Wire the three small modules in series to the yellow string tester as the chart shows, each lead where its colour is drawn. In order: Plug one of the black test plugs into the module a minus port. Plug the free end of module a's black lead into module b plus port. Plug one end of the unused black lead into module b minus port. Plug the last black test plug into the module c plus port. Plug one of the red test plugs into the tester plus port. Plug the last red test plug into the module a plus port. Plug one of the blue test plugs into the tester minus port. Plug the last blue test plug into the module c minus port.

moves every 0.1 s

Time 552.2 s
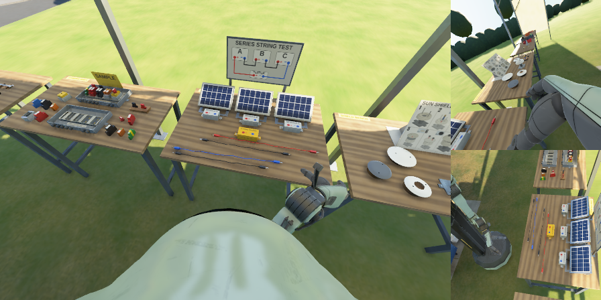C554 R592651328519559579593516466115t519487648i527625649m505626650r484626645e501670247

hold
B504500500
B515500500
B529500500
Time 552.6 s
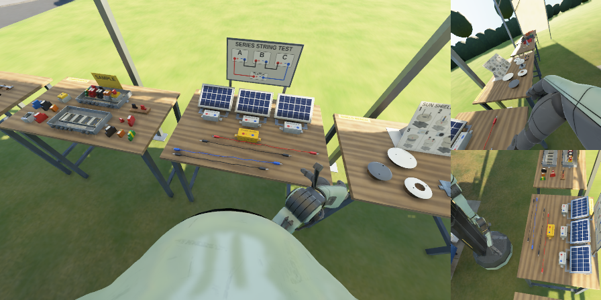C553 R592651329519558579593516466115t519487648i527625649m505626650r484626645e501670247

B541500500
B547500499
B547500499
B541500500
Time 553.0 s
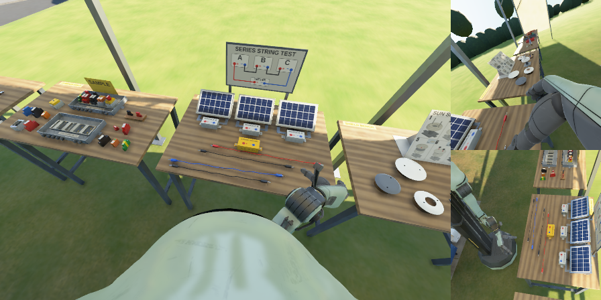C554 R592651328519559578593516466115t519487648i527625649m505626650r484626645e501670243

B531500500
B517500500
hold
hold
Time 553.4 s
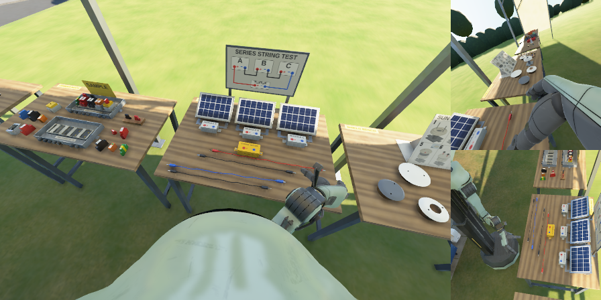C554 R592651328519559578593516466115t519487648i527625649m505626650r484626645e501670247

hold
hold
hold
hold
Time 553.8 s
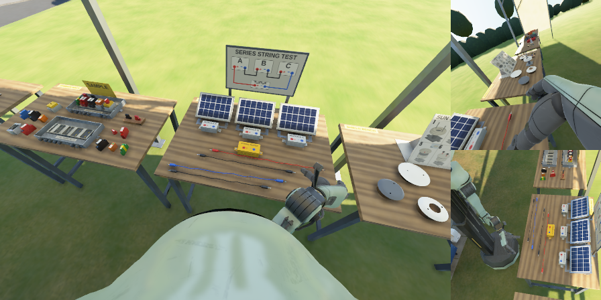C554 R592651328519559579593516466115t519487648i527625649m505626650r484626645e501670247

R500504499e500504500
R500510498e500511500
R500517500e500518500
R500523501e499520499
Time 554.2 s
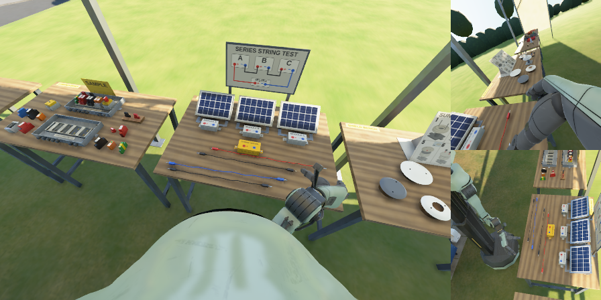C554 R592651328519559579593516466115t519487648i527625649m505626650r484626645e501669247

R500526501e497521497
R500524500e497520498
R500521499e499520499
R500519500e500520500
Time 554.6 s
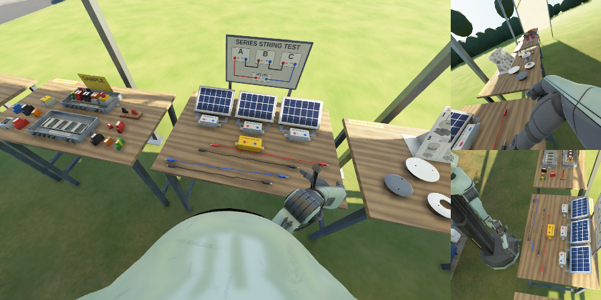C554 R592653328519559579593516466115t519487648i527625649m505626650r484626645e500669246

R500519500e501520501
R500519500e501520501
R500519500e501520501
R500519500e500520500
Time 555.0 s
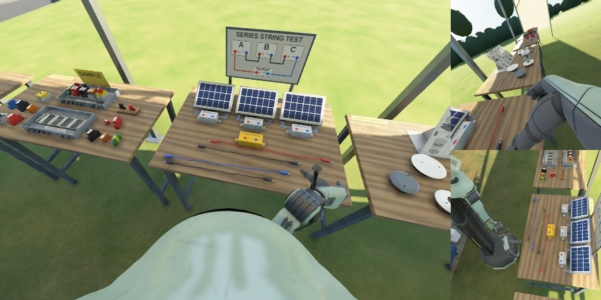C554 R592653328519559579593516466115t519487648i527625649m505626650r484626645e500669246

R500518500e501520501
R500514500e503520503
R500507500e504513503
hold
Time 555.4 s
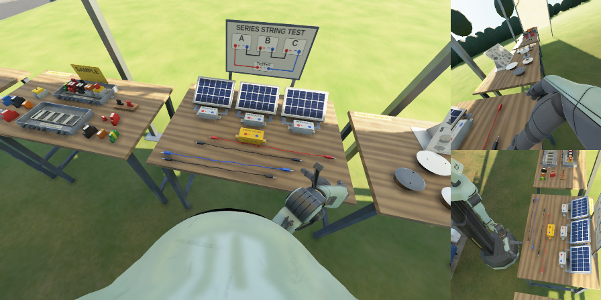C554 R592651328519559579593516466115t519487648i527625649m505626650r484626645e501670247

hold
hold
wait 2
Ri499500500m500497500
Ri497500500m500477497r500485501
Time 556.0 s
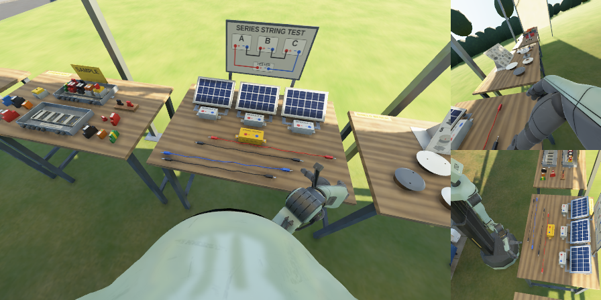C554 R592651328519559579593516466115t519487648i527625649m505624650r484626645e501670247

Ri495500500m501444479r500454492
Ri494500499m502434451r502428461
Rm502453446r503439441
Ri497502499m502481462r503469448
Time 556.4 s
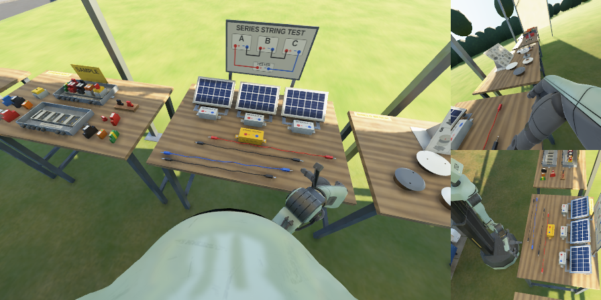C554 R592651328519559579593516466081t519487647i521621650m507554599r486550599e501670247

hold
Rm500499495r500499491
R499501501t500501500i500499500m500500498r500501494
R491502507500497499500t500504501i500494501
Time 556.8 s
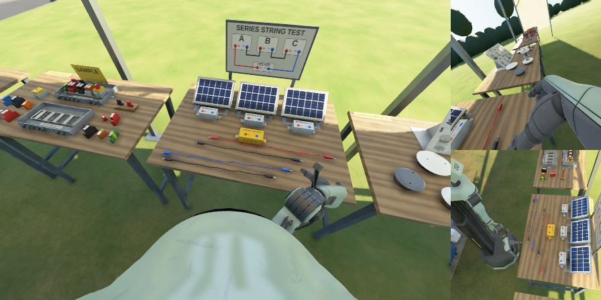C554 R592651329518559579593516467081t520488648i520623649m508552590r486548581e501670247

R480503516500492499500t500507501i500491501
R471503523500488499500t500509501i500490501
R465504527500486498500t500511500i500490500
R463505529499484498500t500511500i500490500
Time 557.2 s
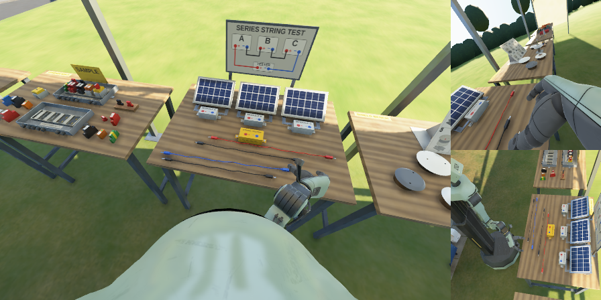C554 R580653338507559580597513481066t520497649i520612650m508552590r487549580e499670244

R462505529500484498500t500511500i500490500
R461505528500484498500t500511500i500490500
R460505527500483498500t500511500i500489500
R460505526500483498500t500511500i500489500
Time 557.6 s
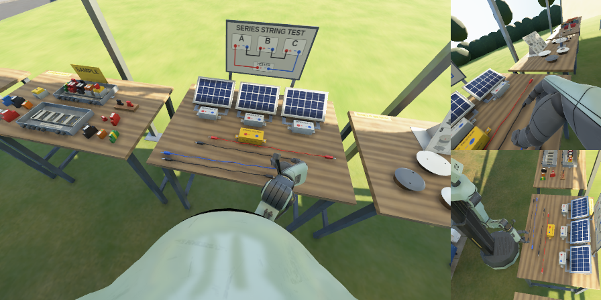C554 R560655352488560579599509508043t520513649i520597650m508552590r487549580e498670242

R459505525500483498500t500510500i500489500
R458505524500483498500t500510500i500489500
R458505523500483499500t499509500i500488500
R457506521499483499500t500510500i501489500
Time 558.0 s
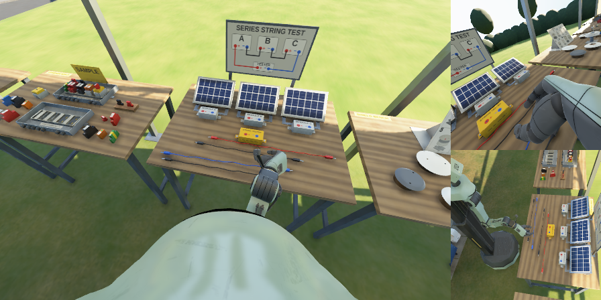C554 R541657362471561573594507532025t519524649i520584650m508552590r487549580e498670241

R456506519499483498500t500510500i500496500
R455505517500483498500t500509500i500496500
R454504515500483498500t500504499i500494499m500500499
R454505514500483498500t500499500i499500500m500501500
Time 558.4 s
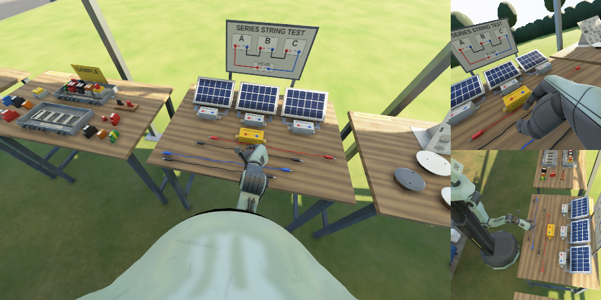C554 R522660368457563565585504552013t519533649i520579650m508552590r487549580e500670242

R453505512500482498500t500501500i500499500m500501500
R453505510500482499500t501509498i501493498m500500499r500500499
R453505508500483499500t501500500i500501500m500499500
R452504506500483498500t500499500i500501500r500499500
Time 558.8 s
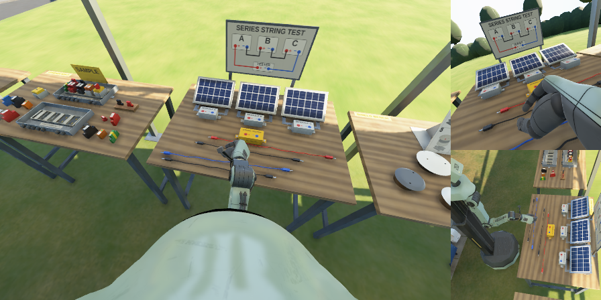C554 R498662372443565550567501574009t520536648i521575649m508552589r487549579e501670244

R452504504499483498500t500506499i501495499m500500499r500500499
R452505501499483498500t500500501i500500501m500501500r500500501
R452505499500483498500t500505499i500496499m500500499r500500499
R452505497500484499500t499496501i499504501m500500501r500500501
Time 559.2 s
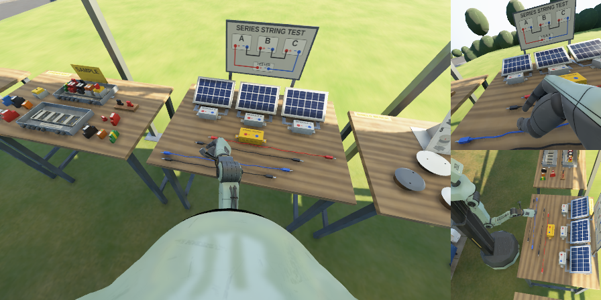C554 R476665372435568534546500589006t520538648i521574649m508553589r487548579e501670248

R452504495499484499500
R452505494499484498500
R454506494500485498500
R462506495500487499500
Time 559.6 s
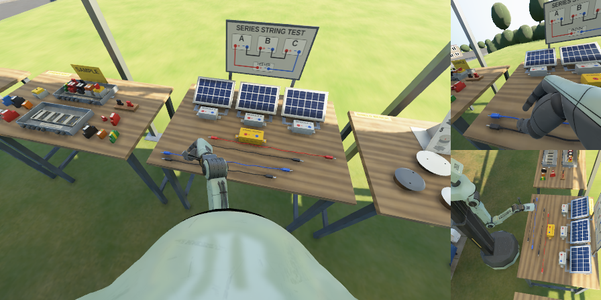C554 R458667369432570520527500596010t519535649i521576650m508553589r487548580e500670251

R473507497499491500500i500501500
R486507499499495500500
R495506499500498500500
R499503500
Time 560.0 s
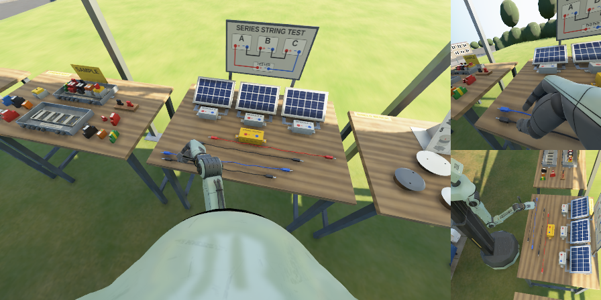C554 R450670368431571513519500598011t519535649i521577650m508553589r487548580e500670253

R500502500
hold
hold
hold
R487507503500502500500
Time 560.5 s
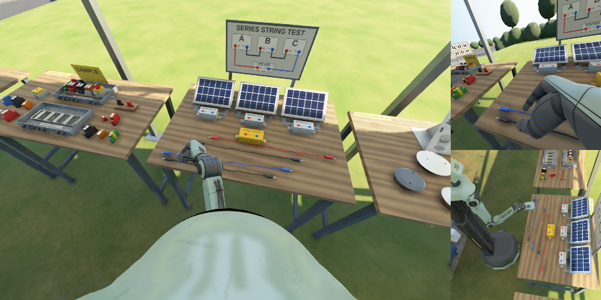C554 R450670368431571513519500598011t519535649i521577650m508553589r487548580e500670253

R474515507500504500500
R467520509500505500500
R466521510500506500500
R472521508500505500500
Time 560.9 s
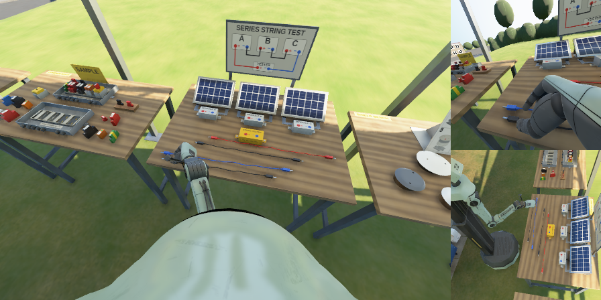C554 R437678372432571518525500597011t519535649i521577650m508553589r487548580e498669255

R479519505t500502500i500499500
R487514503t500505500i500496500
R493509502t500505500
R497504500500501500500t500505500i500496500
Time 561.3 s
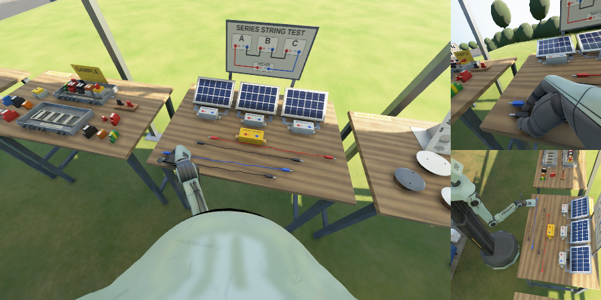C554 R431685373432571519527500596005t520539649i521574650m508552589r487548580e497669256

R500503500500501500500t499504500i500496500
Rt499504500i500496500
Rt499505500i501496500
R500502500t498502499i500499500
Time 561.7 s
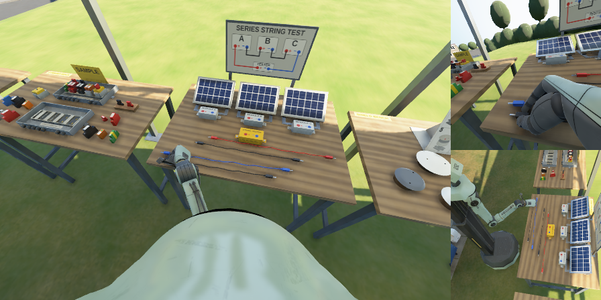C554 R430685374432571520528500596002t521541649i521571650m508552589r487548580e497669256

Rt500515495i502487495m500500498r500500498
R500500500t502528488i505474488m500499496r500500496
R501487501501500498500t503536483i507466482
R502473503504499497500t502533485i506469485m500500496r500500496
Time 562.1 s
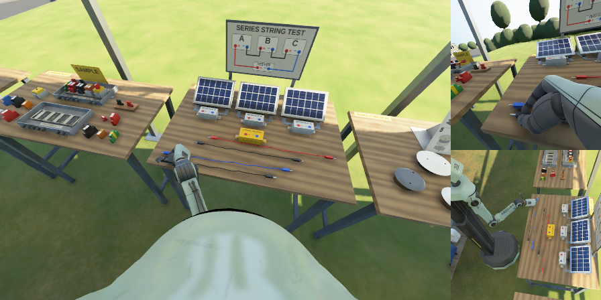C554 R431681374433572521528498596000t521544648i522569649m508552586r487548576e497669256

R504475507508498493500t502526489i505475489m500500496r500500497
R506485510511498489500t501519493i503481493m500500496r500500497
R506492511512497487500t501515495i503485495m500500496r500501497
R506494511513497487500t501517494i503483494m500500496r500501497
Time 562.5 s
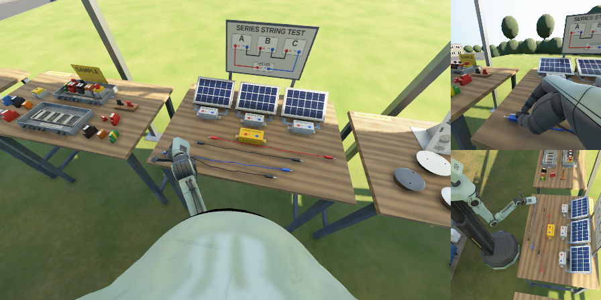C554 R434675378445578530522478595000t521544648i522570650m508552581r487549572e496669258

R507496511513497487500t502521492i504479491m500500496r500501497
R507496512512497486500t502525490i504475489m500500496r500501497
R508495514511498485500t503528488i505472487m500501497r500501497
R509495515511498485500t503531486i505469485r500501498
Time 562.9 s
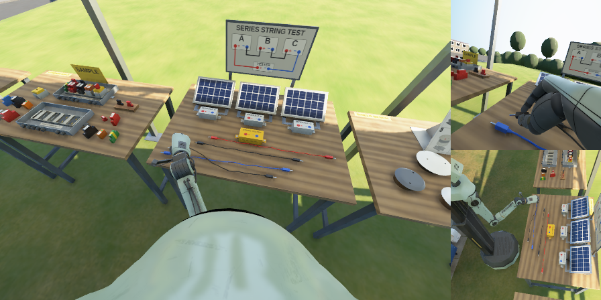C554 R438673385461581543511458590000t520544648i523569650m508553577r486550568e495669259

R510494517509497484500t504534484i505466483m500502499r500502499
R511493519508498483500
R512493521507499483500t504531486i505469485r500501499
R512494522505499483500t505532485i506468484
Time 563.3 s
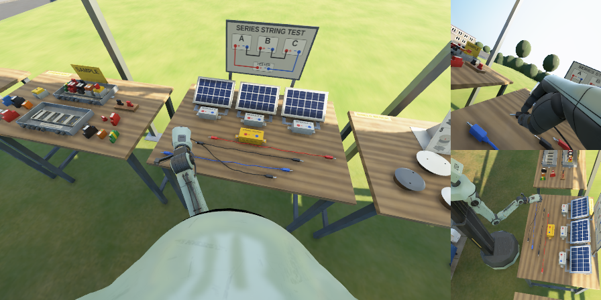C554 R444670394481584551496447585000t520544648i523569650m508554576r486552567e493668264

R513493524503499482500t504531486i505468485
R514492525503499482500t505532486i506467484
R514492525502500481500t504529488i505471487
R514492526501500481500t505532486i506467484
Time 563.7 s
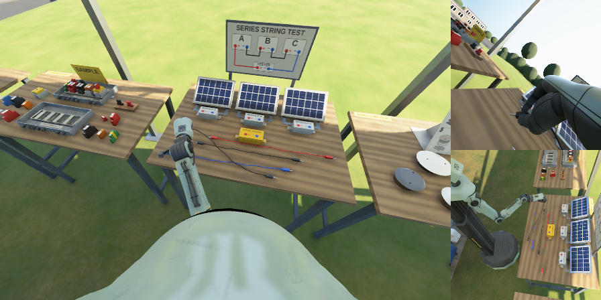C554 R450668404501584554482447583000t520544648i522569650m508554576r487552567e490665274

R515491528500500482500t505534484i507466482
R517492529499499482500t504530487i505469485
R518491531498499481500t505534485i507466483
R519490533497499481500t505534484
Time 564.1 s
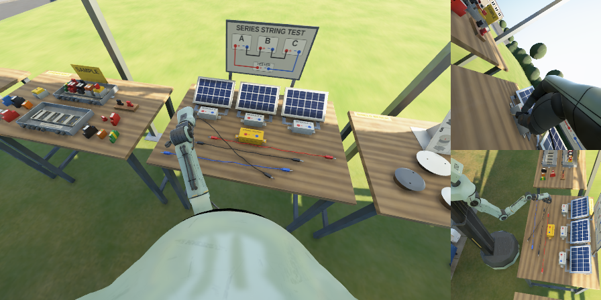C554 R458664417525581552467456584000t521544648i522569650m508554576r487552567e486660287

R520489536496498482500
R521490537495497483500
R523489539494497483500
R525488541493497484500
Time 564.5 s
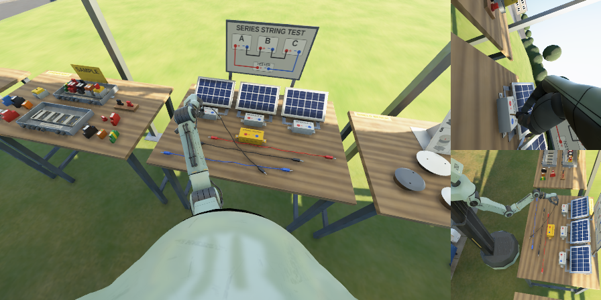C554 R470658435547575547452477585000t521544648i522569650m508554576r487552567e484650304

R524489540492497485500
R522492537492497486500
R516502527494498490500
R509511516497499494500
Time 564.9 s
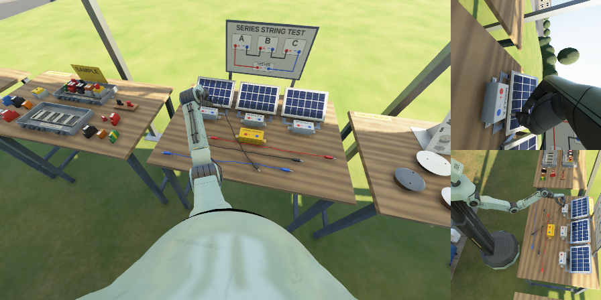C554 R479658449559570540447496585000t521544648i522569650m508554576r487552567e484636320

R504512506
R501507501
R500504499t505531486i506469485
Rt504524490i505475489m500500499
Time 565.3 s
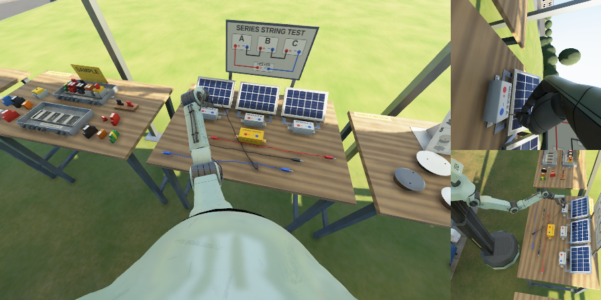C554 R480660450559569540447496585000t521544648i522569650m508554576r487552567e484636321

Rt503517494i503482493m500500498r500501499
Rt503515495i503485494m500500499
hold
Rm500500501r500499501
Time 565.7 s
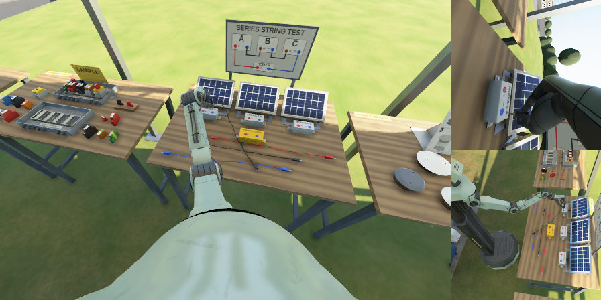C554 R480660450559570541447496585000t522543648i522570649m508554575r487553566e484636321

hold
hold
R499510500
R498519501
R499519501
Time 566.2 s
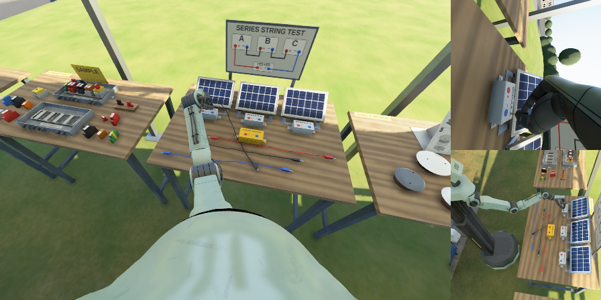C554 R480664450559570540447496585000t522543648i522570649m508554575r487552567e484636321

R500512500
R500505500
hold
R500500500
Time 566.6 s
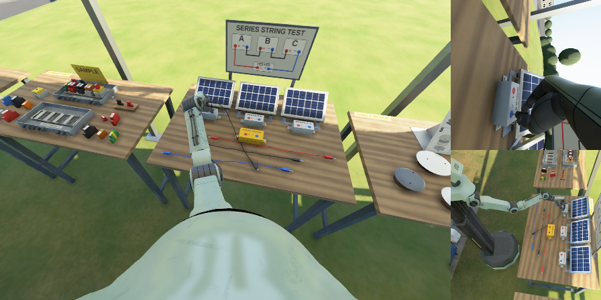C554 R479668450559570540447496585000t522543648i522570649m508554575r487552567e484636320

hold
R500501500
R500503499500499500500
R501505499
R502507499t501517494i502483494
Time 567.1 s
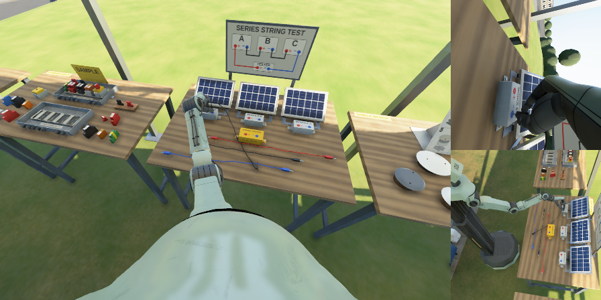C554 R479668450559569541446496584000t522543648i522570649m508554575r487552567e484637320

R502509499501500501500t502521492i503479492
R502510499503500503500t502524491i504476490
R503511499506500504500t503528489i505472488
R503513498507500505500t505531487i506469486
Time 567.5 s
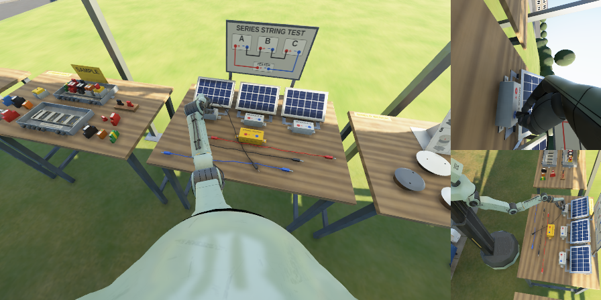C554 R480670450556569545446489584000t520544648i522570650m508554575r487552567e486640318

R504515498507500505500t506534485i507465483
R503513499504500503500t506533485i506465482
hold
Rt508532485
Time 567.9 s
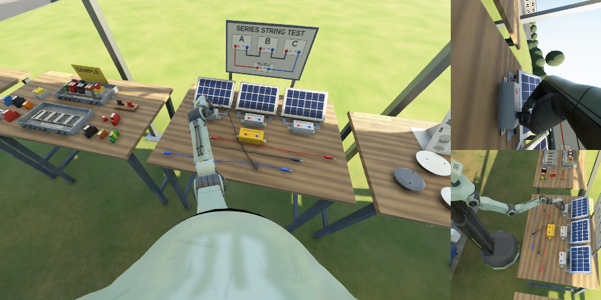C553 R480672450553568551447480582000t519546648i522571650m508554575r487552567e487644314

hold
hold
R501505500
R500500500
R500499500
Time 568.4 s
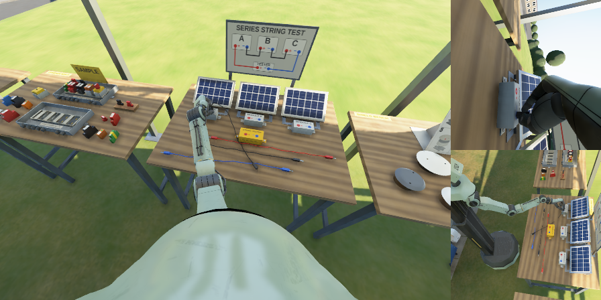C554 R480671450553568550447481583000t519546648i522570650m508554575r487552567e487643314

R500498500
hold
Rt507529487i506467484
R500498499t508532485i507464482
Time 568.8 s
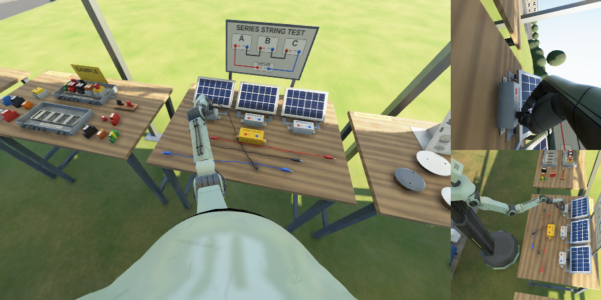C554 R480671449553569550447482583000t520545648i522570650m508554575r487552567e487643314

hold
Rt506528488i506469486
R500499500t502512496i502487495
R500501500t500499500i501500500
Ri500501500
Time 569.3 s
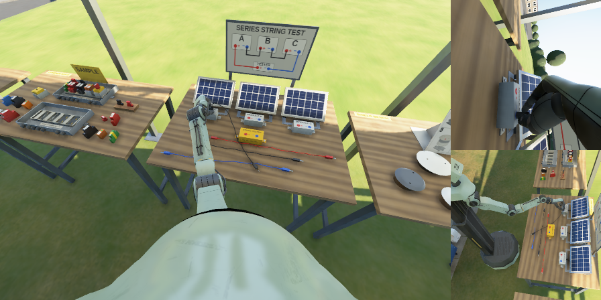C554 R480671450553569550447481583000t520544648i521571650m508554575r487552567e487643314

R500500499
R494493493t501500500i500501500
R486483486
R488477475500502500500t500495500i499503499m500500501r500500501
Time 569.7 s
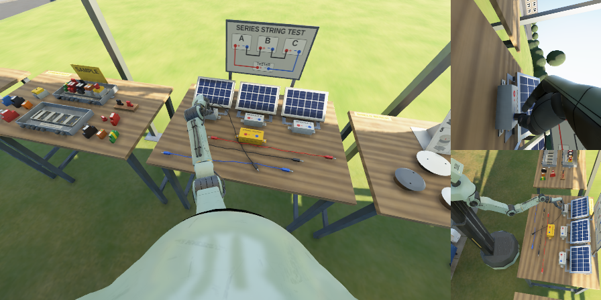C554 R478669447553569550447481583001t520543648i522573650m508554575r487552567e485645311

R496479466500504500500t499493500i499505500m500500502r500498506
R510488461499506500500t499493500i499504500m500499505r500497508
R524497460499508500500m500499507r500497508
R531503460499509499500m500496508r500499506
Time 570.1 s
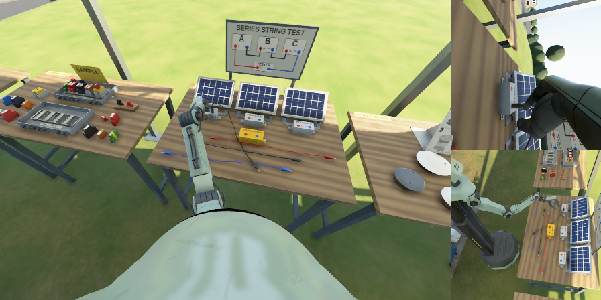C554 R481662430556569545454481586010t520536648i521577650m508553580r487549575e487653301

R532504459498509499500m500499508r500500504
R533503460498509499500t500499501m499500506r500500503
R534503461498509499500m499502504
R535504462498510500500m500501502
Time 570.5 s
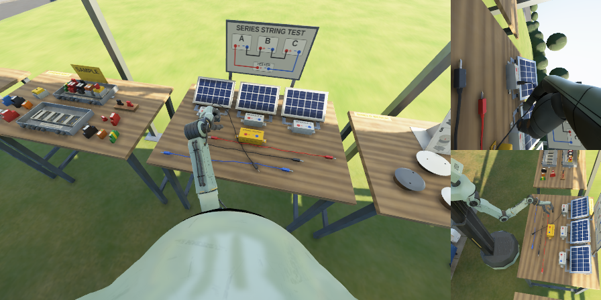C554 R495663412562569537464483592011t519535649i521577650m508552588r487548579e491661288

R536504463499510500500
R537504464499510499500m500500501
R538504465498510499500
R539504466498510499500
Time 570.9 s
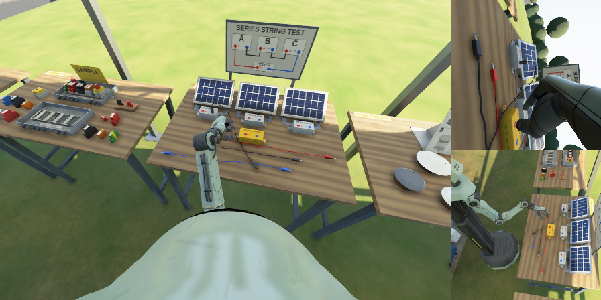C554 R511665396566570527478484596011t519535649i521577650m508553589r487548579e496665276

R540504467498511499500
R541504468498511500500
R541504469498510500500
R542504470498510499500
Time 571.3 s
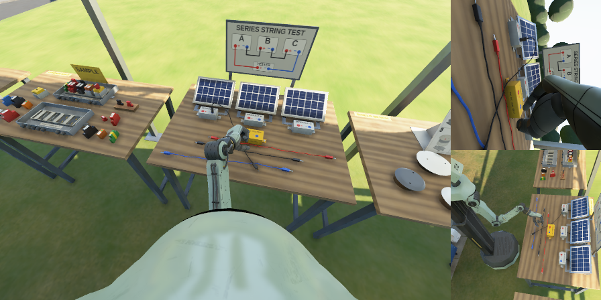C554 R528666381569571516492486599011t519535649i521577650m508553589r487548579e500668267

R543504471498511499500
R544504473499511499500
R545503476499511499500
R544504478498511499500
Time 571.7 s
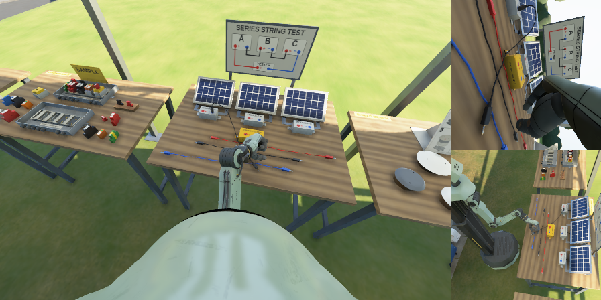C554 R548668368571571503507488599011t519535649i521577650m508553590r487548579e502669261

R542505480498510499500
R533506485499508500500
R522507490499505500500
R512507494499503499500
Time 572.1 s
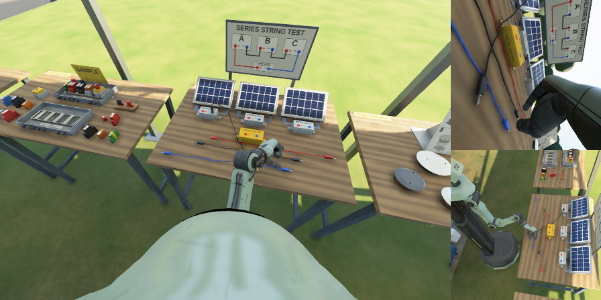C554 R562670361570571494519490598011t519535649i521577650m508553590r487548579e504669259

R505506498
R501504500
hold
hold
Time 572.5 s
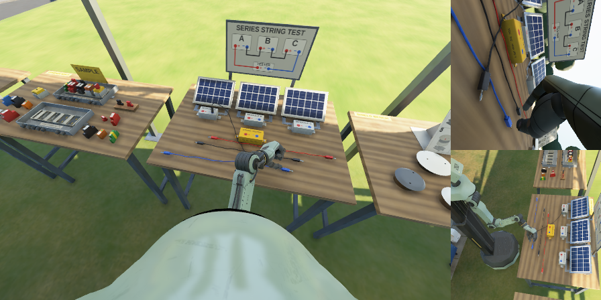C554 R563672360571570493520490597011t519535649i521577650m508553590r487548579e504669259

hold
hold
R493511498501499500500
R487522496501498500500
R487525496
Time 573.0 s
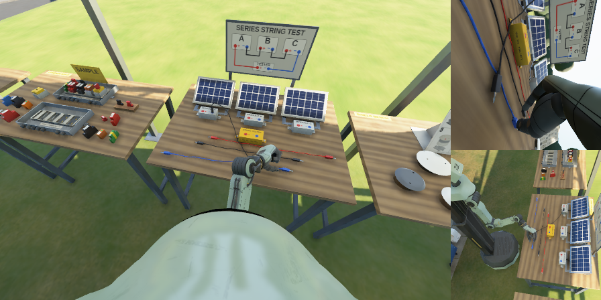C554 R560677360571570494519489598011t519535649i521577650m508553590r487548579e502669254

R492523498500499500500t500503500i500499500
R496517499t500506500i500495500
R499511500t500506500
Rt500506500i500495500
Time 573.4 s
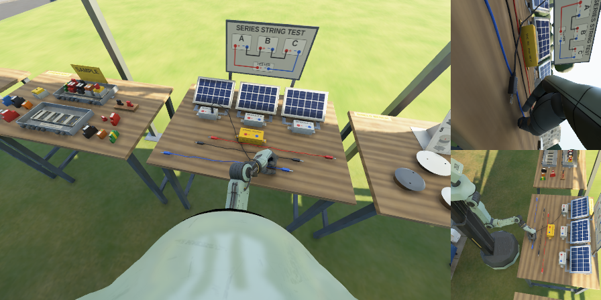C554 R558684359571570495518489598005t518539649i521574650m508553590r487548579e502670251

R500502500t501506500i501495500
Rt502506500i501495500
Rt502506500i501495500
Rt502507500i501495500
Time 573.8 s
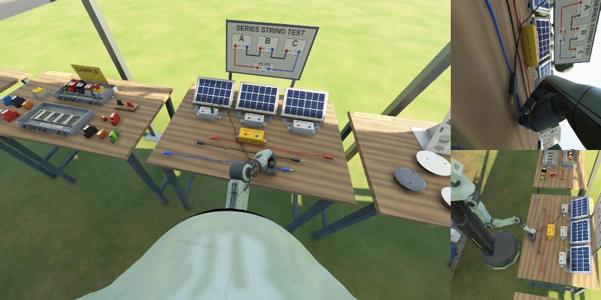C554 R558685359571570495518489598000t518546649i522569651m508553590r487548579e502670251

Rt502507500i501494500
R500498500t501507500i500494500
R500486501501500501500t501506499i501493499
R500474502504500502500i501492498
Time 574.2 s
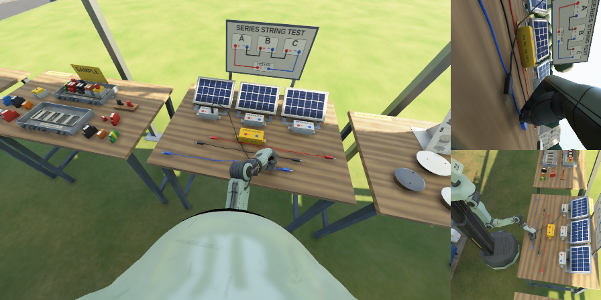C554 R558682359571571495518489598000t519550650i522565651m508553590r487548579e502670251

R500474504509501505500t502511496i502488496m500500499r500500499
R500482505513502508500t503524490i504476490m500500496r500500497
R500489506515502508500t505537482i507464482r500500496
R499492507516502508500t502513495i502485495m500500496
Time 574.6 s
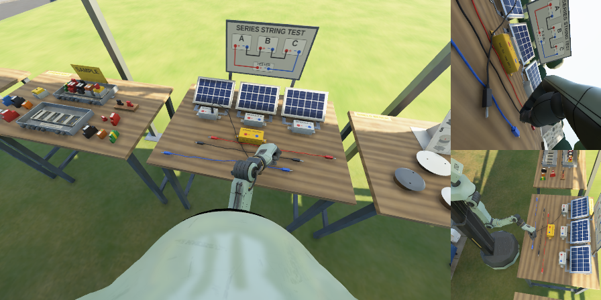C554 R558674363562578509523471593000t518552649i523563651m508553586r487548576e502670251

R499493507516502509500t502508496i502490496m500500496r500500497
R499494507516501509500t502501498i502496499m500500496r500500497
R499494508516501509500t501499499i500502501m500500496r500500497
R500493509516502509500t501500499m500500501r500501500
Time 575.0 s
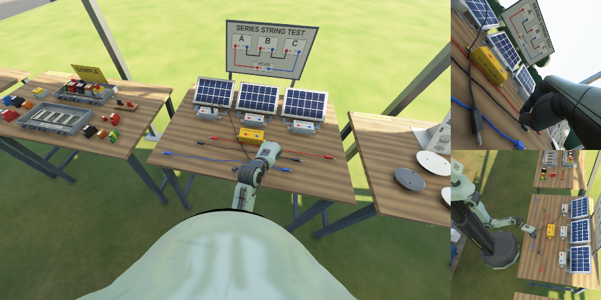C554 R557671367551582527530453583000t518547649i523563651m508553581r487548573e501670248

R499493510515502510500t501504498i500499499m500500503r500501502
R498494512514502511500t501510496i502491496m500500503
R498493514513502513500t503524490i505477490m501500500r500501500
R498493516512502514500t502517494i503484494m500500496r500500497
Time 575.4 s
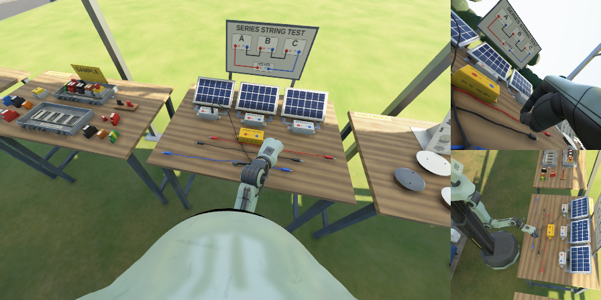C554 R555668373537582543543444571000t518550647i522562650m508553584r487550574e501670248

R498493518510501514500t502508497i503492498r500500497
R498493519509501515500t501501499i501499500m500500496r500501497
R498493520508501516500m500500497r500501497
R498493522507500517500t500501499i499499499m500500499r500501499
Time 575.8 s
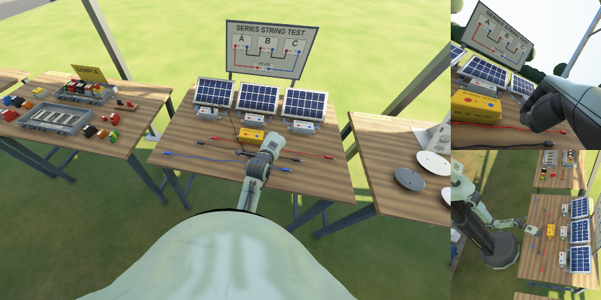C554 R553665383518582554557447563000t518548647i523563651m508553579r487551570e504669255

R497493524505500517500m500500501r500500501
R497494526504500517500m500500503r500499502
R497493528504501518500r500499502
R496494529503501518500
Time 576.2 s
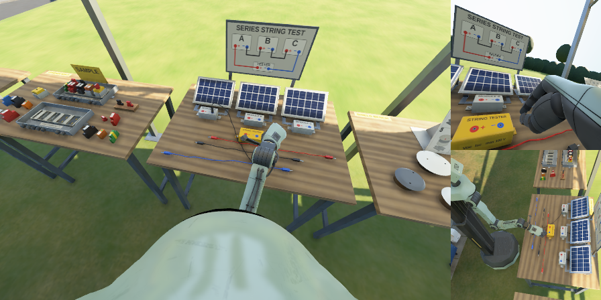C554 R551662395496581559570460559000t518548647i524563650m508553581r487550572e508668266

R495494531502501518500i500498500m500500501r500500501
R495495534501502518500
R494495538499503517500
R493495541498503517500
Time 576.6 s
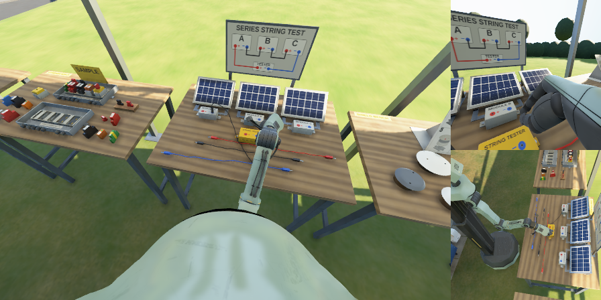C554 R548660411476577560580481557000t518548647i524563651m508553582r487550573e513663282

R492496542497503517500
R492498539497503515500t501503500
R493501531498502510500
R493504521499501505500i500498499
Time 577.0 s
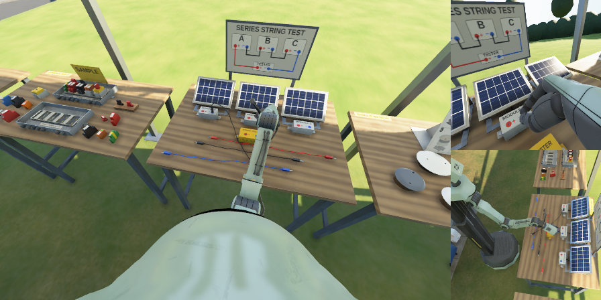C554 R544659425464573558584499554000t518548647i524563651m508553582r487550573e517655297

R495504512499501502500
R497503505
R498502502
hold
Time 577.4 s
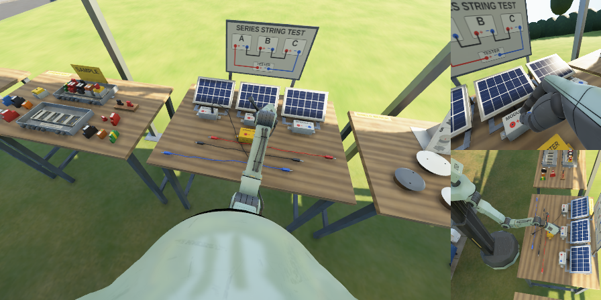C554 R543661429463573557584501554000t518549648i523564650m508553582r487550573e517653300

hold
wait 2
R498501489501501495500t501501499i501499500m500500501r500500501
R496503478501503489500t501494500i500506501m500500503r500499503
R494504469501504485500t501486501i499514501m500500506r500499506
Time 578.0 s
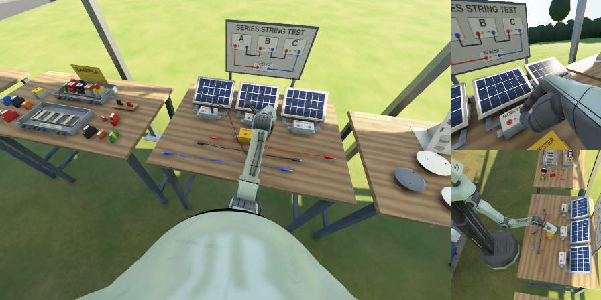C554 R542661424470575559585494552000t518548647i524565651m508553583r487549574e514656295

R494503466501505483500t500484501i497515500m500500507r500499506
R494504464500506482500
R493505464498507482500t500495500i498504499m500500502
R493506464497508483500t501500500
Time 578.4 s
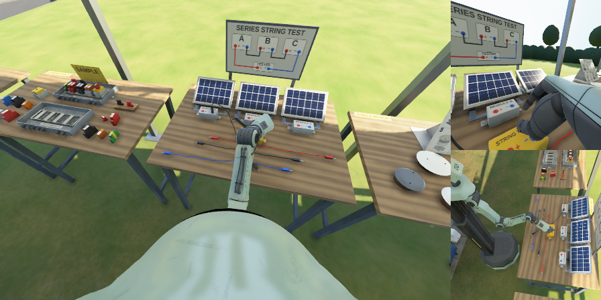C554 R541663409496580560585471544014t518533648i521579651m508553590r487548580e507664281

R494505465497509484500
R494505466495509485500
R494505467492509486500
R494504471489509487500
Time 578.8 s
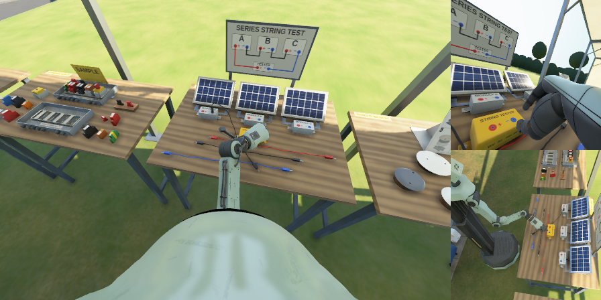C554 R539665393522582552582455536013t519534648i521579650m508553590r487548580e502667270

R495503475487508489500t500501500
R496503478484507491500
R497503481482506493500
R498502485482505495500
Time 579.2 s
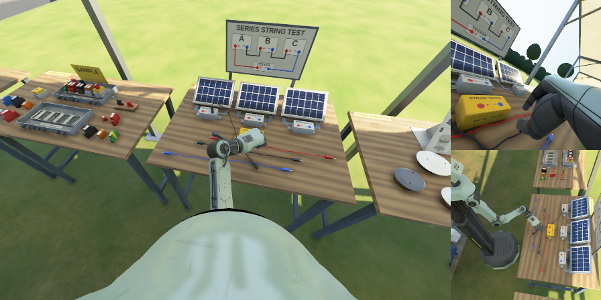C554 R538666384538586534579451537012t519535648i521579650m508553590r487548580e499667271

R498502487481504496500
R498502488481503497500
R498501490481503498500
R499501491481503498500
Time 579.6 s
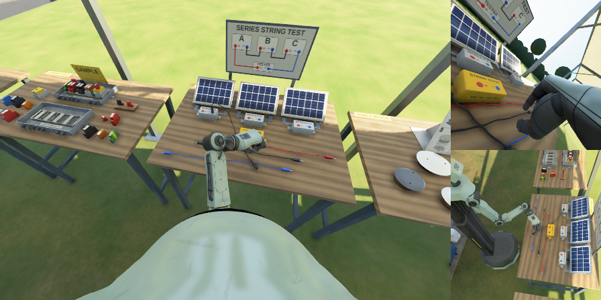C554 R537667376545589504578459547012t519535648i521579650m508553590r487548580e498665278

R499502492481503498500
R499502493481503499500
R499502492481503499500
R499502492481503499500
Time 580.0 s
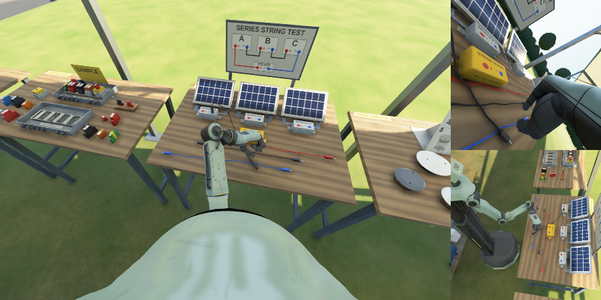C554 R537668372546586480580470553012t519535648i521579650m508553590r487548580e497661287

R498502492482502499500
R498503493482502499500
R499504493483503499500
R500505494487502499500
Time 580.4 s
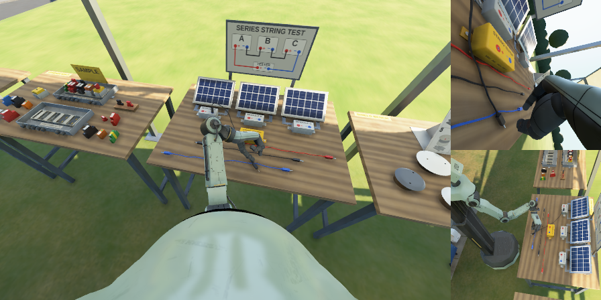C554 R536669367546576455581484556012t519535648i521579650m508553590r487548580e496658294

R500507496491501499500
R500507498
R500506499499500500500
hold
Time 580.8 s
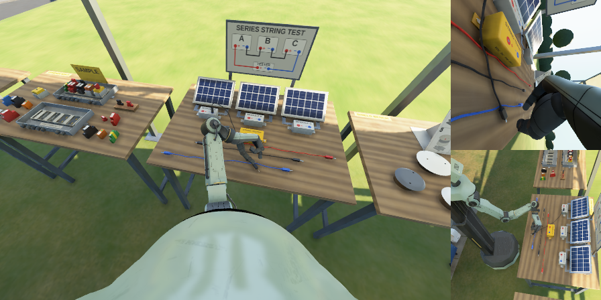C554 R536671365547570446582489556012t519535648i521579650m508553590r487548580e495658295

R500501500
hold
hold
hold
R499512499
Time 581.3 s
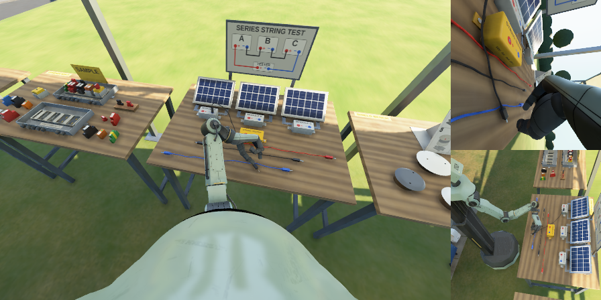C554 R536672365546570446582489556012t519535648i521579650m508553590r487548580e496658295

R498524499499500500500
R499526499
R499522499
R499516499
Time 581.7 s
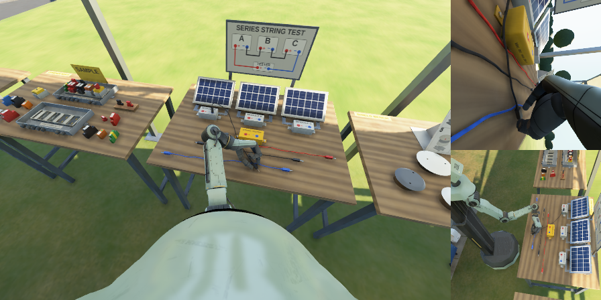C554 R536683364547569445582490556012t519535648i521579650m508553590r487548580e496659292

R500509499i500499500
R501504500t500504500i500496500
R501501501
R502500501i500496500
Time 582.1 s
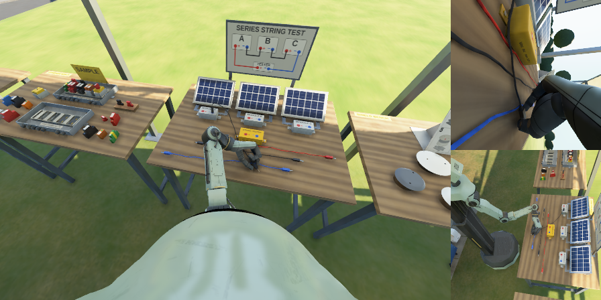C554 R536685365546570445582490557008t518537648i521575650m508553590r487548580e496659292

R502500501t501504500i500496500
Ri500496500
Rt501503500i500496500
Rt501504500i501496500
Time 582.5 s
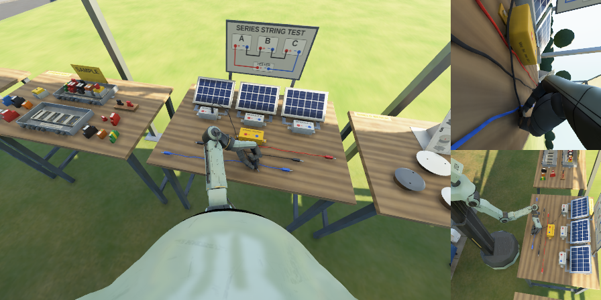C554 R536685365546570445582490557003t519540648i521571651m508553590r487548580e496659292

Ri501495500
Rt501504499i501495498
Rt503515494i503483493m500500497r500500497
Rt503520492i503479491m500499496r500500496
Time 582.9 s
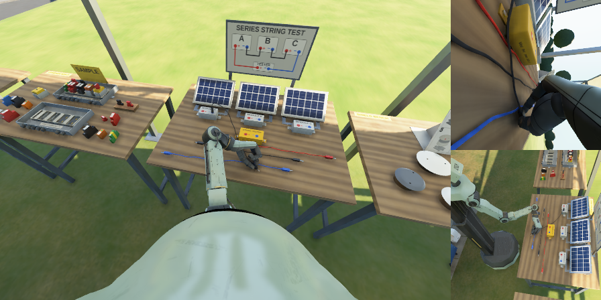C554 R536685365546570445582490557000t519542648i522568650m508553588r487549578e496659292

Rt502516495i502485495
R500497500m500500496r500500496
R500485500502499501500t503515495i502485494m500500496
R500473501505499501500i503484494m500500496r500500497
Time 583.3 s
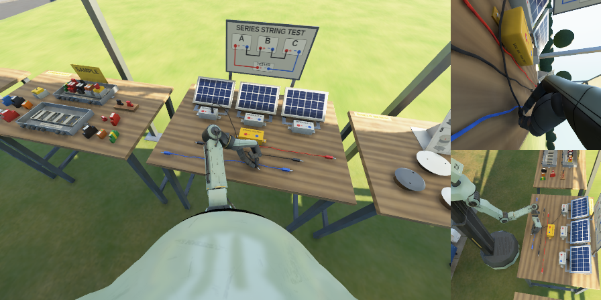C554 R536680365546571447581489557000t518542648i522568650m508552583r487549574e496659292

R501475501510499501500t504515495m500500496r500501497
R501484502514498502500m500500496r500501497
R501491503517497502500t504519494i503481493m500500496r500501497
R501494503518497502500t504516495i502485494m500500497r500501497
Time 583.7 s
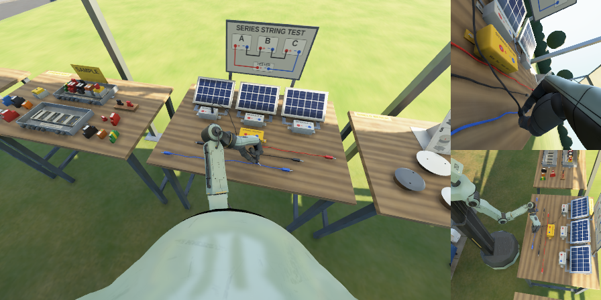C554 R537674367546581463580480556000t518542648i522568650m508552579r487550571e497661287

R501494503518497502500m500501497r500501497
R501494503518497502500r500501498
R501495502517497502500m500502498r500501499
R501496502517497502500
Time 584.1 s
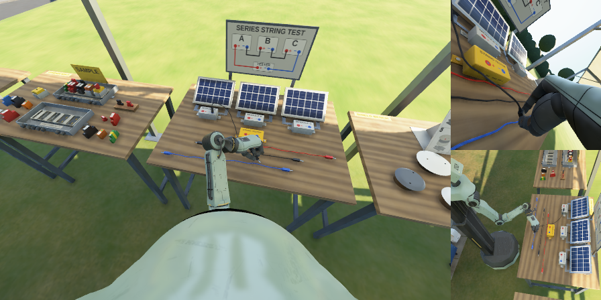C554 R537672369544590492578467552000t518542648i522568650m508554576r487551568e498665278

R502496503518497502500
R501496504518497503500
R501495504518497503500t504518494i503483494
R502495505518497504500t504516495i503485495
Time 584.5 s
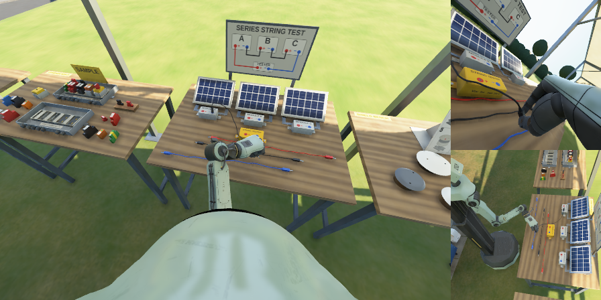C554 R537670372540590515578458546000t518542648i522568650m508555575r487551568e499668268

R502495507517497504500t504518494i503483494
R503495509517496505500t504515495i502485494
R503495511517495506500
R504495513516495508500t505519493i503481492
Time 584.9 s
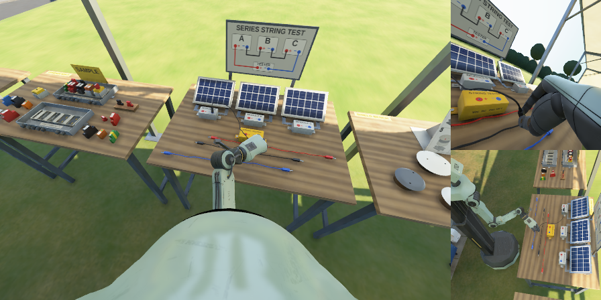C554 R538668378529585543579453539000t518542648i522568650m508555575r487551568e501669260

R505493518514494510500t505523492i504478491
R505492523511493512500t506527490i505475489
R506492528508492513500t506530488i505471487
R507491532505491514500t506533485i506468484
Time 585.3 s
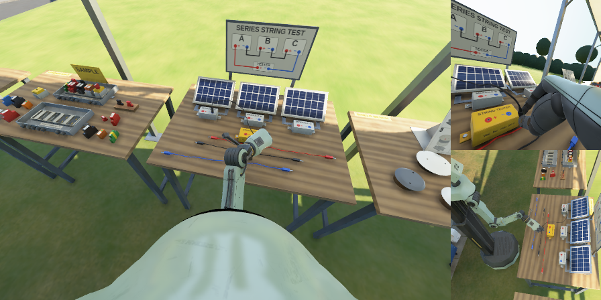C554 R540664390508581558583463541000t518543648i522568650m508555575r487551568e503669262

R508491537503491516500t507534484i507467483
R509491541502492516500
R509492545501493516500t508533485i506466483
R508493549500494516500
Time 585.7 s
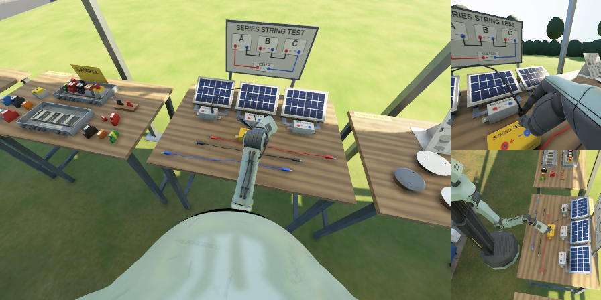C554 R542661406484579560585480549000t518543647i522568650m508555575r487551568e509664280

R507495549499496515500
R506498546498497514500
R503501536498498509500
R498504524499499505500
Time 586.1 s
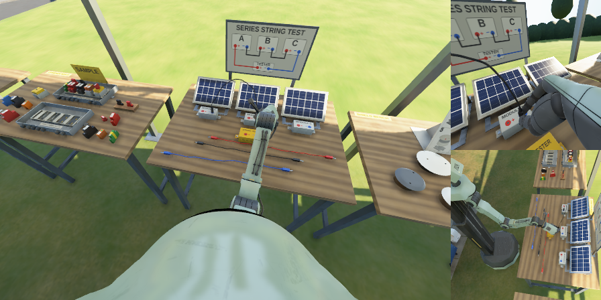C554 R543660426465575557584499554000t518543647i522568650m508555575r487551568e516655297

R496505513
R496503506
R498502503t508531487i506469485
R499501501t507524491i504475489m500500499r500501499
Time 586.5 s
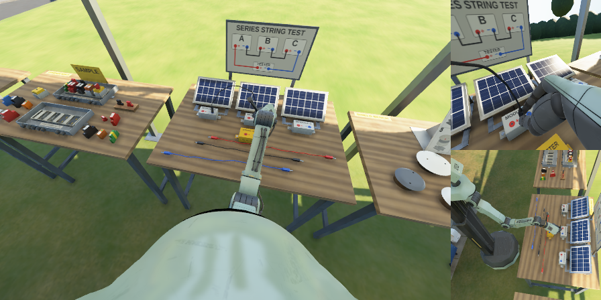C554 R543661429464574557584499554000t518543648i522568650m508555575r487551568e517653300

Rt507517494i503482493m500500498r500501498
Rt506514495i501485494m500500499r500501499
Ri498484494
Ri501484494m500500501
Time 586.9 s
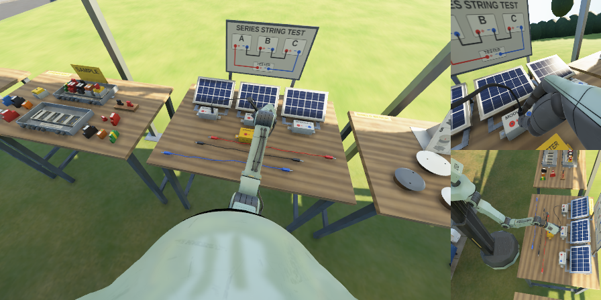C554 R542661429464574557584499554000t520542648i522569650m508555574r487552566e517653300

hold
hold
R494502511
R488505521
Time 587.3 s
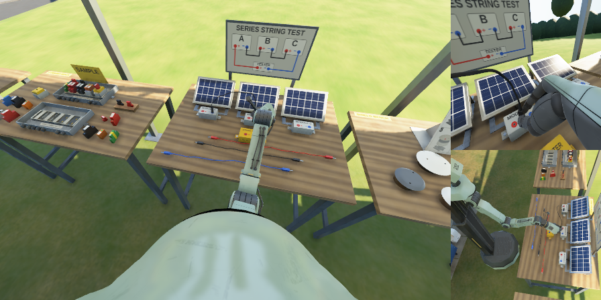C554 R540662432464574557584499554000t520542648i522569650m508555575r487552566e516652302

R487509522t504517494i503483493m500500501r500499501
R490514517t504521493i503479491
R495513509t505524491i504475489
R499510502t505527489i505472487
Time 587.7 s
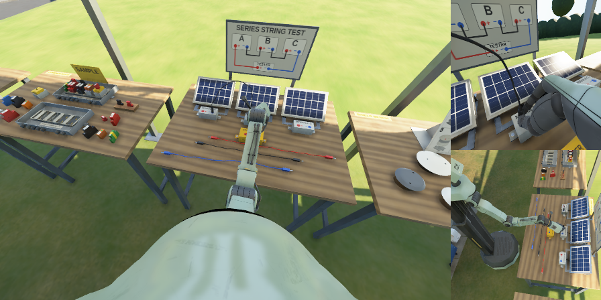C554 R537667438464575556584500554000t521543648i522568650m508554576r487551567e515650306

R500505499i505474488
Rt504519493i503480492m500500499r500501499
Rt503515496i502485495
hold
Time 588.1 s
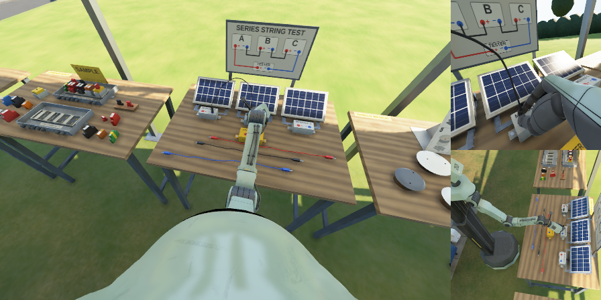C554 R537668438464574557584499554000t521543648i522569650m508555575r487552566e515650305

Ri501484494
R500503499502500500500
R499505498503500501500
R499506498503500501500
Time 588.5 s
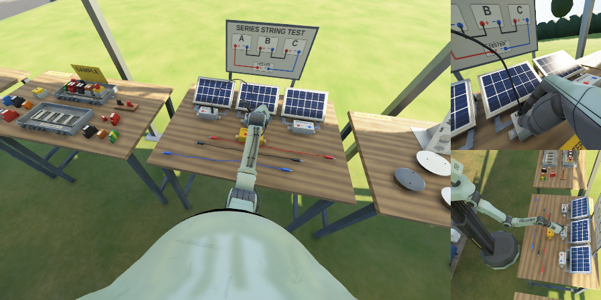C554 R537669438464572559584498554000t520542648i522569650m508554575r487552566e515651304

R499507500t503517494i503483494m500500501r500499501
R499510500t504521492i504480492
R498511500t504525490i505476490
R497511500t504528488i505472487
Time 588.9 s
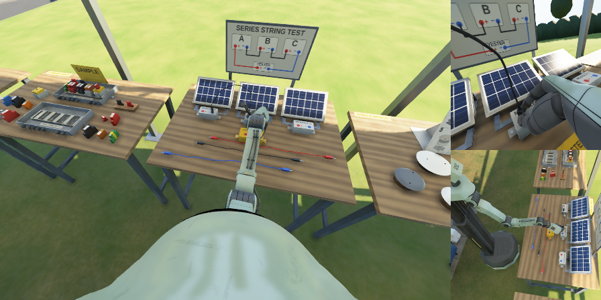C554 R537672438464572560584498554000t522545647i532568651m508554576r487551567e514652303

R497512501t503530487i501467484
R496510503t506530486i496464480
Rt510530486i504464481
Rt511531486i505465482
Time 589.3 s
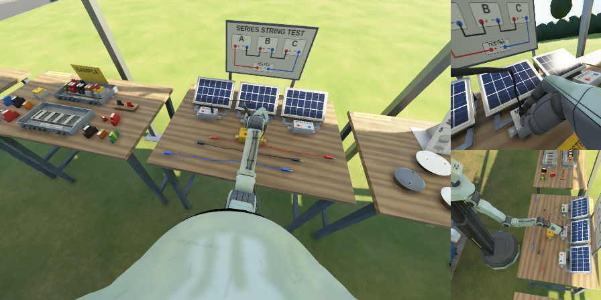C554 R537673438464571560584497554000t516545647i523569650m508554576r487551567e514652303

hold
hold
R499506499
R501501499
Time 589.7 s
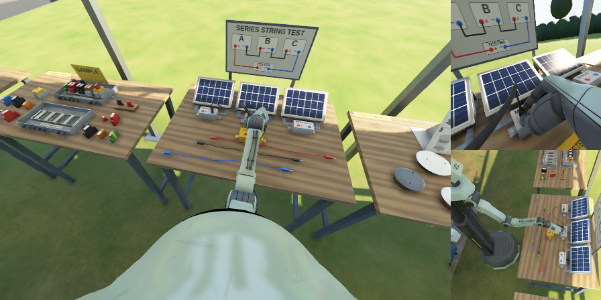C554 R537672438464571560584497554000t517545647i523569650m508554576r487551567e514652303

R501498499t512532485
R501497499
R501496499
hold
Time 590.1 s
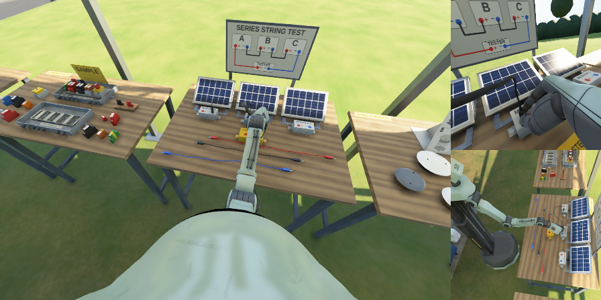C554 R537672437464572559584498554000t517544647i523569650m508554576r487551567e514652302

R500497499500500500500
hold
hold
R501498499t509522492i504476490
R501499499t502505498i500494498
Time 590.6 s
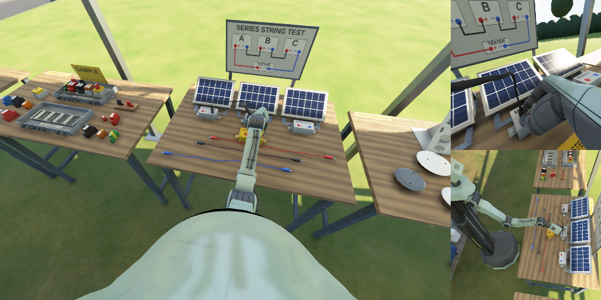C554 R537673437464572559584498554000t518544647i526568650m508554576r487551567e514652302

Rt499500500i497501500
R500495499t498499500
R505489490t500499500i497500499
R509480481500499500500
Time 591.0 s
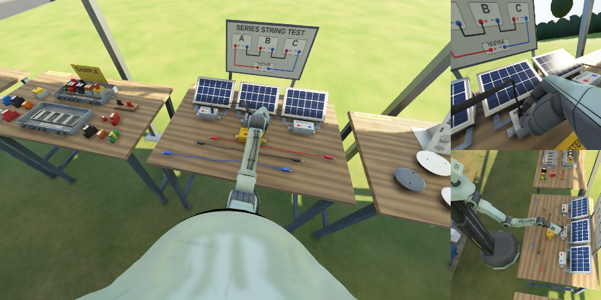C554 R537671437464572559584498554001t516543647i523572651m508554576r487551567e515653301

R501477473500495500500t500497500i499501499
R488481469500491500500t501493501i498507500m500499506r500498505
R472494471500488501500t502493501m500497509r500499506
R460504475500485501500m500498509r500499506
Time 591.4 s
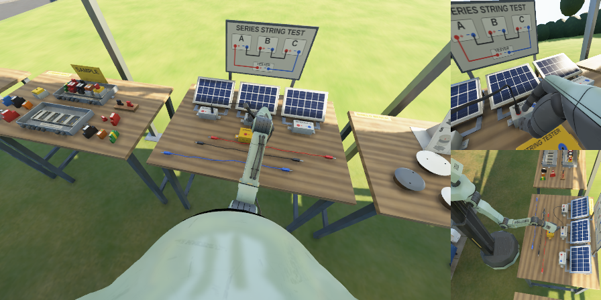C554 R533663423457572555578498563007t517538648i522575650m508553581r487550571e514657294

R455508476499483501500i499502500m500500503r500499507
R455508476499483501500t501499500m500500503r500499506
R455508476500483501500m500500503r500499505
R454508477500483501500
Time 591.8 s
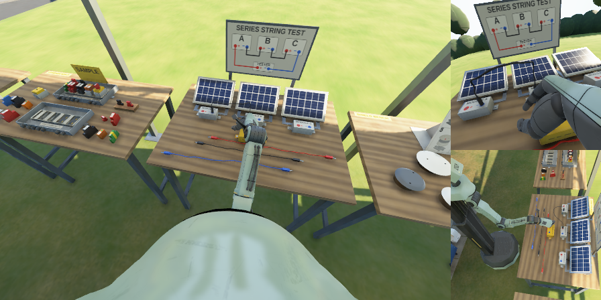C554 R513666412445572543560499580010t519536648i521577650m508552586r487549579e510662285

R454508477500483501500m499500503
R455508477500483501500
R456509477499483502500m500501502
R459509479499484502500
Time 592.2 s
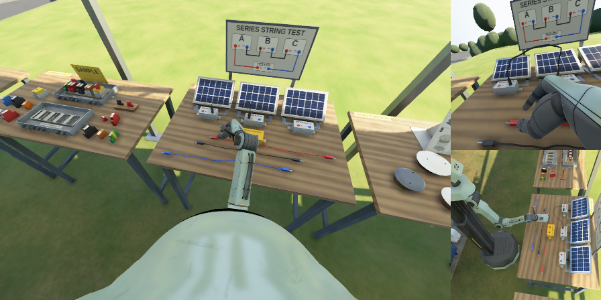C554 R495669403437571530542499591010t519536648i521578650m508552589r487549579e507665278

R469509485500488501500
R480509490500492501500
R490508495
R496507498
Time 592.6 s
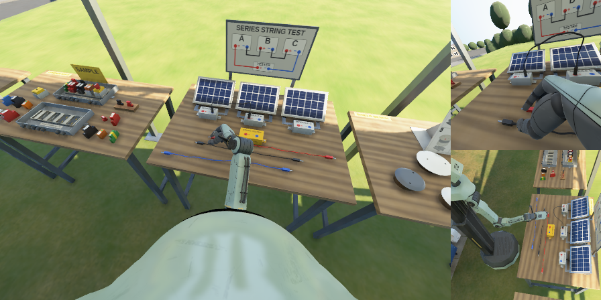C554 R483673396432571520527500596011t519536648i521578650m508553590r487549579e505666275

hold
hold
hold
hold
hold
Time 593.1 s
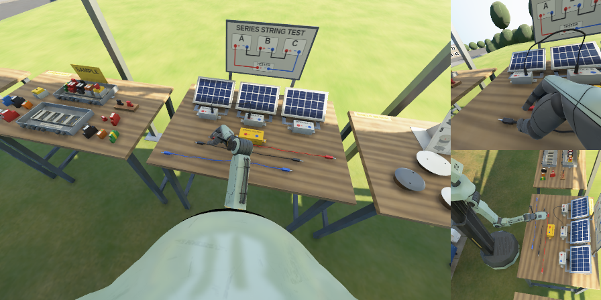C554 R483674396432570519527500596011t519536648i521578650m508553590r487549579e505666275

R490505502
R480511505500502499500
R476515506
R477516506500502500500
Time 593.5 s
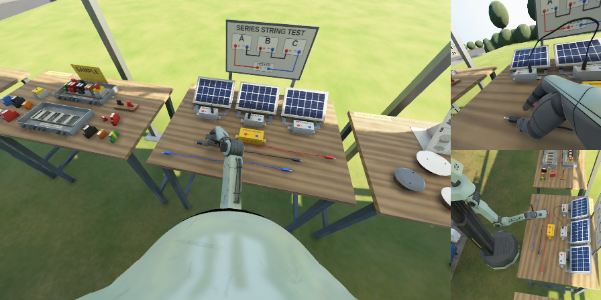C554 R476678398433571520529500596011t519536648i521578650m508553590r487549579e503666274

R482516505
R487514503500501500500t500500501i500499500
R492510502t500503500i500495500
R496506501t500504500
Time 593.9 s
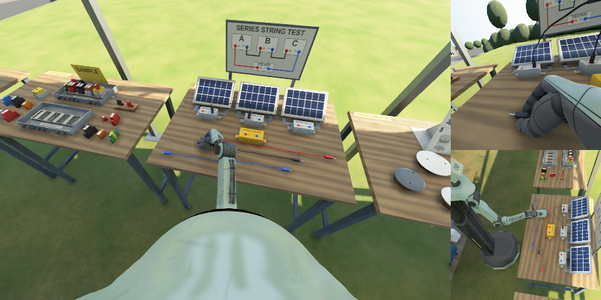C554 R470685400433571521530500595008t520536649i521575650m508553590r487549579e501666274

R498503500t500505500i500495500
Ri501495500
Rt499504500i501495500
Rt499504500i501495500
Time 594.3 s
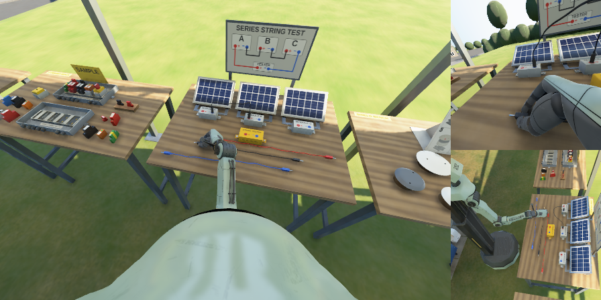C554 R469685400433571521530500595003t521540649i522570650m508553590r487549579e501666274

Rt499500500i500499500
Rt500514495i502487495m500500498r500500499
R500501501t501527489i504474488m500499496r500500496
R500489501501500499500t503537483i507466482
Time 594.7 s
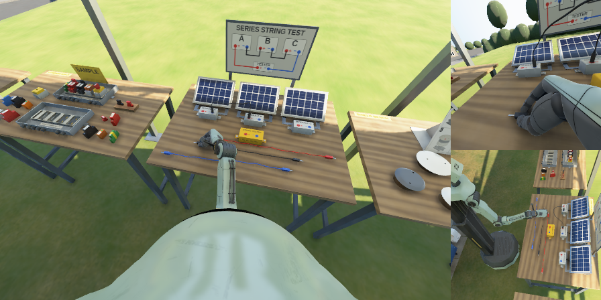C554 R469685400433571521530500595000t520542648i527567650m508552587r487549577e501666274

R501474501503499497500t502534485i504468483m500500496r500500496
R504472502506497493500t505529488i500471486m500500496r500500497
R507482502510496490500t508526490i503474488m500500496r500500497
R509489503512495488500t508523492i503478491m500500496r500500497
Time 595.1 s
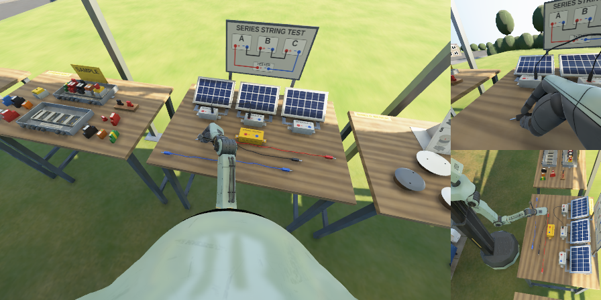C554 R472675401440576527525486596000t514542648i522566649m508552582r487549573e501666275

R509493503512495487500t507518495i503484494m500500496r500501497
R509493504513495487500t507516495i503486494m500500496r500501497
R509494503513495487500t507519494i503483493m500500496r500501497
R509494503512494487500t507524491i503479490m500501497r500501497
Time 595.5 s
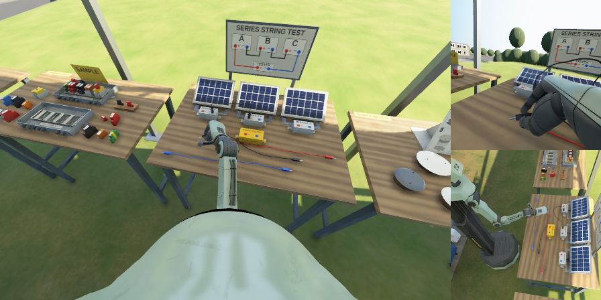C554 R476672403454580538512464592000t515542648i523566649m508552577r487550569e501666272

R510494504512494487500t507527490i503475489
R512494505511495487500t508530487i504472486m500501499r500502499
R513495505510495486500t508534485i504469484
R514494505510494485500t508531486i504472485
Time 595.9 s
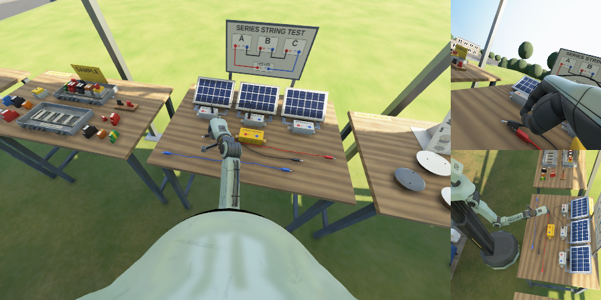C554 R482670406468582548495448585000t514550645i523558647m508554576r487552568e502667272

R515495506509494485500i505475486
R517495508507494484500t505494503i498510503m500499506r500498505
R518495509506494483500t505497503i498507504m499499514r500496512
R520495509505494483500t505500503i499505504r500497511
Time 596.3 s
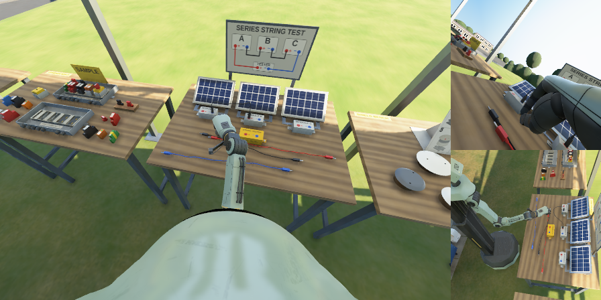C554 R491667409484582554473443578000t518546648i522565650m508552585r487549576e504666275

R521496509504495483500t503503501i500499501
R523495510503495483500t501506499i501493498m500500502
R519496509502496486500t503520492i504478491m501500497r500500498
R509499505501498493500t503520492r500500496
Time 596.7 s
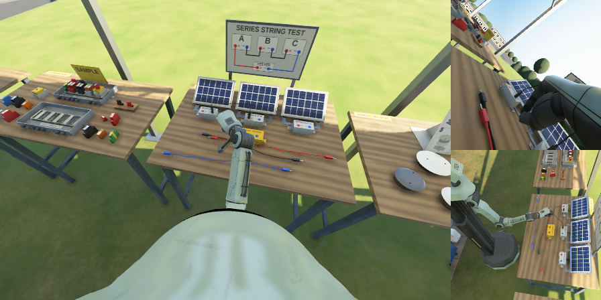C554 R500666413498582557456448573000t519549648i522562650m508552588r487548578e506664280

R502500501t501512496i502487496m500500496
Rt501503499i501496499m500500496r500500496
Rt501501499i501498499r500500497
R499501500500501503500t501499499i501501500r500500498
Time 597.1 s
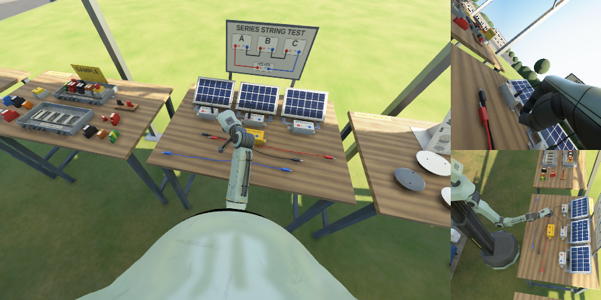C554 R500666413498582557456448573000t519546649i523561650m508552584r487548574e506664281

R497502499500504508500t501494499i499510501m500500503r500500502
R496502498499506512500t500489500i498517501m500500506r500500506
R495502497499507515500t500489500i497520502r500500506
R495502497499507516500i498515500
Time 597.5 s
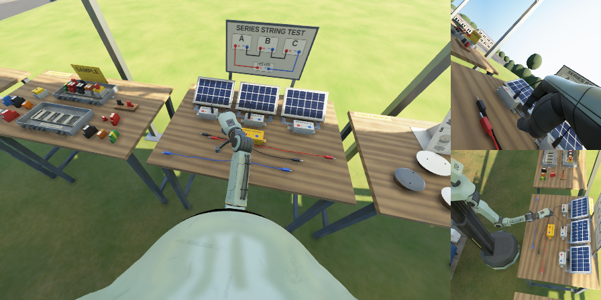C554 R498667412488581557473442577010t519535648i521577652m508552589r487548579e506665278

R495503497498507515500t500497500i499505499
R495503498496507515500
R495502498495507515500
R495502498494507515500t500501500
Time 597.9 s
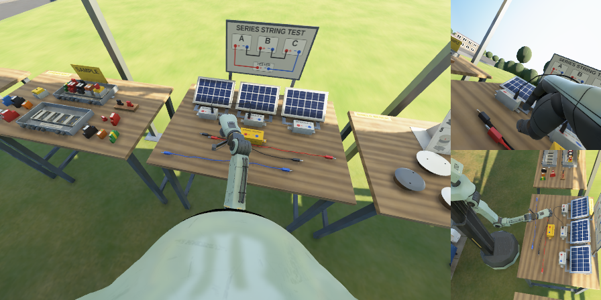C554 R495668411476581554493443582013t519534648i521578651m508553589r487548580e505666275

R495503498493507515500
R495503499492506514500
R496502499491506514500
R496502499490506513500
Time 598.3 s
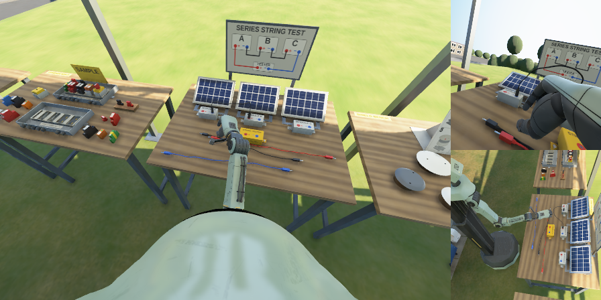C554 R492669410461580546515456588012t519535648i521578650m508553589r487548580e505665276

R496502499491506513500
R496502499491506513500
R496502498490506513500
R496502498490506513500
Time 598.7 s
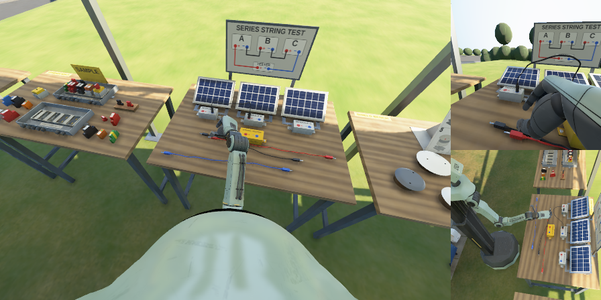C554 R490670409449577539531474591012t519535648i521578650m508553589r487548580e504665278

R496503498490506512500
R496504499490506512500
R496504499490506511500
R497505499492505509500
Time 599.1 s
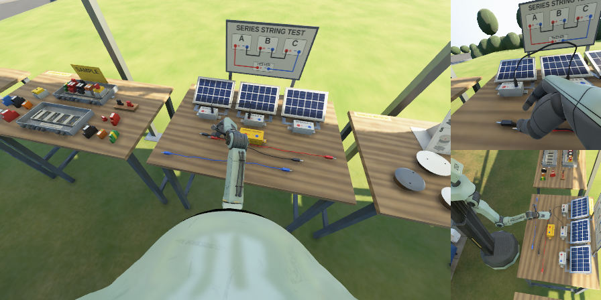C554 R488671409439572533543494590012t519535648i521578650m508553589r487548580e505664280

R498506499494503506500
R498506499497501503500
R499505500499501501500
R500504500
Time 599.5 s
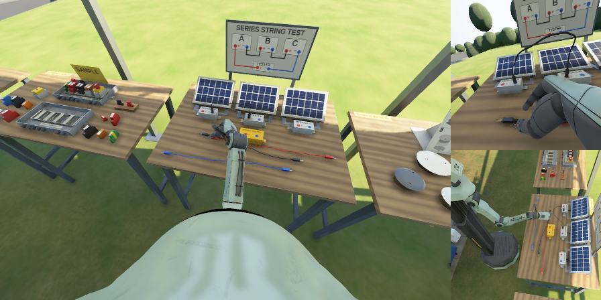C554 R487674408437571532545500589012t519535648i521578650m508553589r487548580e504664281

hold
hold
R500500500
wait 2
R491505506500497500500
R482511512500494500500
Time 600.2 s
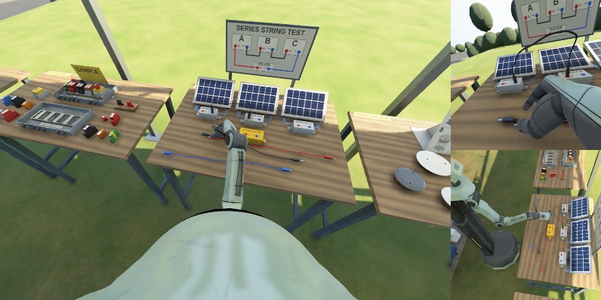C554 R486675409436571531543500590012t519535648i521578650m508553589r487548580e504664282

R479515515500493500500
R480516514500494500500
R483516509500496500500
R488514505t500501500i500498500
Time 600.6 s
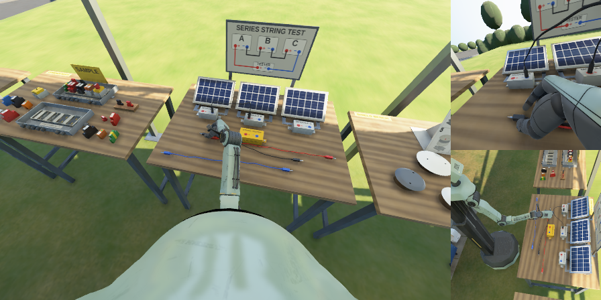C554 R478681414434571525535500594012t519535648i521578650m508553589r487548580e503661287

R492510503t500504500i500495500
R495507501i500495500
Rt500504500i500494500
R500503500t500504500i501494500
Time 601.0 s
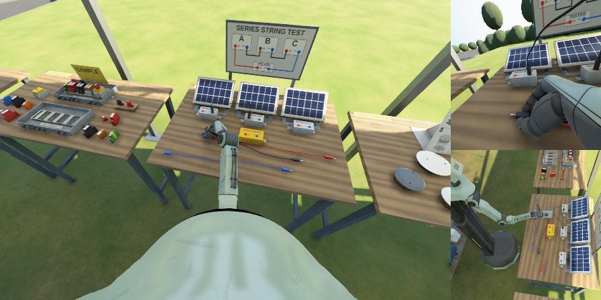C554 R474685416434571525535500594006t520538649i521574651m508553589r487548580e502661287

Ri501494500
Rt499504500i501494500
Rt499505499i501493498
Rt501519493i504480491m500500497r500500497
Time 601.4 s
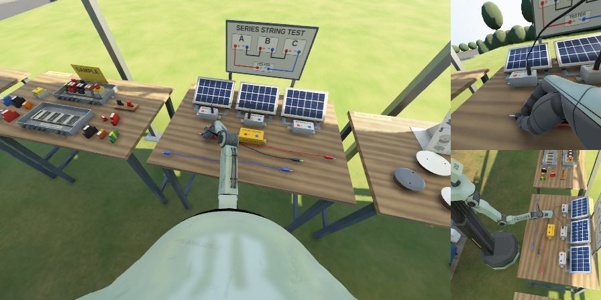C554 R474685416434571525535500594002t521540649i522568651m508553589r487548580e502661287

R500502500t503532486i506468484m500500496
R500490499501499499500t503537483i506466481r500500496
R501475498503498498500m500500496r500500496
R504474497506497494500t503531487i505470485m500500496
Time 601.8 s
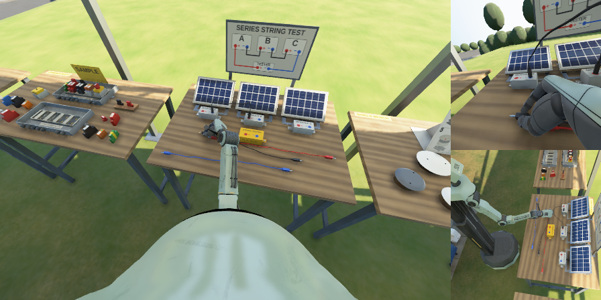C554 R475680415435571525534497594000t519542648i523567650m508553585r487549575e502661287

R506485495509496489500t503523491i503477490m500500496r500500497
R506493495512495487500t503516495i502484494m500500496r500501497
R506495495513494487500m500500496r500501497
R507497494512494487500t507516495i496483493r500501497
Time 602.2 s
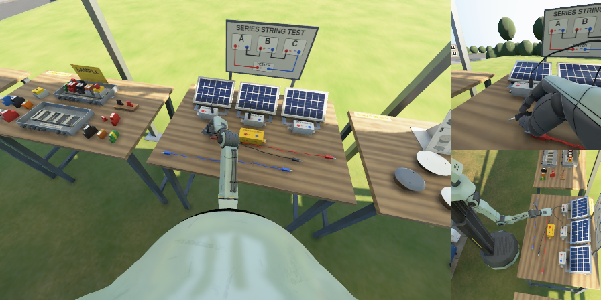C554 R477676414445577532526479594000t517542648i527566650m508553580r487549572e502663283

R507497494512495487500t508522492i501479491m500500497r500501497
R507498495512495487500t508526490i504476489m500501497
R507497496511494487500t506530488i505472487r500501498
R509497496511494487500t504526490i504476489r500502498
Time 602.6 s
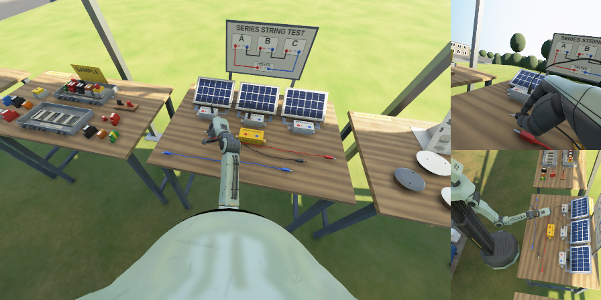C554 R481674412458580542511458590000t521541648i522567650m508553576r487550568e502665277

R511497497510494486500t503521493i503481492m500501499
R512497499509494485500t503519493
R513496501508494485500t504516495i499484494
R515496502507494484500
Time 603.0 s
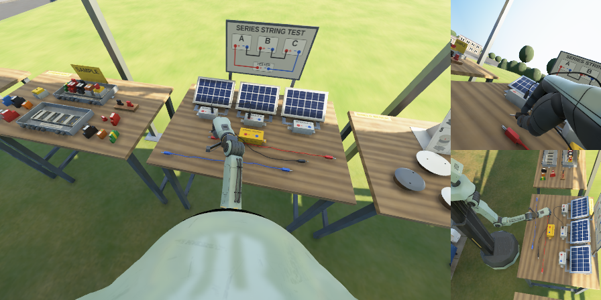C554 R487673411472581551492445583000t521541648i522567650m508554575r487552567e503666275

R517495504506494484500i503484494
R518495506505494484500t502518494i502482493
R520495507504494483500t502516495i502483494
R522494508502494482500
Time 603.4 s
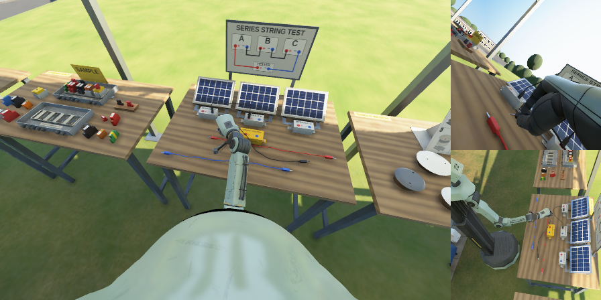C554 R495671414487582556471443576001t522541648i522567650m508555575r487552567e505665278

R522494510501495482500i503484494
R524493511501495482500
R526493511501495482500t502520493i503480492r500500501
R528493512501495482500t501517495i502484494
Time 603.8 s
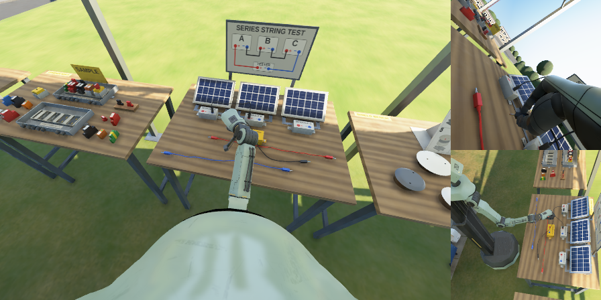C554 R508668419508581558447454571001t522541648i523567650m508555575r487552567e509662286

R529493513500494482500t501517494
R532492514499494483500t501518494i501482493
R536491515499494483500t502522492i503479491
R539491516499493483500t502517495i503484494r500500499
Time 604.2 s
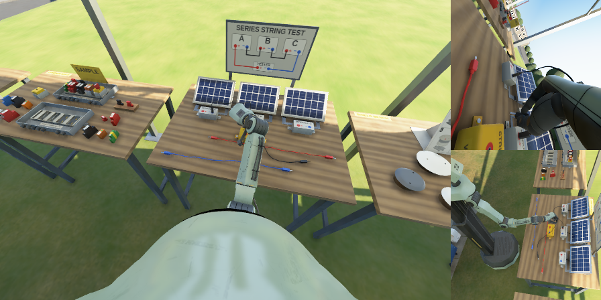C554 R521665424522578559432468566001t522541648i522567650m508555575r487552568e514656296

R543490516499492483500t502518494i503483493
R545490517499492484500t502522492i504479491
R545491517498492486500t503526490i505475489
R534500512498494489500t501530488i506470486
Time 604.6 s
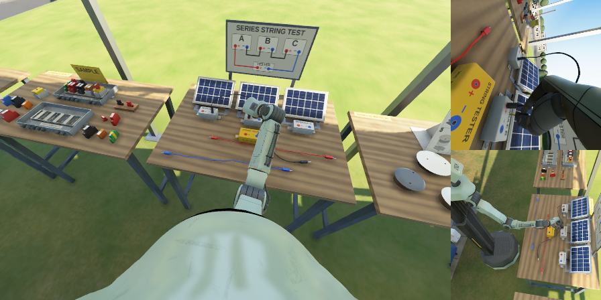C554 R543660433534571562418490556000t522541648i522567650m508555575r487552567e523647307

R520509507499497493500t502533486i507467483r500500501
R508512503t502536484i507464481
R502508501500500499500t503535485i507465482
Rt502528489i506471487r500500499
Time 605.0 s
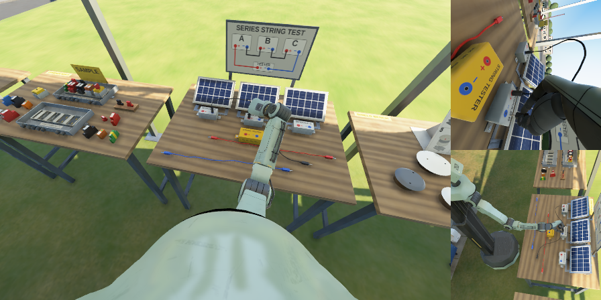C554 R549664435536570562416496554000t521542648i522567650m508555575r487552568e526645309

Rt502520493i504478491m500500499r499501498
R500500500t501516495i503482494r499500499
Ri502482493
Rt503516495m500500501
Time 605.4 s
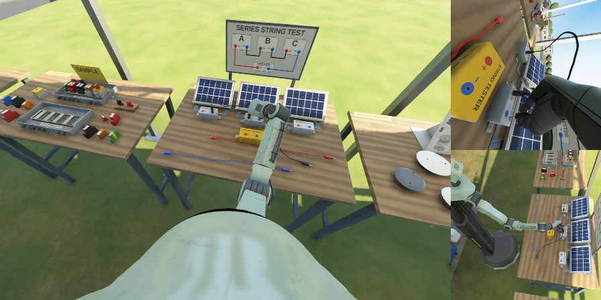C554 R549664435536570562416496554000t519541648i524567651m508555574r486552566e525645309

Rt503518495i503481493
hold
hold
hold
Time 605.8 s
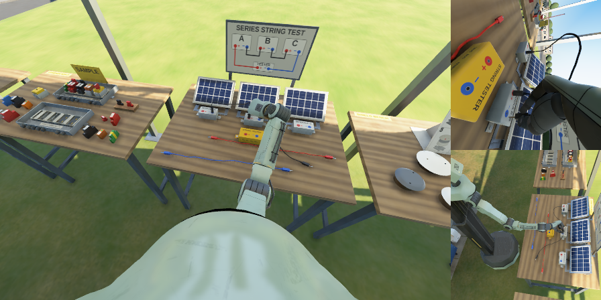C554 R549664435536570562416496554001t519541649i525566651m508555575r486552566e525645309

R498503500502500503500
R497506501503500506500
R498508501502500505500t504521493i501480492r501500501
R499508501t504519494i500482493
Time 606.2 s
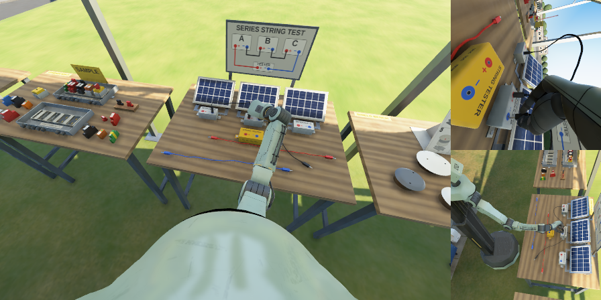C554 R548666435532570564416490554000t518541649i525566651m508555575r486552567e526646308

R499506500
Rt506520493i500480491
R500503500t508524492i503476490
Rt509528490i505473488
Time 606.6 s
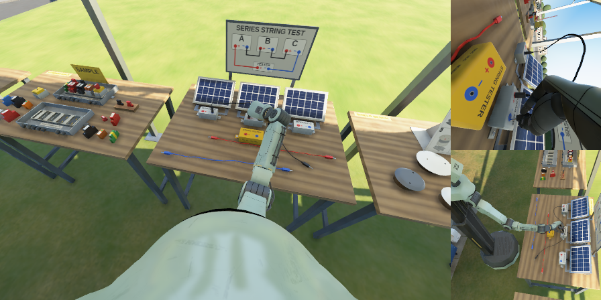C554 R548667435532570564416489554000t515541649i522566650m508555575r487552567e526646307

R500503500500500500500t510534486i506468484
R500504500t511536484i504465481
R500504500t513537483i506464480
R500504500t508530485i505471483
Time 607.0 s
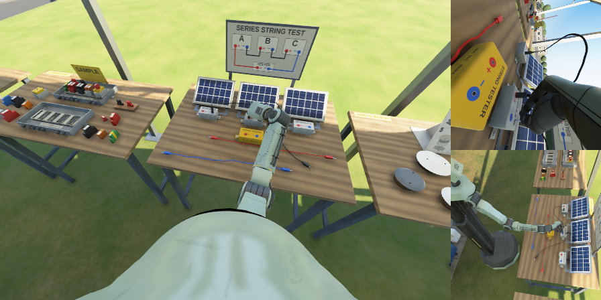C554 R548668435532570564416489554000t515549646i524557648m508555575r487552567e525646307

Rt509530486
Rt505496503i498506503m500498514r500496513
Rt506500503i499505503
Ri499504502
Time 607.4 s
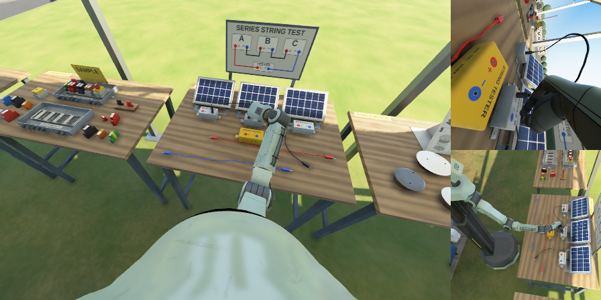C554 R548669435532570564416489554000t515547648i523561650m508552586r487548577e525646307

Rt505510498i501491497m500500503r500500502
Rt504511496i502488496m500500496r500500496
Rt502503499i500497499r500500496
Rt502502499i500501500r500500496
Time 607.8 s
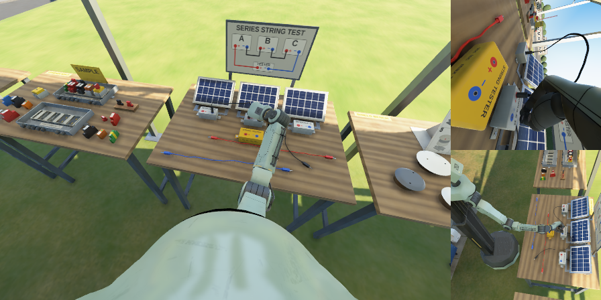C554 R547669435532570564416489554000t517547649i523560650m508552586r487548577e525646307

Ri500501500r500501499
R500498499m500500501
R499488494500501502500t502499500i499505501r500500502
R498478489501503504500t502491500i498514502m500500503r500500503
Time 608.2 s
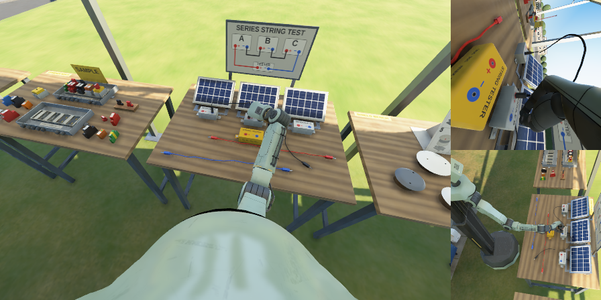C554 R547667434532570564417488554000t517546649i523560650m508552586r487549576e525647306

R502480490501506508500t502486500i498519502m500500504r500499504
R508490494502509512500t501487499i497522501
R512498496502511514500t500492500i498516500
R513501496502511514500i499506498
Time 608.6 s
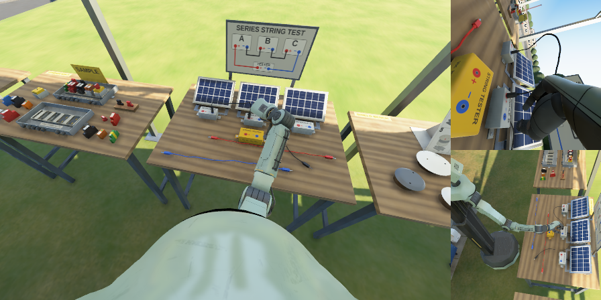C554 R550662431528573562427474564016t519532648i520581651m508552589r487548580e526649303

R512500497502511514500
R511500496502511514500t501500500
R512501496502511514500
R512501496502510514500
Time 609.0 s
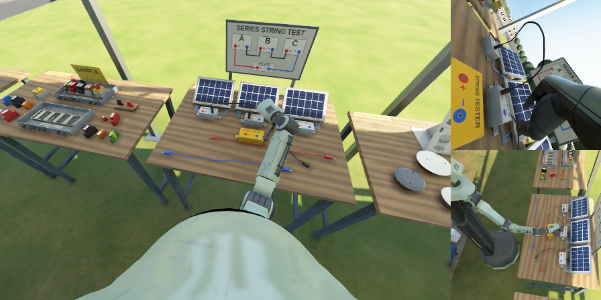C554 R555662429522577560446458573017t519531649i520581650m508552589r487548580e527651300

R512501497501510514500
R512501497501511515500
R512501496501511515500
R512500496501510514500
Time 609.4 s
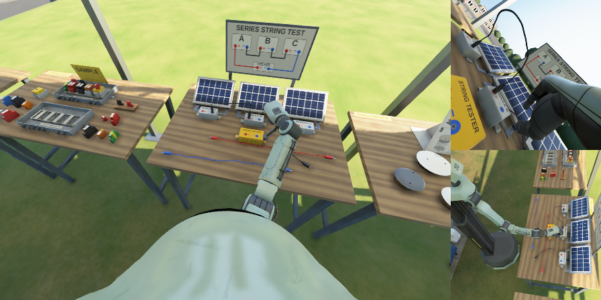C554 R560662427513580558470447579017t519531649i520581650m508552589r487548580e528652297

R512500496501510514500
R513501496501510515500
R512501496500510515500
R512500496500510514500
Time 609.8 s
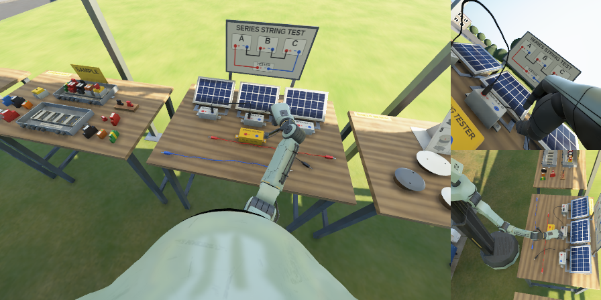C554 R565663425503582558495442582017t519531649i520581650m508552589r487548580e528653295

R512501496500510514500
R512501496500510515500
R512501496500510515500
R512501496499510514500
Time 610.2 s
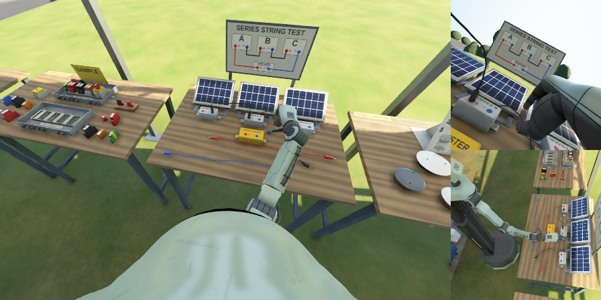C554 R570663424493581558521444580017t519531649i520581650m508552589r487548580e529654294

R512501497499510514500
R512501497499510515500
R512501496498510515500
R512501496498510514500
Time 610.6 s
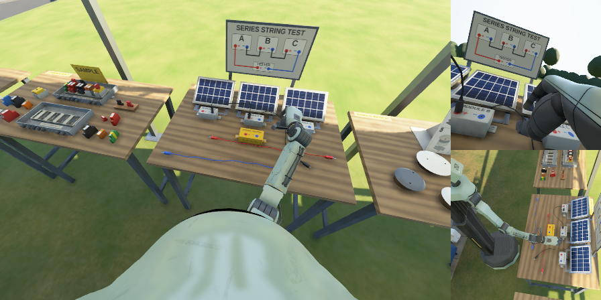C554 R575664422483580558545454576017t519531649i520581650m508552589r487548580e531654293

R511501496498510514500
R511501496497510514500
R511500497497510515500
R511500497497510515500
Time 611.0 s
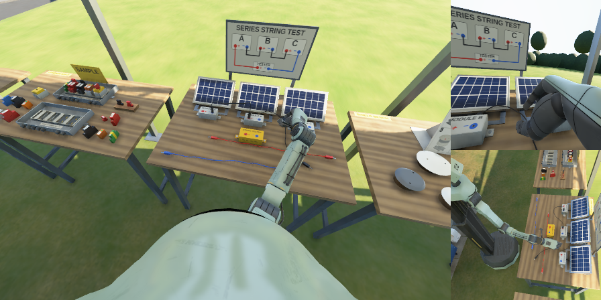C554 R579664421476577558562466570017t519531649i520581650m508552589r487548580e532653294

R511501496496510514500
R511502496496510514500
R511502497497509514500
R510502497497508513500
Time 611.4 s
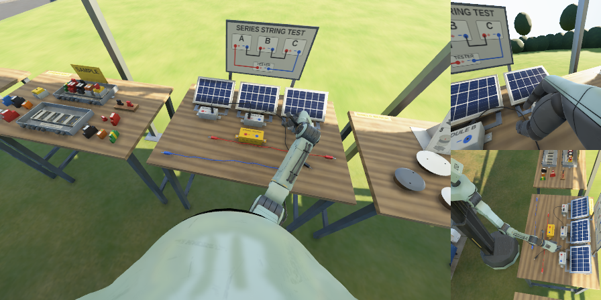C554 R584664419466573559579488560017t519531649i520581650m508552589r487548580e535651296

R507504498497507510500
R505506498498505507500
R502506499
R501505500499501501500
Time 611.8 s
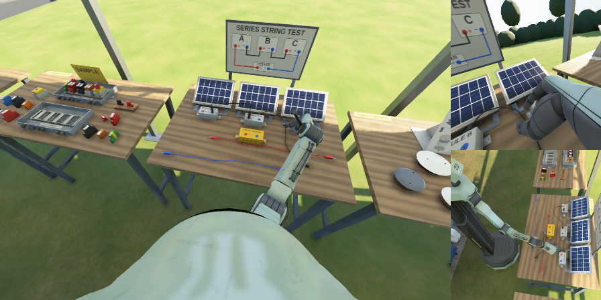C554 R586666418462571560584499554017t519531649i520581650m508552589r487548580e536650296

hold
R500501500
hold
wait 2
R499501502501505500500t500503500i500498500
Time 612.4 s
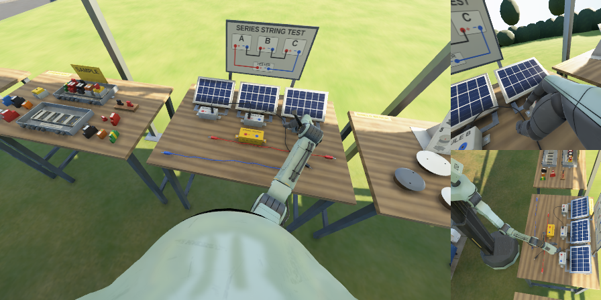C554 R586667418462571560585500553017t519531649i520581650m508552589r487548580e536650297

R499503505501510500500i500497499
R498505507500514500500t501513497i501488497m500500497r500501497
R498505508499516500500t500501500i500499500m499500500r500501500
R497505509500517499500t500506499i500496500m500500499r500500499
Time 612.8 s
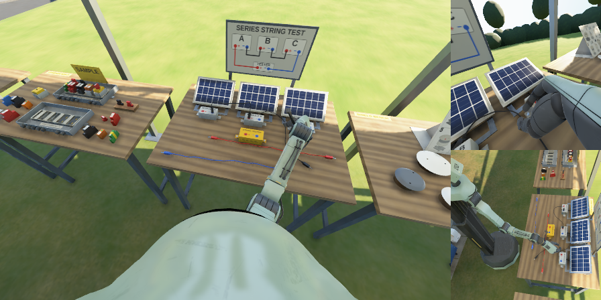C554 R587669421474571566593501536004t520540647i521574648m508552588r487549578e531651297

R498505509500517499500t501512497i502490497m500500497r500500498
R498506509500517500500t500498501i500502501m500500501r500500501
R498505509500518500500t499493502i499506502
R497505509500518500500
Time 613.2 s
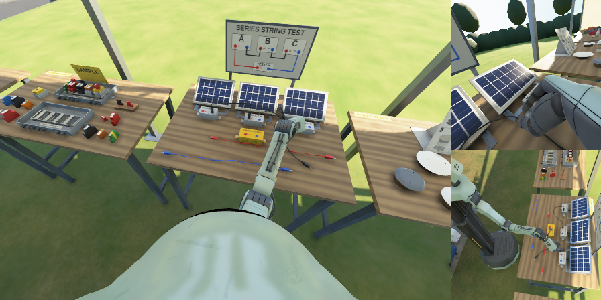C554 R586672425492570571599500511005t520540648i521575650m508552589r487549579e526650302

R497506509500517499500
R498505510500517499500
R498505509499516500500
R498503508500514500500
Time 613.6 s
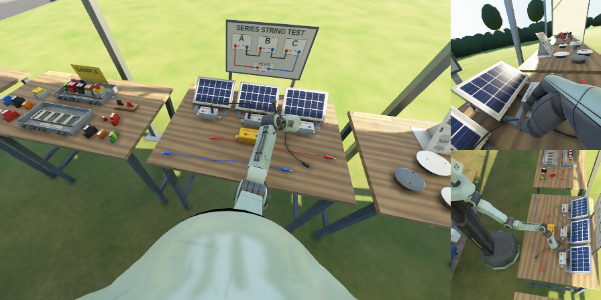C554 R586674429511571570599500485012t519535649i521578651m508552589r487549580e522645310

R499503505500511500500
R499502503500507500500
R499501502500504500500
hold
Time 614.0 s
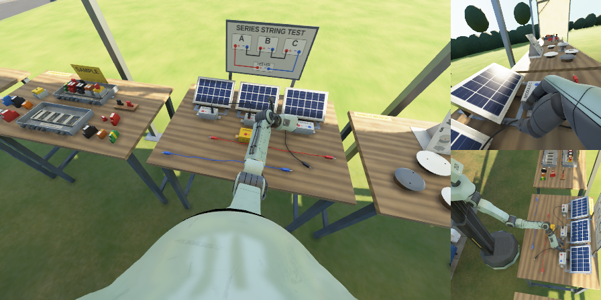C554 R586675431519570569596500473012t519535649i521578651m508552589r487549580e521641314

hold
hold
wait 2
R502507505
R504514511
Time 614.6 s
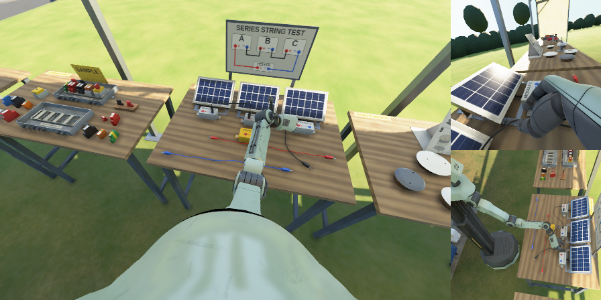C554 R587676432519570568596500473012t519535649i521578651m508552589r487549580e521640316

R505517512
R504516511499500501500
R503513508
R503508505
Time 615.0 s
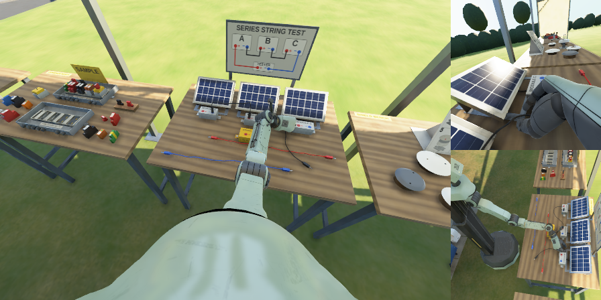C554 R588682436519571568596500473011t519535649i521578651m508552589r487549580e523634321

R502504502m500501501
hold
R501501500500499500500
Rt500504500i500497500
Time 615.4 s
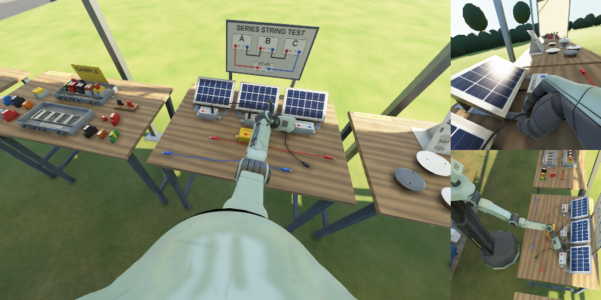C554 R588684438519571568596500473012t519534649i521578651m508552589r487549580e523632323

Rt500507500i500494500
hold
R502500499t501506500i501494500
Rt501506500i501494500
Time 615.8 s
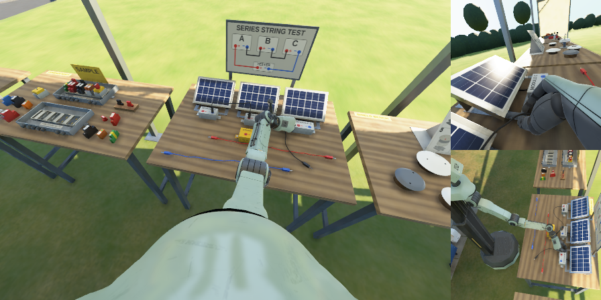C554 R588684438519571568596500473002t519541649i521572651m508552589r487549580e523632322

Rt500505500i501494500
Rt500506500i501494500
Rt500506499i501493499
Rt500507499i501492498
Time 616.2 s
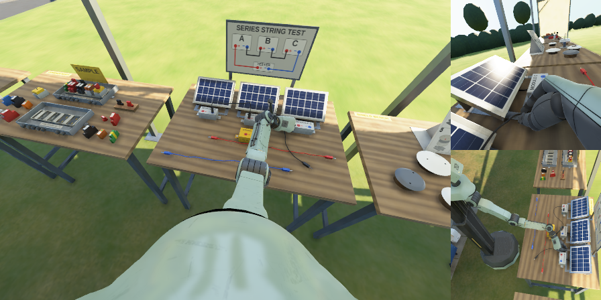C554 R588684437519571568596500473000t520546650i522567651m508552589r487549580e523632322

Rt500508499i501492498
Rt500508497i501492497
Rt502522491i504477491m500500498r500500497
Rt504535483i507464482m500500496
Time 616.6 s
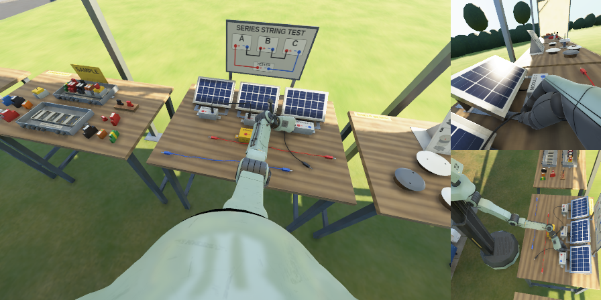C554 R588684437519571568596500473000t520548649i522565651m508552589r487549579e523632322

Rt504539480i508460479r500500496
Rt504539481m500500496r500500497
Ri507464481m500500496r500500497
Rm500500496r500500497
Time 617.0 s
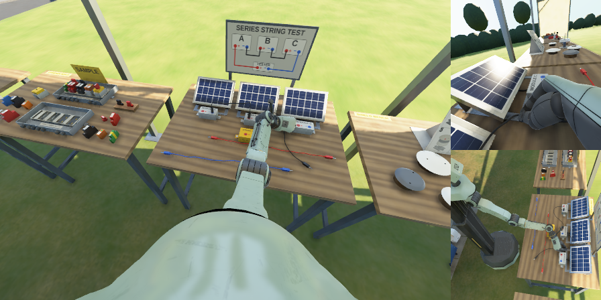C554 R589684437519571568596500474000t521550649i523561650m508552583r487549575e523633322

Rm500500496r500500497
Rt503532485i506470485m500500496r500501497
Rt502525490i504477490r500501497
Rt501519493i503483493m500500497r500501497
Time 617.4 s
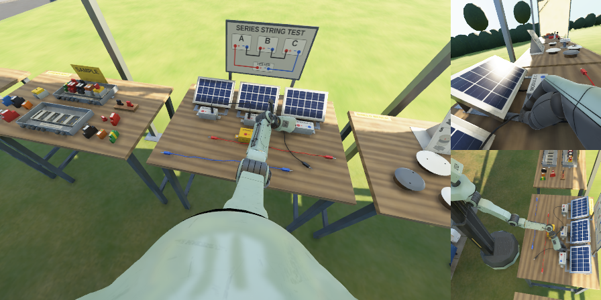C554 R589684437518571568596500474000t520549649i522562650m508552579r487549571e523633322

Rm500501498r500501497
hold
Rm500502499r500501498
Rr500501499
R500498500
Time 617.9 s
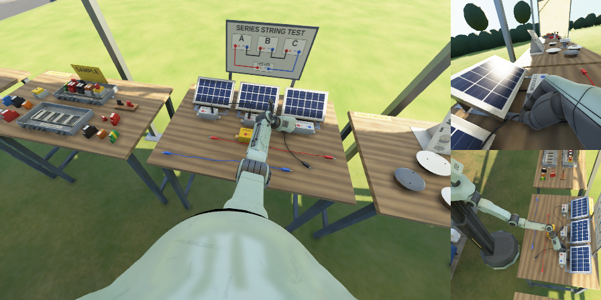C554 R589684437518571568597500474000t520549649i523562650m508553576r487551568e523633322

R499487498500499500500
R499474496500497500500
R499466494500495500500
R499464492500493500500t501523491i503478491
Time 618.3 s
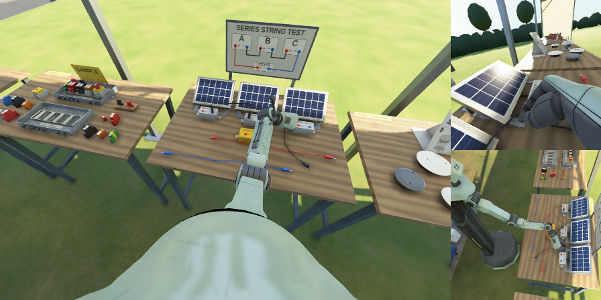C554 R588674436515571569598500478000t520549649i523562650m508554576r487551567e523637318

R500464490500491500500t502526489i504475489
R500464489500490500500t502530487i504471486
R499463487500488500500t503534484i505468483
R499462486501487500500t504537482i506465481
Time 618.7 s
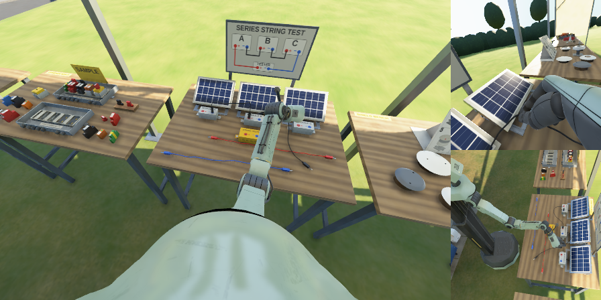C554 R587658431505571570600500493000t520549649i523562650m508554576r487551567e525643312

R499464484501486500500t505538481i507463480
R499466484500486500500t505538481
R499470483500485500500
R499472482500485500500
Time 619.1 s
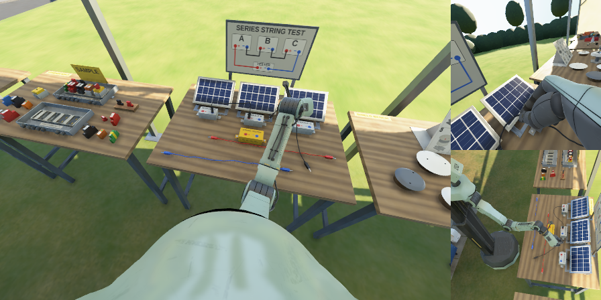C554 R586643423490571570599499515000t519550649i522562650m508554576r487551567e529645307

R499476481500485501500
R499479481500484501500
R499482481500484501500
R499484480500484501500
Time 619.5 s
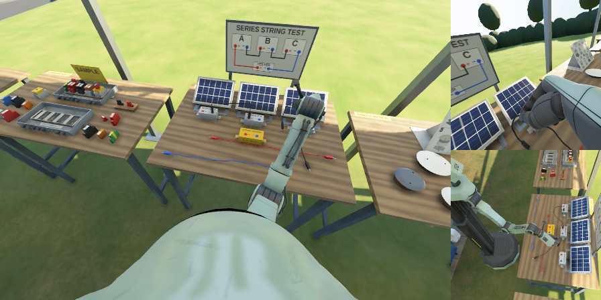C554 R584634416476571566594500534000t519550649i522562650m508554576r487551567e535646303

R499486479500484501500
R498486479500484500500
R496488480500484500500
R493490481500484501500
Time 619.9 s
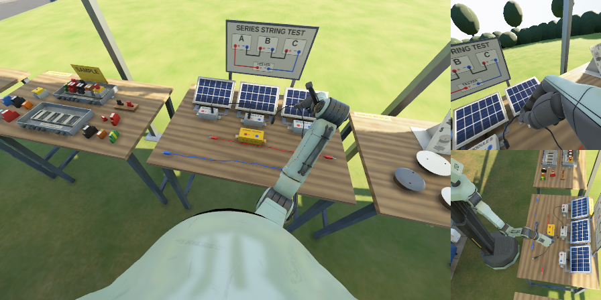C554 R582628405460571558581499558000t519550649i522562650m508554576r487551567e542645299

R491492481500485501500
R489494481499485501500
R486496482499485501500
R484498482500485501500
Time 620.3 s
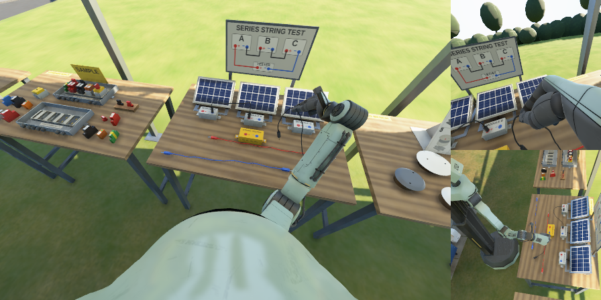C554 R576624396448571547566499575000t519550649i522562650m508554576r487551567e546644297

R482500483500485501500
R481501483499486501500
R479501483499486501500
R479502483499486501500
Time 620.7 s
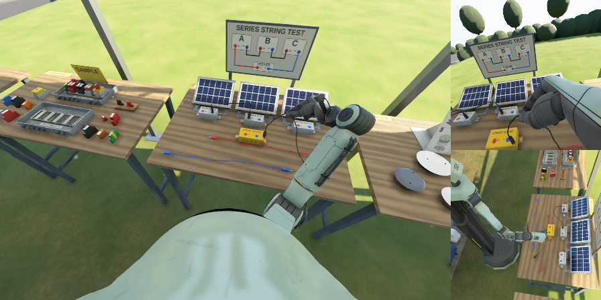C554 R567624388439571534548499588000t519550649i522562650m508554576r487551567e547646294

R480502484499486501500
R481501485499487501500
R485501489500490501500
R491501493500493501500
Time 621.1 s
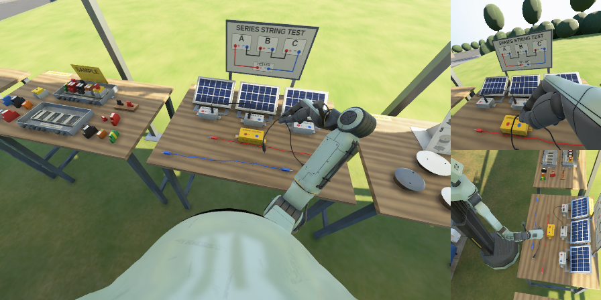C554 R558625381434571523531499595000t519550649i522562650m508554576r487551567e547646293

R496501497
hold
hold
R500500500
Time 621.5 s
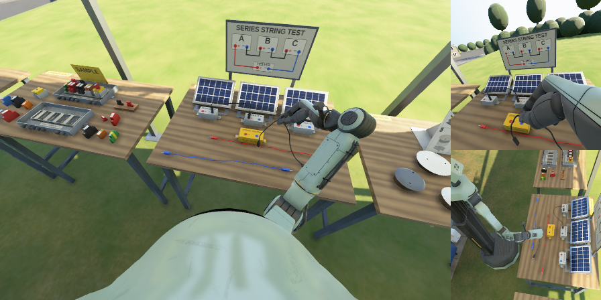C554 R557625380432571520528500596000t519550649i522562650m508554576r487551567e547646293

hold
hold
R486505503499499500500
R472510506
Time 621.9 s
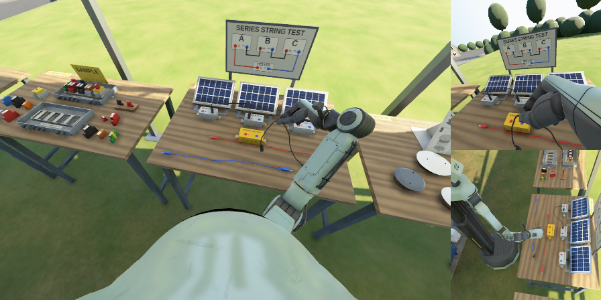C554 R555626380432571519528500596000t519550649i522562650m508554576r487551567e545647293

R465512507500499500500
R463512507
R463512507500499500500
R465513507
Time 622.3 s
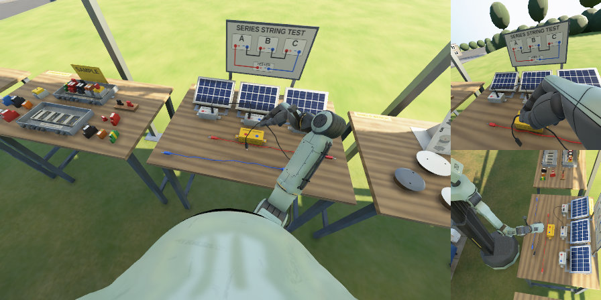C554 R539631383432571518526500596000t519550649i522562650m508554576r487551567e536652292

R469517506500499500500
R475521505
R494524501500499500500
R513525497
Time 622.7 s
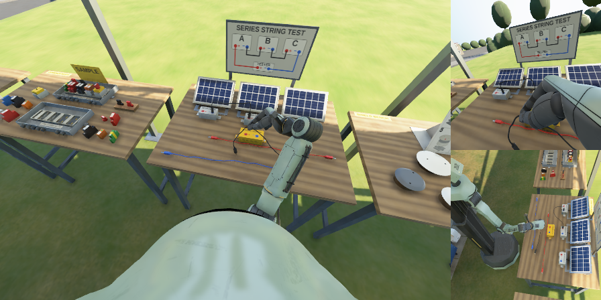C554 R530641385432571517525501597000t519550649i522562650m508554576r487551567e529657289

R523525495
R525526494
R524526494
R524525495
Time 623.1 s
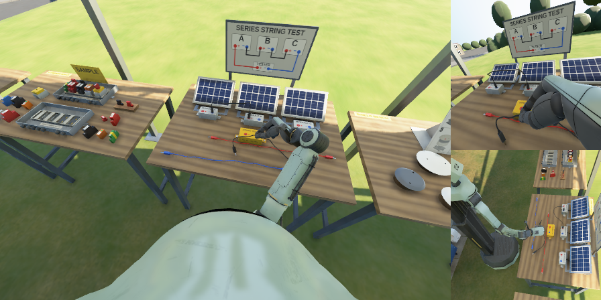C554 R540652383432571517525500597000t519550649i522562650m508554576r487551567e530658284

R524525495500500500500
R522525495
R520526495
R518527496
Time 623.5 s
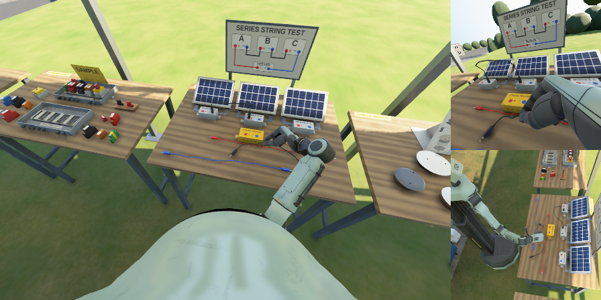C554 R549662381431571517524500597000t519550649i522562650m508554576r487551567e532658281

R515527497
R514527497
R513528497
R512526497
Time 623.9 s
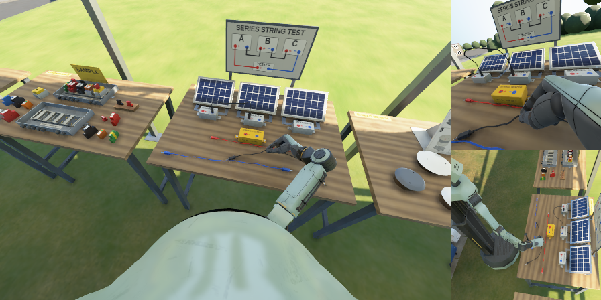C554 R556674380431571517525500597000t519550649i522562650m508554576r487551567e533659280

R509521497
R506514498
R503507499
R501502500
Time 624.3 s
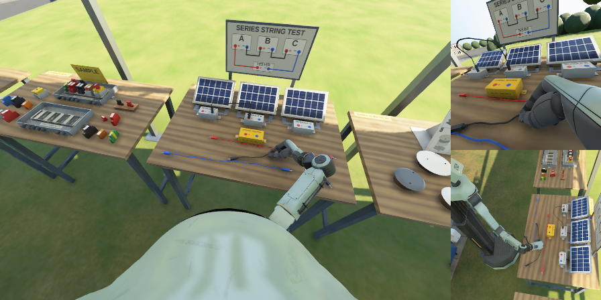C554 R559682379431571517525500597000t519550649i522562650m508554576r487551567e534659279

hold
hold
hold
R506499508500497500500
R512499516500495500500
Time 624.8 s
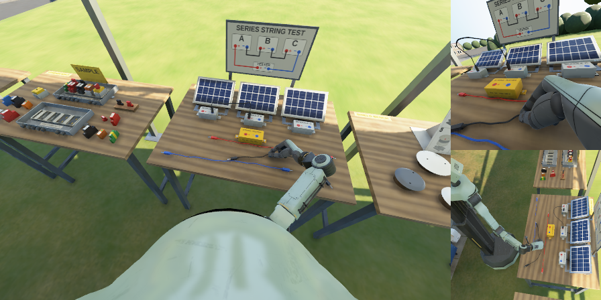C554 R560682379431571517524500597000t519550649i522562650m508554576r487551567e536658281

R516500520500494500500
R516501520500493500500
R515499519501493500500
R514498517501494499500
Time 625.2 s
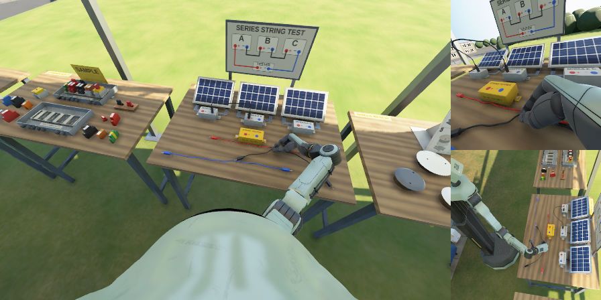C554 R567682388429570509512500599000t519550649i522562650m508554576r487551567e546647292

R511499512500496499500
R507500508500498499500t505537481i508464480
R503500504500499499500t504526488i505476488m500499503r500499503
Rt501503497i501497497m500499507r500498506
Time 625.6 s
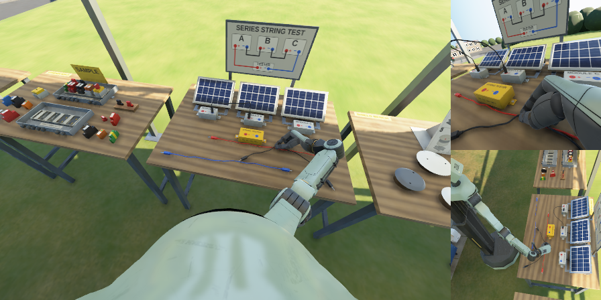C554 R570682392429571505508500600000t519550649i522562650m508554576r487551568e551641297

Rt500487500i499513500m500497510r500497511
Rt500483501i498515500m500499510r500498510
Rt501482501i498515500m500500508
Rt500492500i499507500m500500503
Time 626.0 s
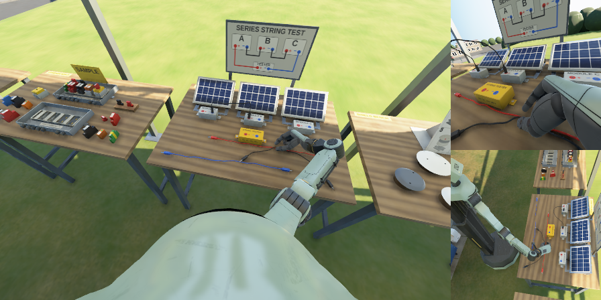C554 R570682392430571506508500600006t519538649i521575650m508551587r487548579e551641297

Rt500499500i500501500m500501502
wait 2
Rt500501500
hold
R499498500
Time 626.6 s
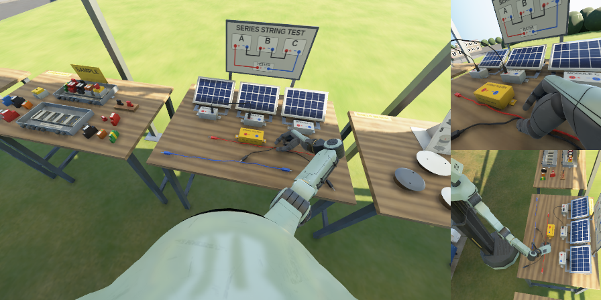C554 R570682392430571506508500600011t519535649i521578650m508553590r487548580e551641297

R492491498500497500500
R484483495500494500500
R477481493500492500500
R471484491500491500500
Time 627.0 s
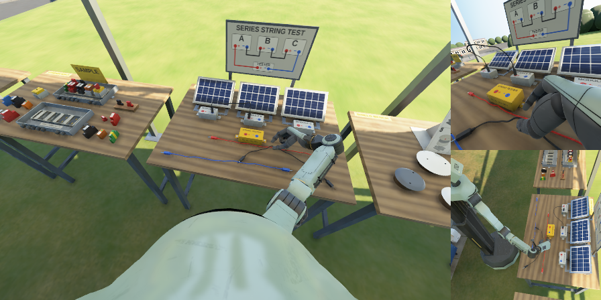C554 R563675389430571499499500600011t519535649i521578650m508553590r487548580e549643297

R467491490500490501500
R466497490500489501500
R466501490500490501500
R469501491500491501500
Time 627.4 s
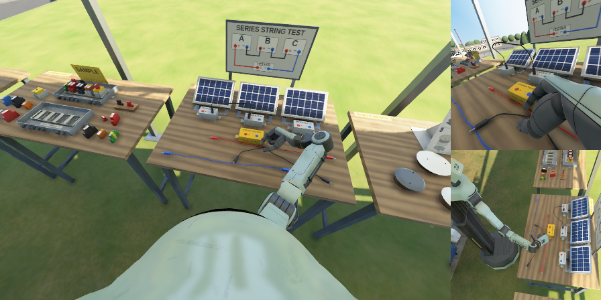C554 R548674384431571489484500599011t519535649i521578650m508553590r487548580e542647296

R476501492499493501500
R484500495499495500500
R490501497500497500500
R494500499500498501500
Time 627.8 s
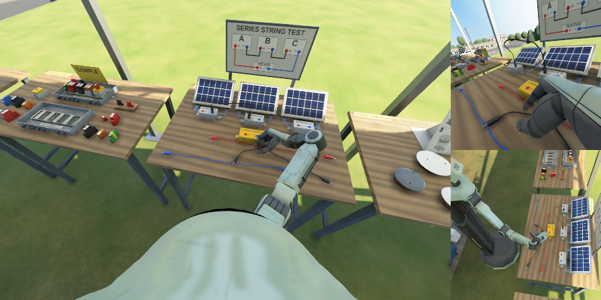C554 R541674382431571484478500597011t519535649i521578650m508553590r487548580e539649295

hold
hold
R500500500
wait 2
R493502499500495500500
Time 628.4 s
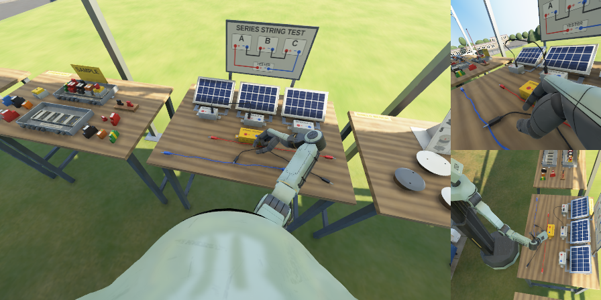C554 R541674382431570484477500597011t519535649i521578650m508553590r487548580e539649296

R486504498500490499500
R482504499500487499500
R480504499500485500500
R480504498500485500500
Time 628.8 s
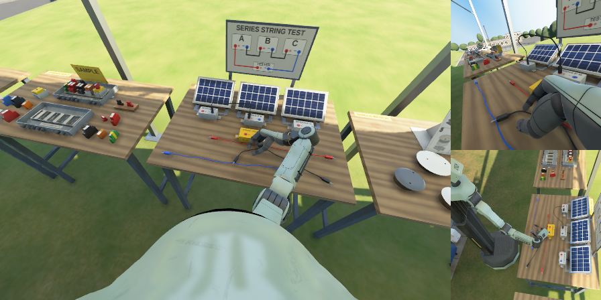C554 R534676381436571471459500591011t519535649i521578650m508553590r487548580e538646301

R480505498500486500500
R480505498500486500500
R479505498500485500500
R479505498500485500500
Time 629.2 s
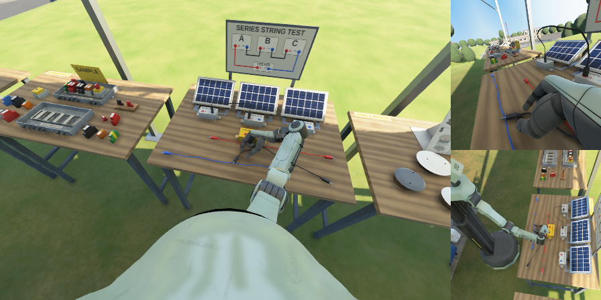C554 R525679379444571457440500580011t519535649i521578650m508553590r487548580e536642307

R480505498500486500500
R482511494500490500500
R486515492500494500500t500502500i500499500
R491514492500497500500t500505500i500496500
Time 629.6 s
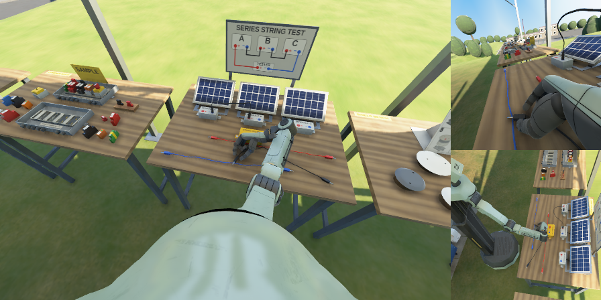C554 R517683377451571449428500569011t519535649i521578650m508553590r487548580e532641310

R496508495
R499504498t500505500i500495500
R499503499t499504500i501495500
Rt498504500i500495500
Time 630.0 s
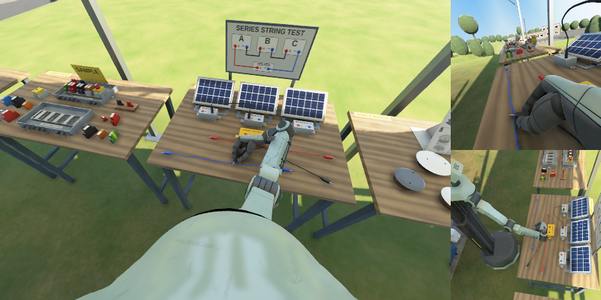C554 R516685376452571449427500568003t521540649i521572650m508553590r487548580e531642310

Rt498505500i501495500
Rt498506498i501494498m500500499
Rt500520493i503481493m500500496r500500497
R499500500t502533485i506470485r500500496
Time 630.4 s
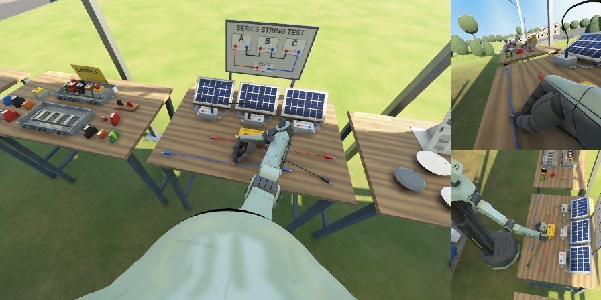C554 R516685376452571448427500568001t522541649i522570650m508553590r487548580e531642310

R500487501502504500500t503537483i507467483m500500496
R502473504504507499500t502533485i506468484m500500496r500500496
R506469510509506496500t502527489i505474489m500500496
R508473518513504494500t502530487i506471486m500500496r500500497
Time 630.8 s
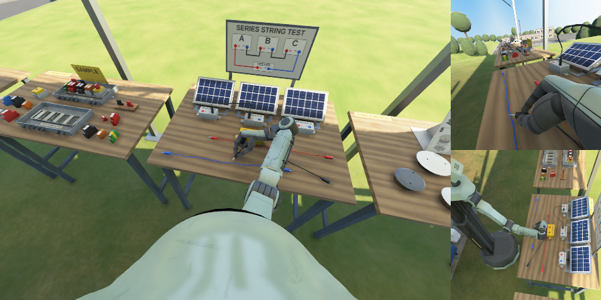C554 R518676378451576457432497573000t521543648i522569650m508553583r487548574e531645307

R509479523515502492500i505471487m500500496r500501497
R510484524516501491500t502526490i505475489m500500496r500501497
R510486523516500491500t501519493i503482493m500500496r500501497
R510487523516499491500t501516494i503484494m500500497r500501497
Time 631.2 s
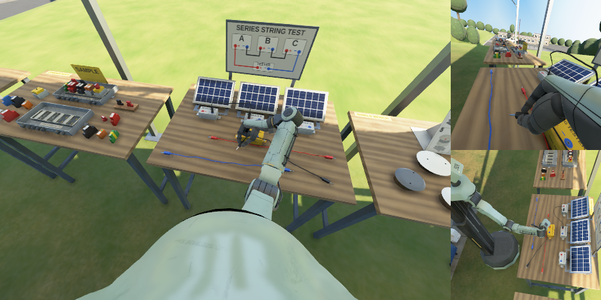C554 R522669389461590478432489573000t521543648i521569650m508553579r487549571e531643308

R510488523516499490500m500501497r500501497
R510489523516500490500
R511491522515500490500r500502499
R511492522515499489500t501518494i503482493
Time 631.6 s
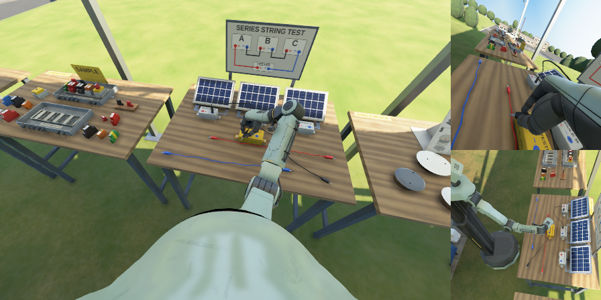C554 R528664400476597500429482569000t521543648i522569650m508554576r487551568e531642310

R511492522515499489500t501517495i503484494
R511493522515499488500t501518494i503482493
R512494521515499488500
R512494521514499488500
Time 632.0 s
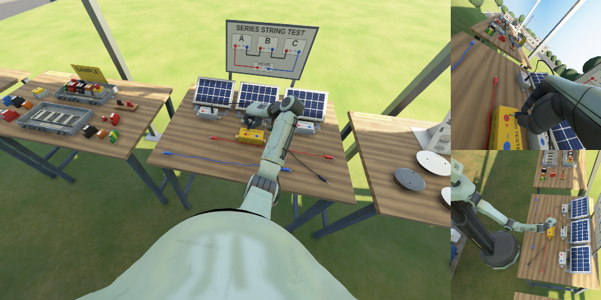C554 R534661411493597522425480563000t521543649i522569650m508554576r487552568e530642310

R512495521514499487500i502483494
R512496521514499487500t501521493i503481493
R512497520513499487500t502524491i504477491
R511498519513499486500t503528489i505473488
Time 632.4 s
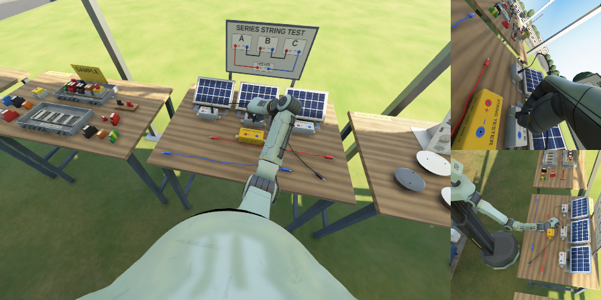C554 R540659421511591541420483558000t521543648i522569650m508554576r487552568e529642311

R511499519513499486500t503530487i506470486
R512500519513500486500t504534484i507467483
R512502518512500487500t504535483i507465482
R511505516511499487500
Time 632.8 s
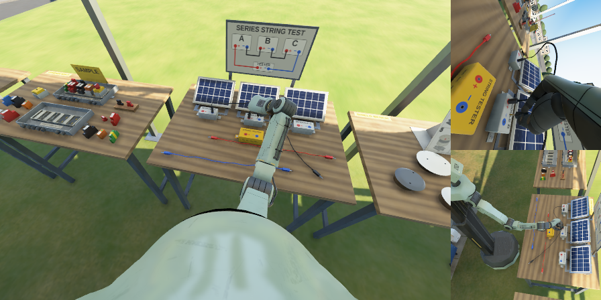C554 R546659431528577557417490555000t521544648i522569650m508554576r487552568e527644310

R508511512508500491500t504535484
R504516507505500495500
R501514502503500497500
R500508500t503532485i506468484
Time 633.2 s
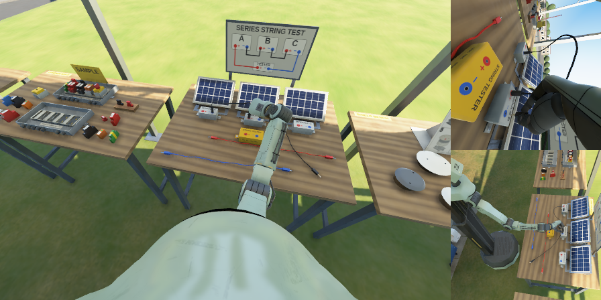C554 R549664434535569563416494554000t521544648i522569650m508554576r487552568e526646308

Rt502525490i505474489m500501499r499500499
R500501500t501518494i503481493m500501498r499501498
Rt501516495i502484494m500500499r500500499
hold
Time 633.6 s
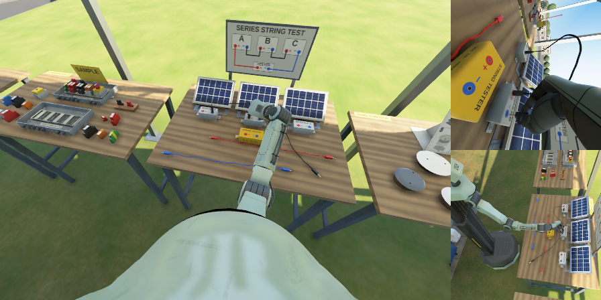C554 R549665434535569564416494554000t521543649i521569650m508555574r486553566e525646308

Ri503484494m500499501
hold
hold
R498503501
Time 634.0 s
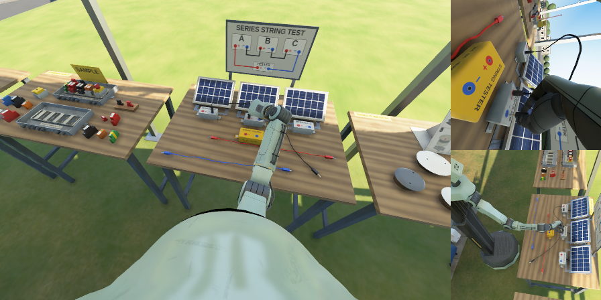C554 R549665434535569564416494554000t521543649i522569650m509554575r486552566e526646308

R497506501
R498507500
R499506500
hold
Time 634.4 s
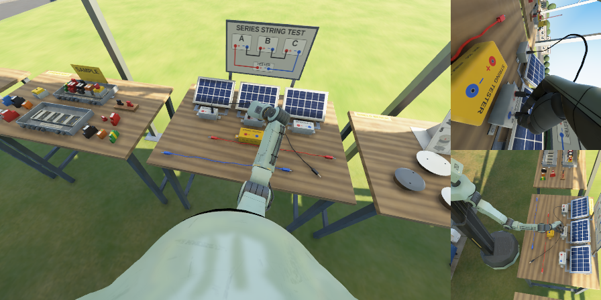C554 R548667435535569564416494554000t521543649i522569650m509554575r486552566e525646307

R500501500
hold
hold
R502503500501500503500
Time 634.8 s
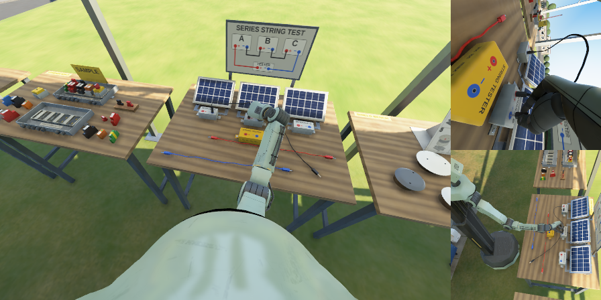C554 R548667435535569564416494554000t521543649i522569650m509554575r486552566e525646307

R503505499501499505500
R503507499t503519493i502482493r500500501
R502509500501500502500t504522491i504478491
R502511501502500503500t504526490i504475490
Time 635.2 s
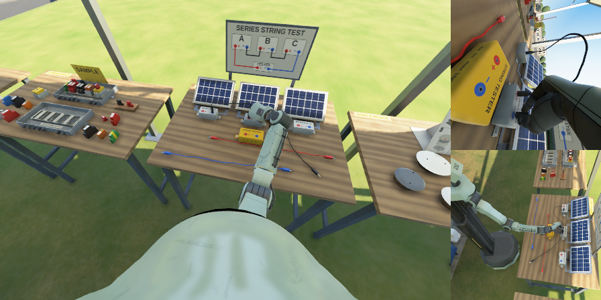C554 R549669435531569566416488553000t521543648i523569650m509554575r486552567e526647307

R502511501502500503500t504529488i505472487
R502514500502500504500t505532486i504468484
R503516501501500504500t507534484i504464481
R503514502500500503500
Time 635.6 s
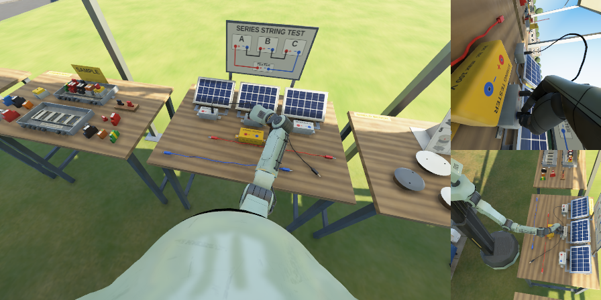C553 R549672435527568568417482552000t518545648i522569650m509554575r486552567e527647306

R502509502t506534484i507465482
hold
hold
R500504502
R499499501
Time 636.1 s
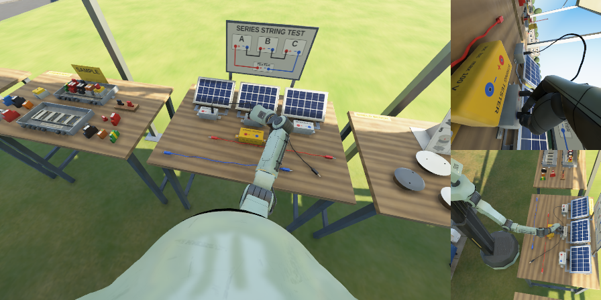C553 R549672435527568568417481552000t517545647i522570650m509554575r486552567e527648305

R500497501
R500497501
R500497501
hold
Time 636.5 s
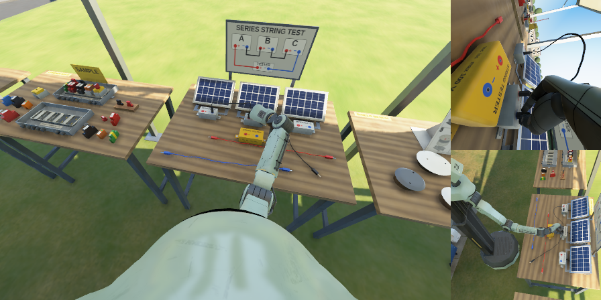C554 R549671434527569567417481552000t518545648i522569650m509554575r486552567e527648305

hold
R500498501t503518494i503481493
R500500500t499500500i500499500
Rt500499500i500501500
R499498499
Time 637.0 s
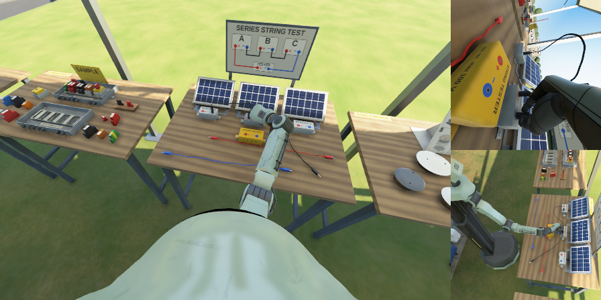C554 R549671434527569568417481552001t517543648i522571651m509554575r486552567e527648305

R496490490t500500499i500500499
R493481479500501500500t500501499
R495478469500505500500t500497500i499503500m500500501r500500501
R499481464500509500500t501493501i499507501m500500502r500498505
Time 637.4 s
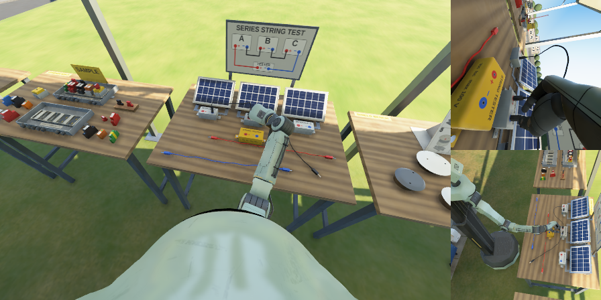C554 R547664426529568567419481555001t518542647i522571650m509554575r486552568e524652299

R506490464499514500500t501493501i499506500m500499508r500499506
R513499467499517500500m500497508r500499506
R516503469499519500500m499499509r500499506
R517503470499519500500t501499500m499501505r500498505
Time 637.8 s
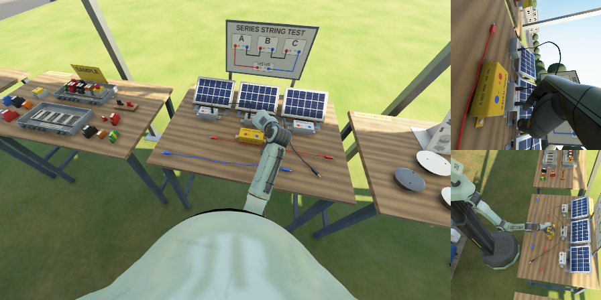C554 R553662409546569556437481575010t519536648i521577650m508552585r487550576e519660286

R517502470498519500500m499502504r500498505
R518503471498519500500m500500503
R518503473499520500500m500500502
R518504475499520500500m500500502
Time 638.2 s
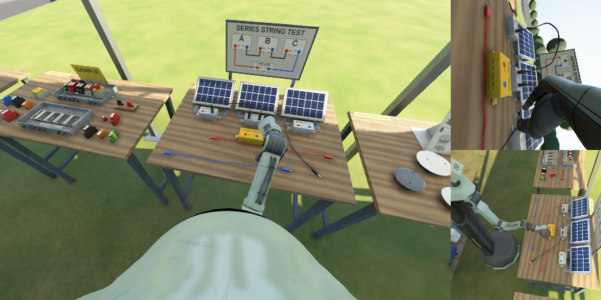C554 R561663397557570542457482589010t519536648i521577650m508552588r487548580e514664277

R518503476499519500500m500500501
R519503477498519500500
R519503478498519499500
R520503478499520499500
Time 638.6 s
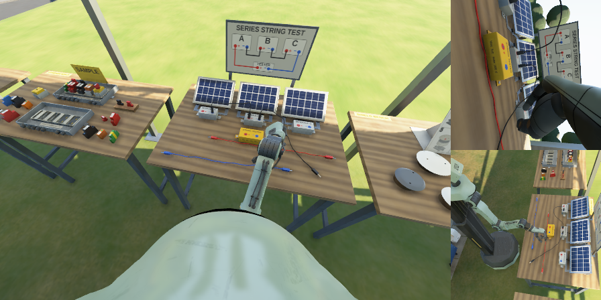C554 R570664385567571520488484598010t519535648i521577650m508552589r487548580e512666274

R520503479499520500500
R520503480498519500500
R521503482498519500500
R521503482498519500500
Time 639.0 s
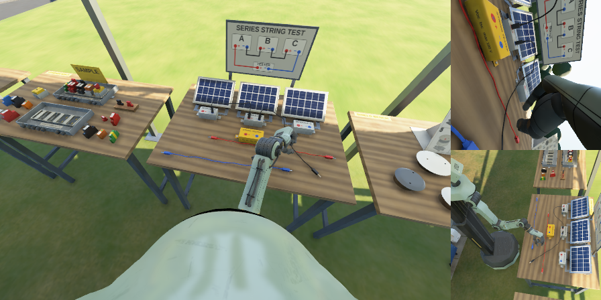C554 R578665377570572502513485598010t519535648i521577650m508552589r487548580e511666274

R521503483498519499500
R522503484499520499500
R522503485499520500500
R523503486498519500500
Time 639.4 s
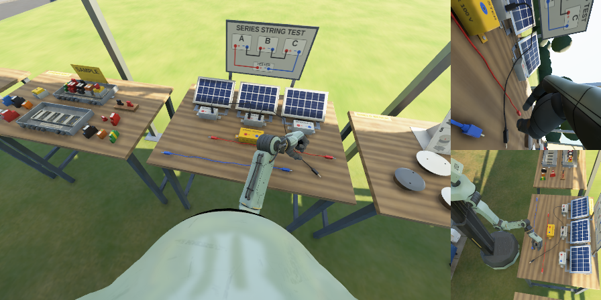C554 R588667368567572481540486590010t519535648i521577650m508552589r487548580e513664278

R523502487498519500500
R523503488498519500500
R524503489499519500500
R524503491499519500500
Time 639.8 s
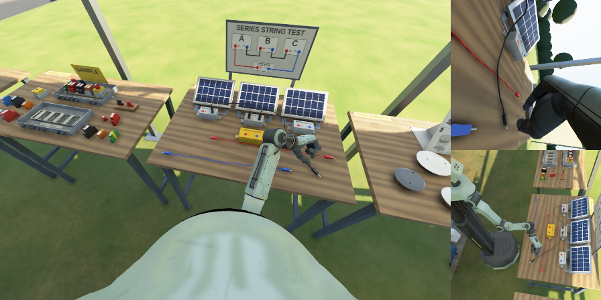C554 R599668361557571459567488573010t519535648i521577650m508552589r487548580e517661286

R524503492498518500500
R523503492499517500500
R518505493499513499500
R512506495499509499500
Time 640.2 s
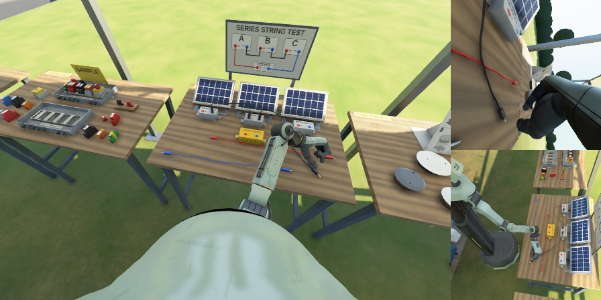C554 R607670358547571447581489557010t519535648i521577650m508552589r487548580e523655294

R506506497500505500500
R502505499
R500504500500500500500
hold
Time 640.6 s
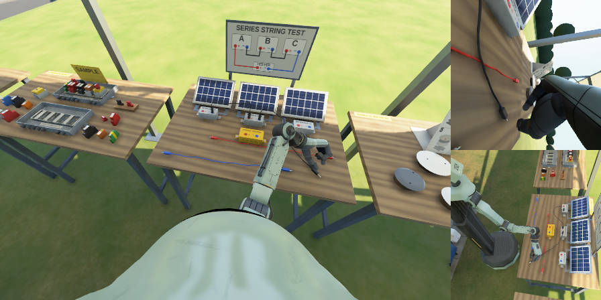C554 R609672357544570444584490553010t519535648i521577650m508552589r487548580e524655295

hold
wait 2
R498512501
R497524502500501500500
R497527502
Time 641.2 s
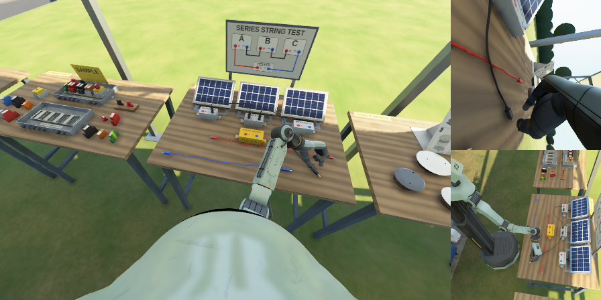C554 R608677358544570444584490553010t519535648i521577650m508552589r487548580e523655295

R498522502
R499516500
R500510500
R499505499500500500500
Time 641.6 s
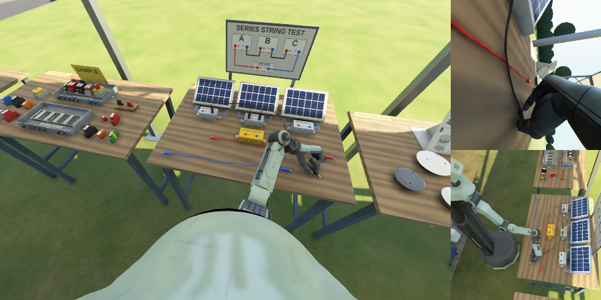C554 R607685358544570444584489553010t518536648i521577650m508552589r487548580e523656294

Rt501501500
R498501498t501503501i500497501
R498501498
R497501498t501503501i500495500
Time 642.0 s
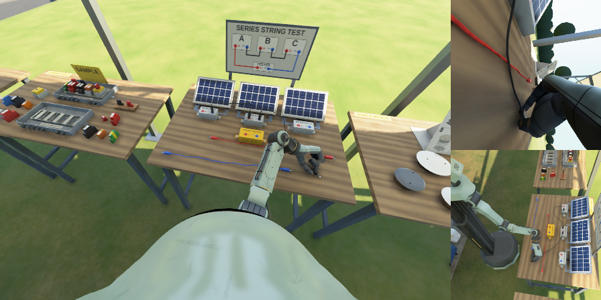C554 R607685358544570444584490553007t518538648i521577650m508552589r487548580e522656293

R498501497t502504500i501493499
R499501498t502504500i501493499
Rt501504500i500497500
Rt503511496i502488496m500500499r500500499
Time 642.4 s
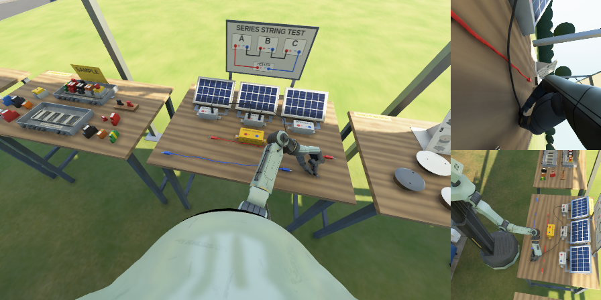C554 R606685357544570444584489552000t518542649i521571651m508552589r487548580e522656293

Rt504525490i504475489m500500496r500500496
Rt506535483i507465482
Rm500500496r500500496
R500499500t505529488i505472487m500500496r500500497
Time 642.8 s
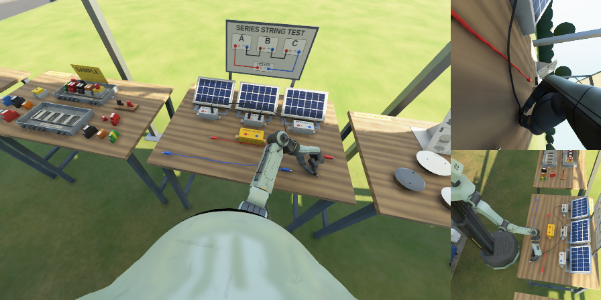C554 R606685357544570444585490552000t518545648i522569650m508553585r487548576e522656293

R500488500501500500500t505521492i504479491m500500496r500500497
R500474501504499500500t504515495i502485494m500500496r500501497
R500474502509498499500t505515495m500500496r500501497
R500484502514497499500i501485495r500501497
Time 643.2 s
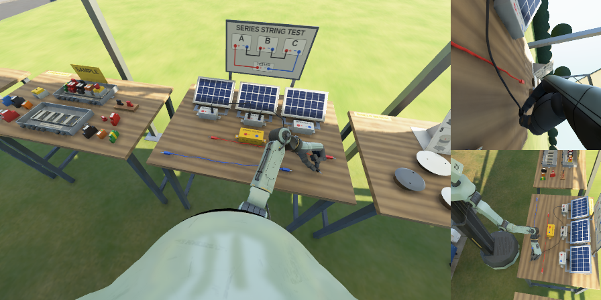C554 R606678358544573448584487553000t517544648i523570650m508553581r487549572e522657292

R500492503517496499500m500500497r500501497
R500496503518496498500t505516495m500500497r500501497
R500498503518496498500t505517495i503483494m500501497
R500497503518496499500t505518494i503482493r500501498
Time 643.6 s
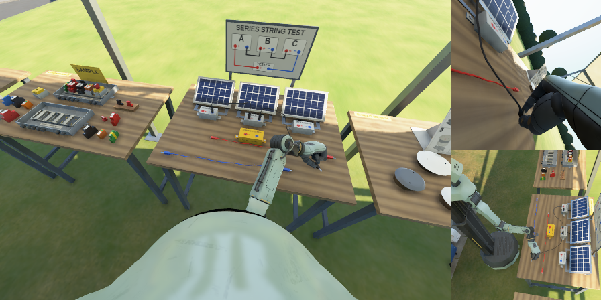C554 R606675360549583474580470552000t518544648i522570650m508553577r486550568e519661283

R501497503519496499500t505516494i503484494m500501499r500501499
R501498503519496499500
R501498504518495499500t505519493i503482493
R501497505518495500500t504516495i501485495
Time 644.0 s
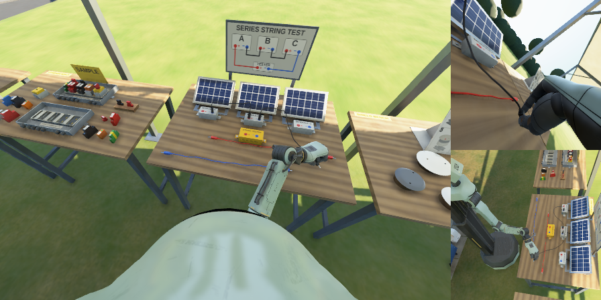C554 R607674363550586498577456547000t518544648i523569650m508554576r486551567e516665274

R501497506518495501500t504517494i502484494
R502497508518495503500t504518494i502483494
R503496510517494505500t504519493i503481493
R504495512516493506500t504517494i502483494
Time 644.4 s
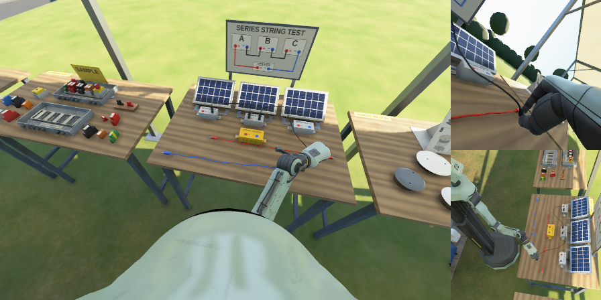C554 R607672368545585528575447539000t518544648i521570650m508554576r486551567e515666268

R504495515515492508500
R504495517513492510500t505521492i504480492
R505493519510491512500t505525491i504476490
R506492521509490513500t505522492i504480492
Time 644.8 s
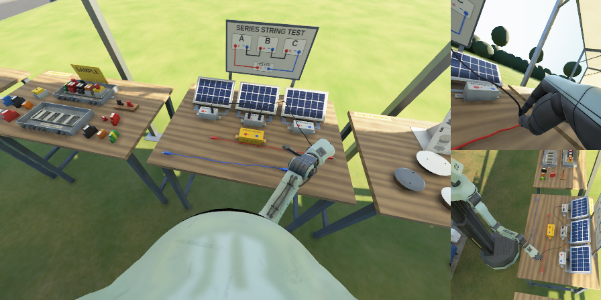C554 R608670375531583547578449538000t518544648i522569650m508554576r486551567e520665270

R506492523507491515500t505525491i504476490
R506491524506491516500t506528488i505473487
R506490527505492516500t507532486i506469485
R507491529504493516500t507535484i507466483
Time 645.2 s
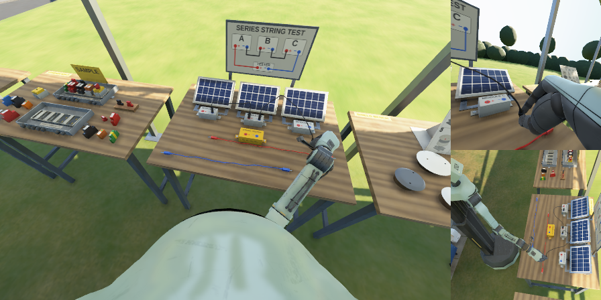C554 R610666386505581559582464544000t518544648i522569650m508554576r486551567e531660278

R507490532502494517500
R507489534501495518500
R507488534499496518500
R506490534498496517500
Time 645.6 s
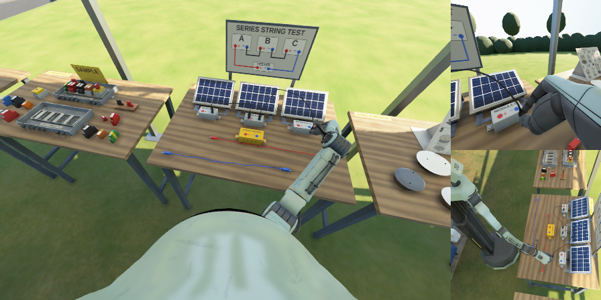C554 R612661403475576560585488551000t518544648i522569650m508554576r486551567e545648291

R502494529498497513500
R498500523499499508500
R496503515500500504500
R496503508500500501500
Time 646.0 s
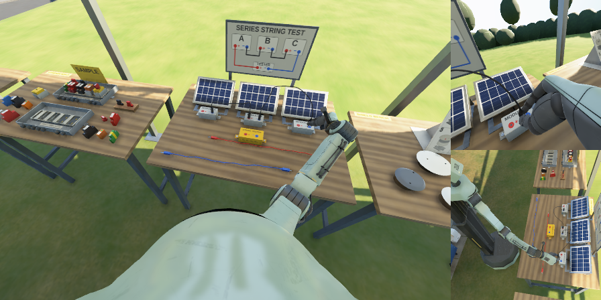C554 R611660413462573558584501554000t518544648i522569650m508554576r486551567e551639300

R498502503t508534485i506469485
R499501501t507527489i504475489m500500499r500501499
Rt507520493i503482493m500501498r500501498
Rt506515495i500485495r500501499
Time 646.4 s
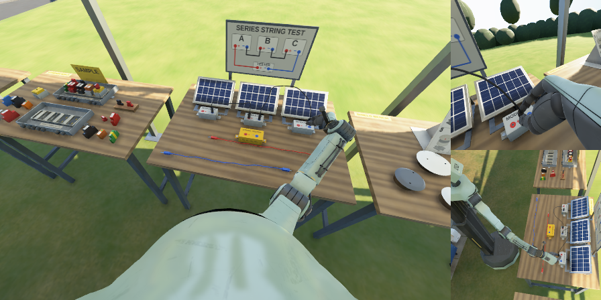C554 R611661414463573558584501554000t518545648i528569650m508554575r486552567e551639300

Ri496484493m500501500
Ri500484494m500500501r500500501
hold
hold
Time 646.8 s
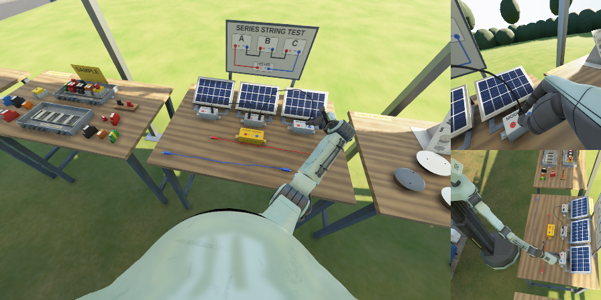C554 R611661414463573558584501554000t520543648i521570650m508555575r486552566e551639300

R494503510
R488506520
R487511521t504518494i503483494m500499501
R490514516t503517494i503484494
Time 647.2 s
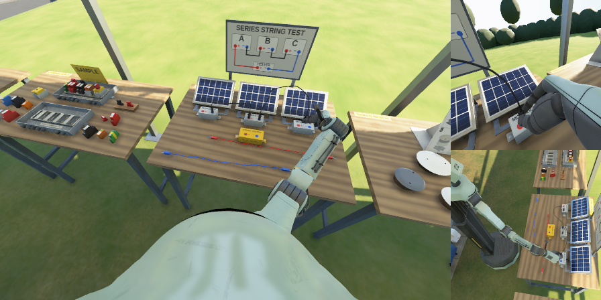C554 R608662420463573558584501554000t520543648i521570650m508555575r486552567e550637304

R495514508t503518494i503483494
R498510502t503517494i503484494
Rt503516494i502485494
R499502500
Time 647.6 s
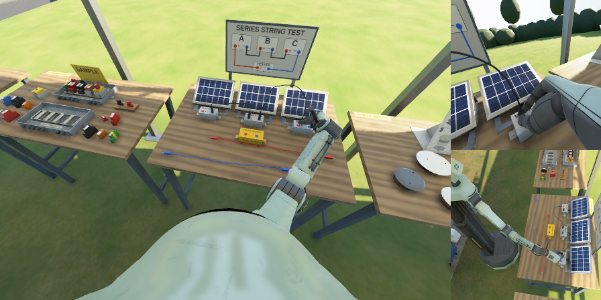C554 R606668423463573558584501554000t520544648i522570650m508554576r486552567e549637305

hold
hold
R499503499500500499500t503520493i503481493
R498506498501500498500t503523491i504478491
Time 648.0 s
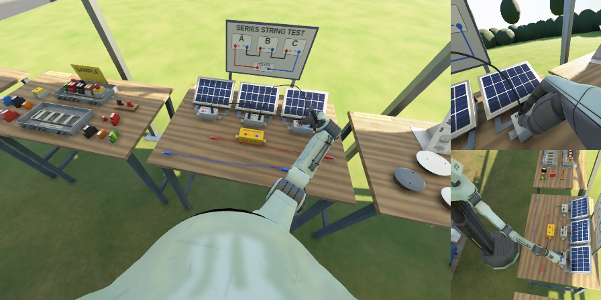C554 R606668423463573558584500554000t520544648i522570650m508554576r486552567e548637304

R498508499t504527489i505474489
R498509500t504530487i506471487
R498509501t504533485i506468485
R498512500t505535484i507467484
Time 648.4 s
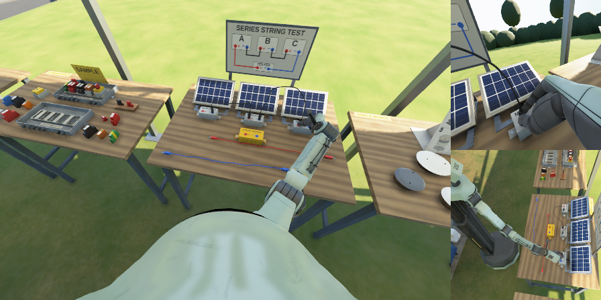C554 R605670423464572559584498554000t520544648i522569649m508554576r486552567e548639304

R497515500
R497516501
hold
R497513501
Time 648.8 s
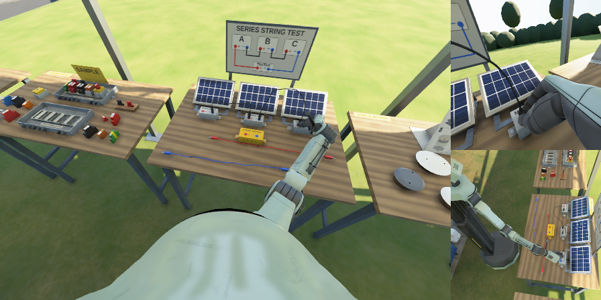C553 R605671423465572560584497554000t520545648i522569649m508554576r486552567e548639304

hold
hold
R499506500
R501500500
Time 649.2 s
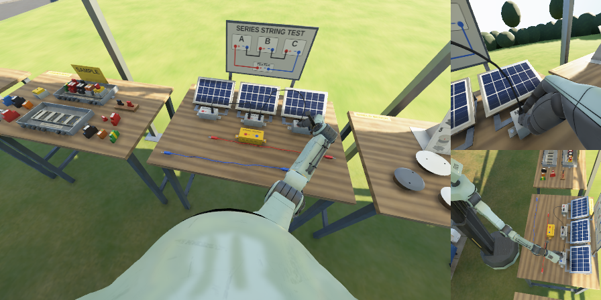C553 R605671423465572560584497554000t521545648i522570650m508554576r486552567e548639304

R501498500t504534484i507466483
R501497500
Rt504531486i506468485
Rt503525490i504475489m500501499
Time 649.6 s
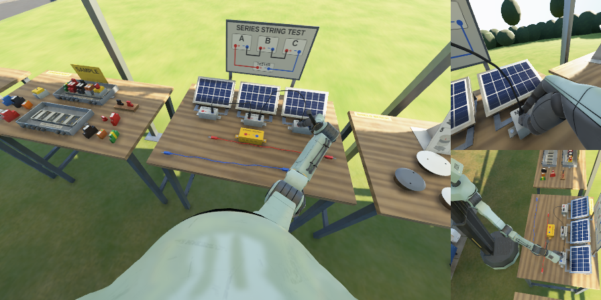C554 R605671422464573558584499554000t519544648i522570650m508554576r486552567e548639303

Rt503522492i504477491
R500497500t504525490i500473488
Rt506525490i493471486
R501501499t505512496i501486495
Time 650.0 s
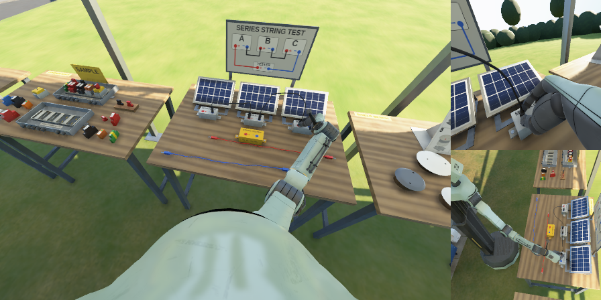C554 R605670422464573558584499554000t515546647i525569650m508555575r486552567e548639303

R501503499t503500500i507498500
Rt503500500i507500500
Rt502500500i505500500
R504493494t501500499i502500499
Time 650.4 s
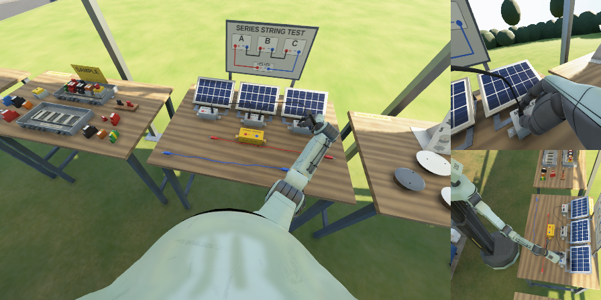C554 R605671422464573558584499554000t517544648i533570651m508555575r486552567e548639304

R509482485t501499500i500500499m500499502r500499502
R513476477501500496500t501494501i495504500m500499506r500498505
R513477474501499491500t501492501i492507500m500498509r500498506
R510485479501498487500t501493501i492506500m500498509r500499506
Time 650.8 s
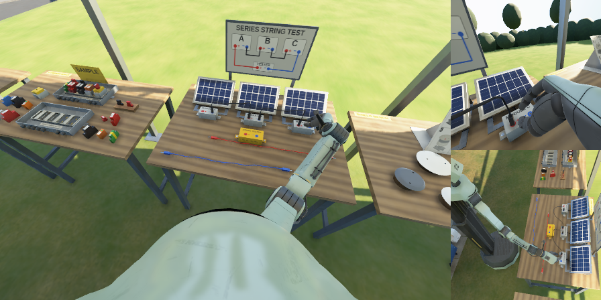C554 R610662413469575559584492554005t519540648i529574650m508553580r487550571e548642298

R507495486501498484500i493503500m500499508r500499506
R505502489501498482500t501498500r500499506
R504504489501497481500t500499500i496500500m500501503r500498505
R505503488501497482500i498500500m500500502r500499503
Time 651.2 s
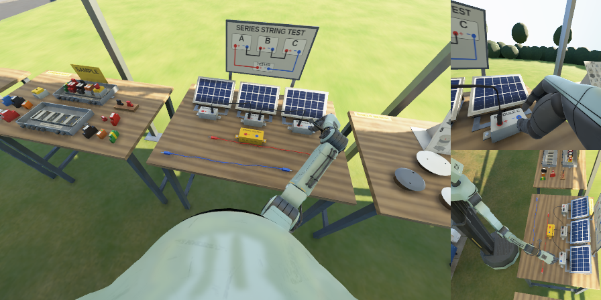C554 R614662407488580559577470557010t519536648i522577650m508552588r487549578e544648292

R505503488500498482500
R505503488498498482500m500500501
R505503488497498482500
R506503488495499482500
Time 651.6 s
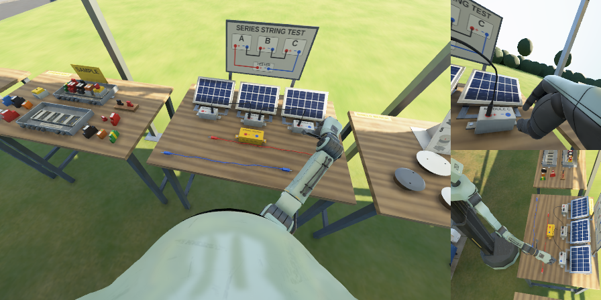C554 R617663402508582557564451560010t519535648i521577650m508552590r487548580e540653288

R505504488493500483500
R505503488492500484500
R506504488491500484500
R507503488490500484500
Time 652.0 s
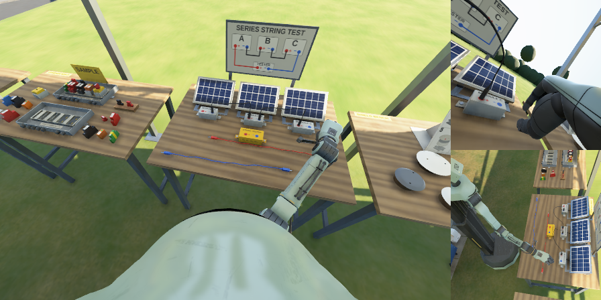C554 R621664396530583547550444566010t519535648i521577650m508552590r487548580e536655285

R506504488489500485500
R506504488489500486500
R506503488488499487500
R506504489487499488500
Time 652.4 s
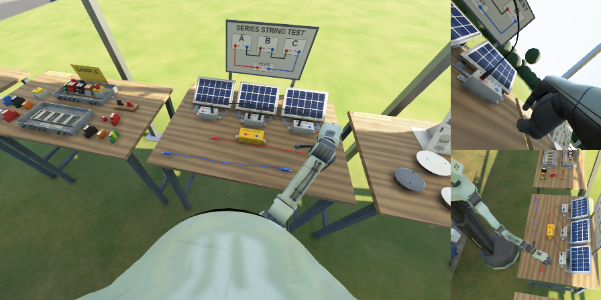C554 R624666391546582535539446575010t519535648i521577650m508552590r487548580e534657284

R507504489486499488500
R507503489485498489500
R506503489484498490500
R506503489484498492500
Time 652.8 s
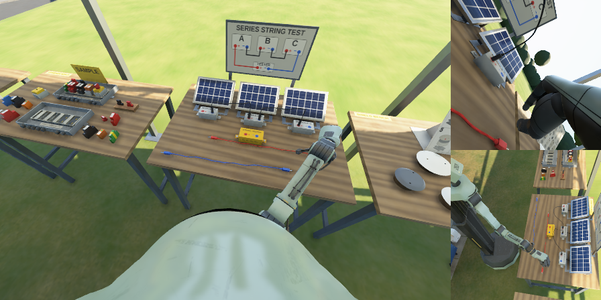C554 R628667384561578516527460588010t519535648i521577650m508552590r487548580e534657284

R507504490484498493500
R507504490483498493500
R506504491484498494500
R505505492487498495500
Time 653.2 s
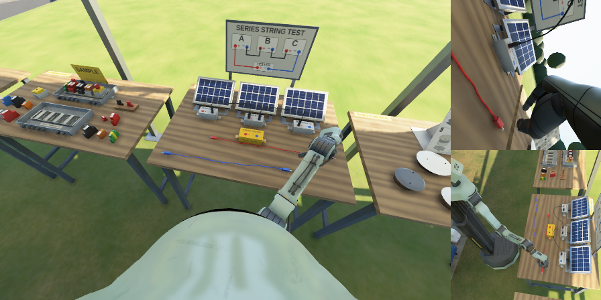C554 R631669379568573500521481596010t519535648i521577650m508552590r487548580e536655287

R504507494490499497500
R502507496494499498500
R500506499
R500504500
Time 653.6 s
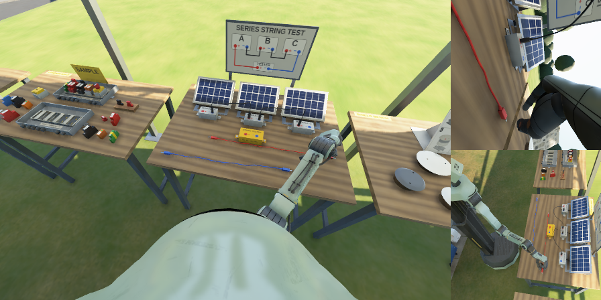C554 R633672377571570494518490598010t519535648i521577650m508552590r487548580e536655287

R500501500
hold
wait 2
R499512500500502500500
R497524500500503500500
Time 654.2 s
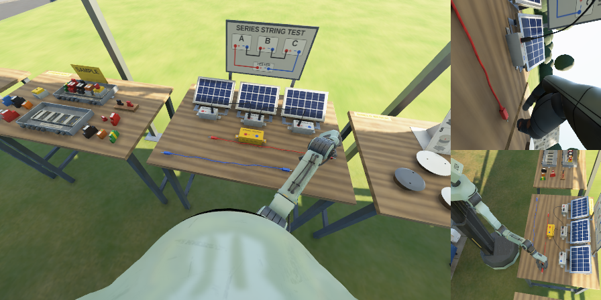C554 R633674377571570493520489597010t519535648i521577650m508552590r487548580e535655287

R497527500500502500500
R498523500500501500500i500498500
R499516500500501500500t500504500i500494500
R499509500
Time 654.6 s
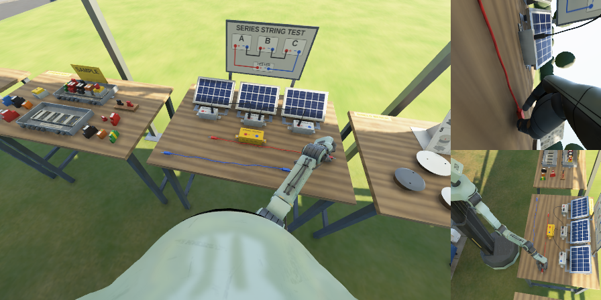C554 R632684377570570491522490597009t519536648i521575650m508552590r487548580e534656286

R500504500i500494500
Rt501504500i501494500
Ri501494500
Rt502504501i501494500
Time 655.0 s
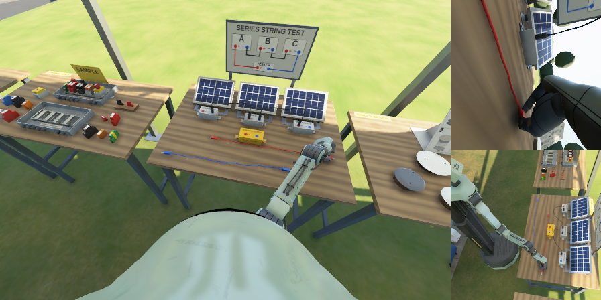C554 R632685377571570491522490597002t517539648i522569651m508552590r487548580e534656286

Rt502506498i501492497
Rt504520493i504479491m500500497r500500497
R500499500t506533486i506468483m500499496r500500496
R498486500502500501500t507536484i507465482
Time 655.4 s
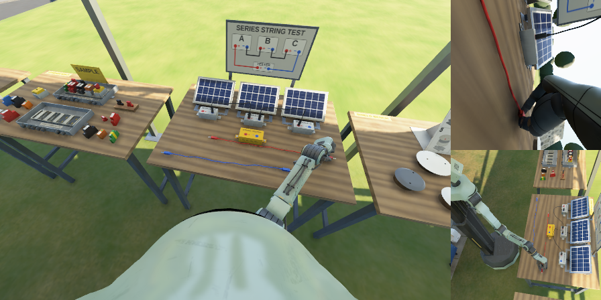C554 R632685377571570491522489597000t517541648i523566650m508552588r487548578e534656286

R496473500504500502500t506533486i505467483m500500496r500500497
R492472501509501504500t507526490i504475488m500500496r500500497
R487481502514502506500t507518494i503481492m500500496r500500497
R485489502517502507500i503482493m500500496r500501497
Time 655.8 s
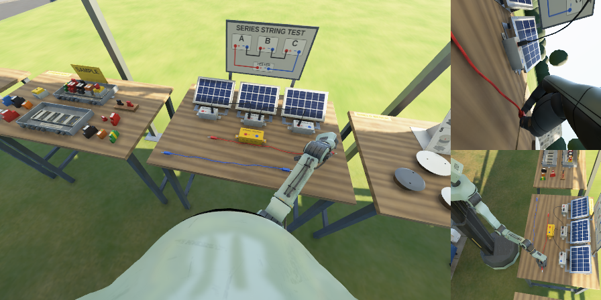C554 R628675378566575500525478594000t515541648i522566650m508552583r487549573e532657284

R485492503517502508500t508522493i504478491m500500496r500501497
R485492503517502508500t508526491i504475489m500500496r500501497
R484492503517502508500t507519494i502481492m500500496r500501497
R482492503516502509500t507517495i502484494m500501497r500501497
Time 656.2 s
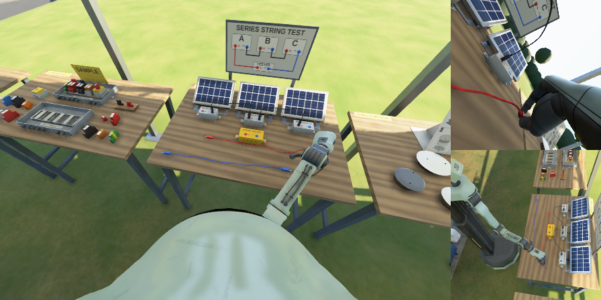C554 R621672380558580516531460586000t516541648i523566650m508552578r487550570e528661278

R479493504515502510500
R477493505515502512500m500502499r500501498
R475493506514501513500
R473493507512501513500
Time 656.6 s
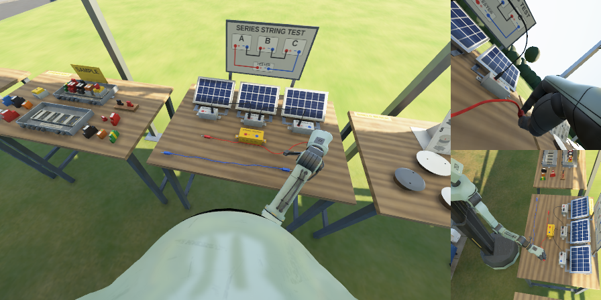C554 R610668383543583536542446573000t518541648i523567650m508554576r486551567e524663274

R472493507511501514500
R470493507510500516500
R468494508509500517500
R467494509508500517500
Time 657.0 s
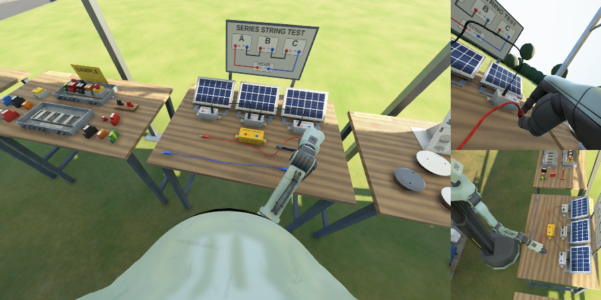C554 R596665387524584549556447564000t518541648i523567650m508554575r486551567e520665272

R466494510507499517500t506521493i503480492
R463494511507499517500t506520493i503481492r500501500
R461495511506500518500t506521493i503480492
R458495512504500519500t506524491i503476489
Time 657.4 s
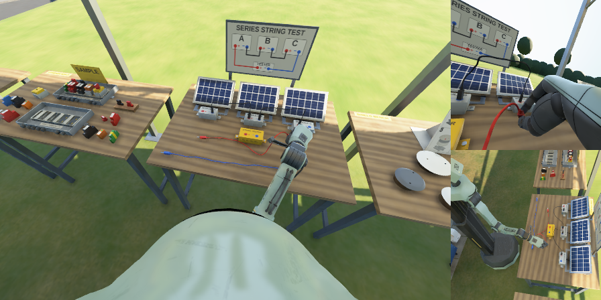C554 R578663392502582558569457559000t518541648i524566650m508554575r486552567e517665272

R455494513503500518500t507528489i503473487
R453496514502501517500t507531487i504470485
R451497515500502517500t508535485i507467483
R451497515498502516500t508536484i507466482
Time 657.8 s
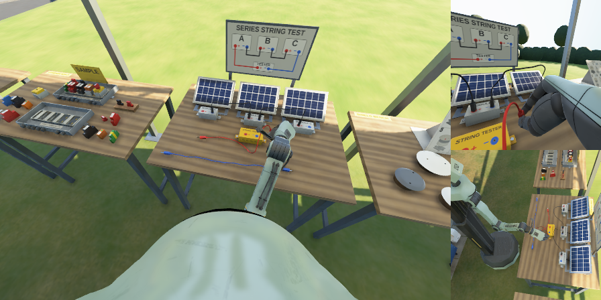C554 R557661398482578560579475556000t518541648i522566650m508554575r486552567e514665274

R451496515497501516500
R452498515497501515500
R456501513497502513500
R468508509498501510500
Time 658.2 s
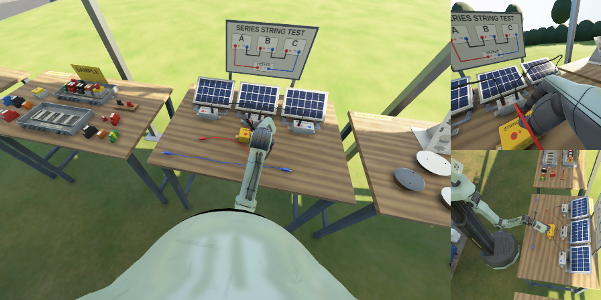C554 R535660404467574558584496554000t518542648i522566650m508554575r486552567e510664280

R483514505499500506500
R493513502
R499508500t508530488i506471486
R501504500t504523492i504475490m500501498r500501499
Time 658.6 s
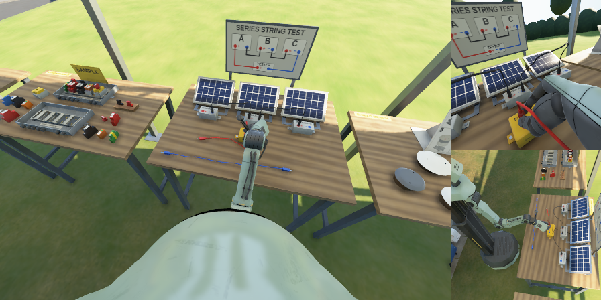C554 R530665406463573558584501554000t518542648i522566650m508554575r486552567e509664279

Rt503517495i503482493r500500499
Ri503481493m500500499
Rt504518495i502481493m500499501r500499501
hold
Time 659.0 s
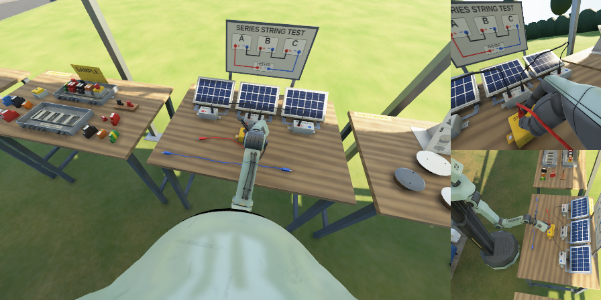C554 R530665406463573558584501554001t516540648i522566650m508555574r486552566e509664279

hold
hold
hold
R498503499
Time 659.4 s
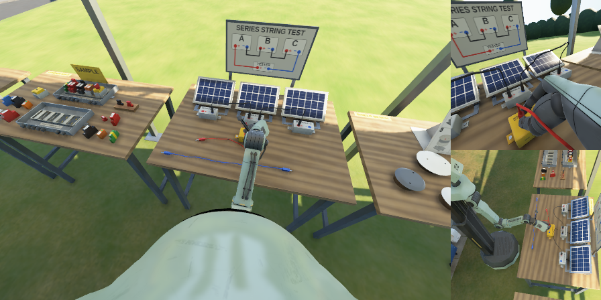C554 R530665406463573558584501554000t516540649i522566651m508554575r486552567e509664279

R497506499499500500500
R498507500
R500505500
R500504499t505522493i503479492m500500501
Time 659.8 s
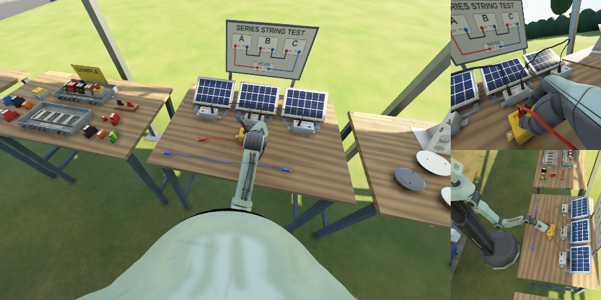C554 R530668406463573557584501554000t516540649i522566651m508554575r486552567e509665278

Rt505520494i503481493
Rt506522493i504479492
Rt506526491i505475489
R500501500t507531488i506470486
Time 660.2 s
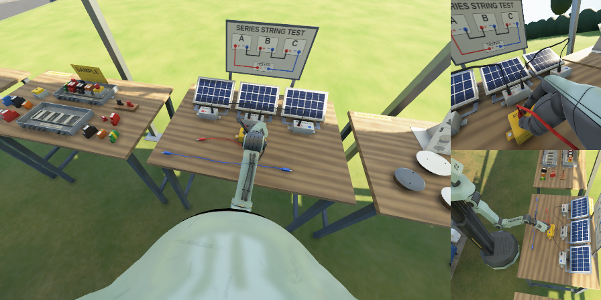C554 R530668406463573557584501554000t516540649i524565651m508554576r486552567e509665278

R501503502500500499500t507534486i505467483
R502505503501500497500t508538484i507464481
R502507502t509539483i508463480
R501509502
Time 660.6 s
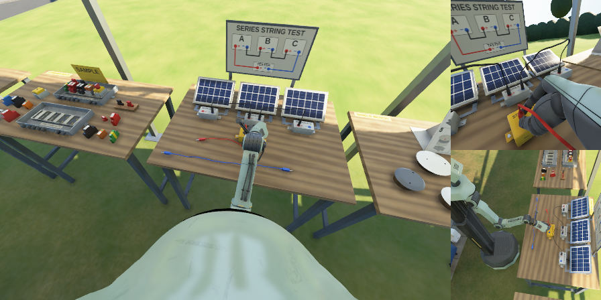C554 R530668407464573558584498554000t516541649i522565651m508554576r486552567e509665278

R500512502i507462480
R499513502
R498515501
R497516501
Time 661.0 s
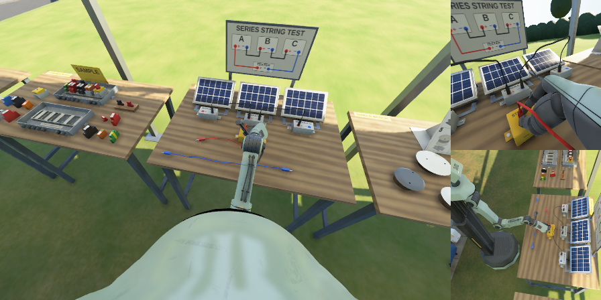C553 R530671407464573558584498554000t517542648i523566651m508554576r486552567e508665277

hold
hold
hold
R499505501
R501500501
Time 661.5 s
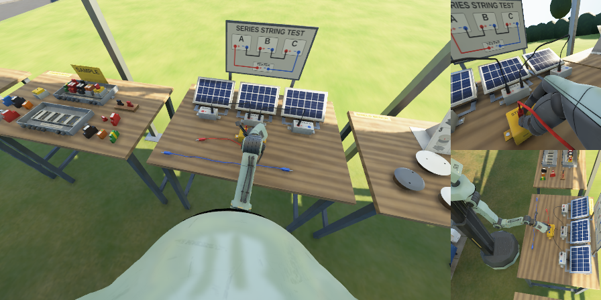C553 R530671407465573558584498554000t518542648i523566651m508554576r486552567e508665277

R501498501
R500497500
R500497500
hold
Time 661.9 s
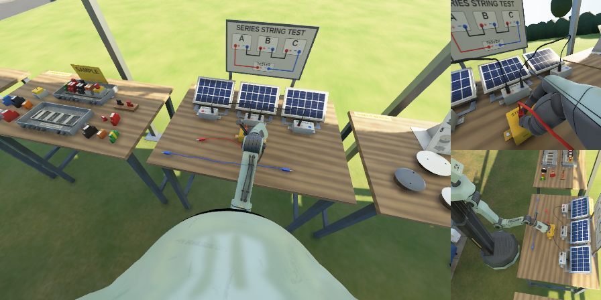C554 R530671406464574557584499554000t517542648i522566651m508554576r486552567e508665277

hold
R500499500t507535485i507464482m500500501r500500501
R500500500t505518494i503483493m500499506r500498505
Rt504499500i499508500m500498509r500499506
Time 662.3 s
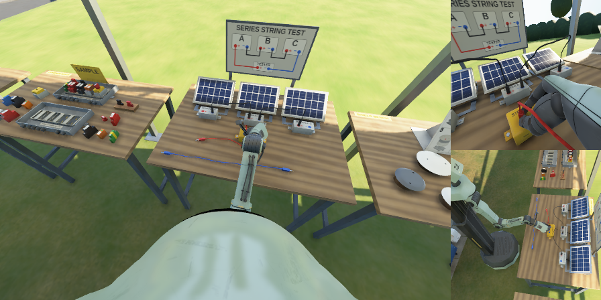C554 R530671406465574558584498554000t516542648i522566651m508554577r487551569e508665277

R502499498t503492500i498513499m500500508r500497509
R506489491t503490501i497514499m500500507r500498508
R511478483t502491500i498509499m500500506r500499506
R515472477500499500500t500497500i499503499r500500503
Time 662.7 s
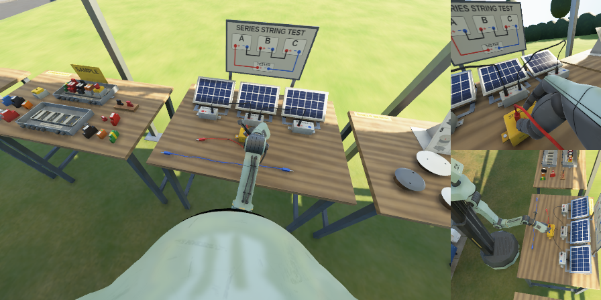C554 R532668403465574558584498554013t520534649i520579650m508553587r487548578e509665275

R517469474500497500500i500499500
R517468472499494500500t499502500
R513468473499491500500t500501500
R496471482500487501500
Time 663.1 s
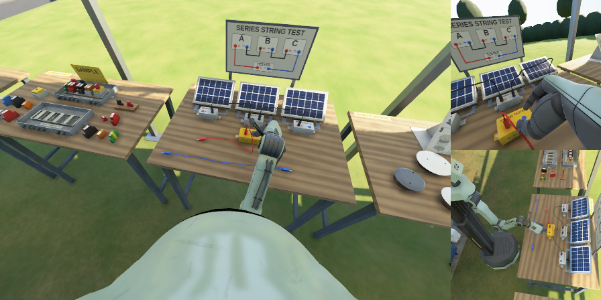C554 R539652390460574555580498560014t519533649i520579650m508552590r487548580e513665275

R477476492500484501500
R461481501500482501500
R453486508499481501500
R452491511499481501500
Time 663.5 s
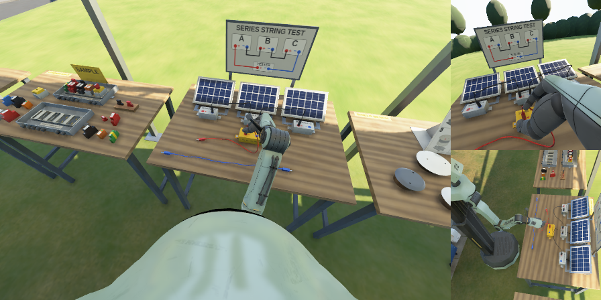C554 R524643389447573543562499578013t519533648i520579650m508552590r487548580e515663280

R455497512500481501500t500501500i500498500
R458504513500481502500t500502500i500497500m500500499
R460511515500481502500t500507498i501492498m500500497r500500498
R464519517500481501500t500499500i500499500m499500500r500500501
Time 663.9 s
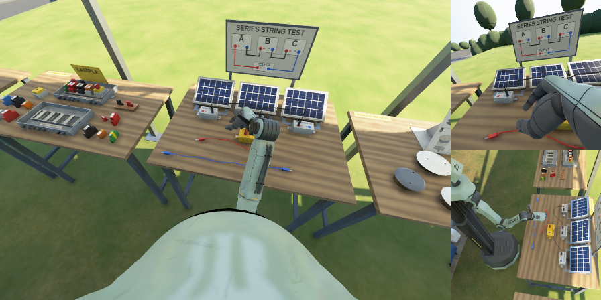C554 R505644394436572526537500593009t520536648i521576650m508552589r487548579e513661287

R468527518500482501500t500499500r500500501
R470533519500482502500m500500502r500500501
R473538520501482502500i500502500
R477540520501484501500
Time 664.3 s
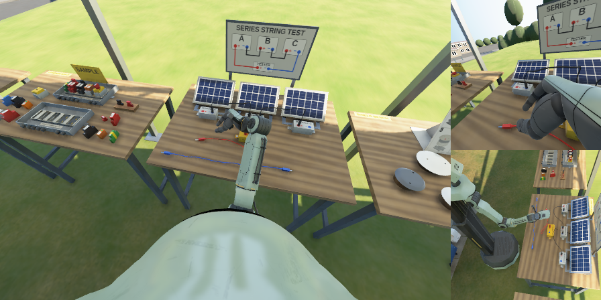C554 R491658402430571507510500600011t519535648i521577650m508552590r487548580e513658293

R481540518500487501500
R488533514500492500500
R495525509500497500500
R498516505
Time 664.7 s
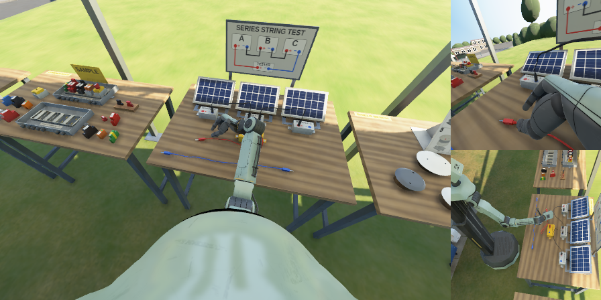C554 R486672407429571497496500600011t519535648i521577650m508552590r487548580e513655298

R500509502
R500504501501500499500
hold
R500501500500500500500
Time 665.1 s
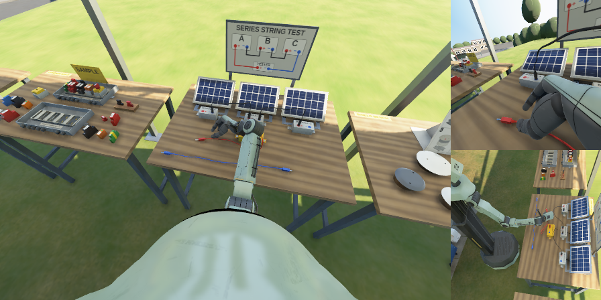C554 R486674408430571497495500600011t519535648i521577650m508552590r487548580e512655298

hold
hold
hold
R489504500
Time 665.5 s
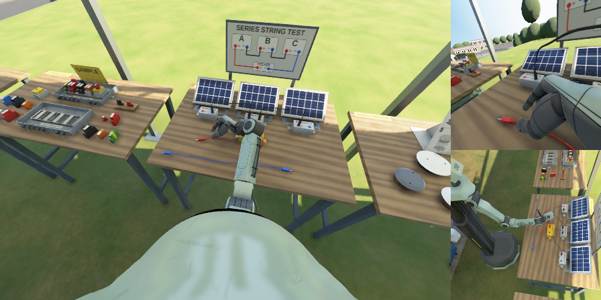C554 R486674408430571497496500600011t519535648i521577650m508552590r487548580e512655298

R478510500
R473515499
R473516499
R479515499500501501500
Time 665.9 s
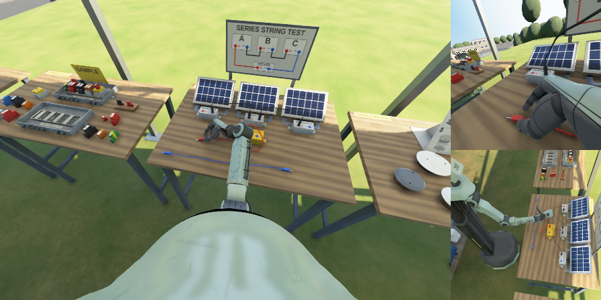C554 R474681408429571497495500600011t519535648i521577650m508552590r487548580e508657296

R486514499t500501500i500499500
R492511499500500500500t500504500i500496500
R495507500
R498503500i500496500
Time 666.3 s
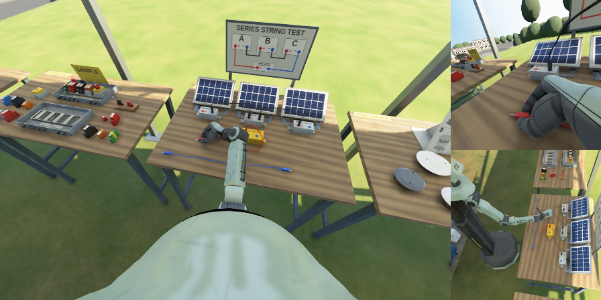C554 R470685408429571497496500600006t521538648i521574650m508552590r487548580e506658295

Rt499503500i500496500
Ri501496500
Rt499503500i501496500
Rt499504500i501495500
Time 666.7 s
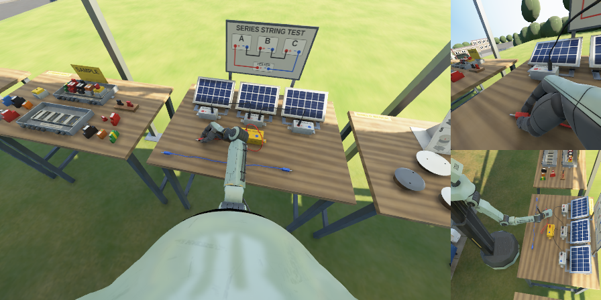C554 R470685408429571497496500600003t521539649i522570650m508552590r487548580e506658295

Ri500498500
R500499501t499507498i501492497m500500499r500500499
R499487501502500499500t500521492i503479491m500500496r500500497
R499474501504500497500t503531487i506470485r500500496
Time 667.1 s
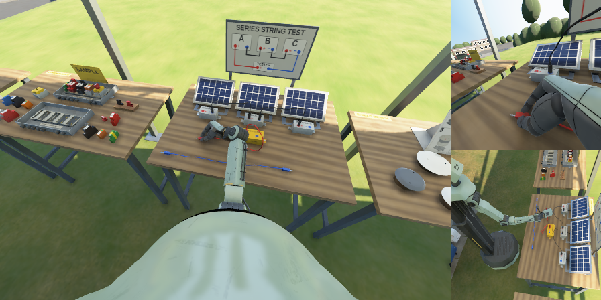C554 R470681408430571498496498600000t520542648i522568650m508553588r487549578e506658294

R499475502508501494500t502524491i504478490m500500496
R498485503513501491500t502516495i503484494m500500496r500500497
R497494503515500490500m500500496r500500497
R498497503515500490500t502514495i503485494m500500496r500500497
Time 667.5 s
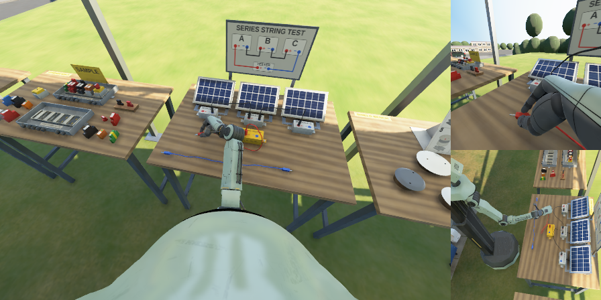C554 R470676410441579513495480598000t520542648i522568650m508553583r487549574e504660291

R498497504515501490500m500500496r500501497
R498497504515501489500t502516494i502483493m500500496r500501497
R497497504515500489500t502516495i502485494m500500496r500501497
R497497504515500489500t502517494i502484494m500500497r500501497
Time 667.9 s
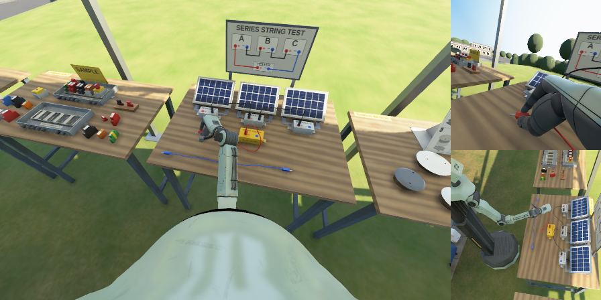C554 R470675412453583530491462592000t520541648i522568649m508553579r487550571e502662285

R497497506514501488500i503484494m500501497r500501497
R497497507513501487500r500501498
R497495509512501486500t502516495i503485494r500501498
R496495510510501485500t502515496r500501499
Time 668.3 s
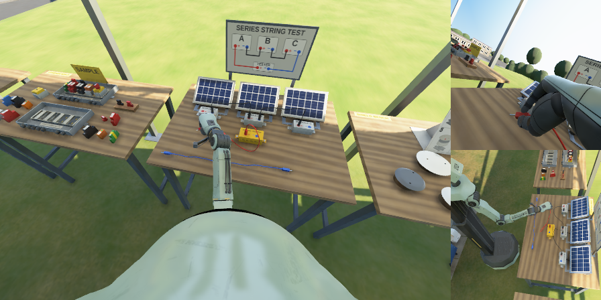C554 R469673417473583549482446582000t520542648i522568650m508554576r487551567e500663282

R496494512508502484500i502485495
R495494514507502483500t502515495i502486495
R495493516504502482500
R496493517502503482500
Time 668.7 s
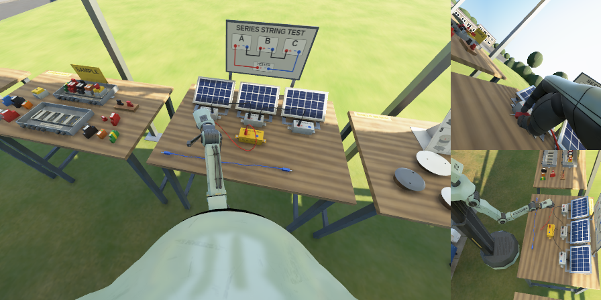C554 R468670424496583556469446578000t521542648i522568650m508554576r487551567e496662286

R495492518501503482500t502516494i502483493
R495493519499503481500t502515495i502484494
R495492520498503481500t503518494i503481493
R495492521497503482500t502517495i503484494
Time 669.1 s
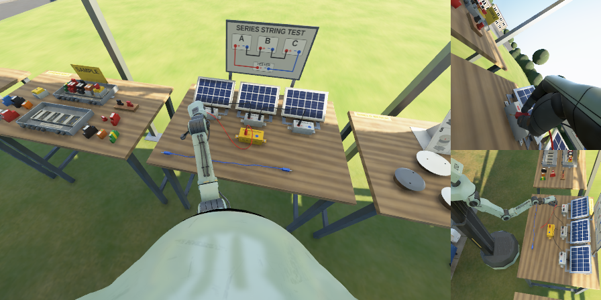C554 R467667432522581554459457581000t521542648i522568650m508554576r487551567e490656296

R495491523496502482500t502520493i503480492
R495490525496501482500t503524491i504477490
R495490527495500483500t503527489i505473488
R495490528493499483500t504530487i505470485
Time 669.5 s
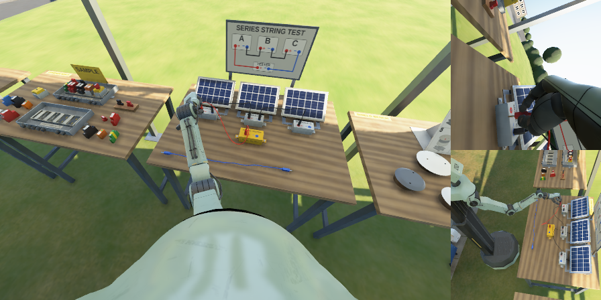C554 R466662444544576548451476584000t520543648i526568650m508554576r487551567e483646310

R495490528493499484500t505533485i501466481
R495493526493499485500i504467482
R496502519495499489500
R498511511497499494500i506467483
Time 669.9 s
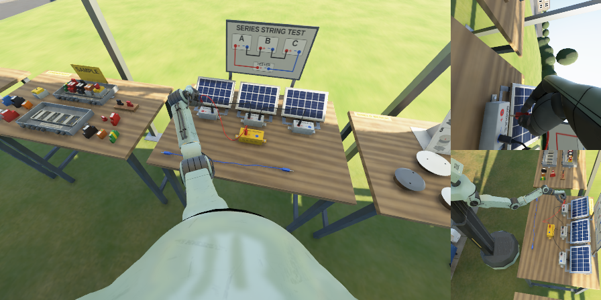C554 R465661453559570541447494585000t520543648i523568650m508554576r487552567e477630324

R499513504
R500508501
Rt507530487i506470485
Rt506523491i504476489m500501499r500501499
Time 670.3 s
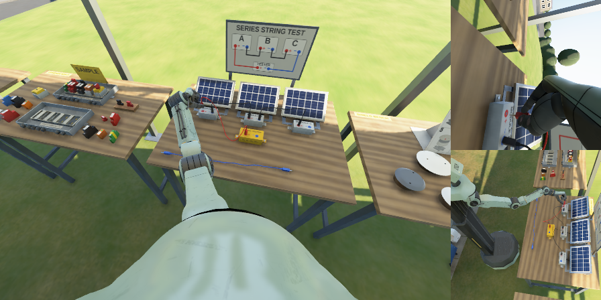C554 R465664454559569541447495584000t521542648i522568650m508554576r487552567e476629325

Rt505516494i503483493m500501498
Rt502514496i502486495m500501499
Ri500485494
Rm500499501r500500501
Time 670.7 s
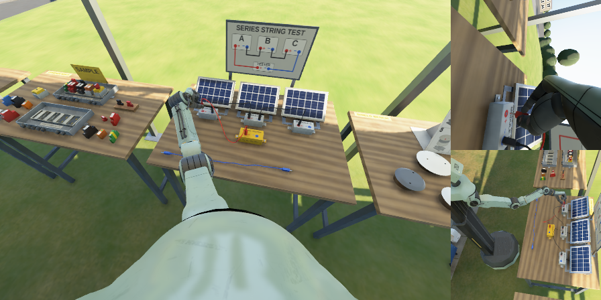C554 R465664454559570541447495584001t523541648i522568650m508555574r486552566e476629325

hold
hold
R500504499
R501508498
R501508498
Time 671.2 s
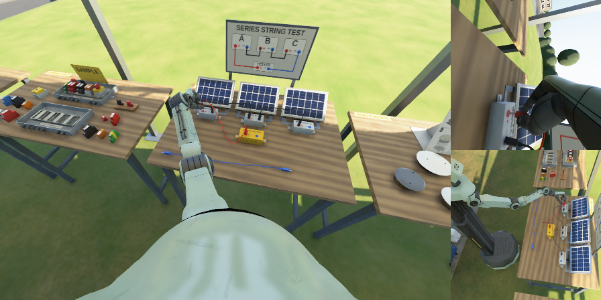C554 R465666454559570541446495584000t523541648i522568650m508554575r486552567e477630324

R500506499
R500503500
Rt500515495i502486495r500499500
hold
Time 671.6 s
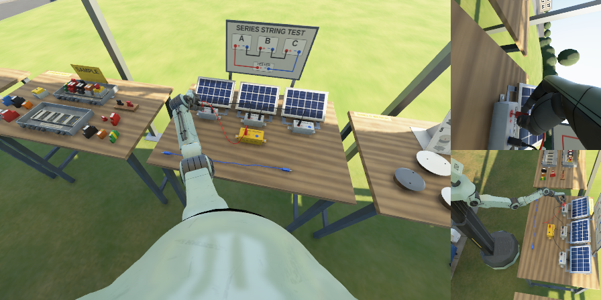C554 R465667453559570541447495584000t522541648i522568650m508554575r486552567e477630324

R500500500
hold
R499502501499500499500
R499504501499500498500
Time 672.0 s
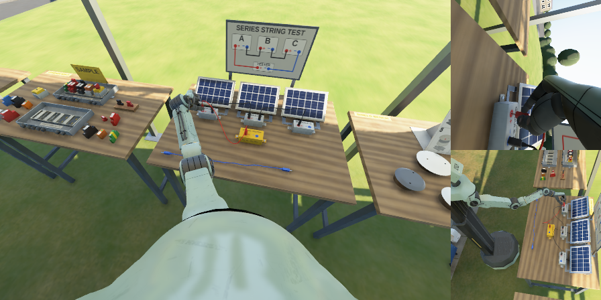C554 R465668454559570541447495584000t522542648i522568650m508554575r486552567e476629324

R499506501
R500508500501500500500t501516495i503484494m500500501
R502509500503500502500t502520493i504480492
R503511499506500503500t503524491i505476490
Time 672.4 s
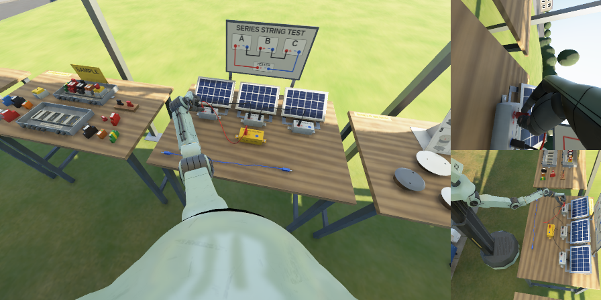C554 R465670454559569543446494584000t521542648i522568650m508554576r486552567e476630324

R504512498507500504500t504527489i505473487
R504515498507500505500t505530487i506470485
R504513499505500504500t506533485i507467483
hold
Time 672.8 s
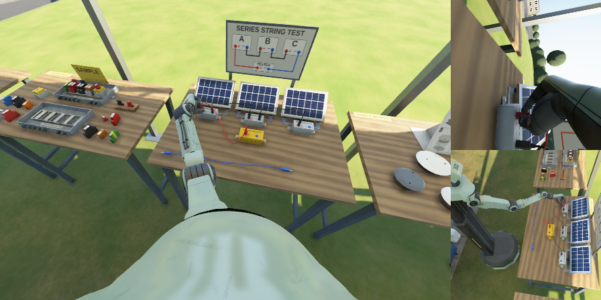C553 R465672454555567550447481583000t518544647i522568650m508554576r486552567e479636320

R503510500
R503510500499500500500t508531486i507466482
R503509500
R502505500
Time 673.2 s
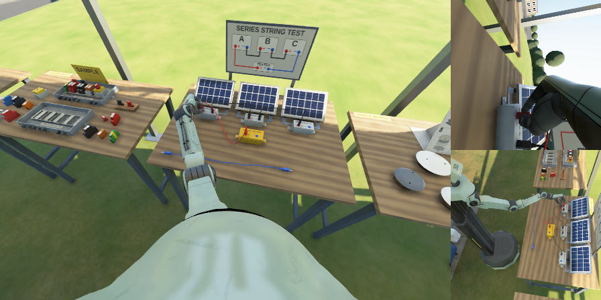C553 R465672454554567551447481583000t518544647i522569650m508554576r486552567e479637319

R500501500
R500499500
R500498500
R501498500
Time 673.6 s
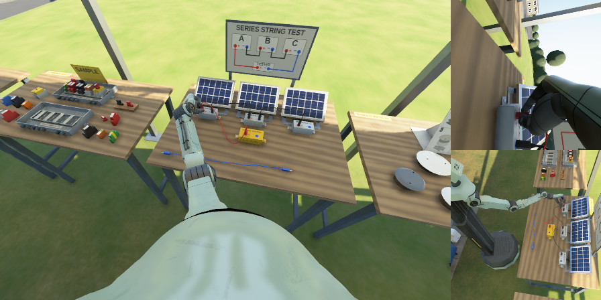C554 R465671453554568550447482583000t519544647i522568650m508554576r486552567e479636319

hold
R500498500
hold
Rt506527488i505471486
R500499500t503512496i502487495
R500501500t499500500i499500500
Rt499500500i499501500
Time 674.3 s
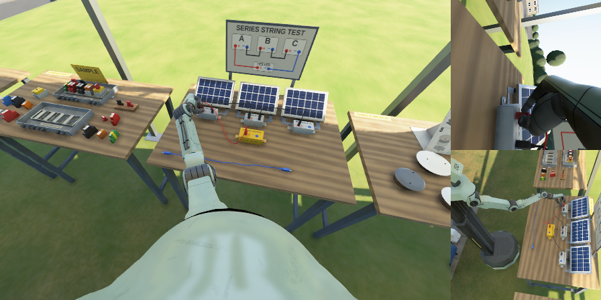C554 R465671453554567550447482583001t519542648i522570650m508554576r486552567e479636319

R500500499t500499500i500501500
R494493493
R486483486i500500499
R481477478501501504500t500496499i499503499
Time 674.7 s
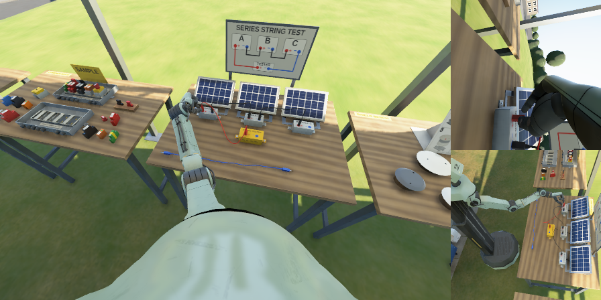C554 R461666449554568550447481583002t520541648i522570650m508554576r486552567e477638316

R481479472503501509500t500494500i499506500m500499506r500498505
R486488473504502512500t500495501m500499505r500499506
R494498476505503515500t500497501m500499509r500500508
R497503478505503517500i499502500r500499507
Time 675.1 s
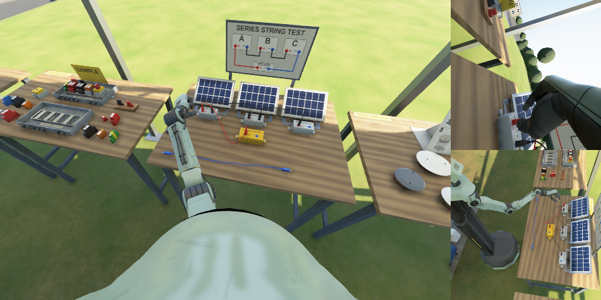C554 R456662439543573553454468582010t519536648i521576650m509552582r486550573e478647307

R497504478505502518500m499501505r500499506
R497503477504502518500m499500503r500498504
R498503477503502518500m500500503
R498503477502502518500
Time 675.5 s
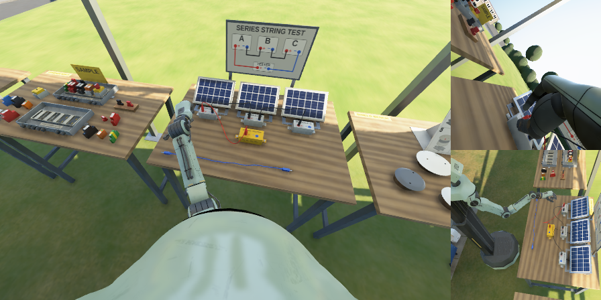C554 R453664428521579557470450581010t519536648i520578650m508552588r487548579e483656295

R497504477501502518500m500500502
R497504477499501518500
R497504476498501518500
R497504476497501518500
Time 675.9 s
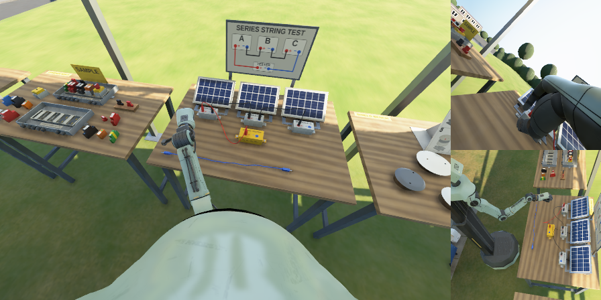C554 R450666417499583556486445582011t519535648i520578650m508552589r487548579e487661285

R497504476496500518500
R497503477496500518500
R497504477495500517500
R497504477494500517500
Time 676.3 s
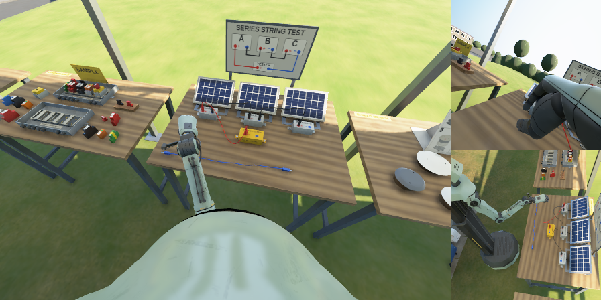C554 R448667406476583550501448586011t519535648i520578650m508552589r487548579e491665276

R497504477493500517500
R496504477492501516500
R496505477491502516500
R496505478489502515500
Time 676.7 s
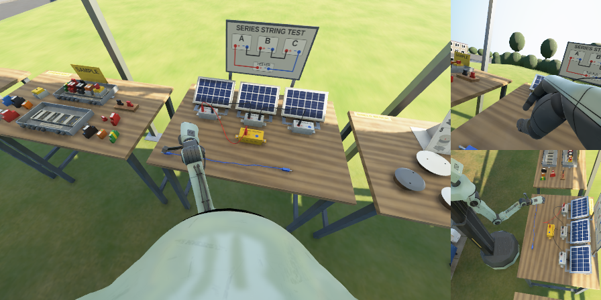C554 R446669396457580541515462591011t519535648i520578650m508552589r487548579e494667269

R496504479489501514500
R496504479488501514500
R497504479487502513500
R497504481487502512500
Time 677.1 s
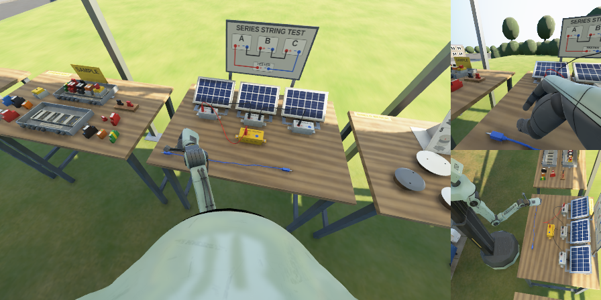C554 R443670387443577529522480595011t519535648i520578650m508552589r487548579e496668265

R497505482488502511500
R497506485490501509500
R498507489493501506500
R499507494496501504500
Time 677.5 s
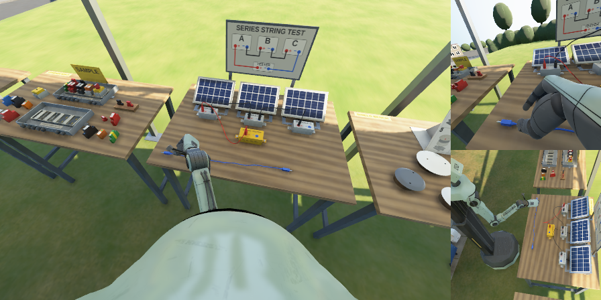C554 R442673379433571520527499596011t519535648i520578650m508552589r487548579e497669262

R499507498
R500504500
hold
hold
R500500500
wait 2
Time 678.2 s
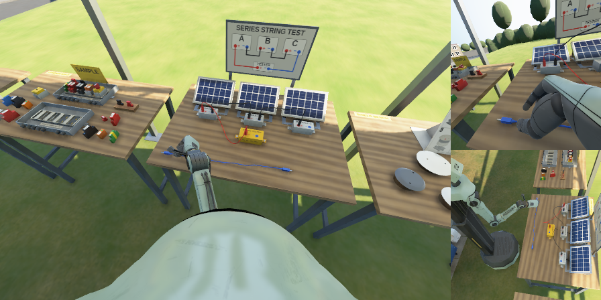C554 R442675379432571519527500596011t519535648i520578650m508552589r487548579e497669261

R489505503499499500500
R479510507
R474514508
R475516507
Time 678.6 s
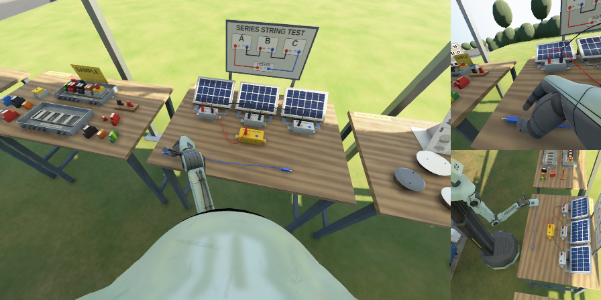C554 R434678381432571518526501597011t519535648i520578650m508552589r487548579e495668264

R481516505
R487515503
R492510502t500504500i500496500
R496506501
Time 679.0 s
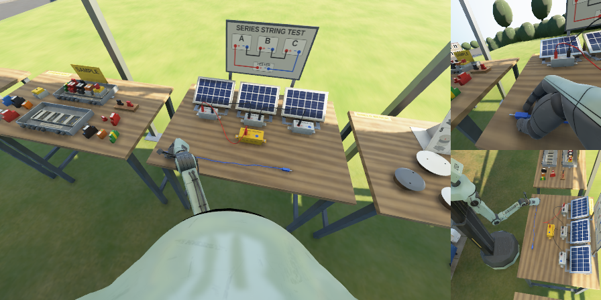C554 R427685383432571518526501597010t519536648i521577650m508552589r487548579e493668266

R498503501
R499503500500499500500t499503500i500496500
Rt499503500i501496500
Ri501496500
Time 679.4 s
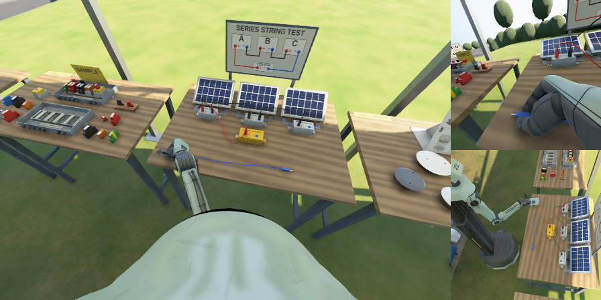C554 R427685384431571517525500597003t521540648i521572650m508552589r487548579e493668266

Rt499503500i501496500
Rt498504500i500496500
R501500500t499507498i501493498
R502487500500500498500t500521493i503480492m500500497r500500497
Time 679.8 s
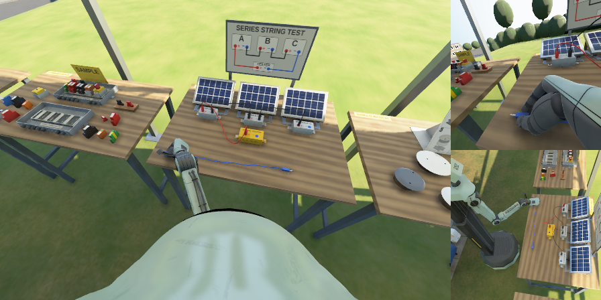C554 R427685383431571517525500597001t521541649i522570651m508552589r487548579e493668266

R503472500500500496500t503531486i506470485m500500496r500500496
R508466500500498490500t503526489i505475488
R514470499500497485500t504529488i506472487m500500496r500500497
R516474499500496482500t504532486i506469485m500500496r500500497
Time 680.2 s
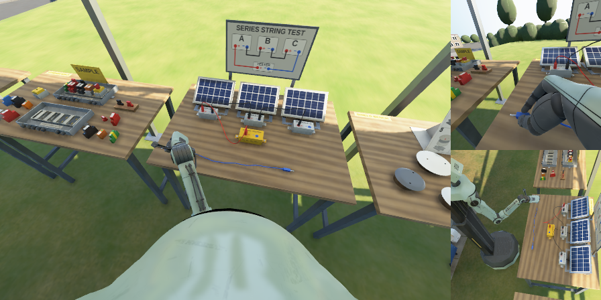C554 R431673383441579516523497597000t520543648i522568649m508552585r487548575e491666271

R516477498500496481500t505533484i507468483r500500497
R516478498500496481500m500500496r500501497
R516479498499495481500t505533485m500500496r500501497
R515479498499495481500r500501497
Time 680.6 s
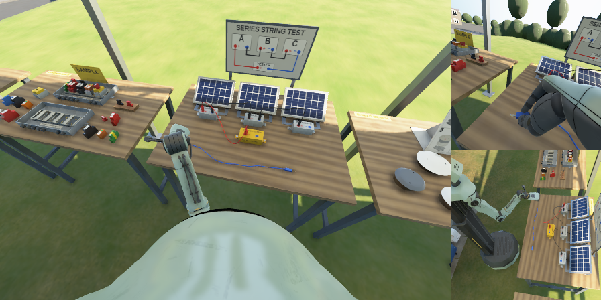C554 R439663382465593513515491598000t520543648i522568649m508553580r487549571e487664279

R515479499500496481500m500500497r500501497
R517479499500496481500
R518480498500495481500m500501498r500501498
R520482497500495481500
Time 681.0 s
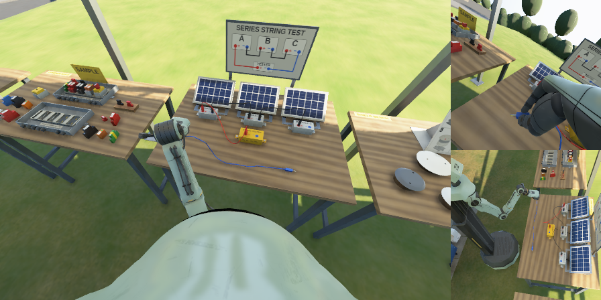C554 R448655381491599512506488599000t520543648i522568649m508553577r487550568e483660286

R524483497500495481500
R530485497501493482500t505530487i506471486m500501499r500501499
R535488496501492483500t504529488i505472487
R540491495502492483500t504522492i504479491m500501498r500502499
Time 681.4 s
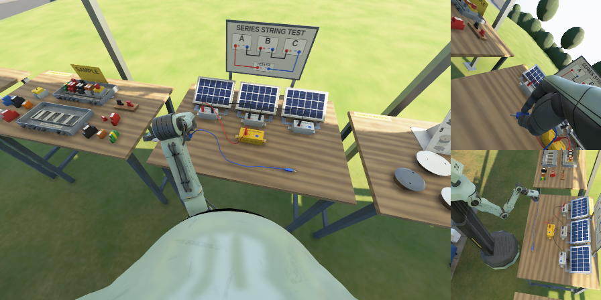C554 R462648380517598514492487599000t520543648i522568649m508554576r486551567e483659289

R544494495502491483500t502515495i502486494r500501499
R548496495502490485500t503516495i502484494m500500499
R551498494503489486500t502514496i501486495
R552500494503489487500t503518494i503482493m500499501r500500501
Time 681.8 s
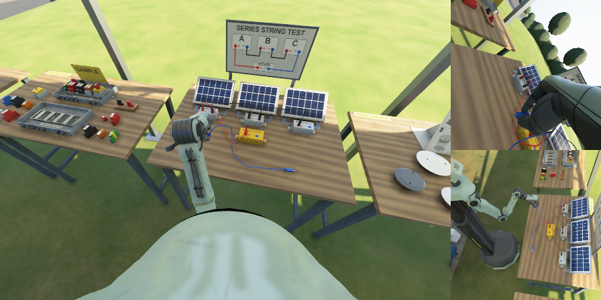C554 R484646378536591523474486596000t520542648i522569650m508555575r486552566e490662284

R552501494503490487500t503522492i503479491
R552501494503490488500t504525490i505475489
R552502495502489488500t504529488i505472487r500499500
R552503498502488488500t505532486i506469485
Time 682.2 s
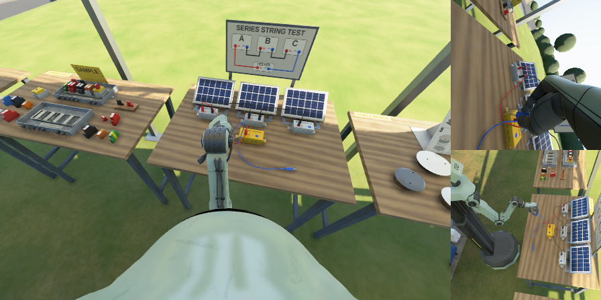C554 R504646376546583532459488590000t521543648i522568649m508554575r486552567e500665276

R552504501503487488500t505533485i507468484
R549506506503485489500
R544508511503484491500
R536510518502483493500
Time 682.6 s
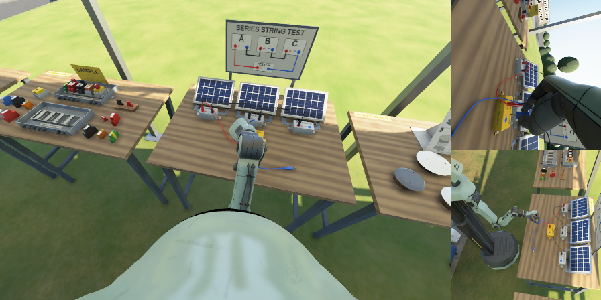C554 R526647378551573546438493578000t521543648i522568649m508554575r486552567e508666272

R529512524501482495500
R522513530501482497500
R516515533501482499500
R513516534500482500500
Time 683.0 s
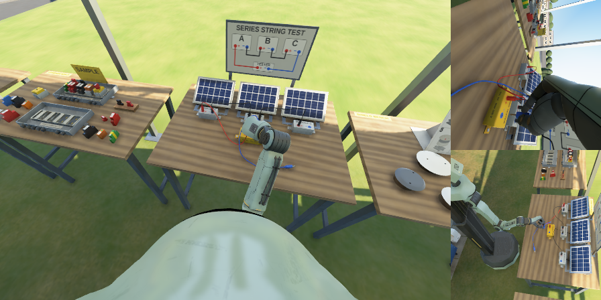C554 R538653390540569560419497559000t521543648i522569649m508554575r486552567e516663280

R511517531500483501500
R508519522500487501500
R504520512500493500500
R500515505
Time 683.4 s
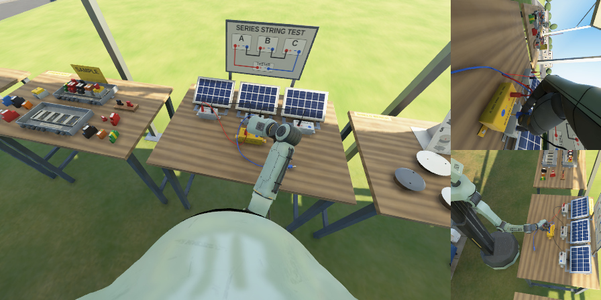C554 R542662402525570567408496539000t521543648i522569649m508554575r486552567e522659287

R499508501t505530487i506470486
R499503500t504527489i505473488
R500501500t504520493i504480492m500501499r500501499
Rt503513496i503486495
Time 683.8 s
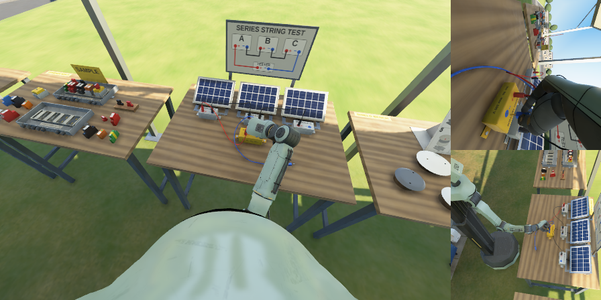C554 R542664403525569567408496539000t521543648i523569650m508554575r486552567e522659287

hold
Rr500500501
hold
hold
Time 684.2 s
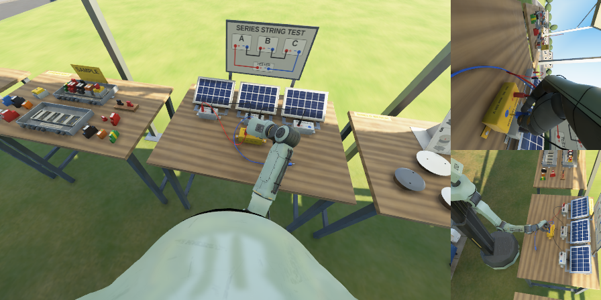C554 R542664403525569567408496539000t521542648i523569650m508555575r486552567e522659287

R499504500
R498508500t502515495i501486495m500499501
R498508500
R499506500
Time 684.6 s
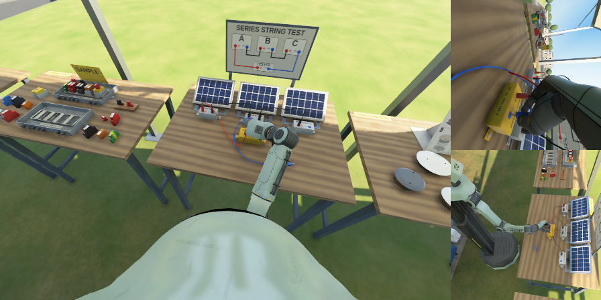C554 R541667403525569567408496539000t521543648i522569650m508554575r486552567e521660286

hold
Rt500515495i502484494
hold
hold
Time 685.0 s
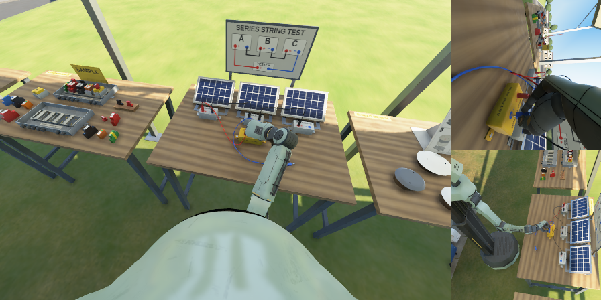C554 R541668403526569567408496539000t520543648i522569650m508554575r486552567e521660286

R502502499502499504500
R504505499504499507500
R504506499503499505500
R502508500501500503500t502519494i503481493
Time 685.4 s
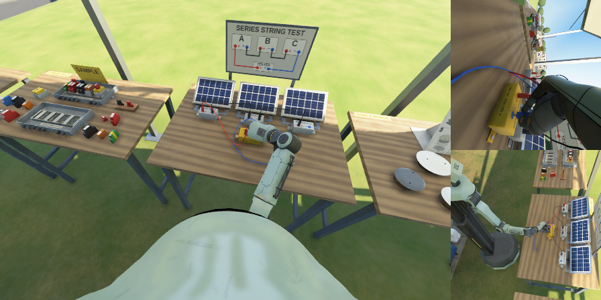C554 R542669403520568570408488537000t519543648i522569650m508554575r486552567e522660284

R502510501500500503500t503523492i504477491
R502511501501500503500t504526490i505474489
R503512501501500504500t505529488i506470486
R504514502501500504500t506531486i507466483
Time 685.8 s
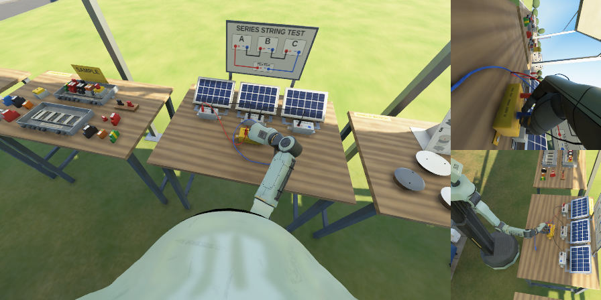C553 R543672403516568572409482537000t517545647i522569650m508554575r486552567e522661284

R503510502501500502500t507532485i507465482
Rt508532486
R502508503t508531486
hold
R502507503
R501504502
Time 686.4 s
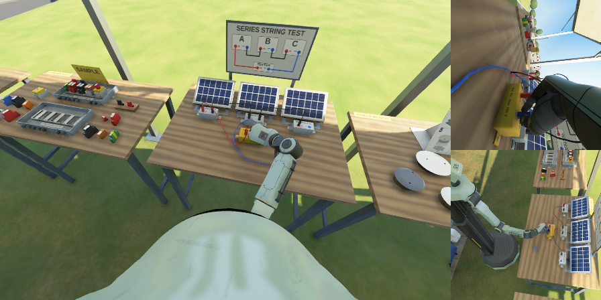C553 R543672403515567573409480537000t517545647i522570650m508554575r486552567e523661283

R500500501
R500498501
R500497501
R500498500500500500500
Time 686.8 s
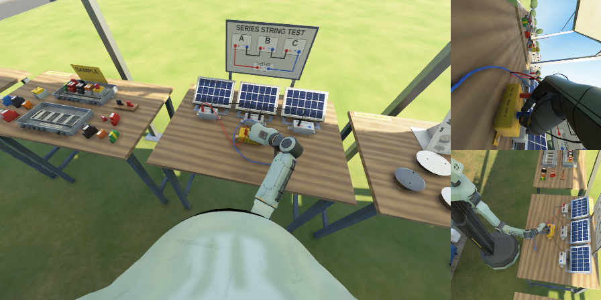C554 R543672402515568572409481537000t518545647i522569650m508554575r486552567e522661282

R500498500t508532485
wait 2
R500500500t504517494i503481493
R500501500t499500500i500499500
Ri500501500
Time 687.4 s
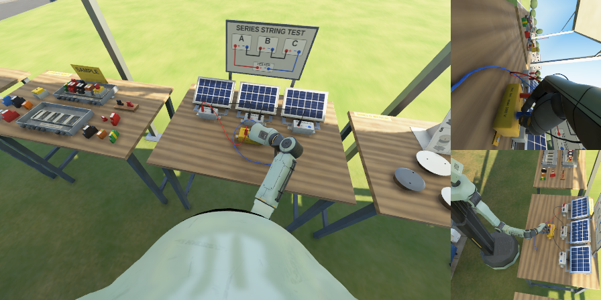C554 R543672402515568572409481537000t518543648i522571650m508554575r486552567e522661282

R500500499t500499500
R498491490i500500499
R497482480500501500500i500499499
R499479472500505500500t500497500i499502500
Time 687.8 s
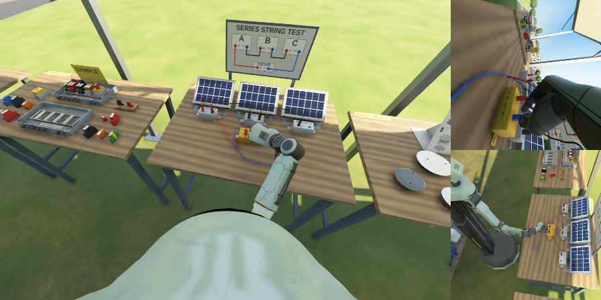C554 R542667396516568572410481538000t518543648i522571649m508554575r486552567e521662279

R504480471499509500500t501493500i499506500m500499506r500498505
R510490477498513500500t501493501m500499505r500498506
R515500484498516500500i499504500m500499509r500499506
R517504487499517499500t501498501r500499506
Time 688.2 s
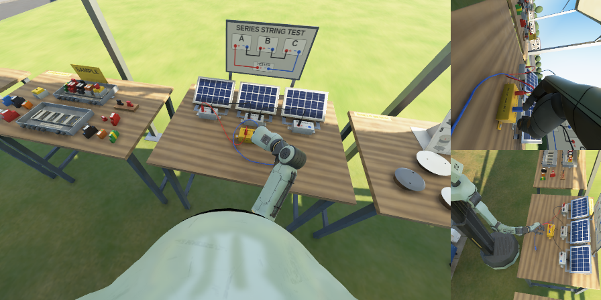C554 R548663387531569565420482557010t519536648i521577650m508552583r486550573e517665271

R518504488499517499500m500501505r500499506
R518504488499517499500m500500503r500498505
R518503488499518499500m500500503r500499503
R518503488498518499500
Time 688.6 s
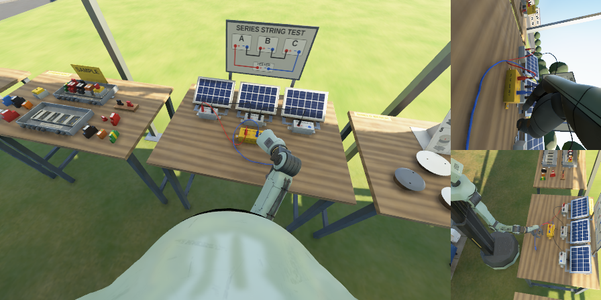C554 R555665381545570556435483574010t519535649i521577650m508552587r487549579e512667265

R518504488498518499500m500500502
R518504489499518499500m500500502
R517504489499517499500
R518503488499517499500
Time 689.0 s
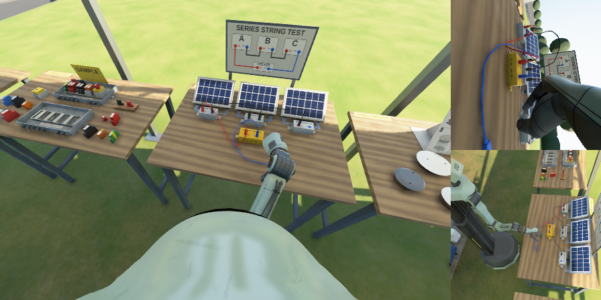C554 R565667375560570538460486590010t519535649i521577650m508552589r487549579e510668262

R519503488499518499500
R518504489499518499500
R518505489498517499500
R518505489498516499500
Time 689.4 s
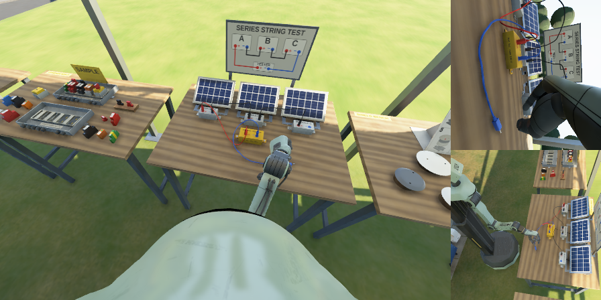C554 R574668369568570519485488598010t519535649i521577650m508552590r487549579e508669261

R516504491499515499500
R512506493499511499500
R508507495499508499500
R504507497
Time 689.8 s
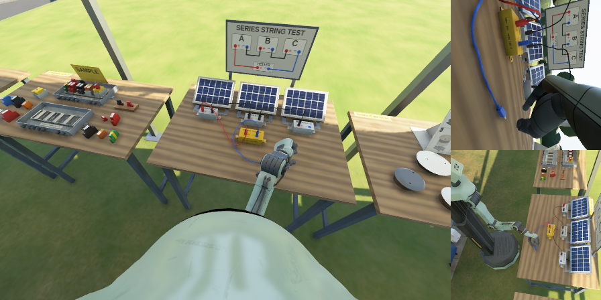C554 R579671366571570508499489599010t519535649i521577650m508552590r487549579e508668261

R501506499
R500503500500500500500
hold
hold
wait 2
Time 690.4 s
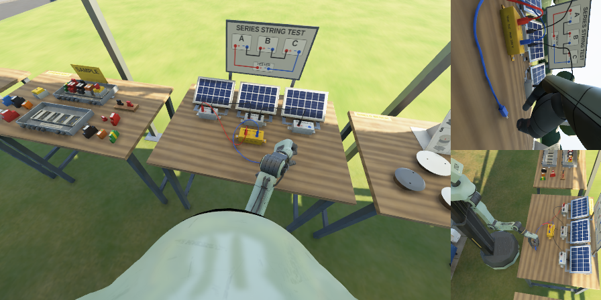C554 R579672365571570507500489599010t519535649i521577650m508552590r487549579e508669261

R497512500500497500500
R495524501500494501500
R496527500500495501500
R497523500500497500500t500502500
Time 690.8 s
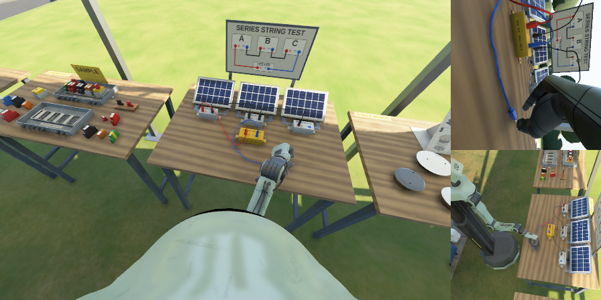C554 R578679366570570511495489599010t519535649i521577650m508552590r487549579e506669257

R498517500t500506500i500496500
R499509500500499500500
R500504500t500505500i500496500
Rt501505500i500496500
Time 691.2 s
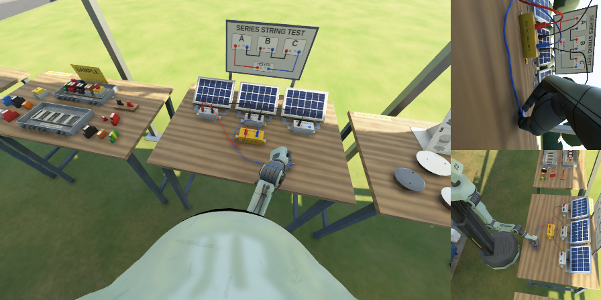C554 R577685366570570512493490599004t518540649i521574650m508552590r487549579e505669255

Rt502505500i501496500
Rt502506500i501496500
Rt503507498i501494498
Rt504521492i503481493m500500497r500500497
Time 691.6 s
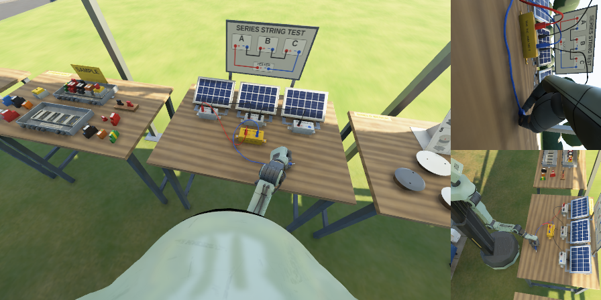C554 R577685366570570512493490599000t517543649i522571650m508552590r487549579e505669255

R500499500t506533485i506469485m500499496
R500486500500500501500t507536483i507466483r500500496
R500470501501501502500t505530487i505471487m500500496r500500497
R499457502503503506500t505522491i504478491m500500496r500500497
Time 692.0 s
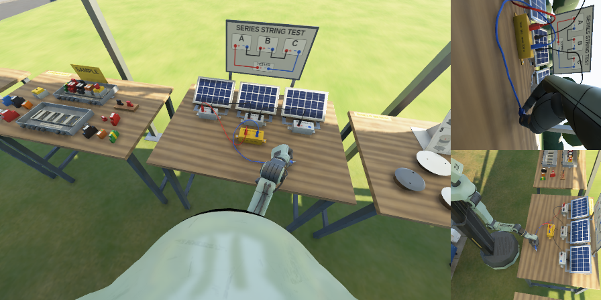C554 R577681366569571513493489599000t517545648i521570650m508552586r487549576e506669257

R497451504504506510500t504516495i502484495m500500496r500500497
R496447505505507513500t506519493i502480492m500500496r500501497
R496446505506508515500t506523491i503476490m500500496r500501497
R498447505507509516500t507527489i505473488m500500496r500501497
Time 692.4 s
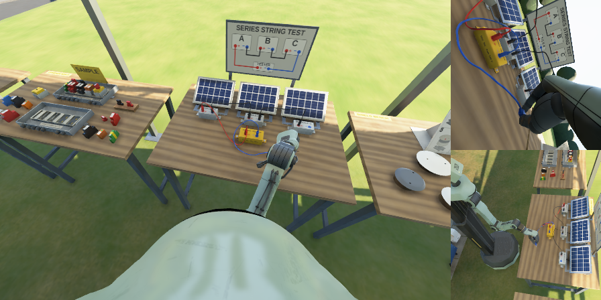C554 R575659367558580513504482598000t517545648i522570650m508552581r487549572e513666270

R502450506506509516500t507531486i506470486m500500497r500501497
R506454508506508516500t507530487i506472487m500501497r500501497
R510458509506508515500t507531487i506471487r500501498
R515463509506508515500t507529488m500502498r500501498
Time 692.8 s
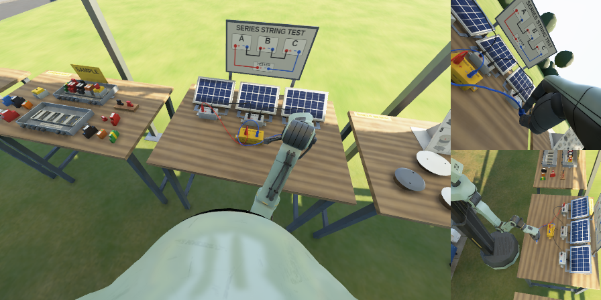C554 R576637371537591515523475594000t517545648i521570650m509553576r487551568e525658287

R518466509506508515500t506522492i504478491m500501498r500501498
R522470510506508515500t506516495i503484495m500501498r500501499
R525473511507508514500
R525477511506507513500i503484494m500500501
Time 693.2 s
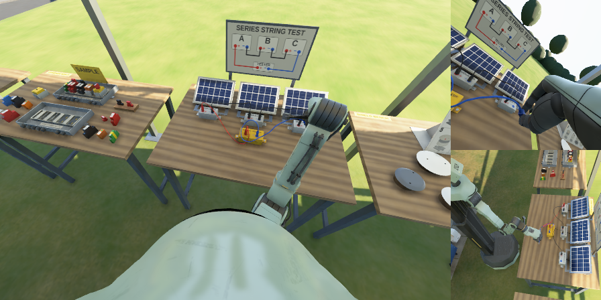C554 R585623376518596521541473587000t518544649i522570650m509554574r486552566e539648297

R523481510505506511500
R518487507504504508500
R511492504503503505500t504518494
R505496502r500500501
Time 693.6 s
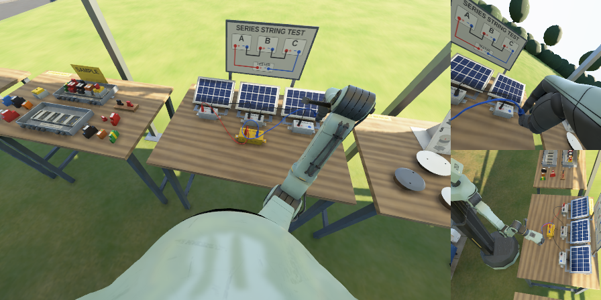C554 R592617379506596526550475583000t518544649i522570650m509554575r486552567e547641301

hold
hold
hold
hold
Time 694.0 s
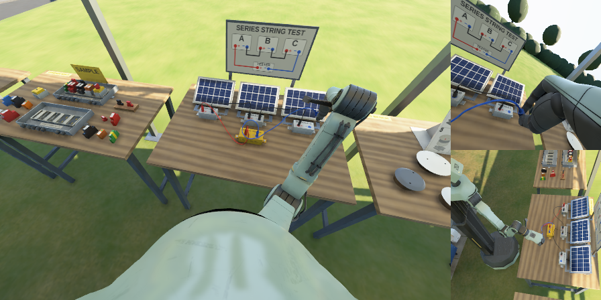C554 R593617379507596526550474582000t518544649i522570650m509554575r486552567e547641301

R504495502502502504500
R508490504504504509500
R510489504505505510500
R511489504505506510500
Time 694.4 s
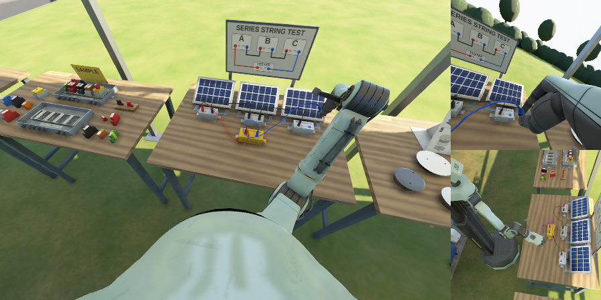C554 R595614381498595530557476579000t518544649i522570650m509554575r486552567e550638301

R510488505505506510500
R510489505504505510500
R510489504504505510500
R510489504505506510500
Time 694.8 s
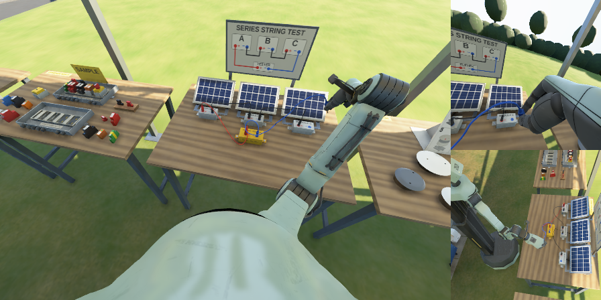C554 R599608384485591538568482571000t518544649i522570650m509554576r486552567e556634302

R510488505505506510500
R510489505505506510500
R510489505505505510500
R510489504505505510500
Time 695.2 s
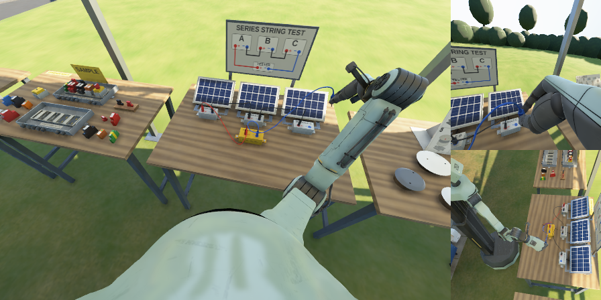C554 R604603386474585546576488564000t518544649i522570650m509554576r486552567e560630302

R510489504505506510500
R510489504505506510500
R509490504504505510500
R509490504504505510500
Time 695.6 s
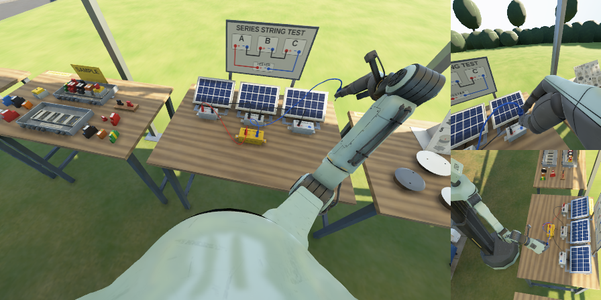C554 R607599388467578553582496558000t518544649i522570650m509554576r486552567e564626302

R507492504504504507500
R504495502502503505500
R501497501501502502500
hold
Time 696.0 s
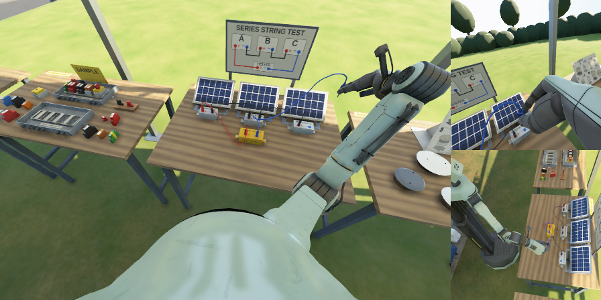C554 R609596390463573558585500553000t518544649i522570650m509554576r486552567e566624302

hold
R500500500
hold
hold
hold
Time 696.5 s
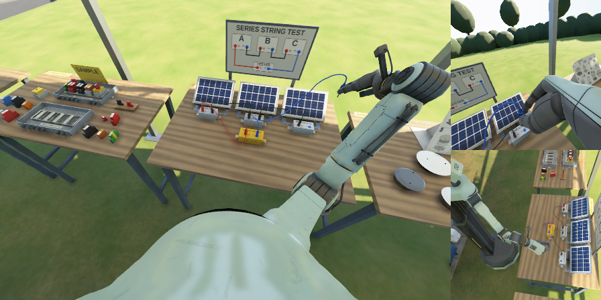C554 R609596390463573558585500553000t518544649i522570650m509554576r486552567e565624302

R502514507
R505528513
R506538518t506519493i502483493
R507541520t506523492i503479492
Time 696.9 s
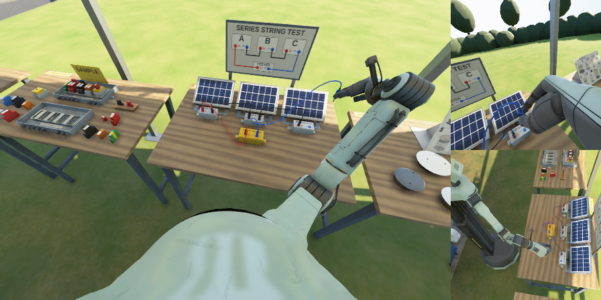C554 R611606395463573558584500554000t518544649i522570650m509554576r486552567e563628302

R508543520500500500500t505519493i502483493
R508542519t505523492i503479492
R507542520t506526490i504475490
R507543520t506530488i505472488
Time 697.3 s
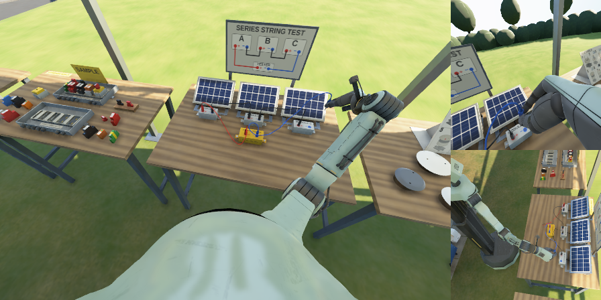C554 R614622402462573557584501554000t518544649i521570650m509554576r486552567e559631301

R508543520t507533485i506469485
R508542520500501500500t507536483i506466483
R508542520
R507542520
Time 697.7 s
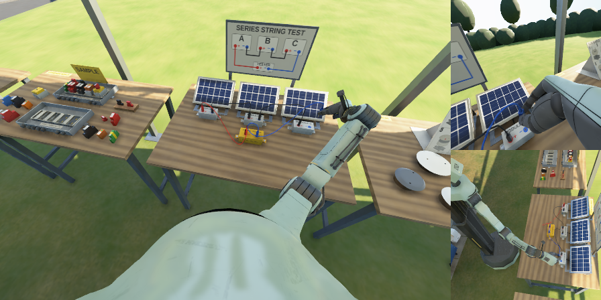C554 R617641411462573557584501554000t518545648i523570650m509554576r486552567e558631303

R506542518
R505540515
R504533509
R502523503
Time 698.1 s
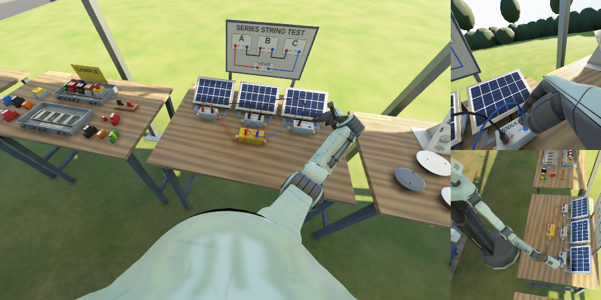C554 R620659419462573557584501554000t518545648i523570650m509554576r486552568e558629305

R501514500
R500508500t508532485i506468484
Rt507526490i504475489m500500499r500500499
Rt506518494i503482493m500501498r500501498
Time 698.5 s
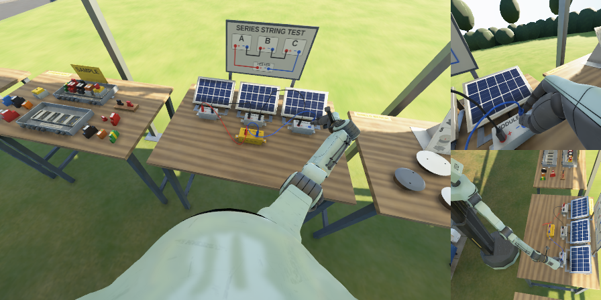C554 R620665419463573557584501554000t518545648i521570650m509554575r486552567e558629305

Rt506516495i503484495m500500499r500500499
Rt505517494
Rm500500501
hold
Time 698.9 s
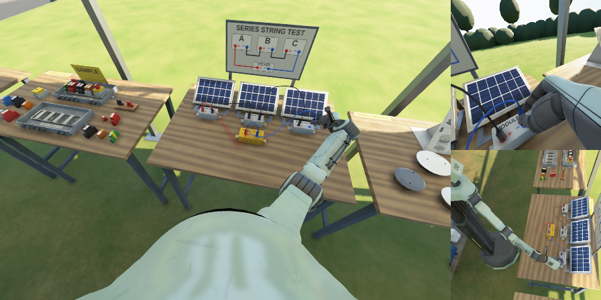C554 R620665419463573557584501554000t520544649i522570650m509554574r486552566e558629305

hold
R500503500
R499507500
R499507500
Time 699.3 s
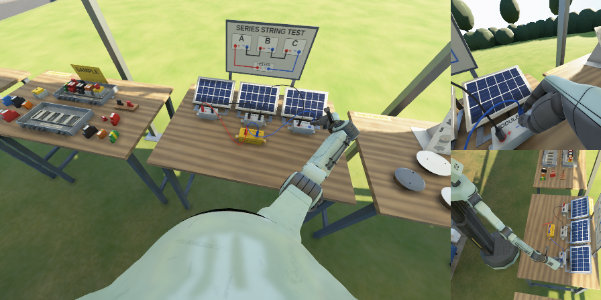C554 R620666419463573557584501554000t520544649i522570650m509555575r486552566e558629305

R499506500
Rt503516494i502483493r500500501
hold
hold
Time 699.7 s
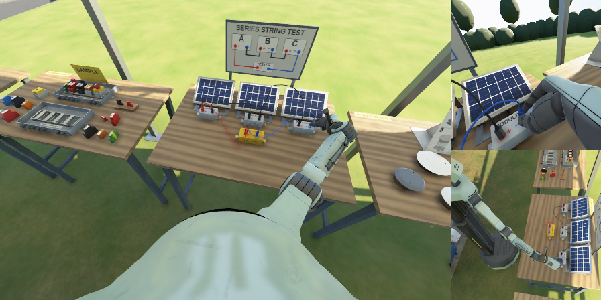C554 R620668419463573557584501554000t519543649i522570650m509555575r486552567e558629305

hold
R500503499501499499500
R500505499502499499500
R500507499t503520494i503483494
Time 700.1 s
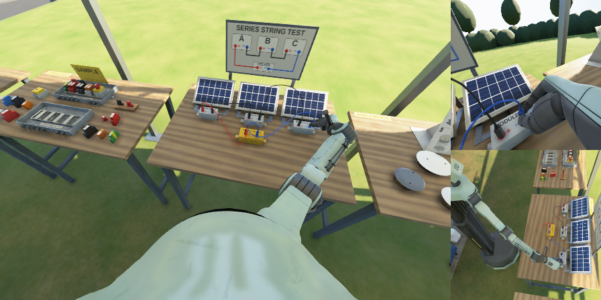C554 R620669419463572558584499554000t520543649i522569649m509555575r486552567e558630305

R499509500t503523492i504480492
R498511501t503527490i504476490
R498512500t504530487i505472487
R497514500t504533485i506469485
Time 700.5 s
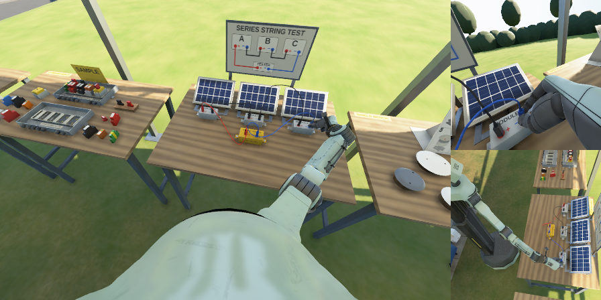C554 R620671420463572559584498554000t520544649i521569650m509555575r486552567e558630305

R497516500t504536483i507466483
R497513501499500500500
hold
hold
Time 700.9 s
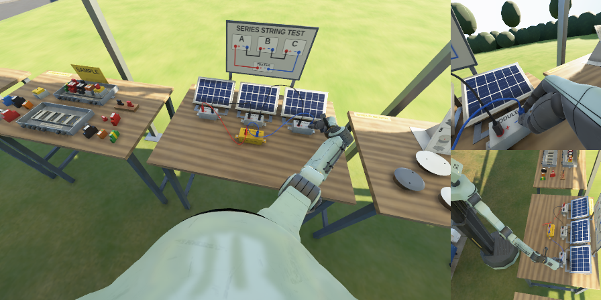C553 R620672420464572560584497554000t520545648i522570650m509555575r486552567e558630305

R499505500
R501500500
R501498500
R501497499
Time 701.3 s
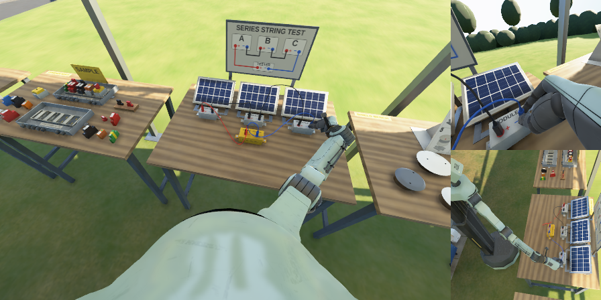C554 R620671419463572559584499554000t519544648i522569650m509555575r486552567e557630304

Rt504533485i507468484
Ri507467484
Rt504535484i507466483
hold
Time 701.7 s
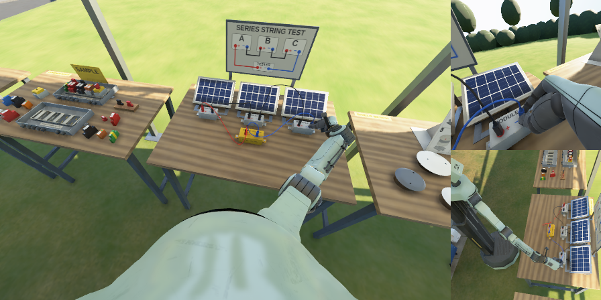C554 R620671419463572558584499554000t519545648i522570650m509555575r486552567e557630304

Rt503527489i505473488
R501499499t501509497i502490497
R501500499t500499500i500501500
hold
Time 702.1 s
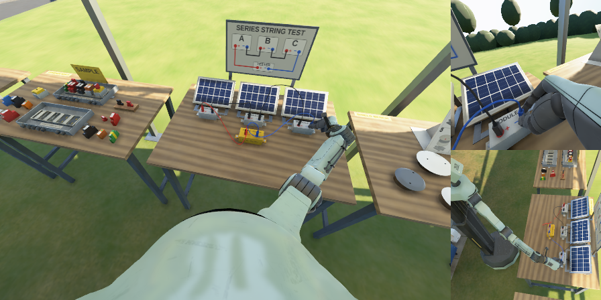C554 R620671419463572559584499554001t519542649i522571650m509555575r486552567e557630305

R501499498i499501500
R505490491t500500499
R510481483i499501500
R513475474t500494500i499505500m500499502r500499502
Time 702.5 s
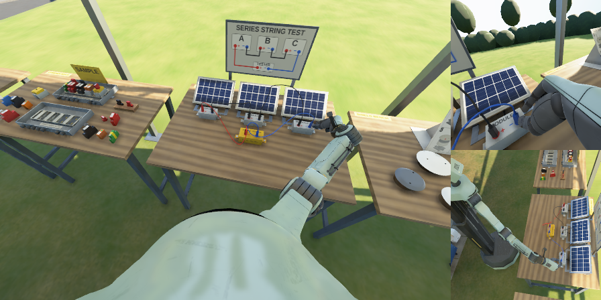C554 R623666414464572559584499554002t519542648i521572650m509555575r486552567e558632302

R513475469t501490501i499509500m500496505r500498506
R510482466t501488501i499512500m500498509
R507490468t501489500i499511500m499499506r500499506
R504496475i499506500m499500504r500499506
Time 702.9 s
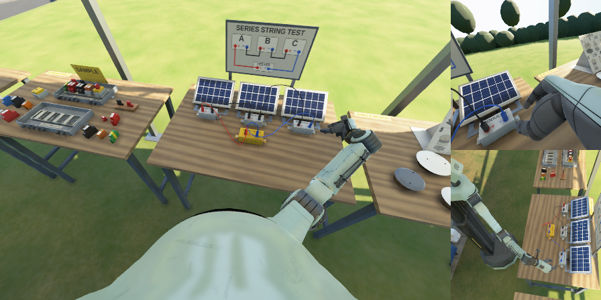C554 R627658400464572559584498554020t520529649i520585650m508552583r487550574e559637294

R502498484m500500503r500499506
R500500493r500499504
Rm500500503
Rm500500503
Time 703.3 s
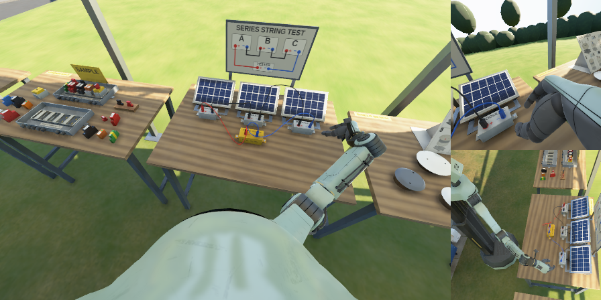C554 R628658397463572559584499554023t520527648i520586650m508552586r487549579e559639292

hold
Rm500501502
Rm500501502
hold
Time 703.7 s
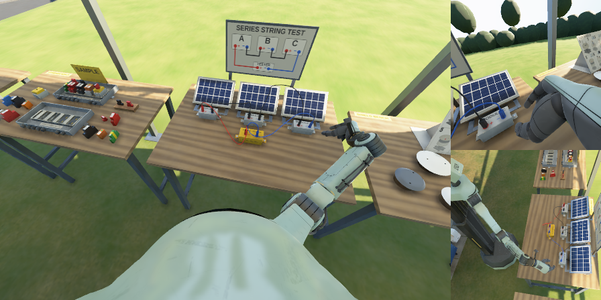C554 R628658397463572559584499554023t520527648i520586650m508552589r487549579e559639292

hold
Rr500500501
hold
hold
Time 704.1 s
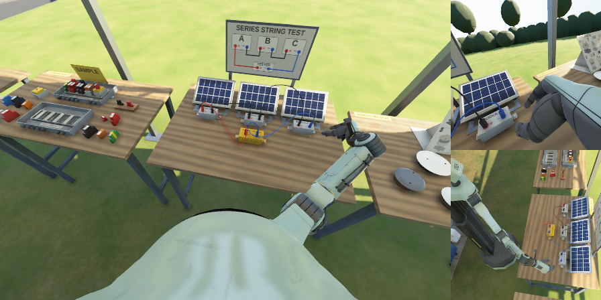C554 R628658397463572559584499554023t520527648i520586650m508552589r487549580e559639292

done
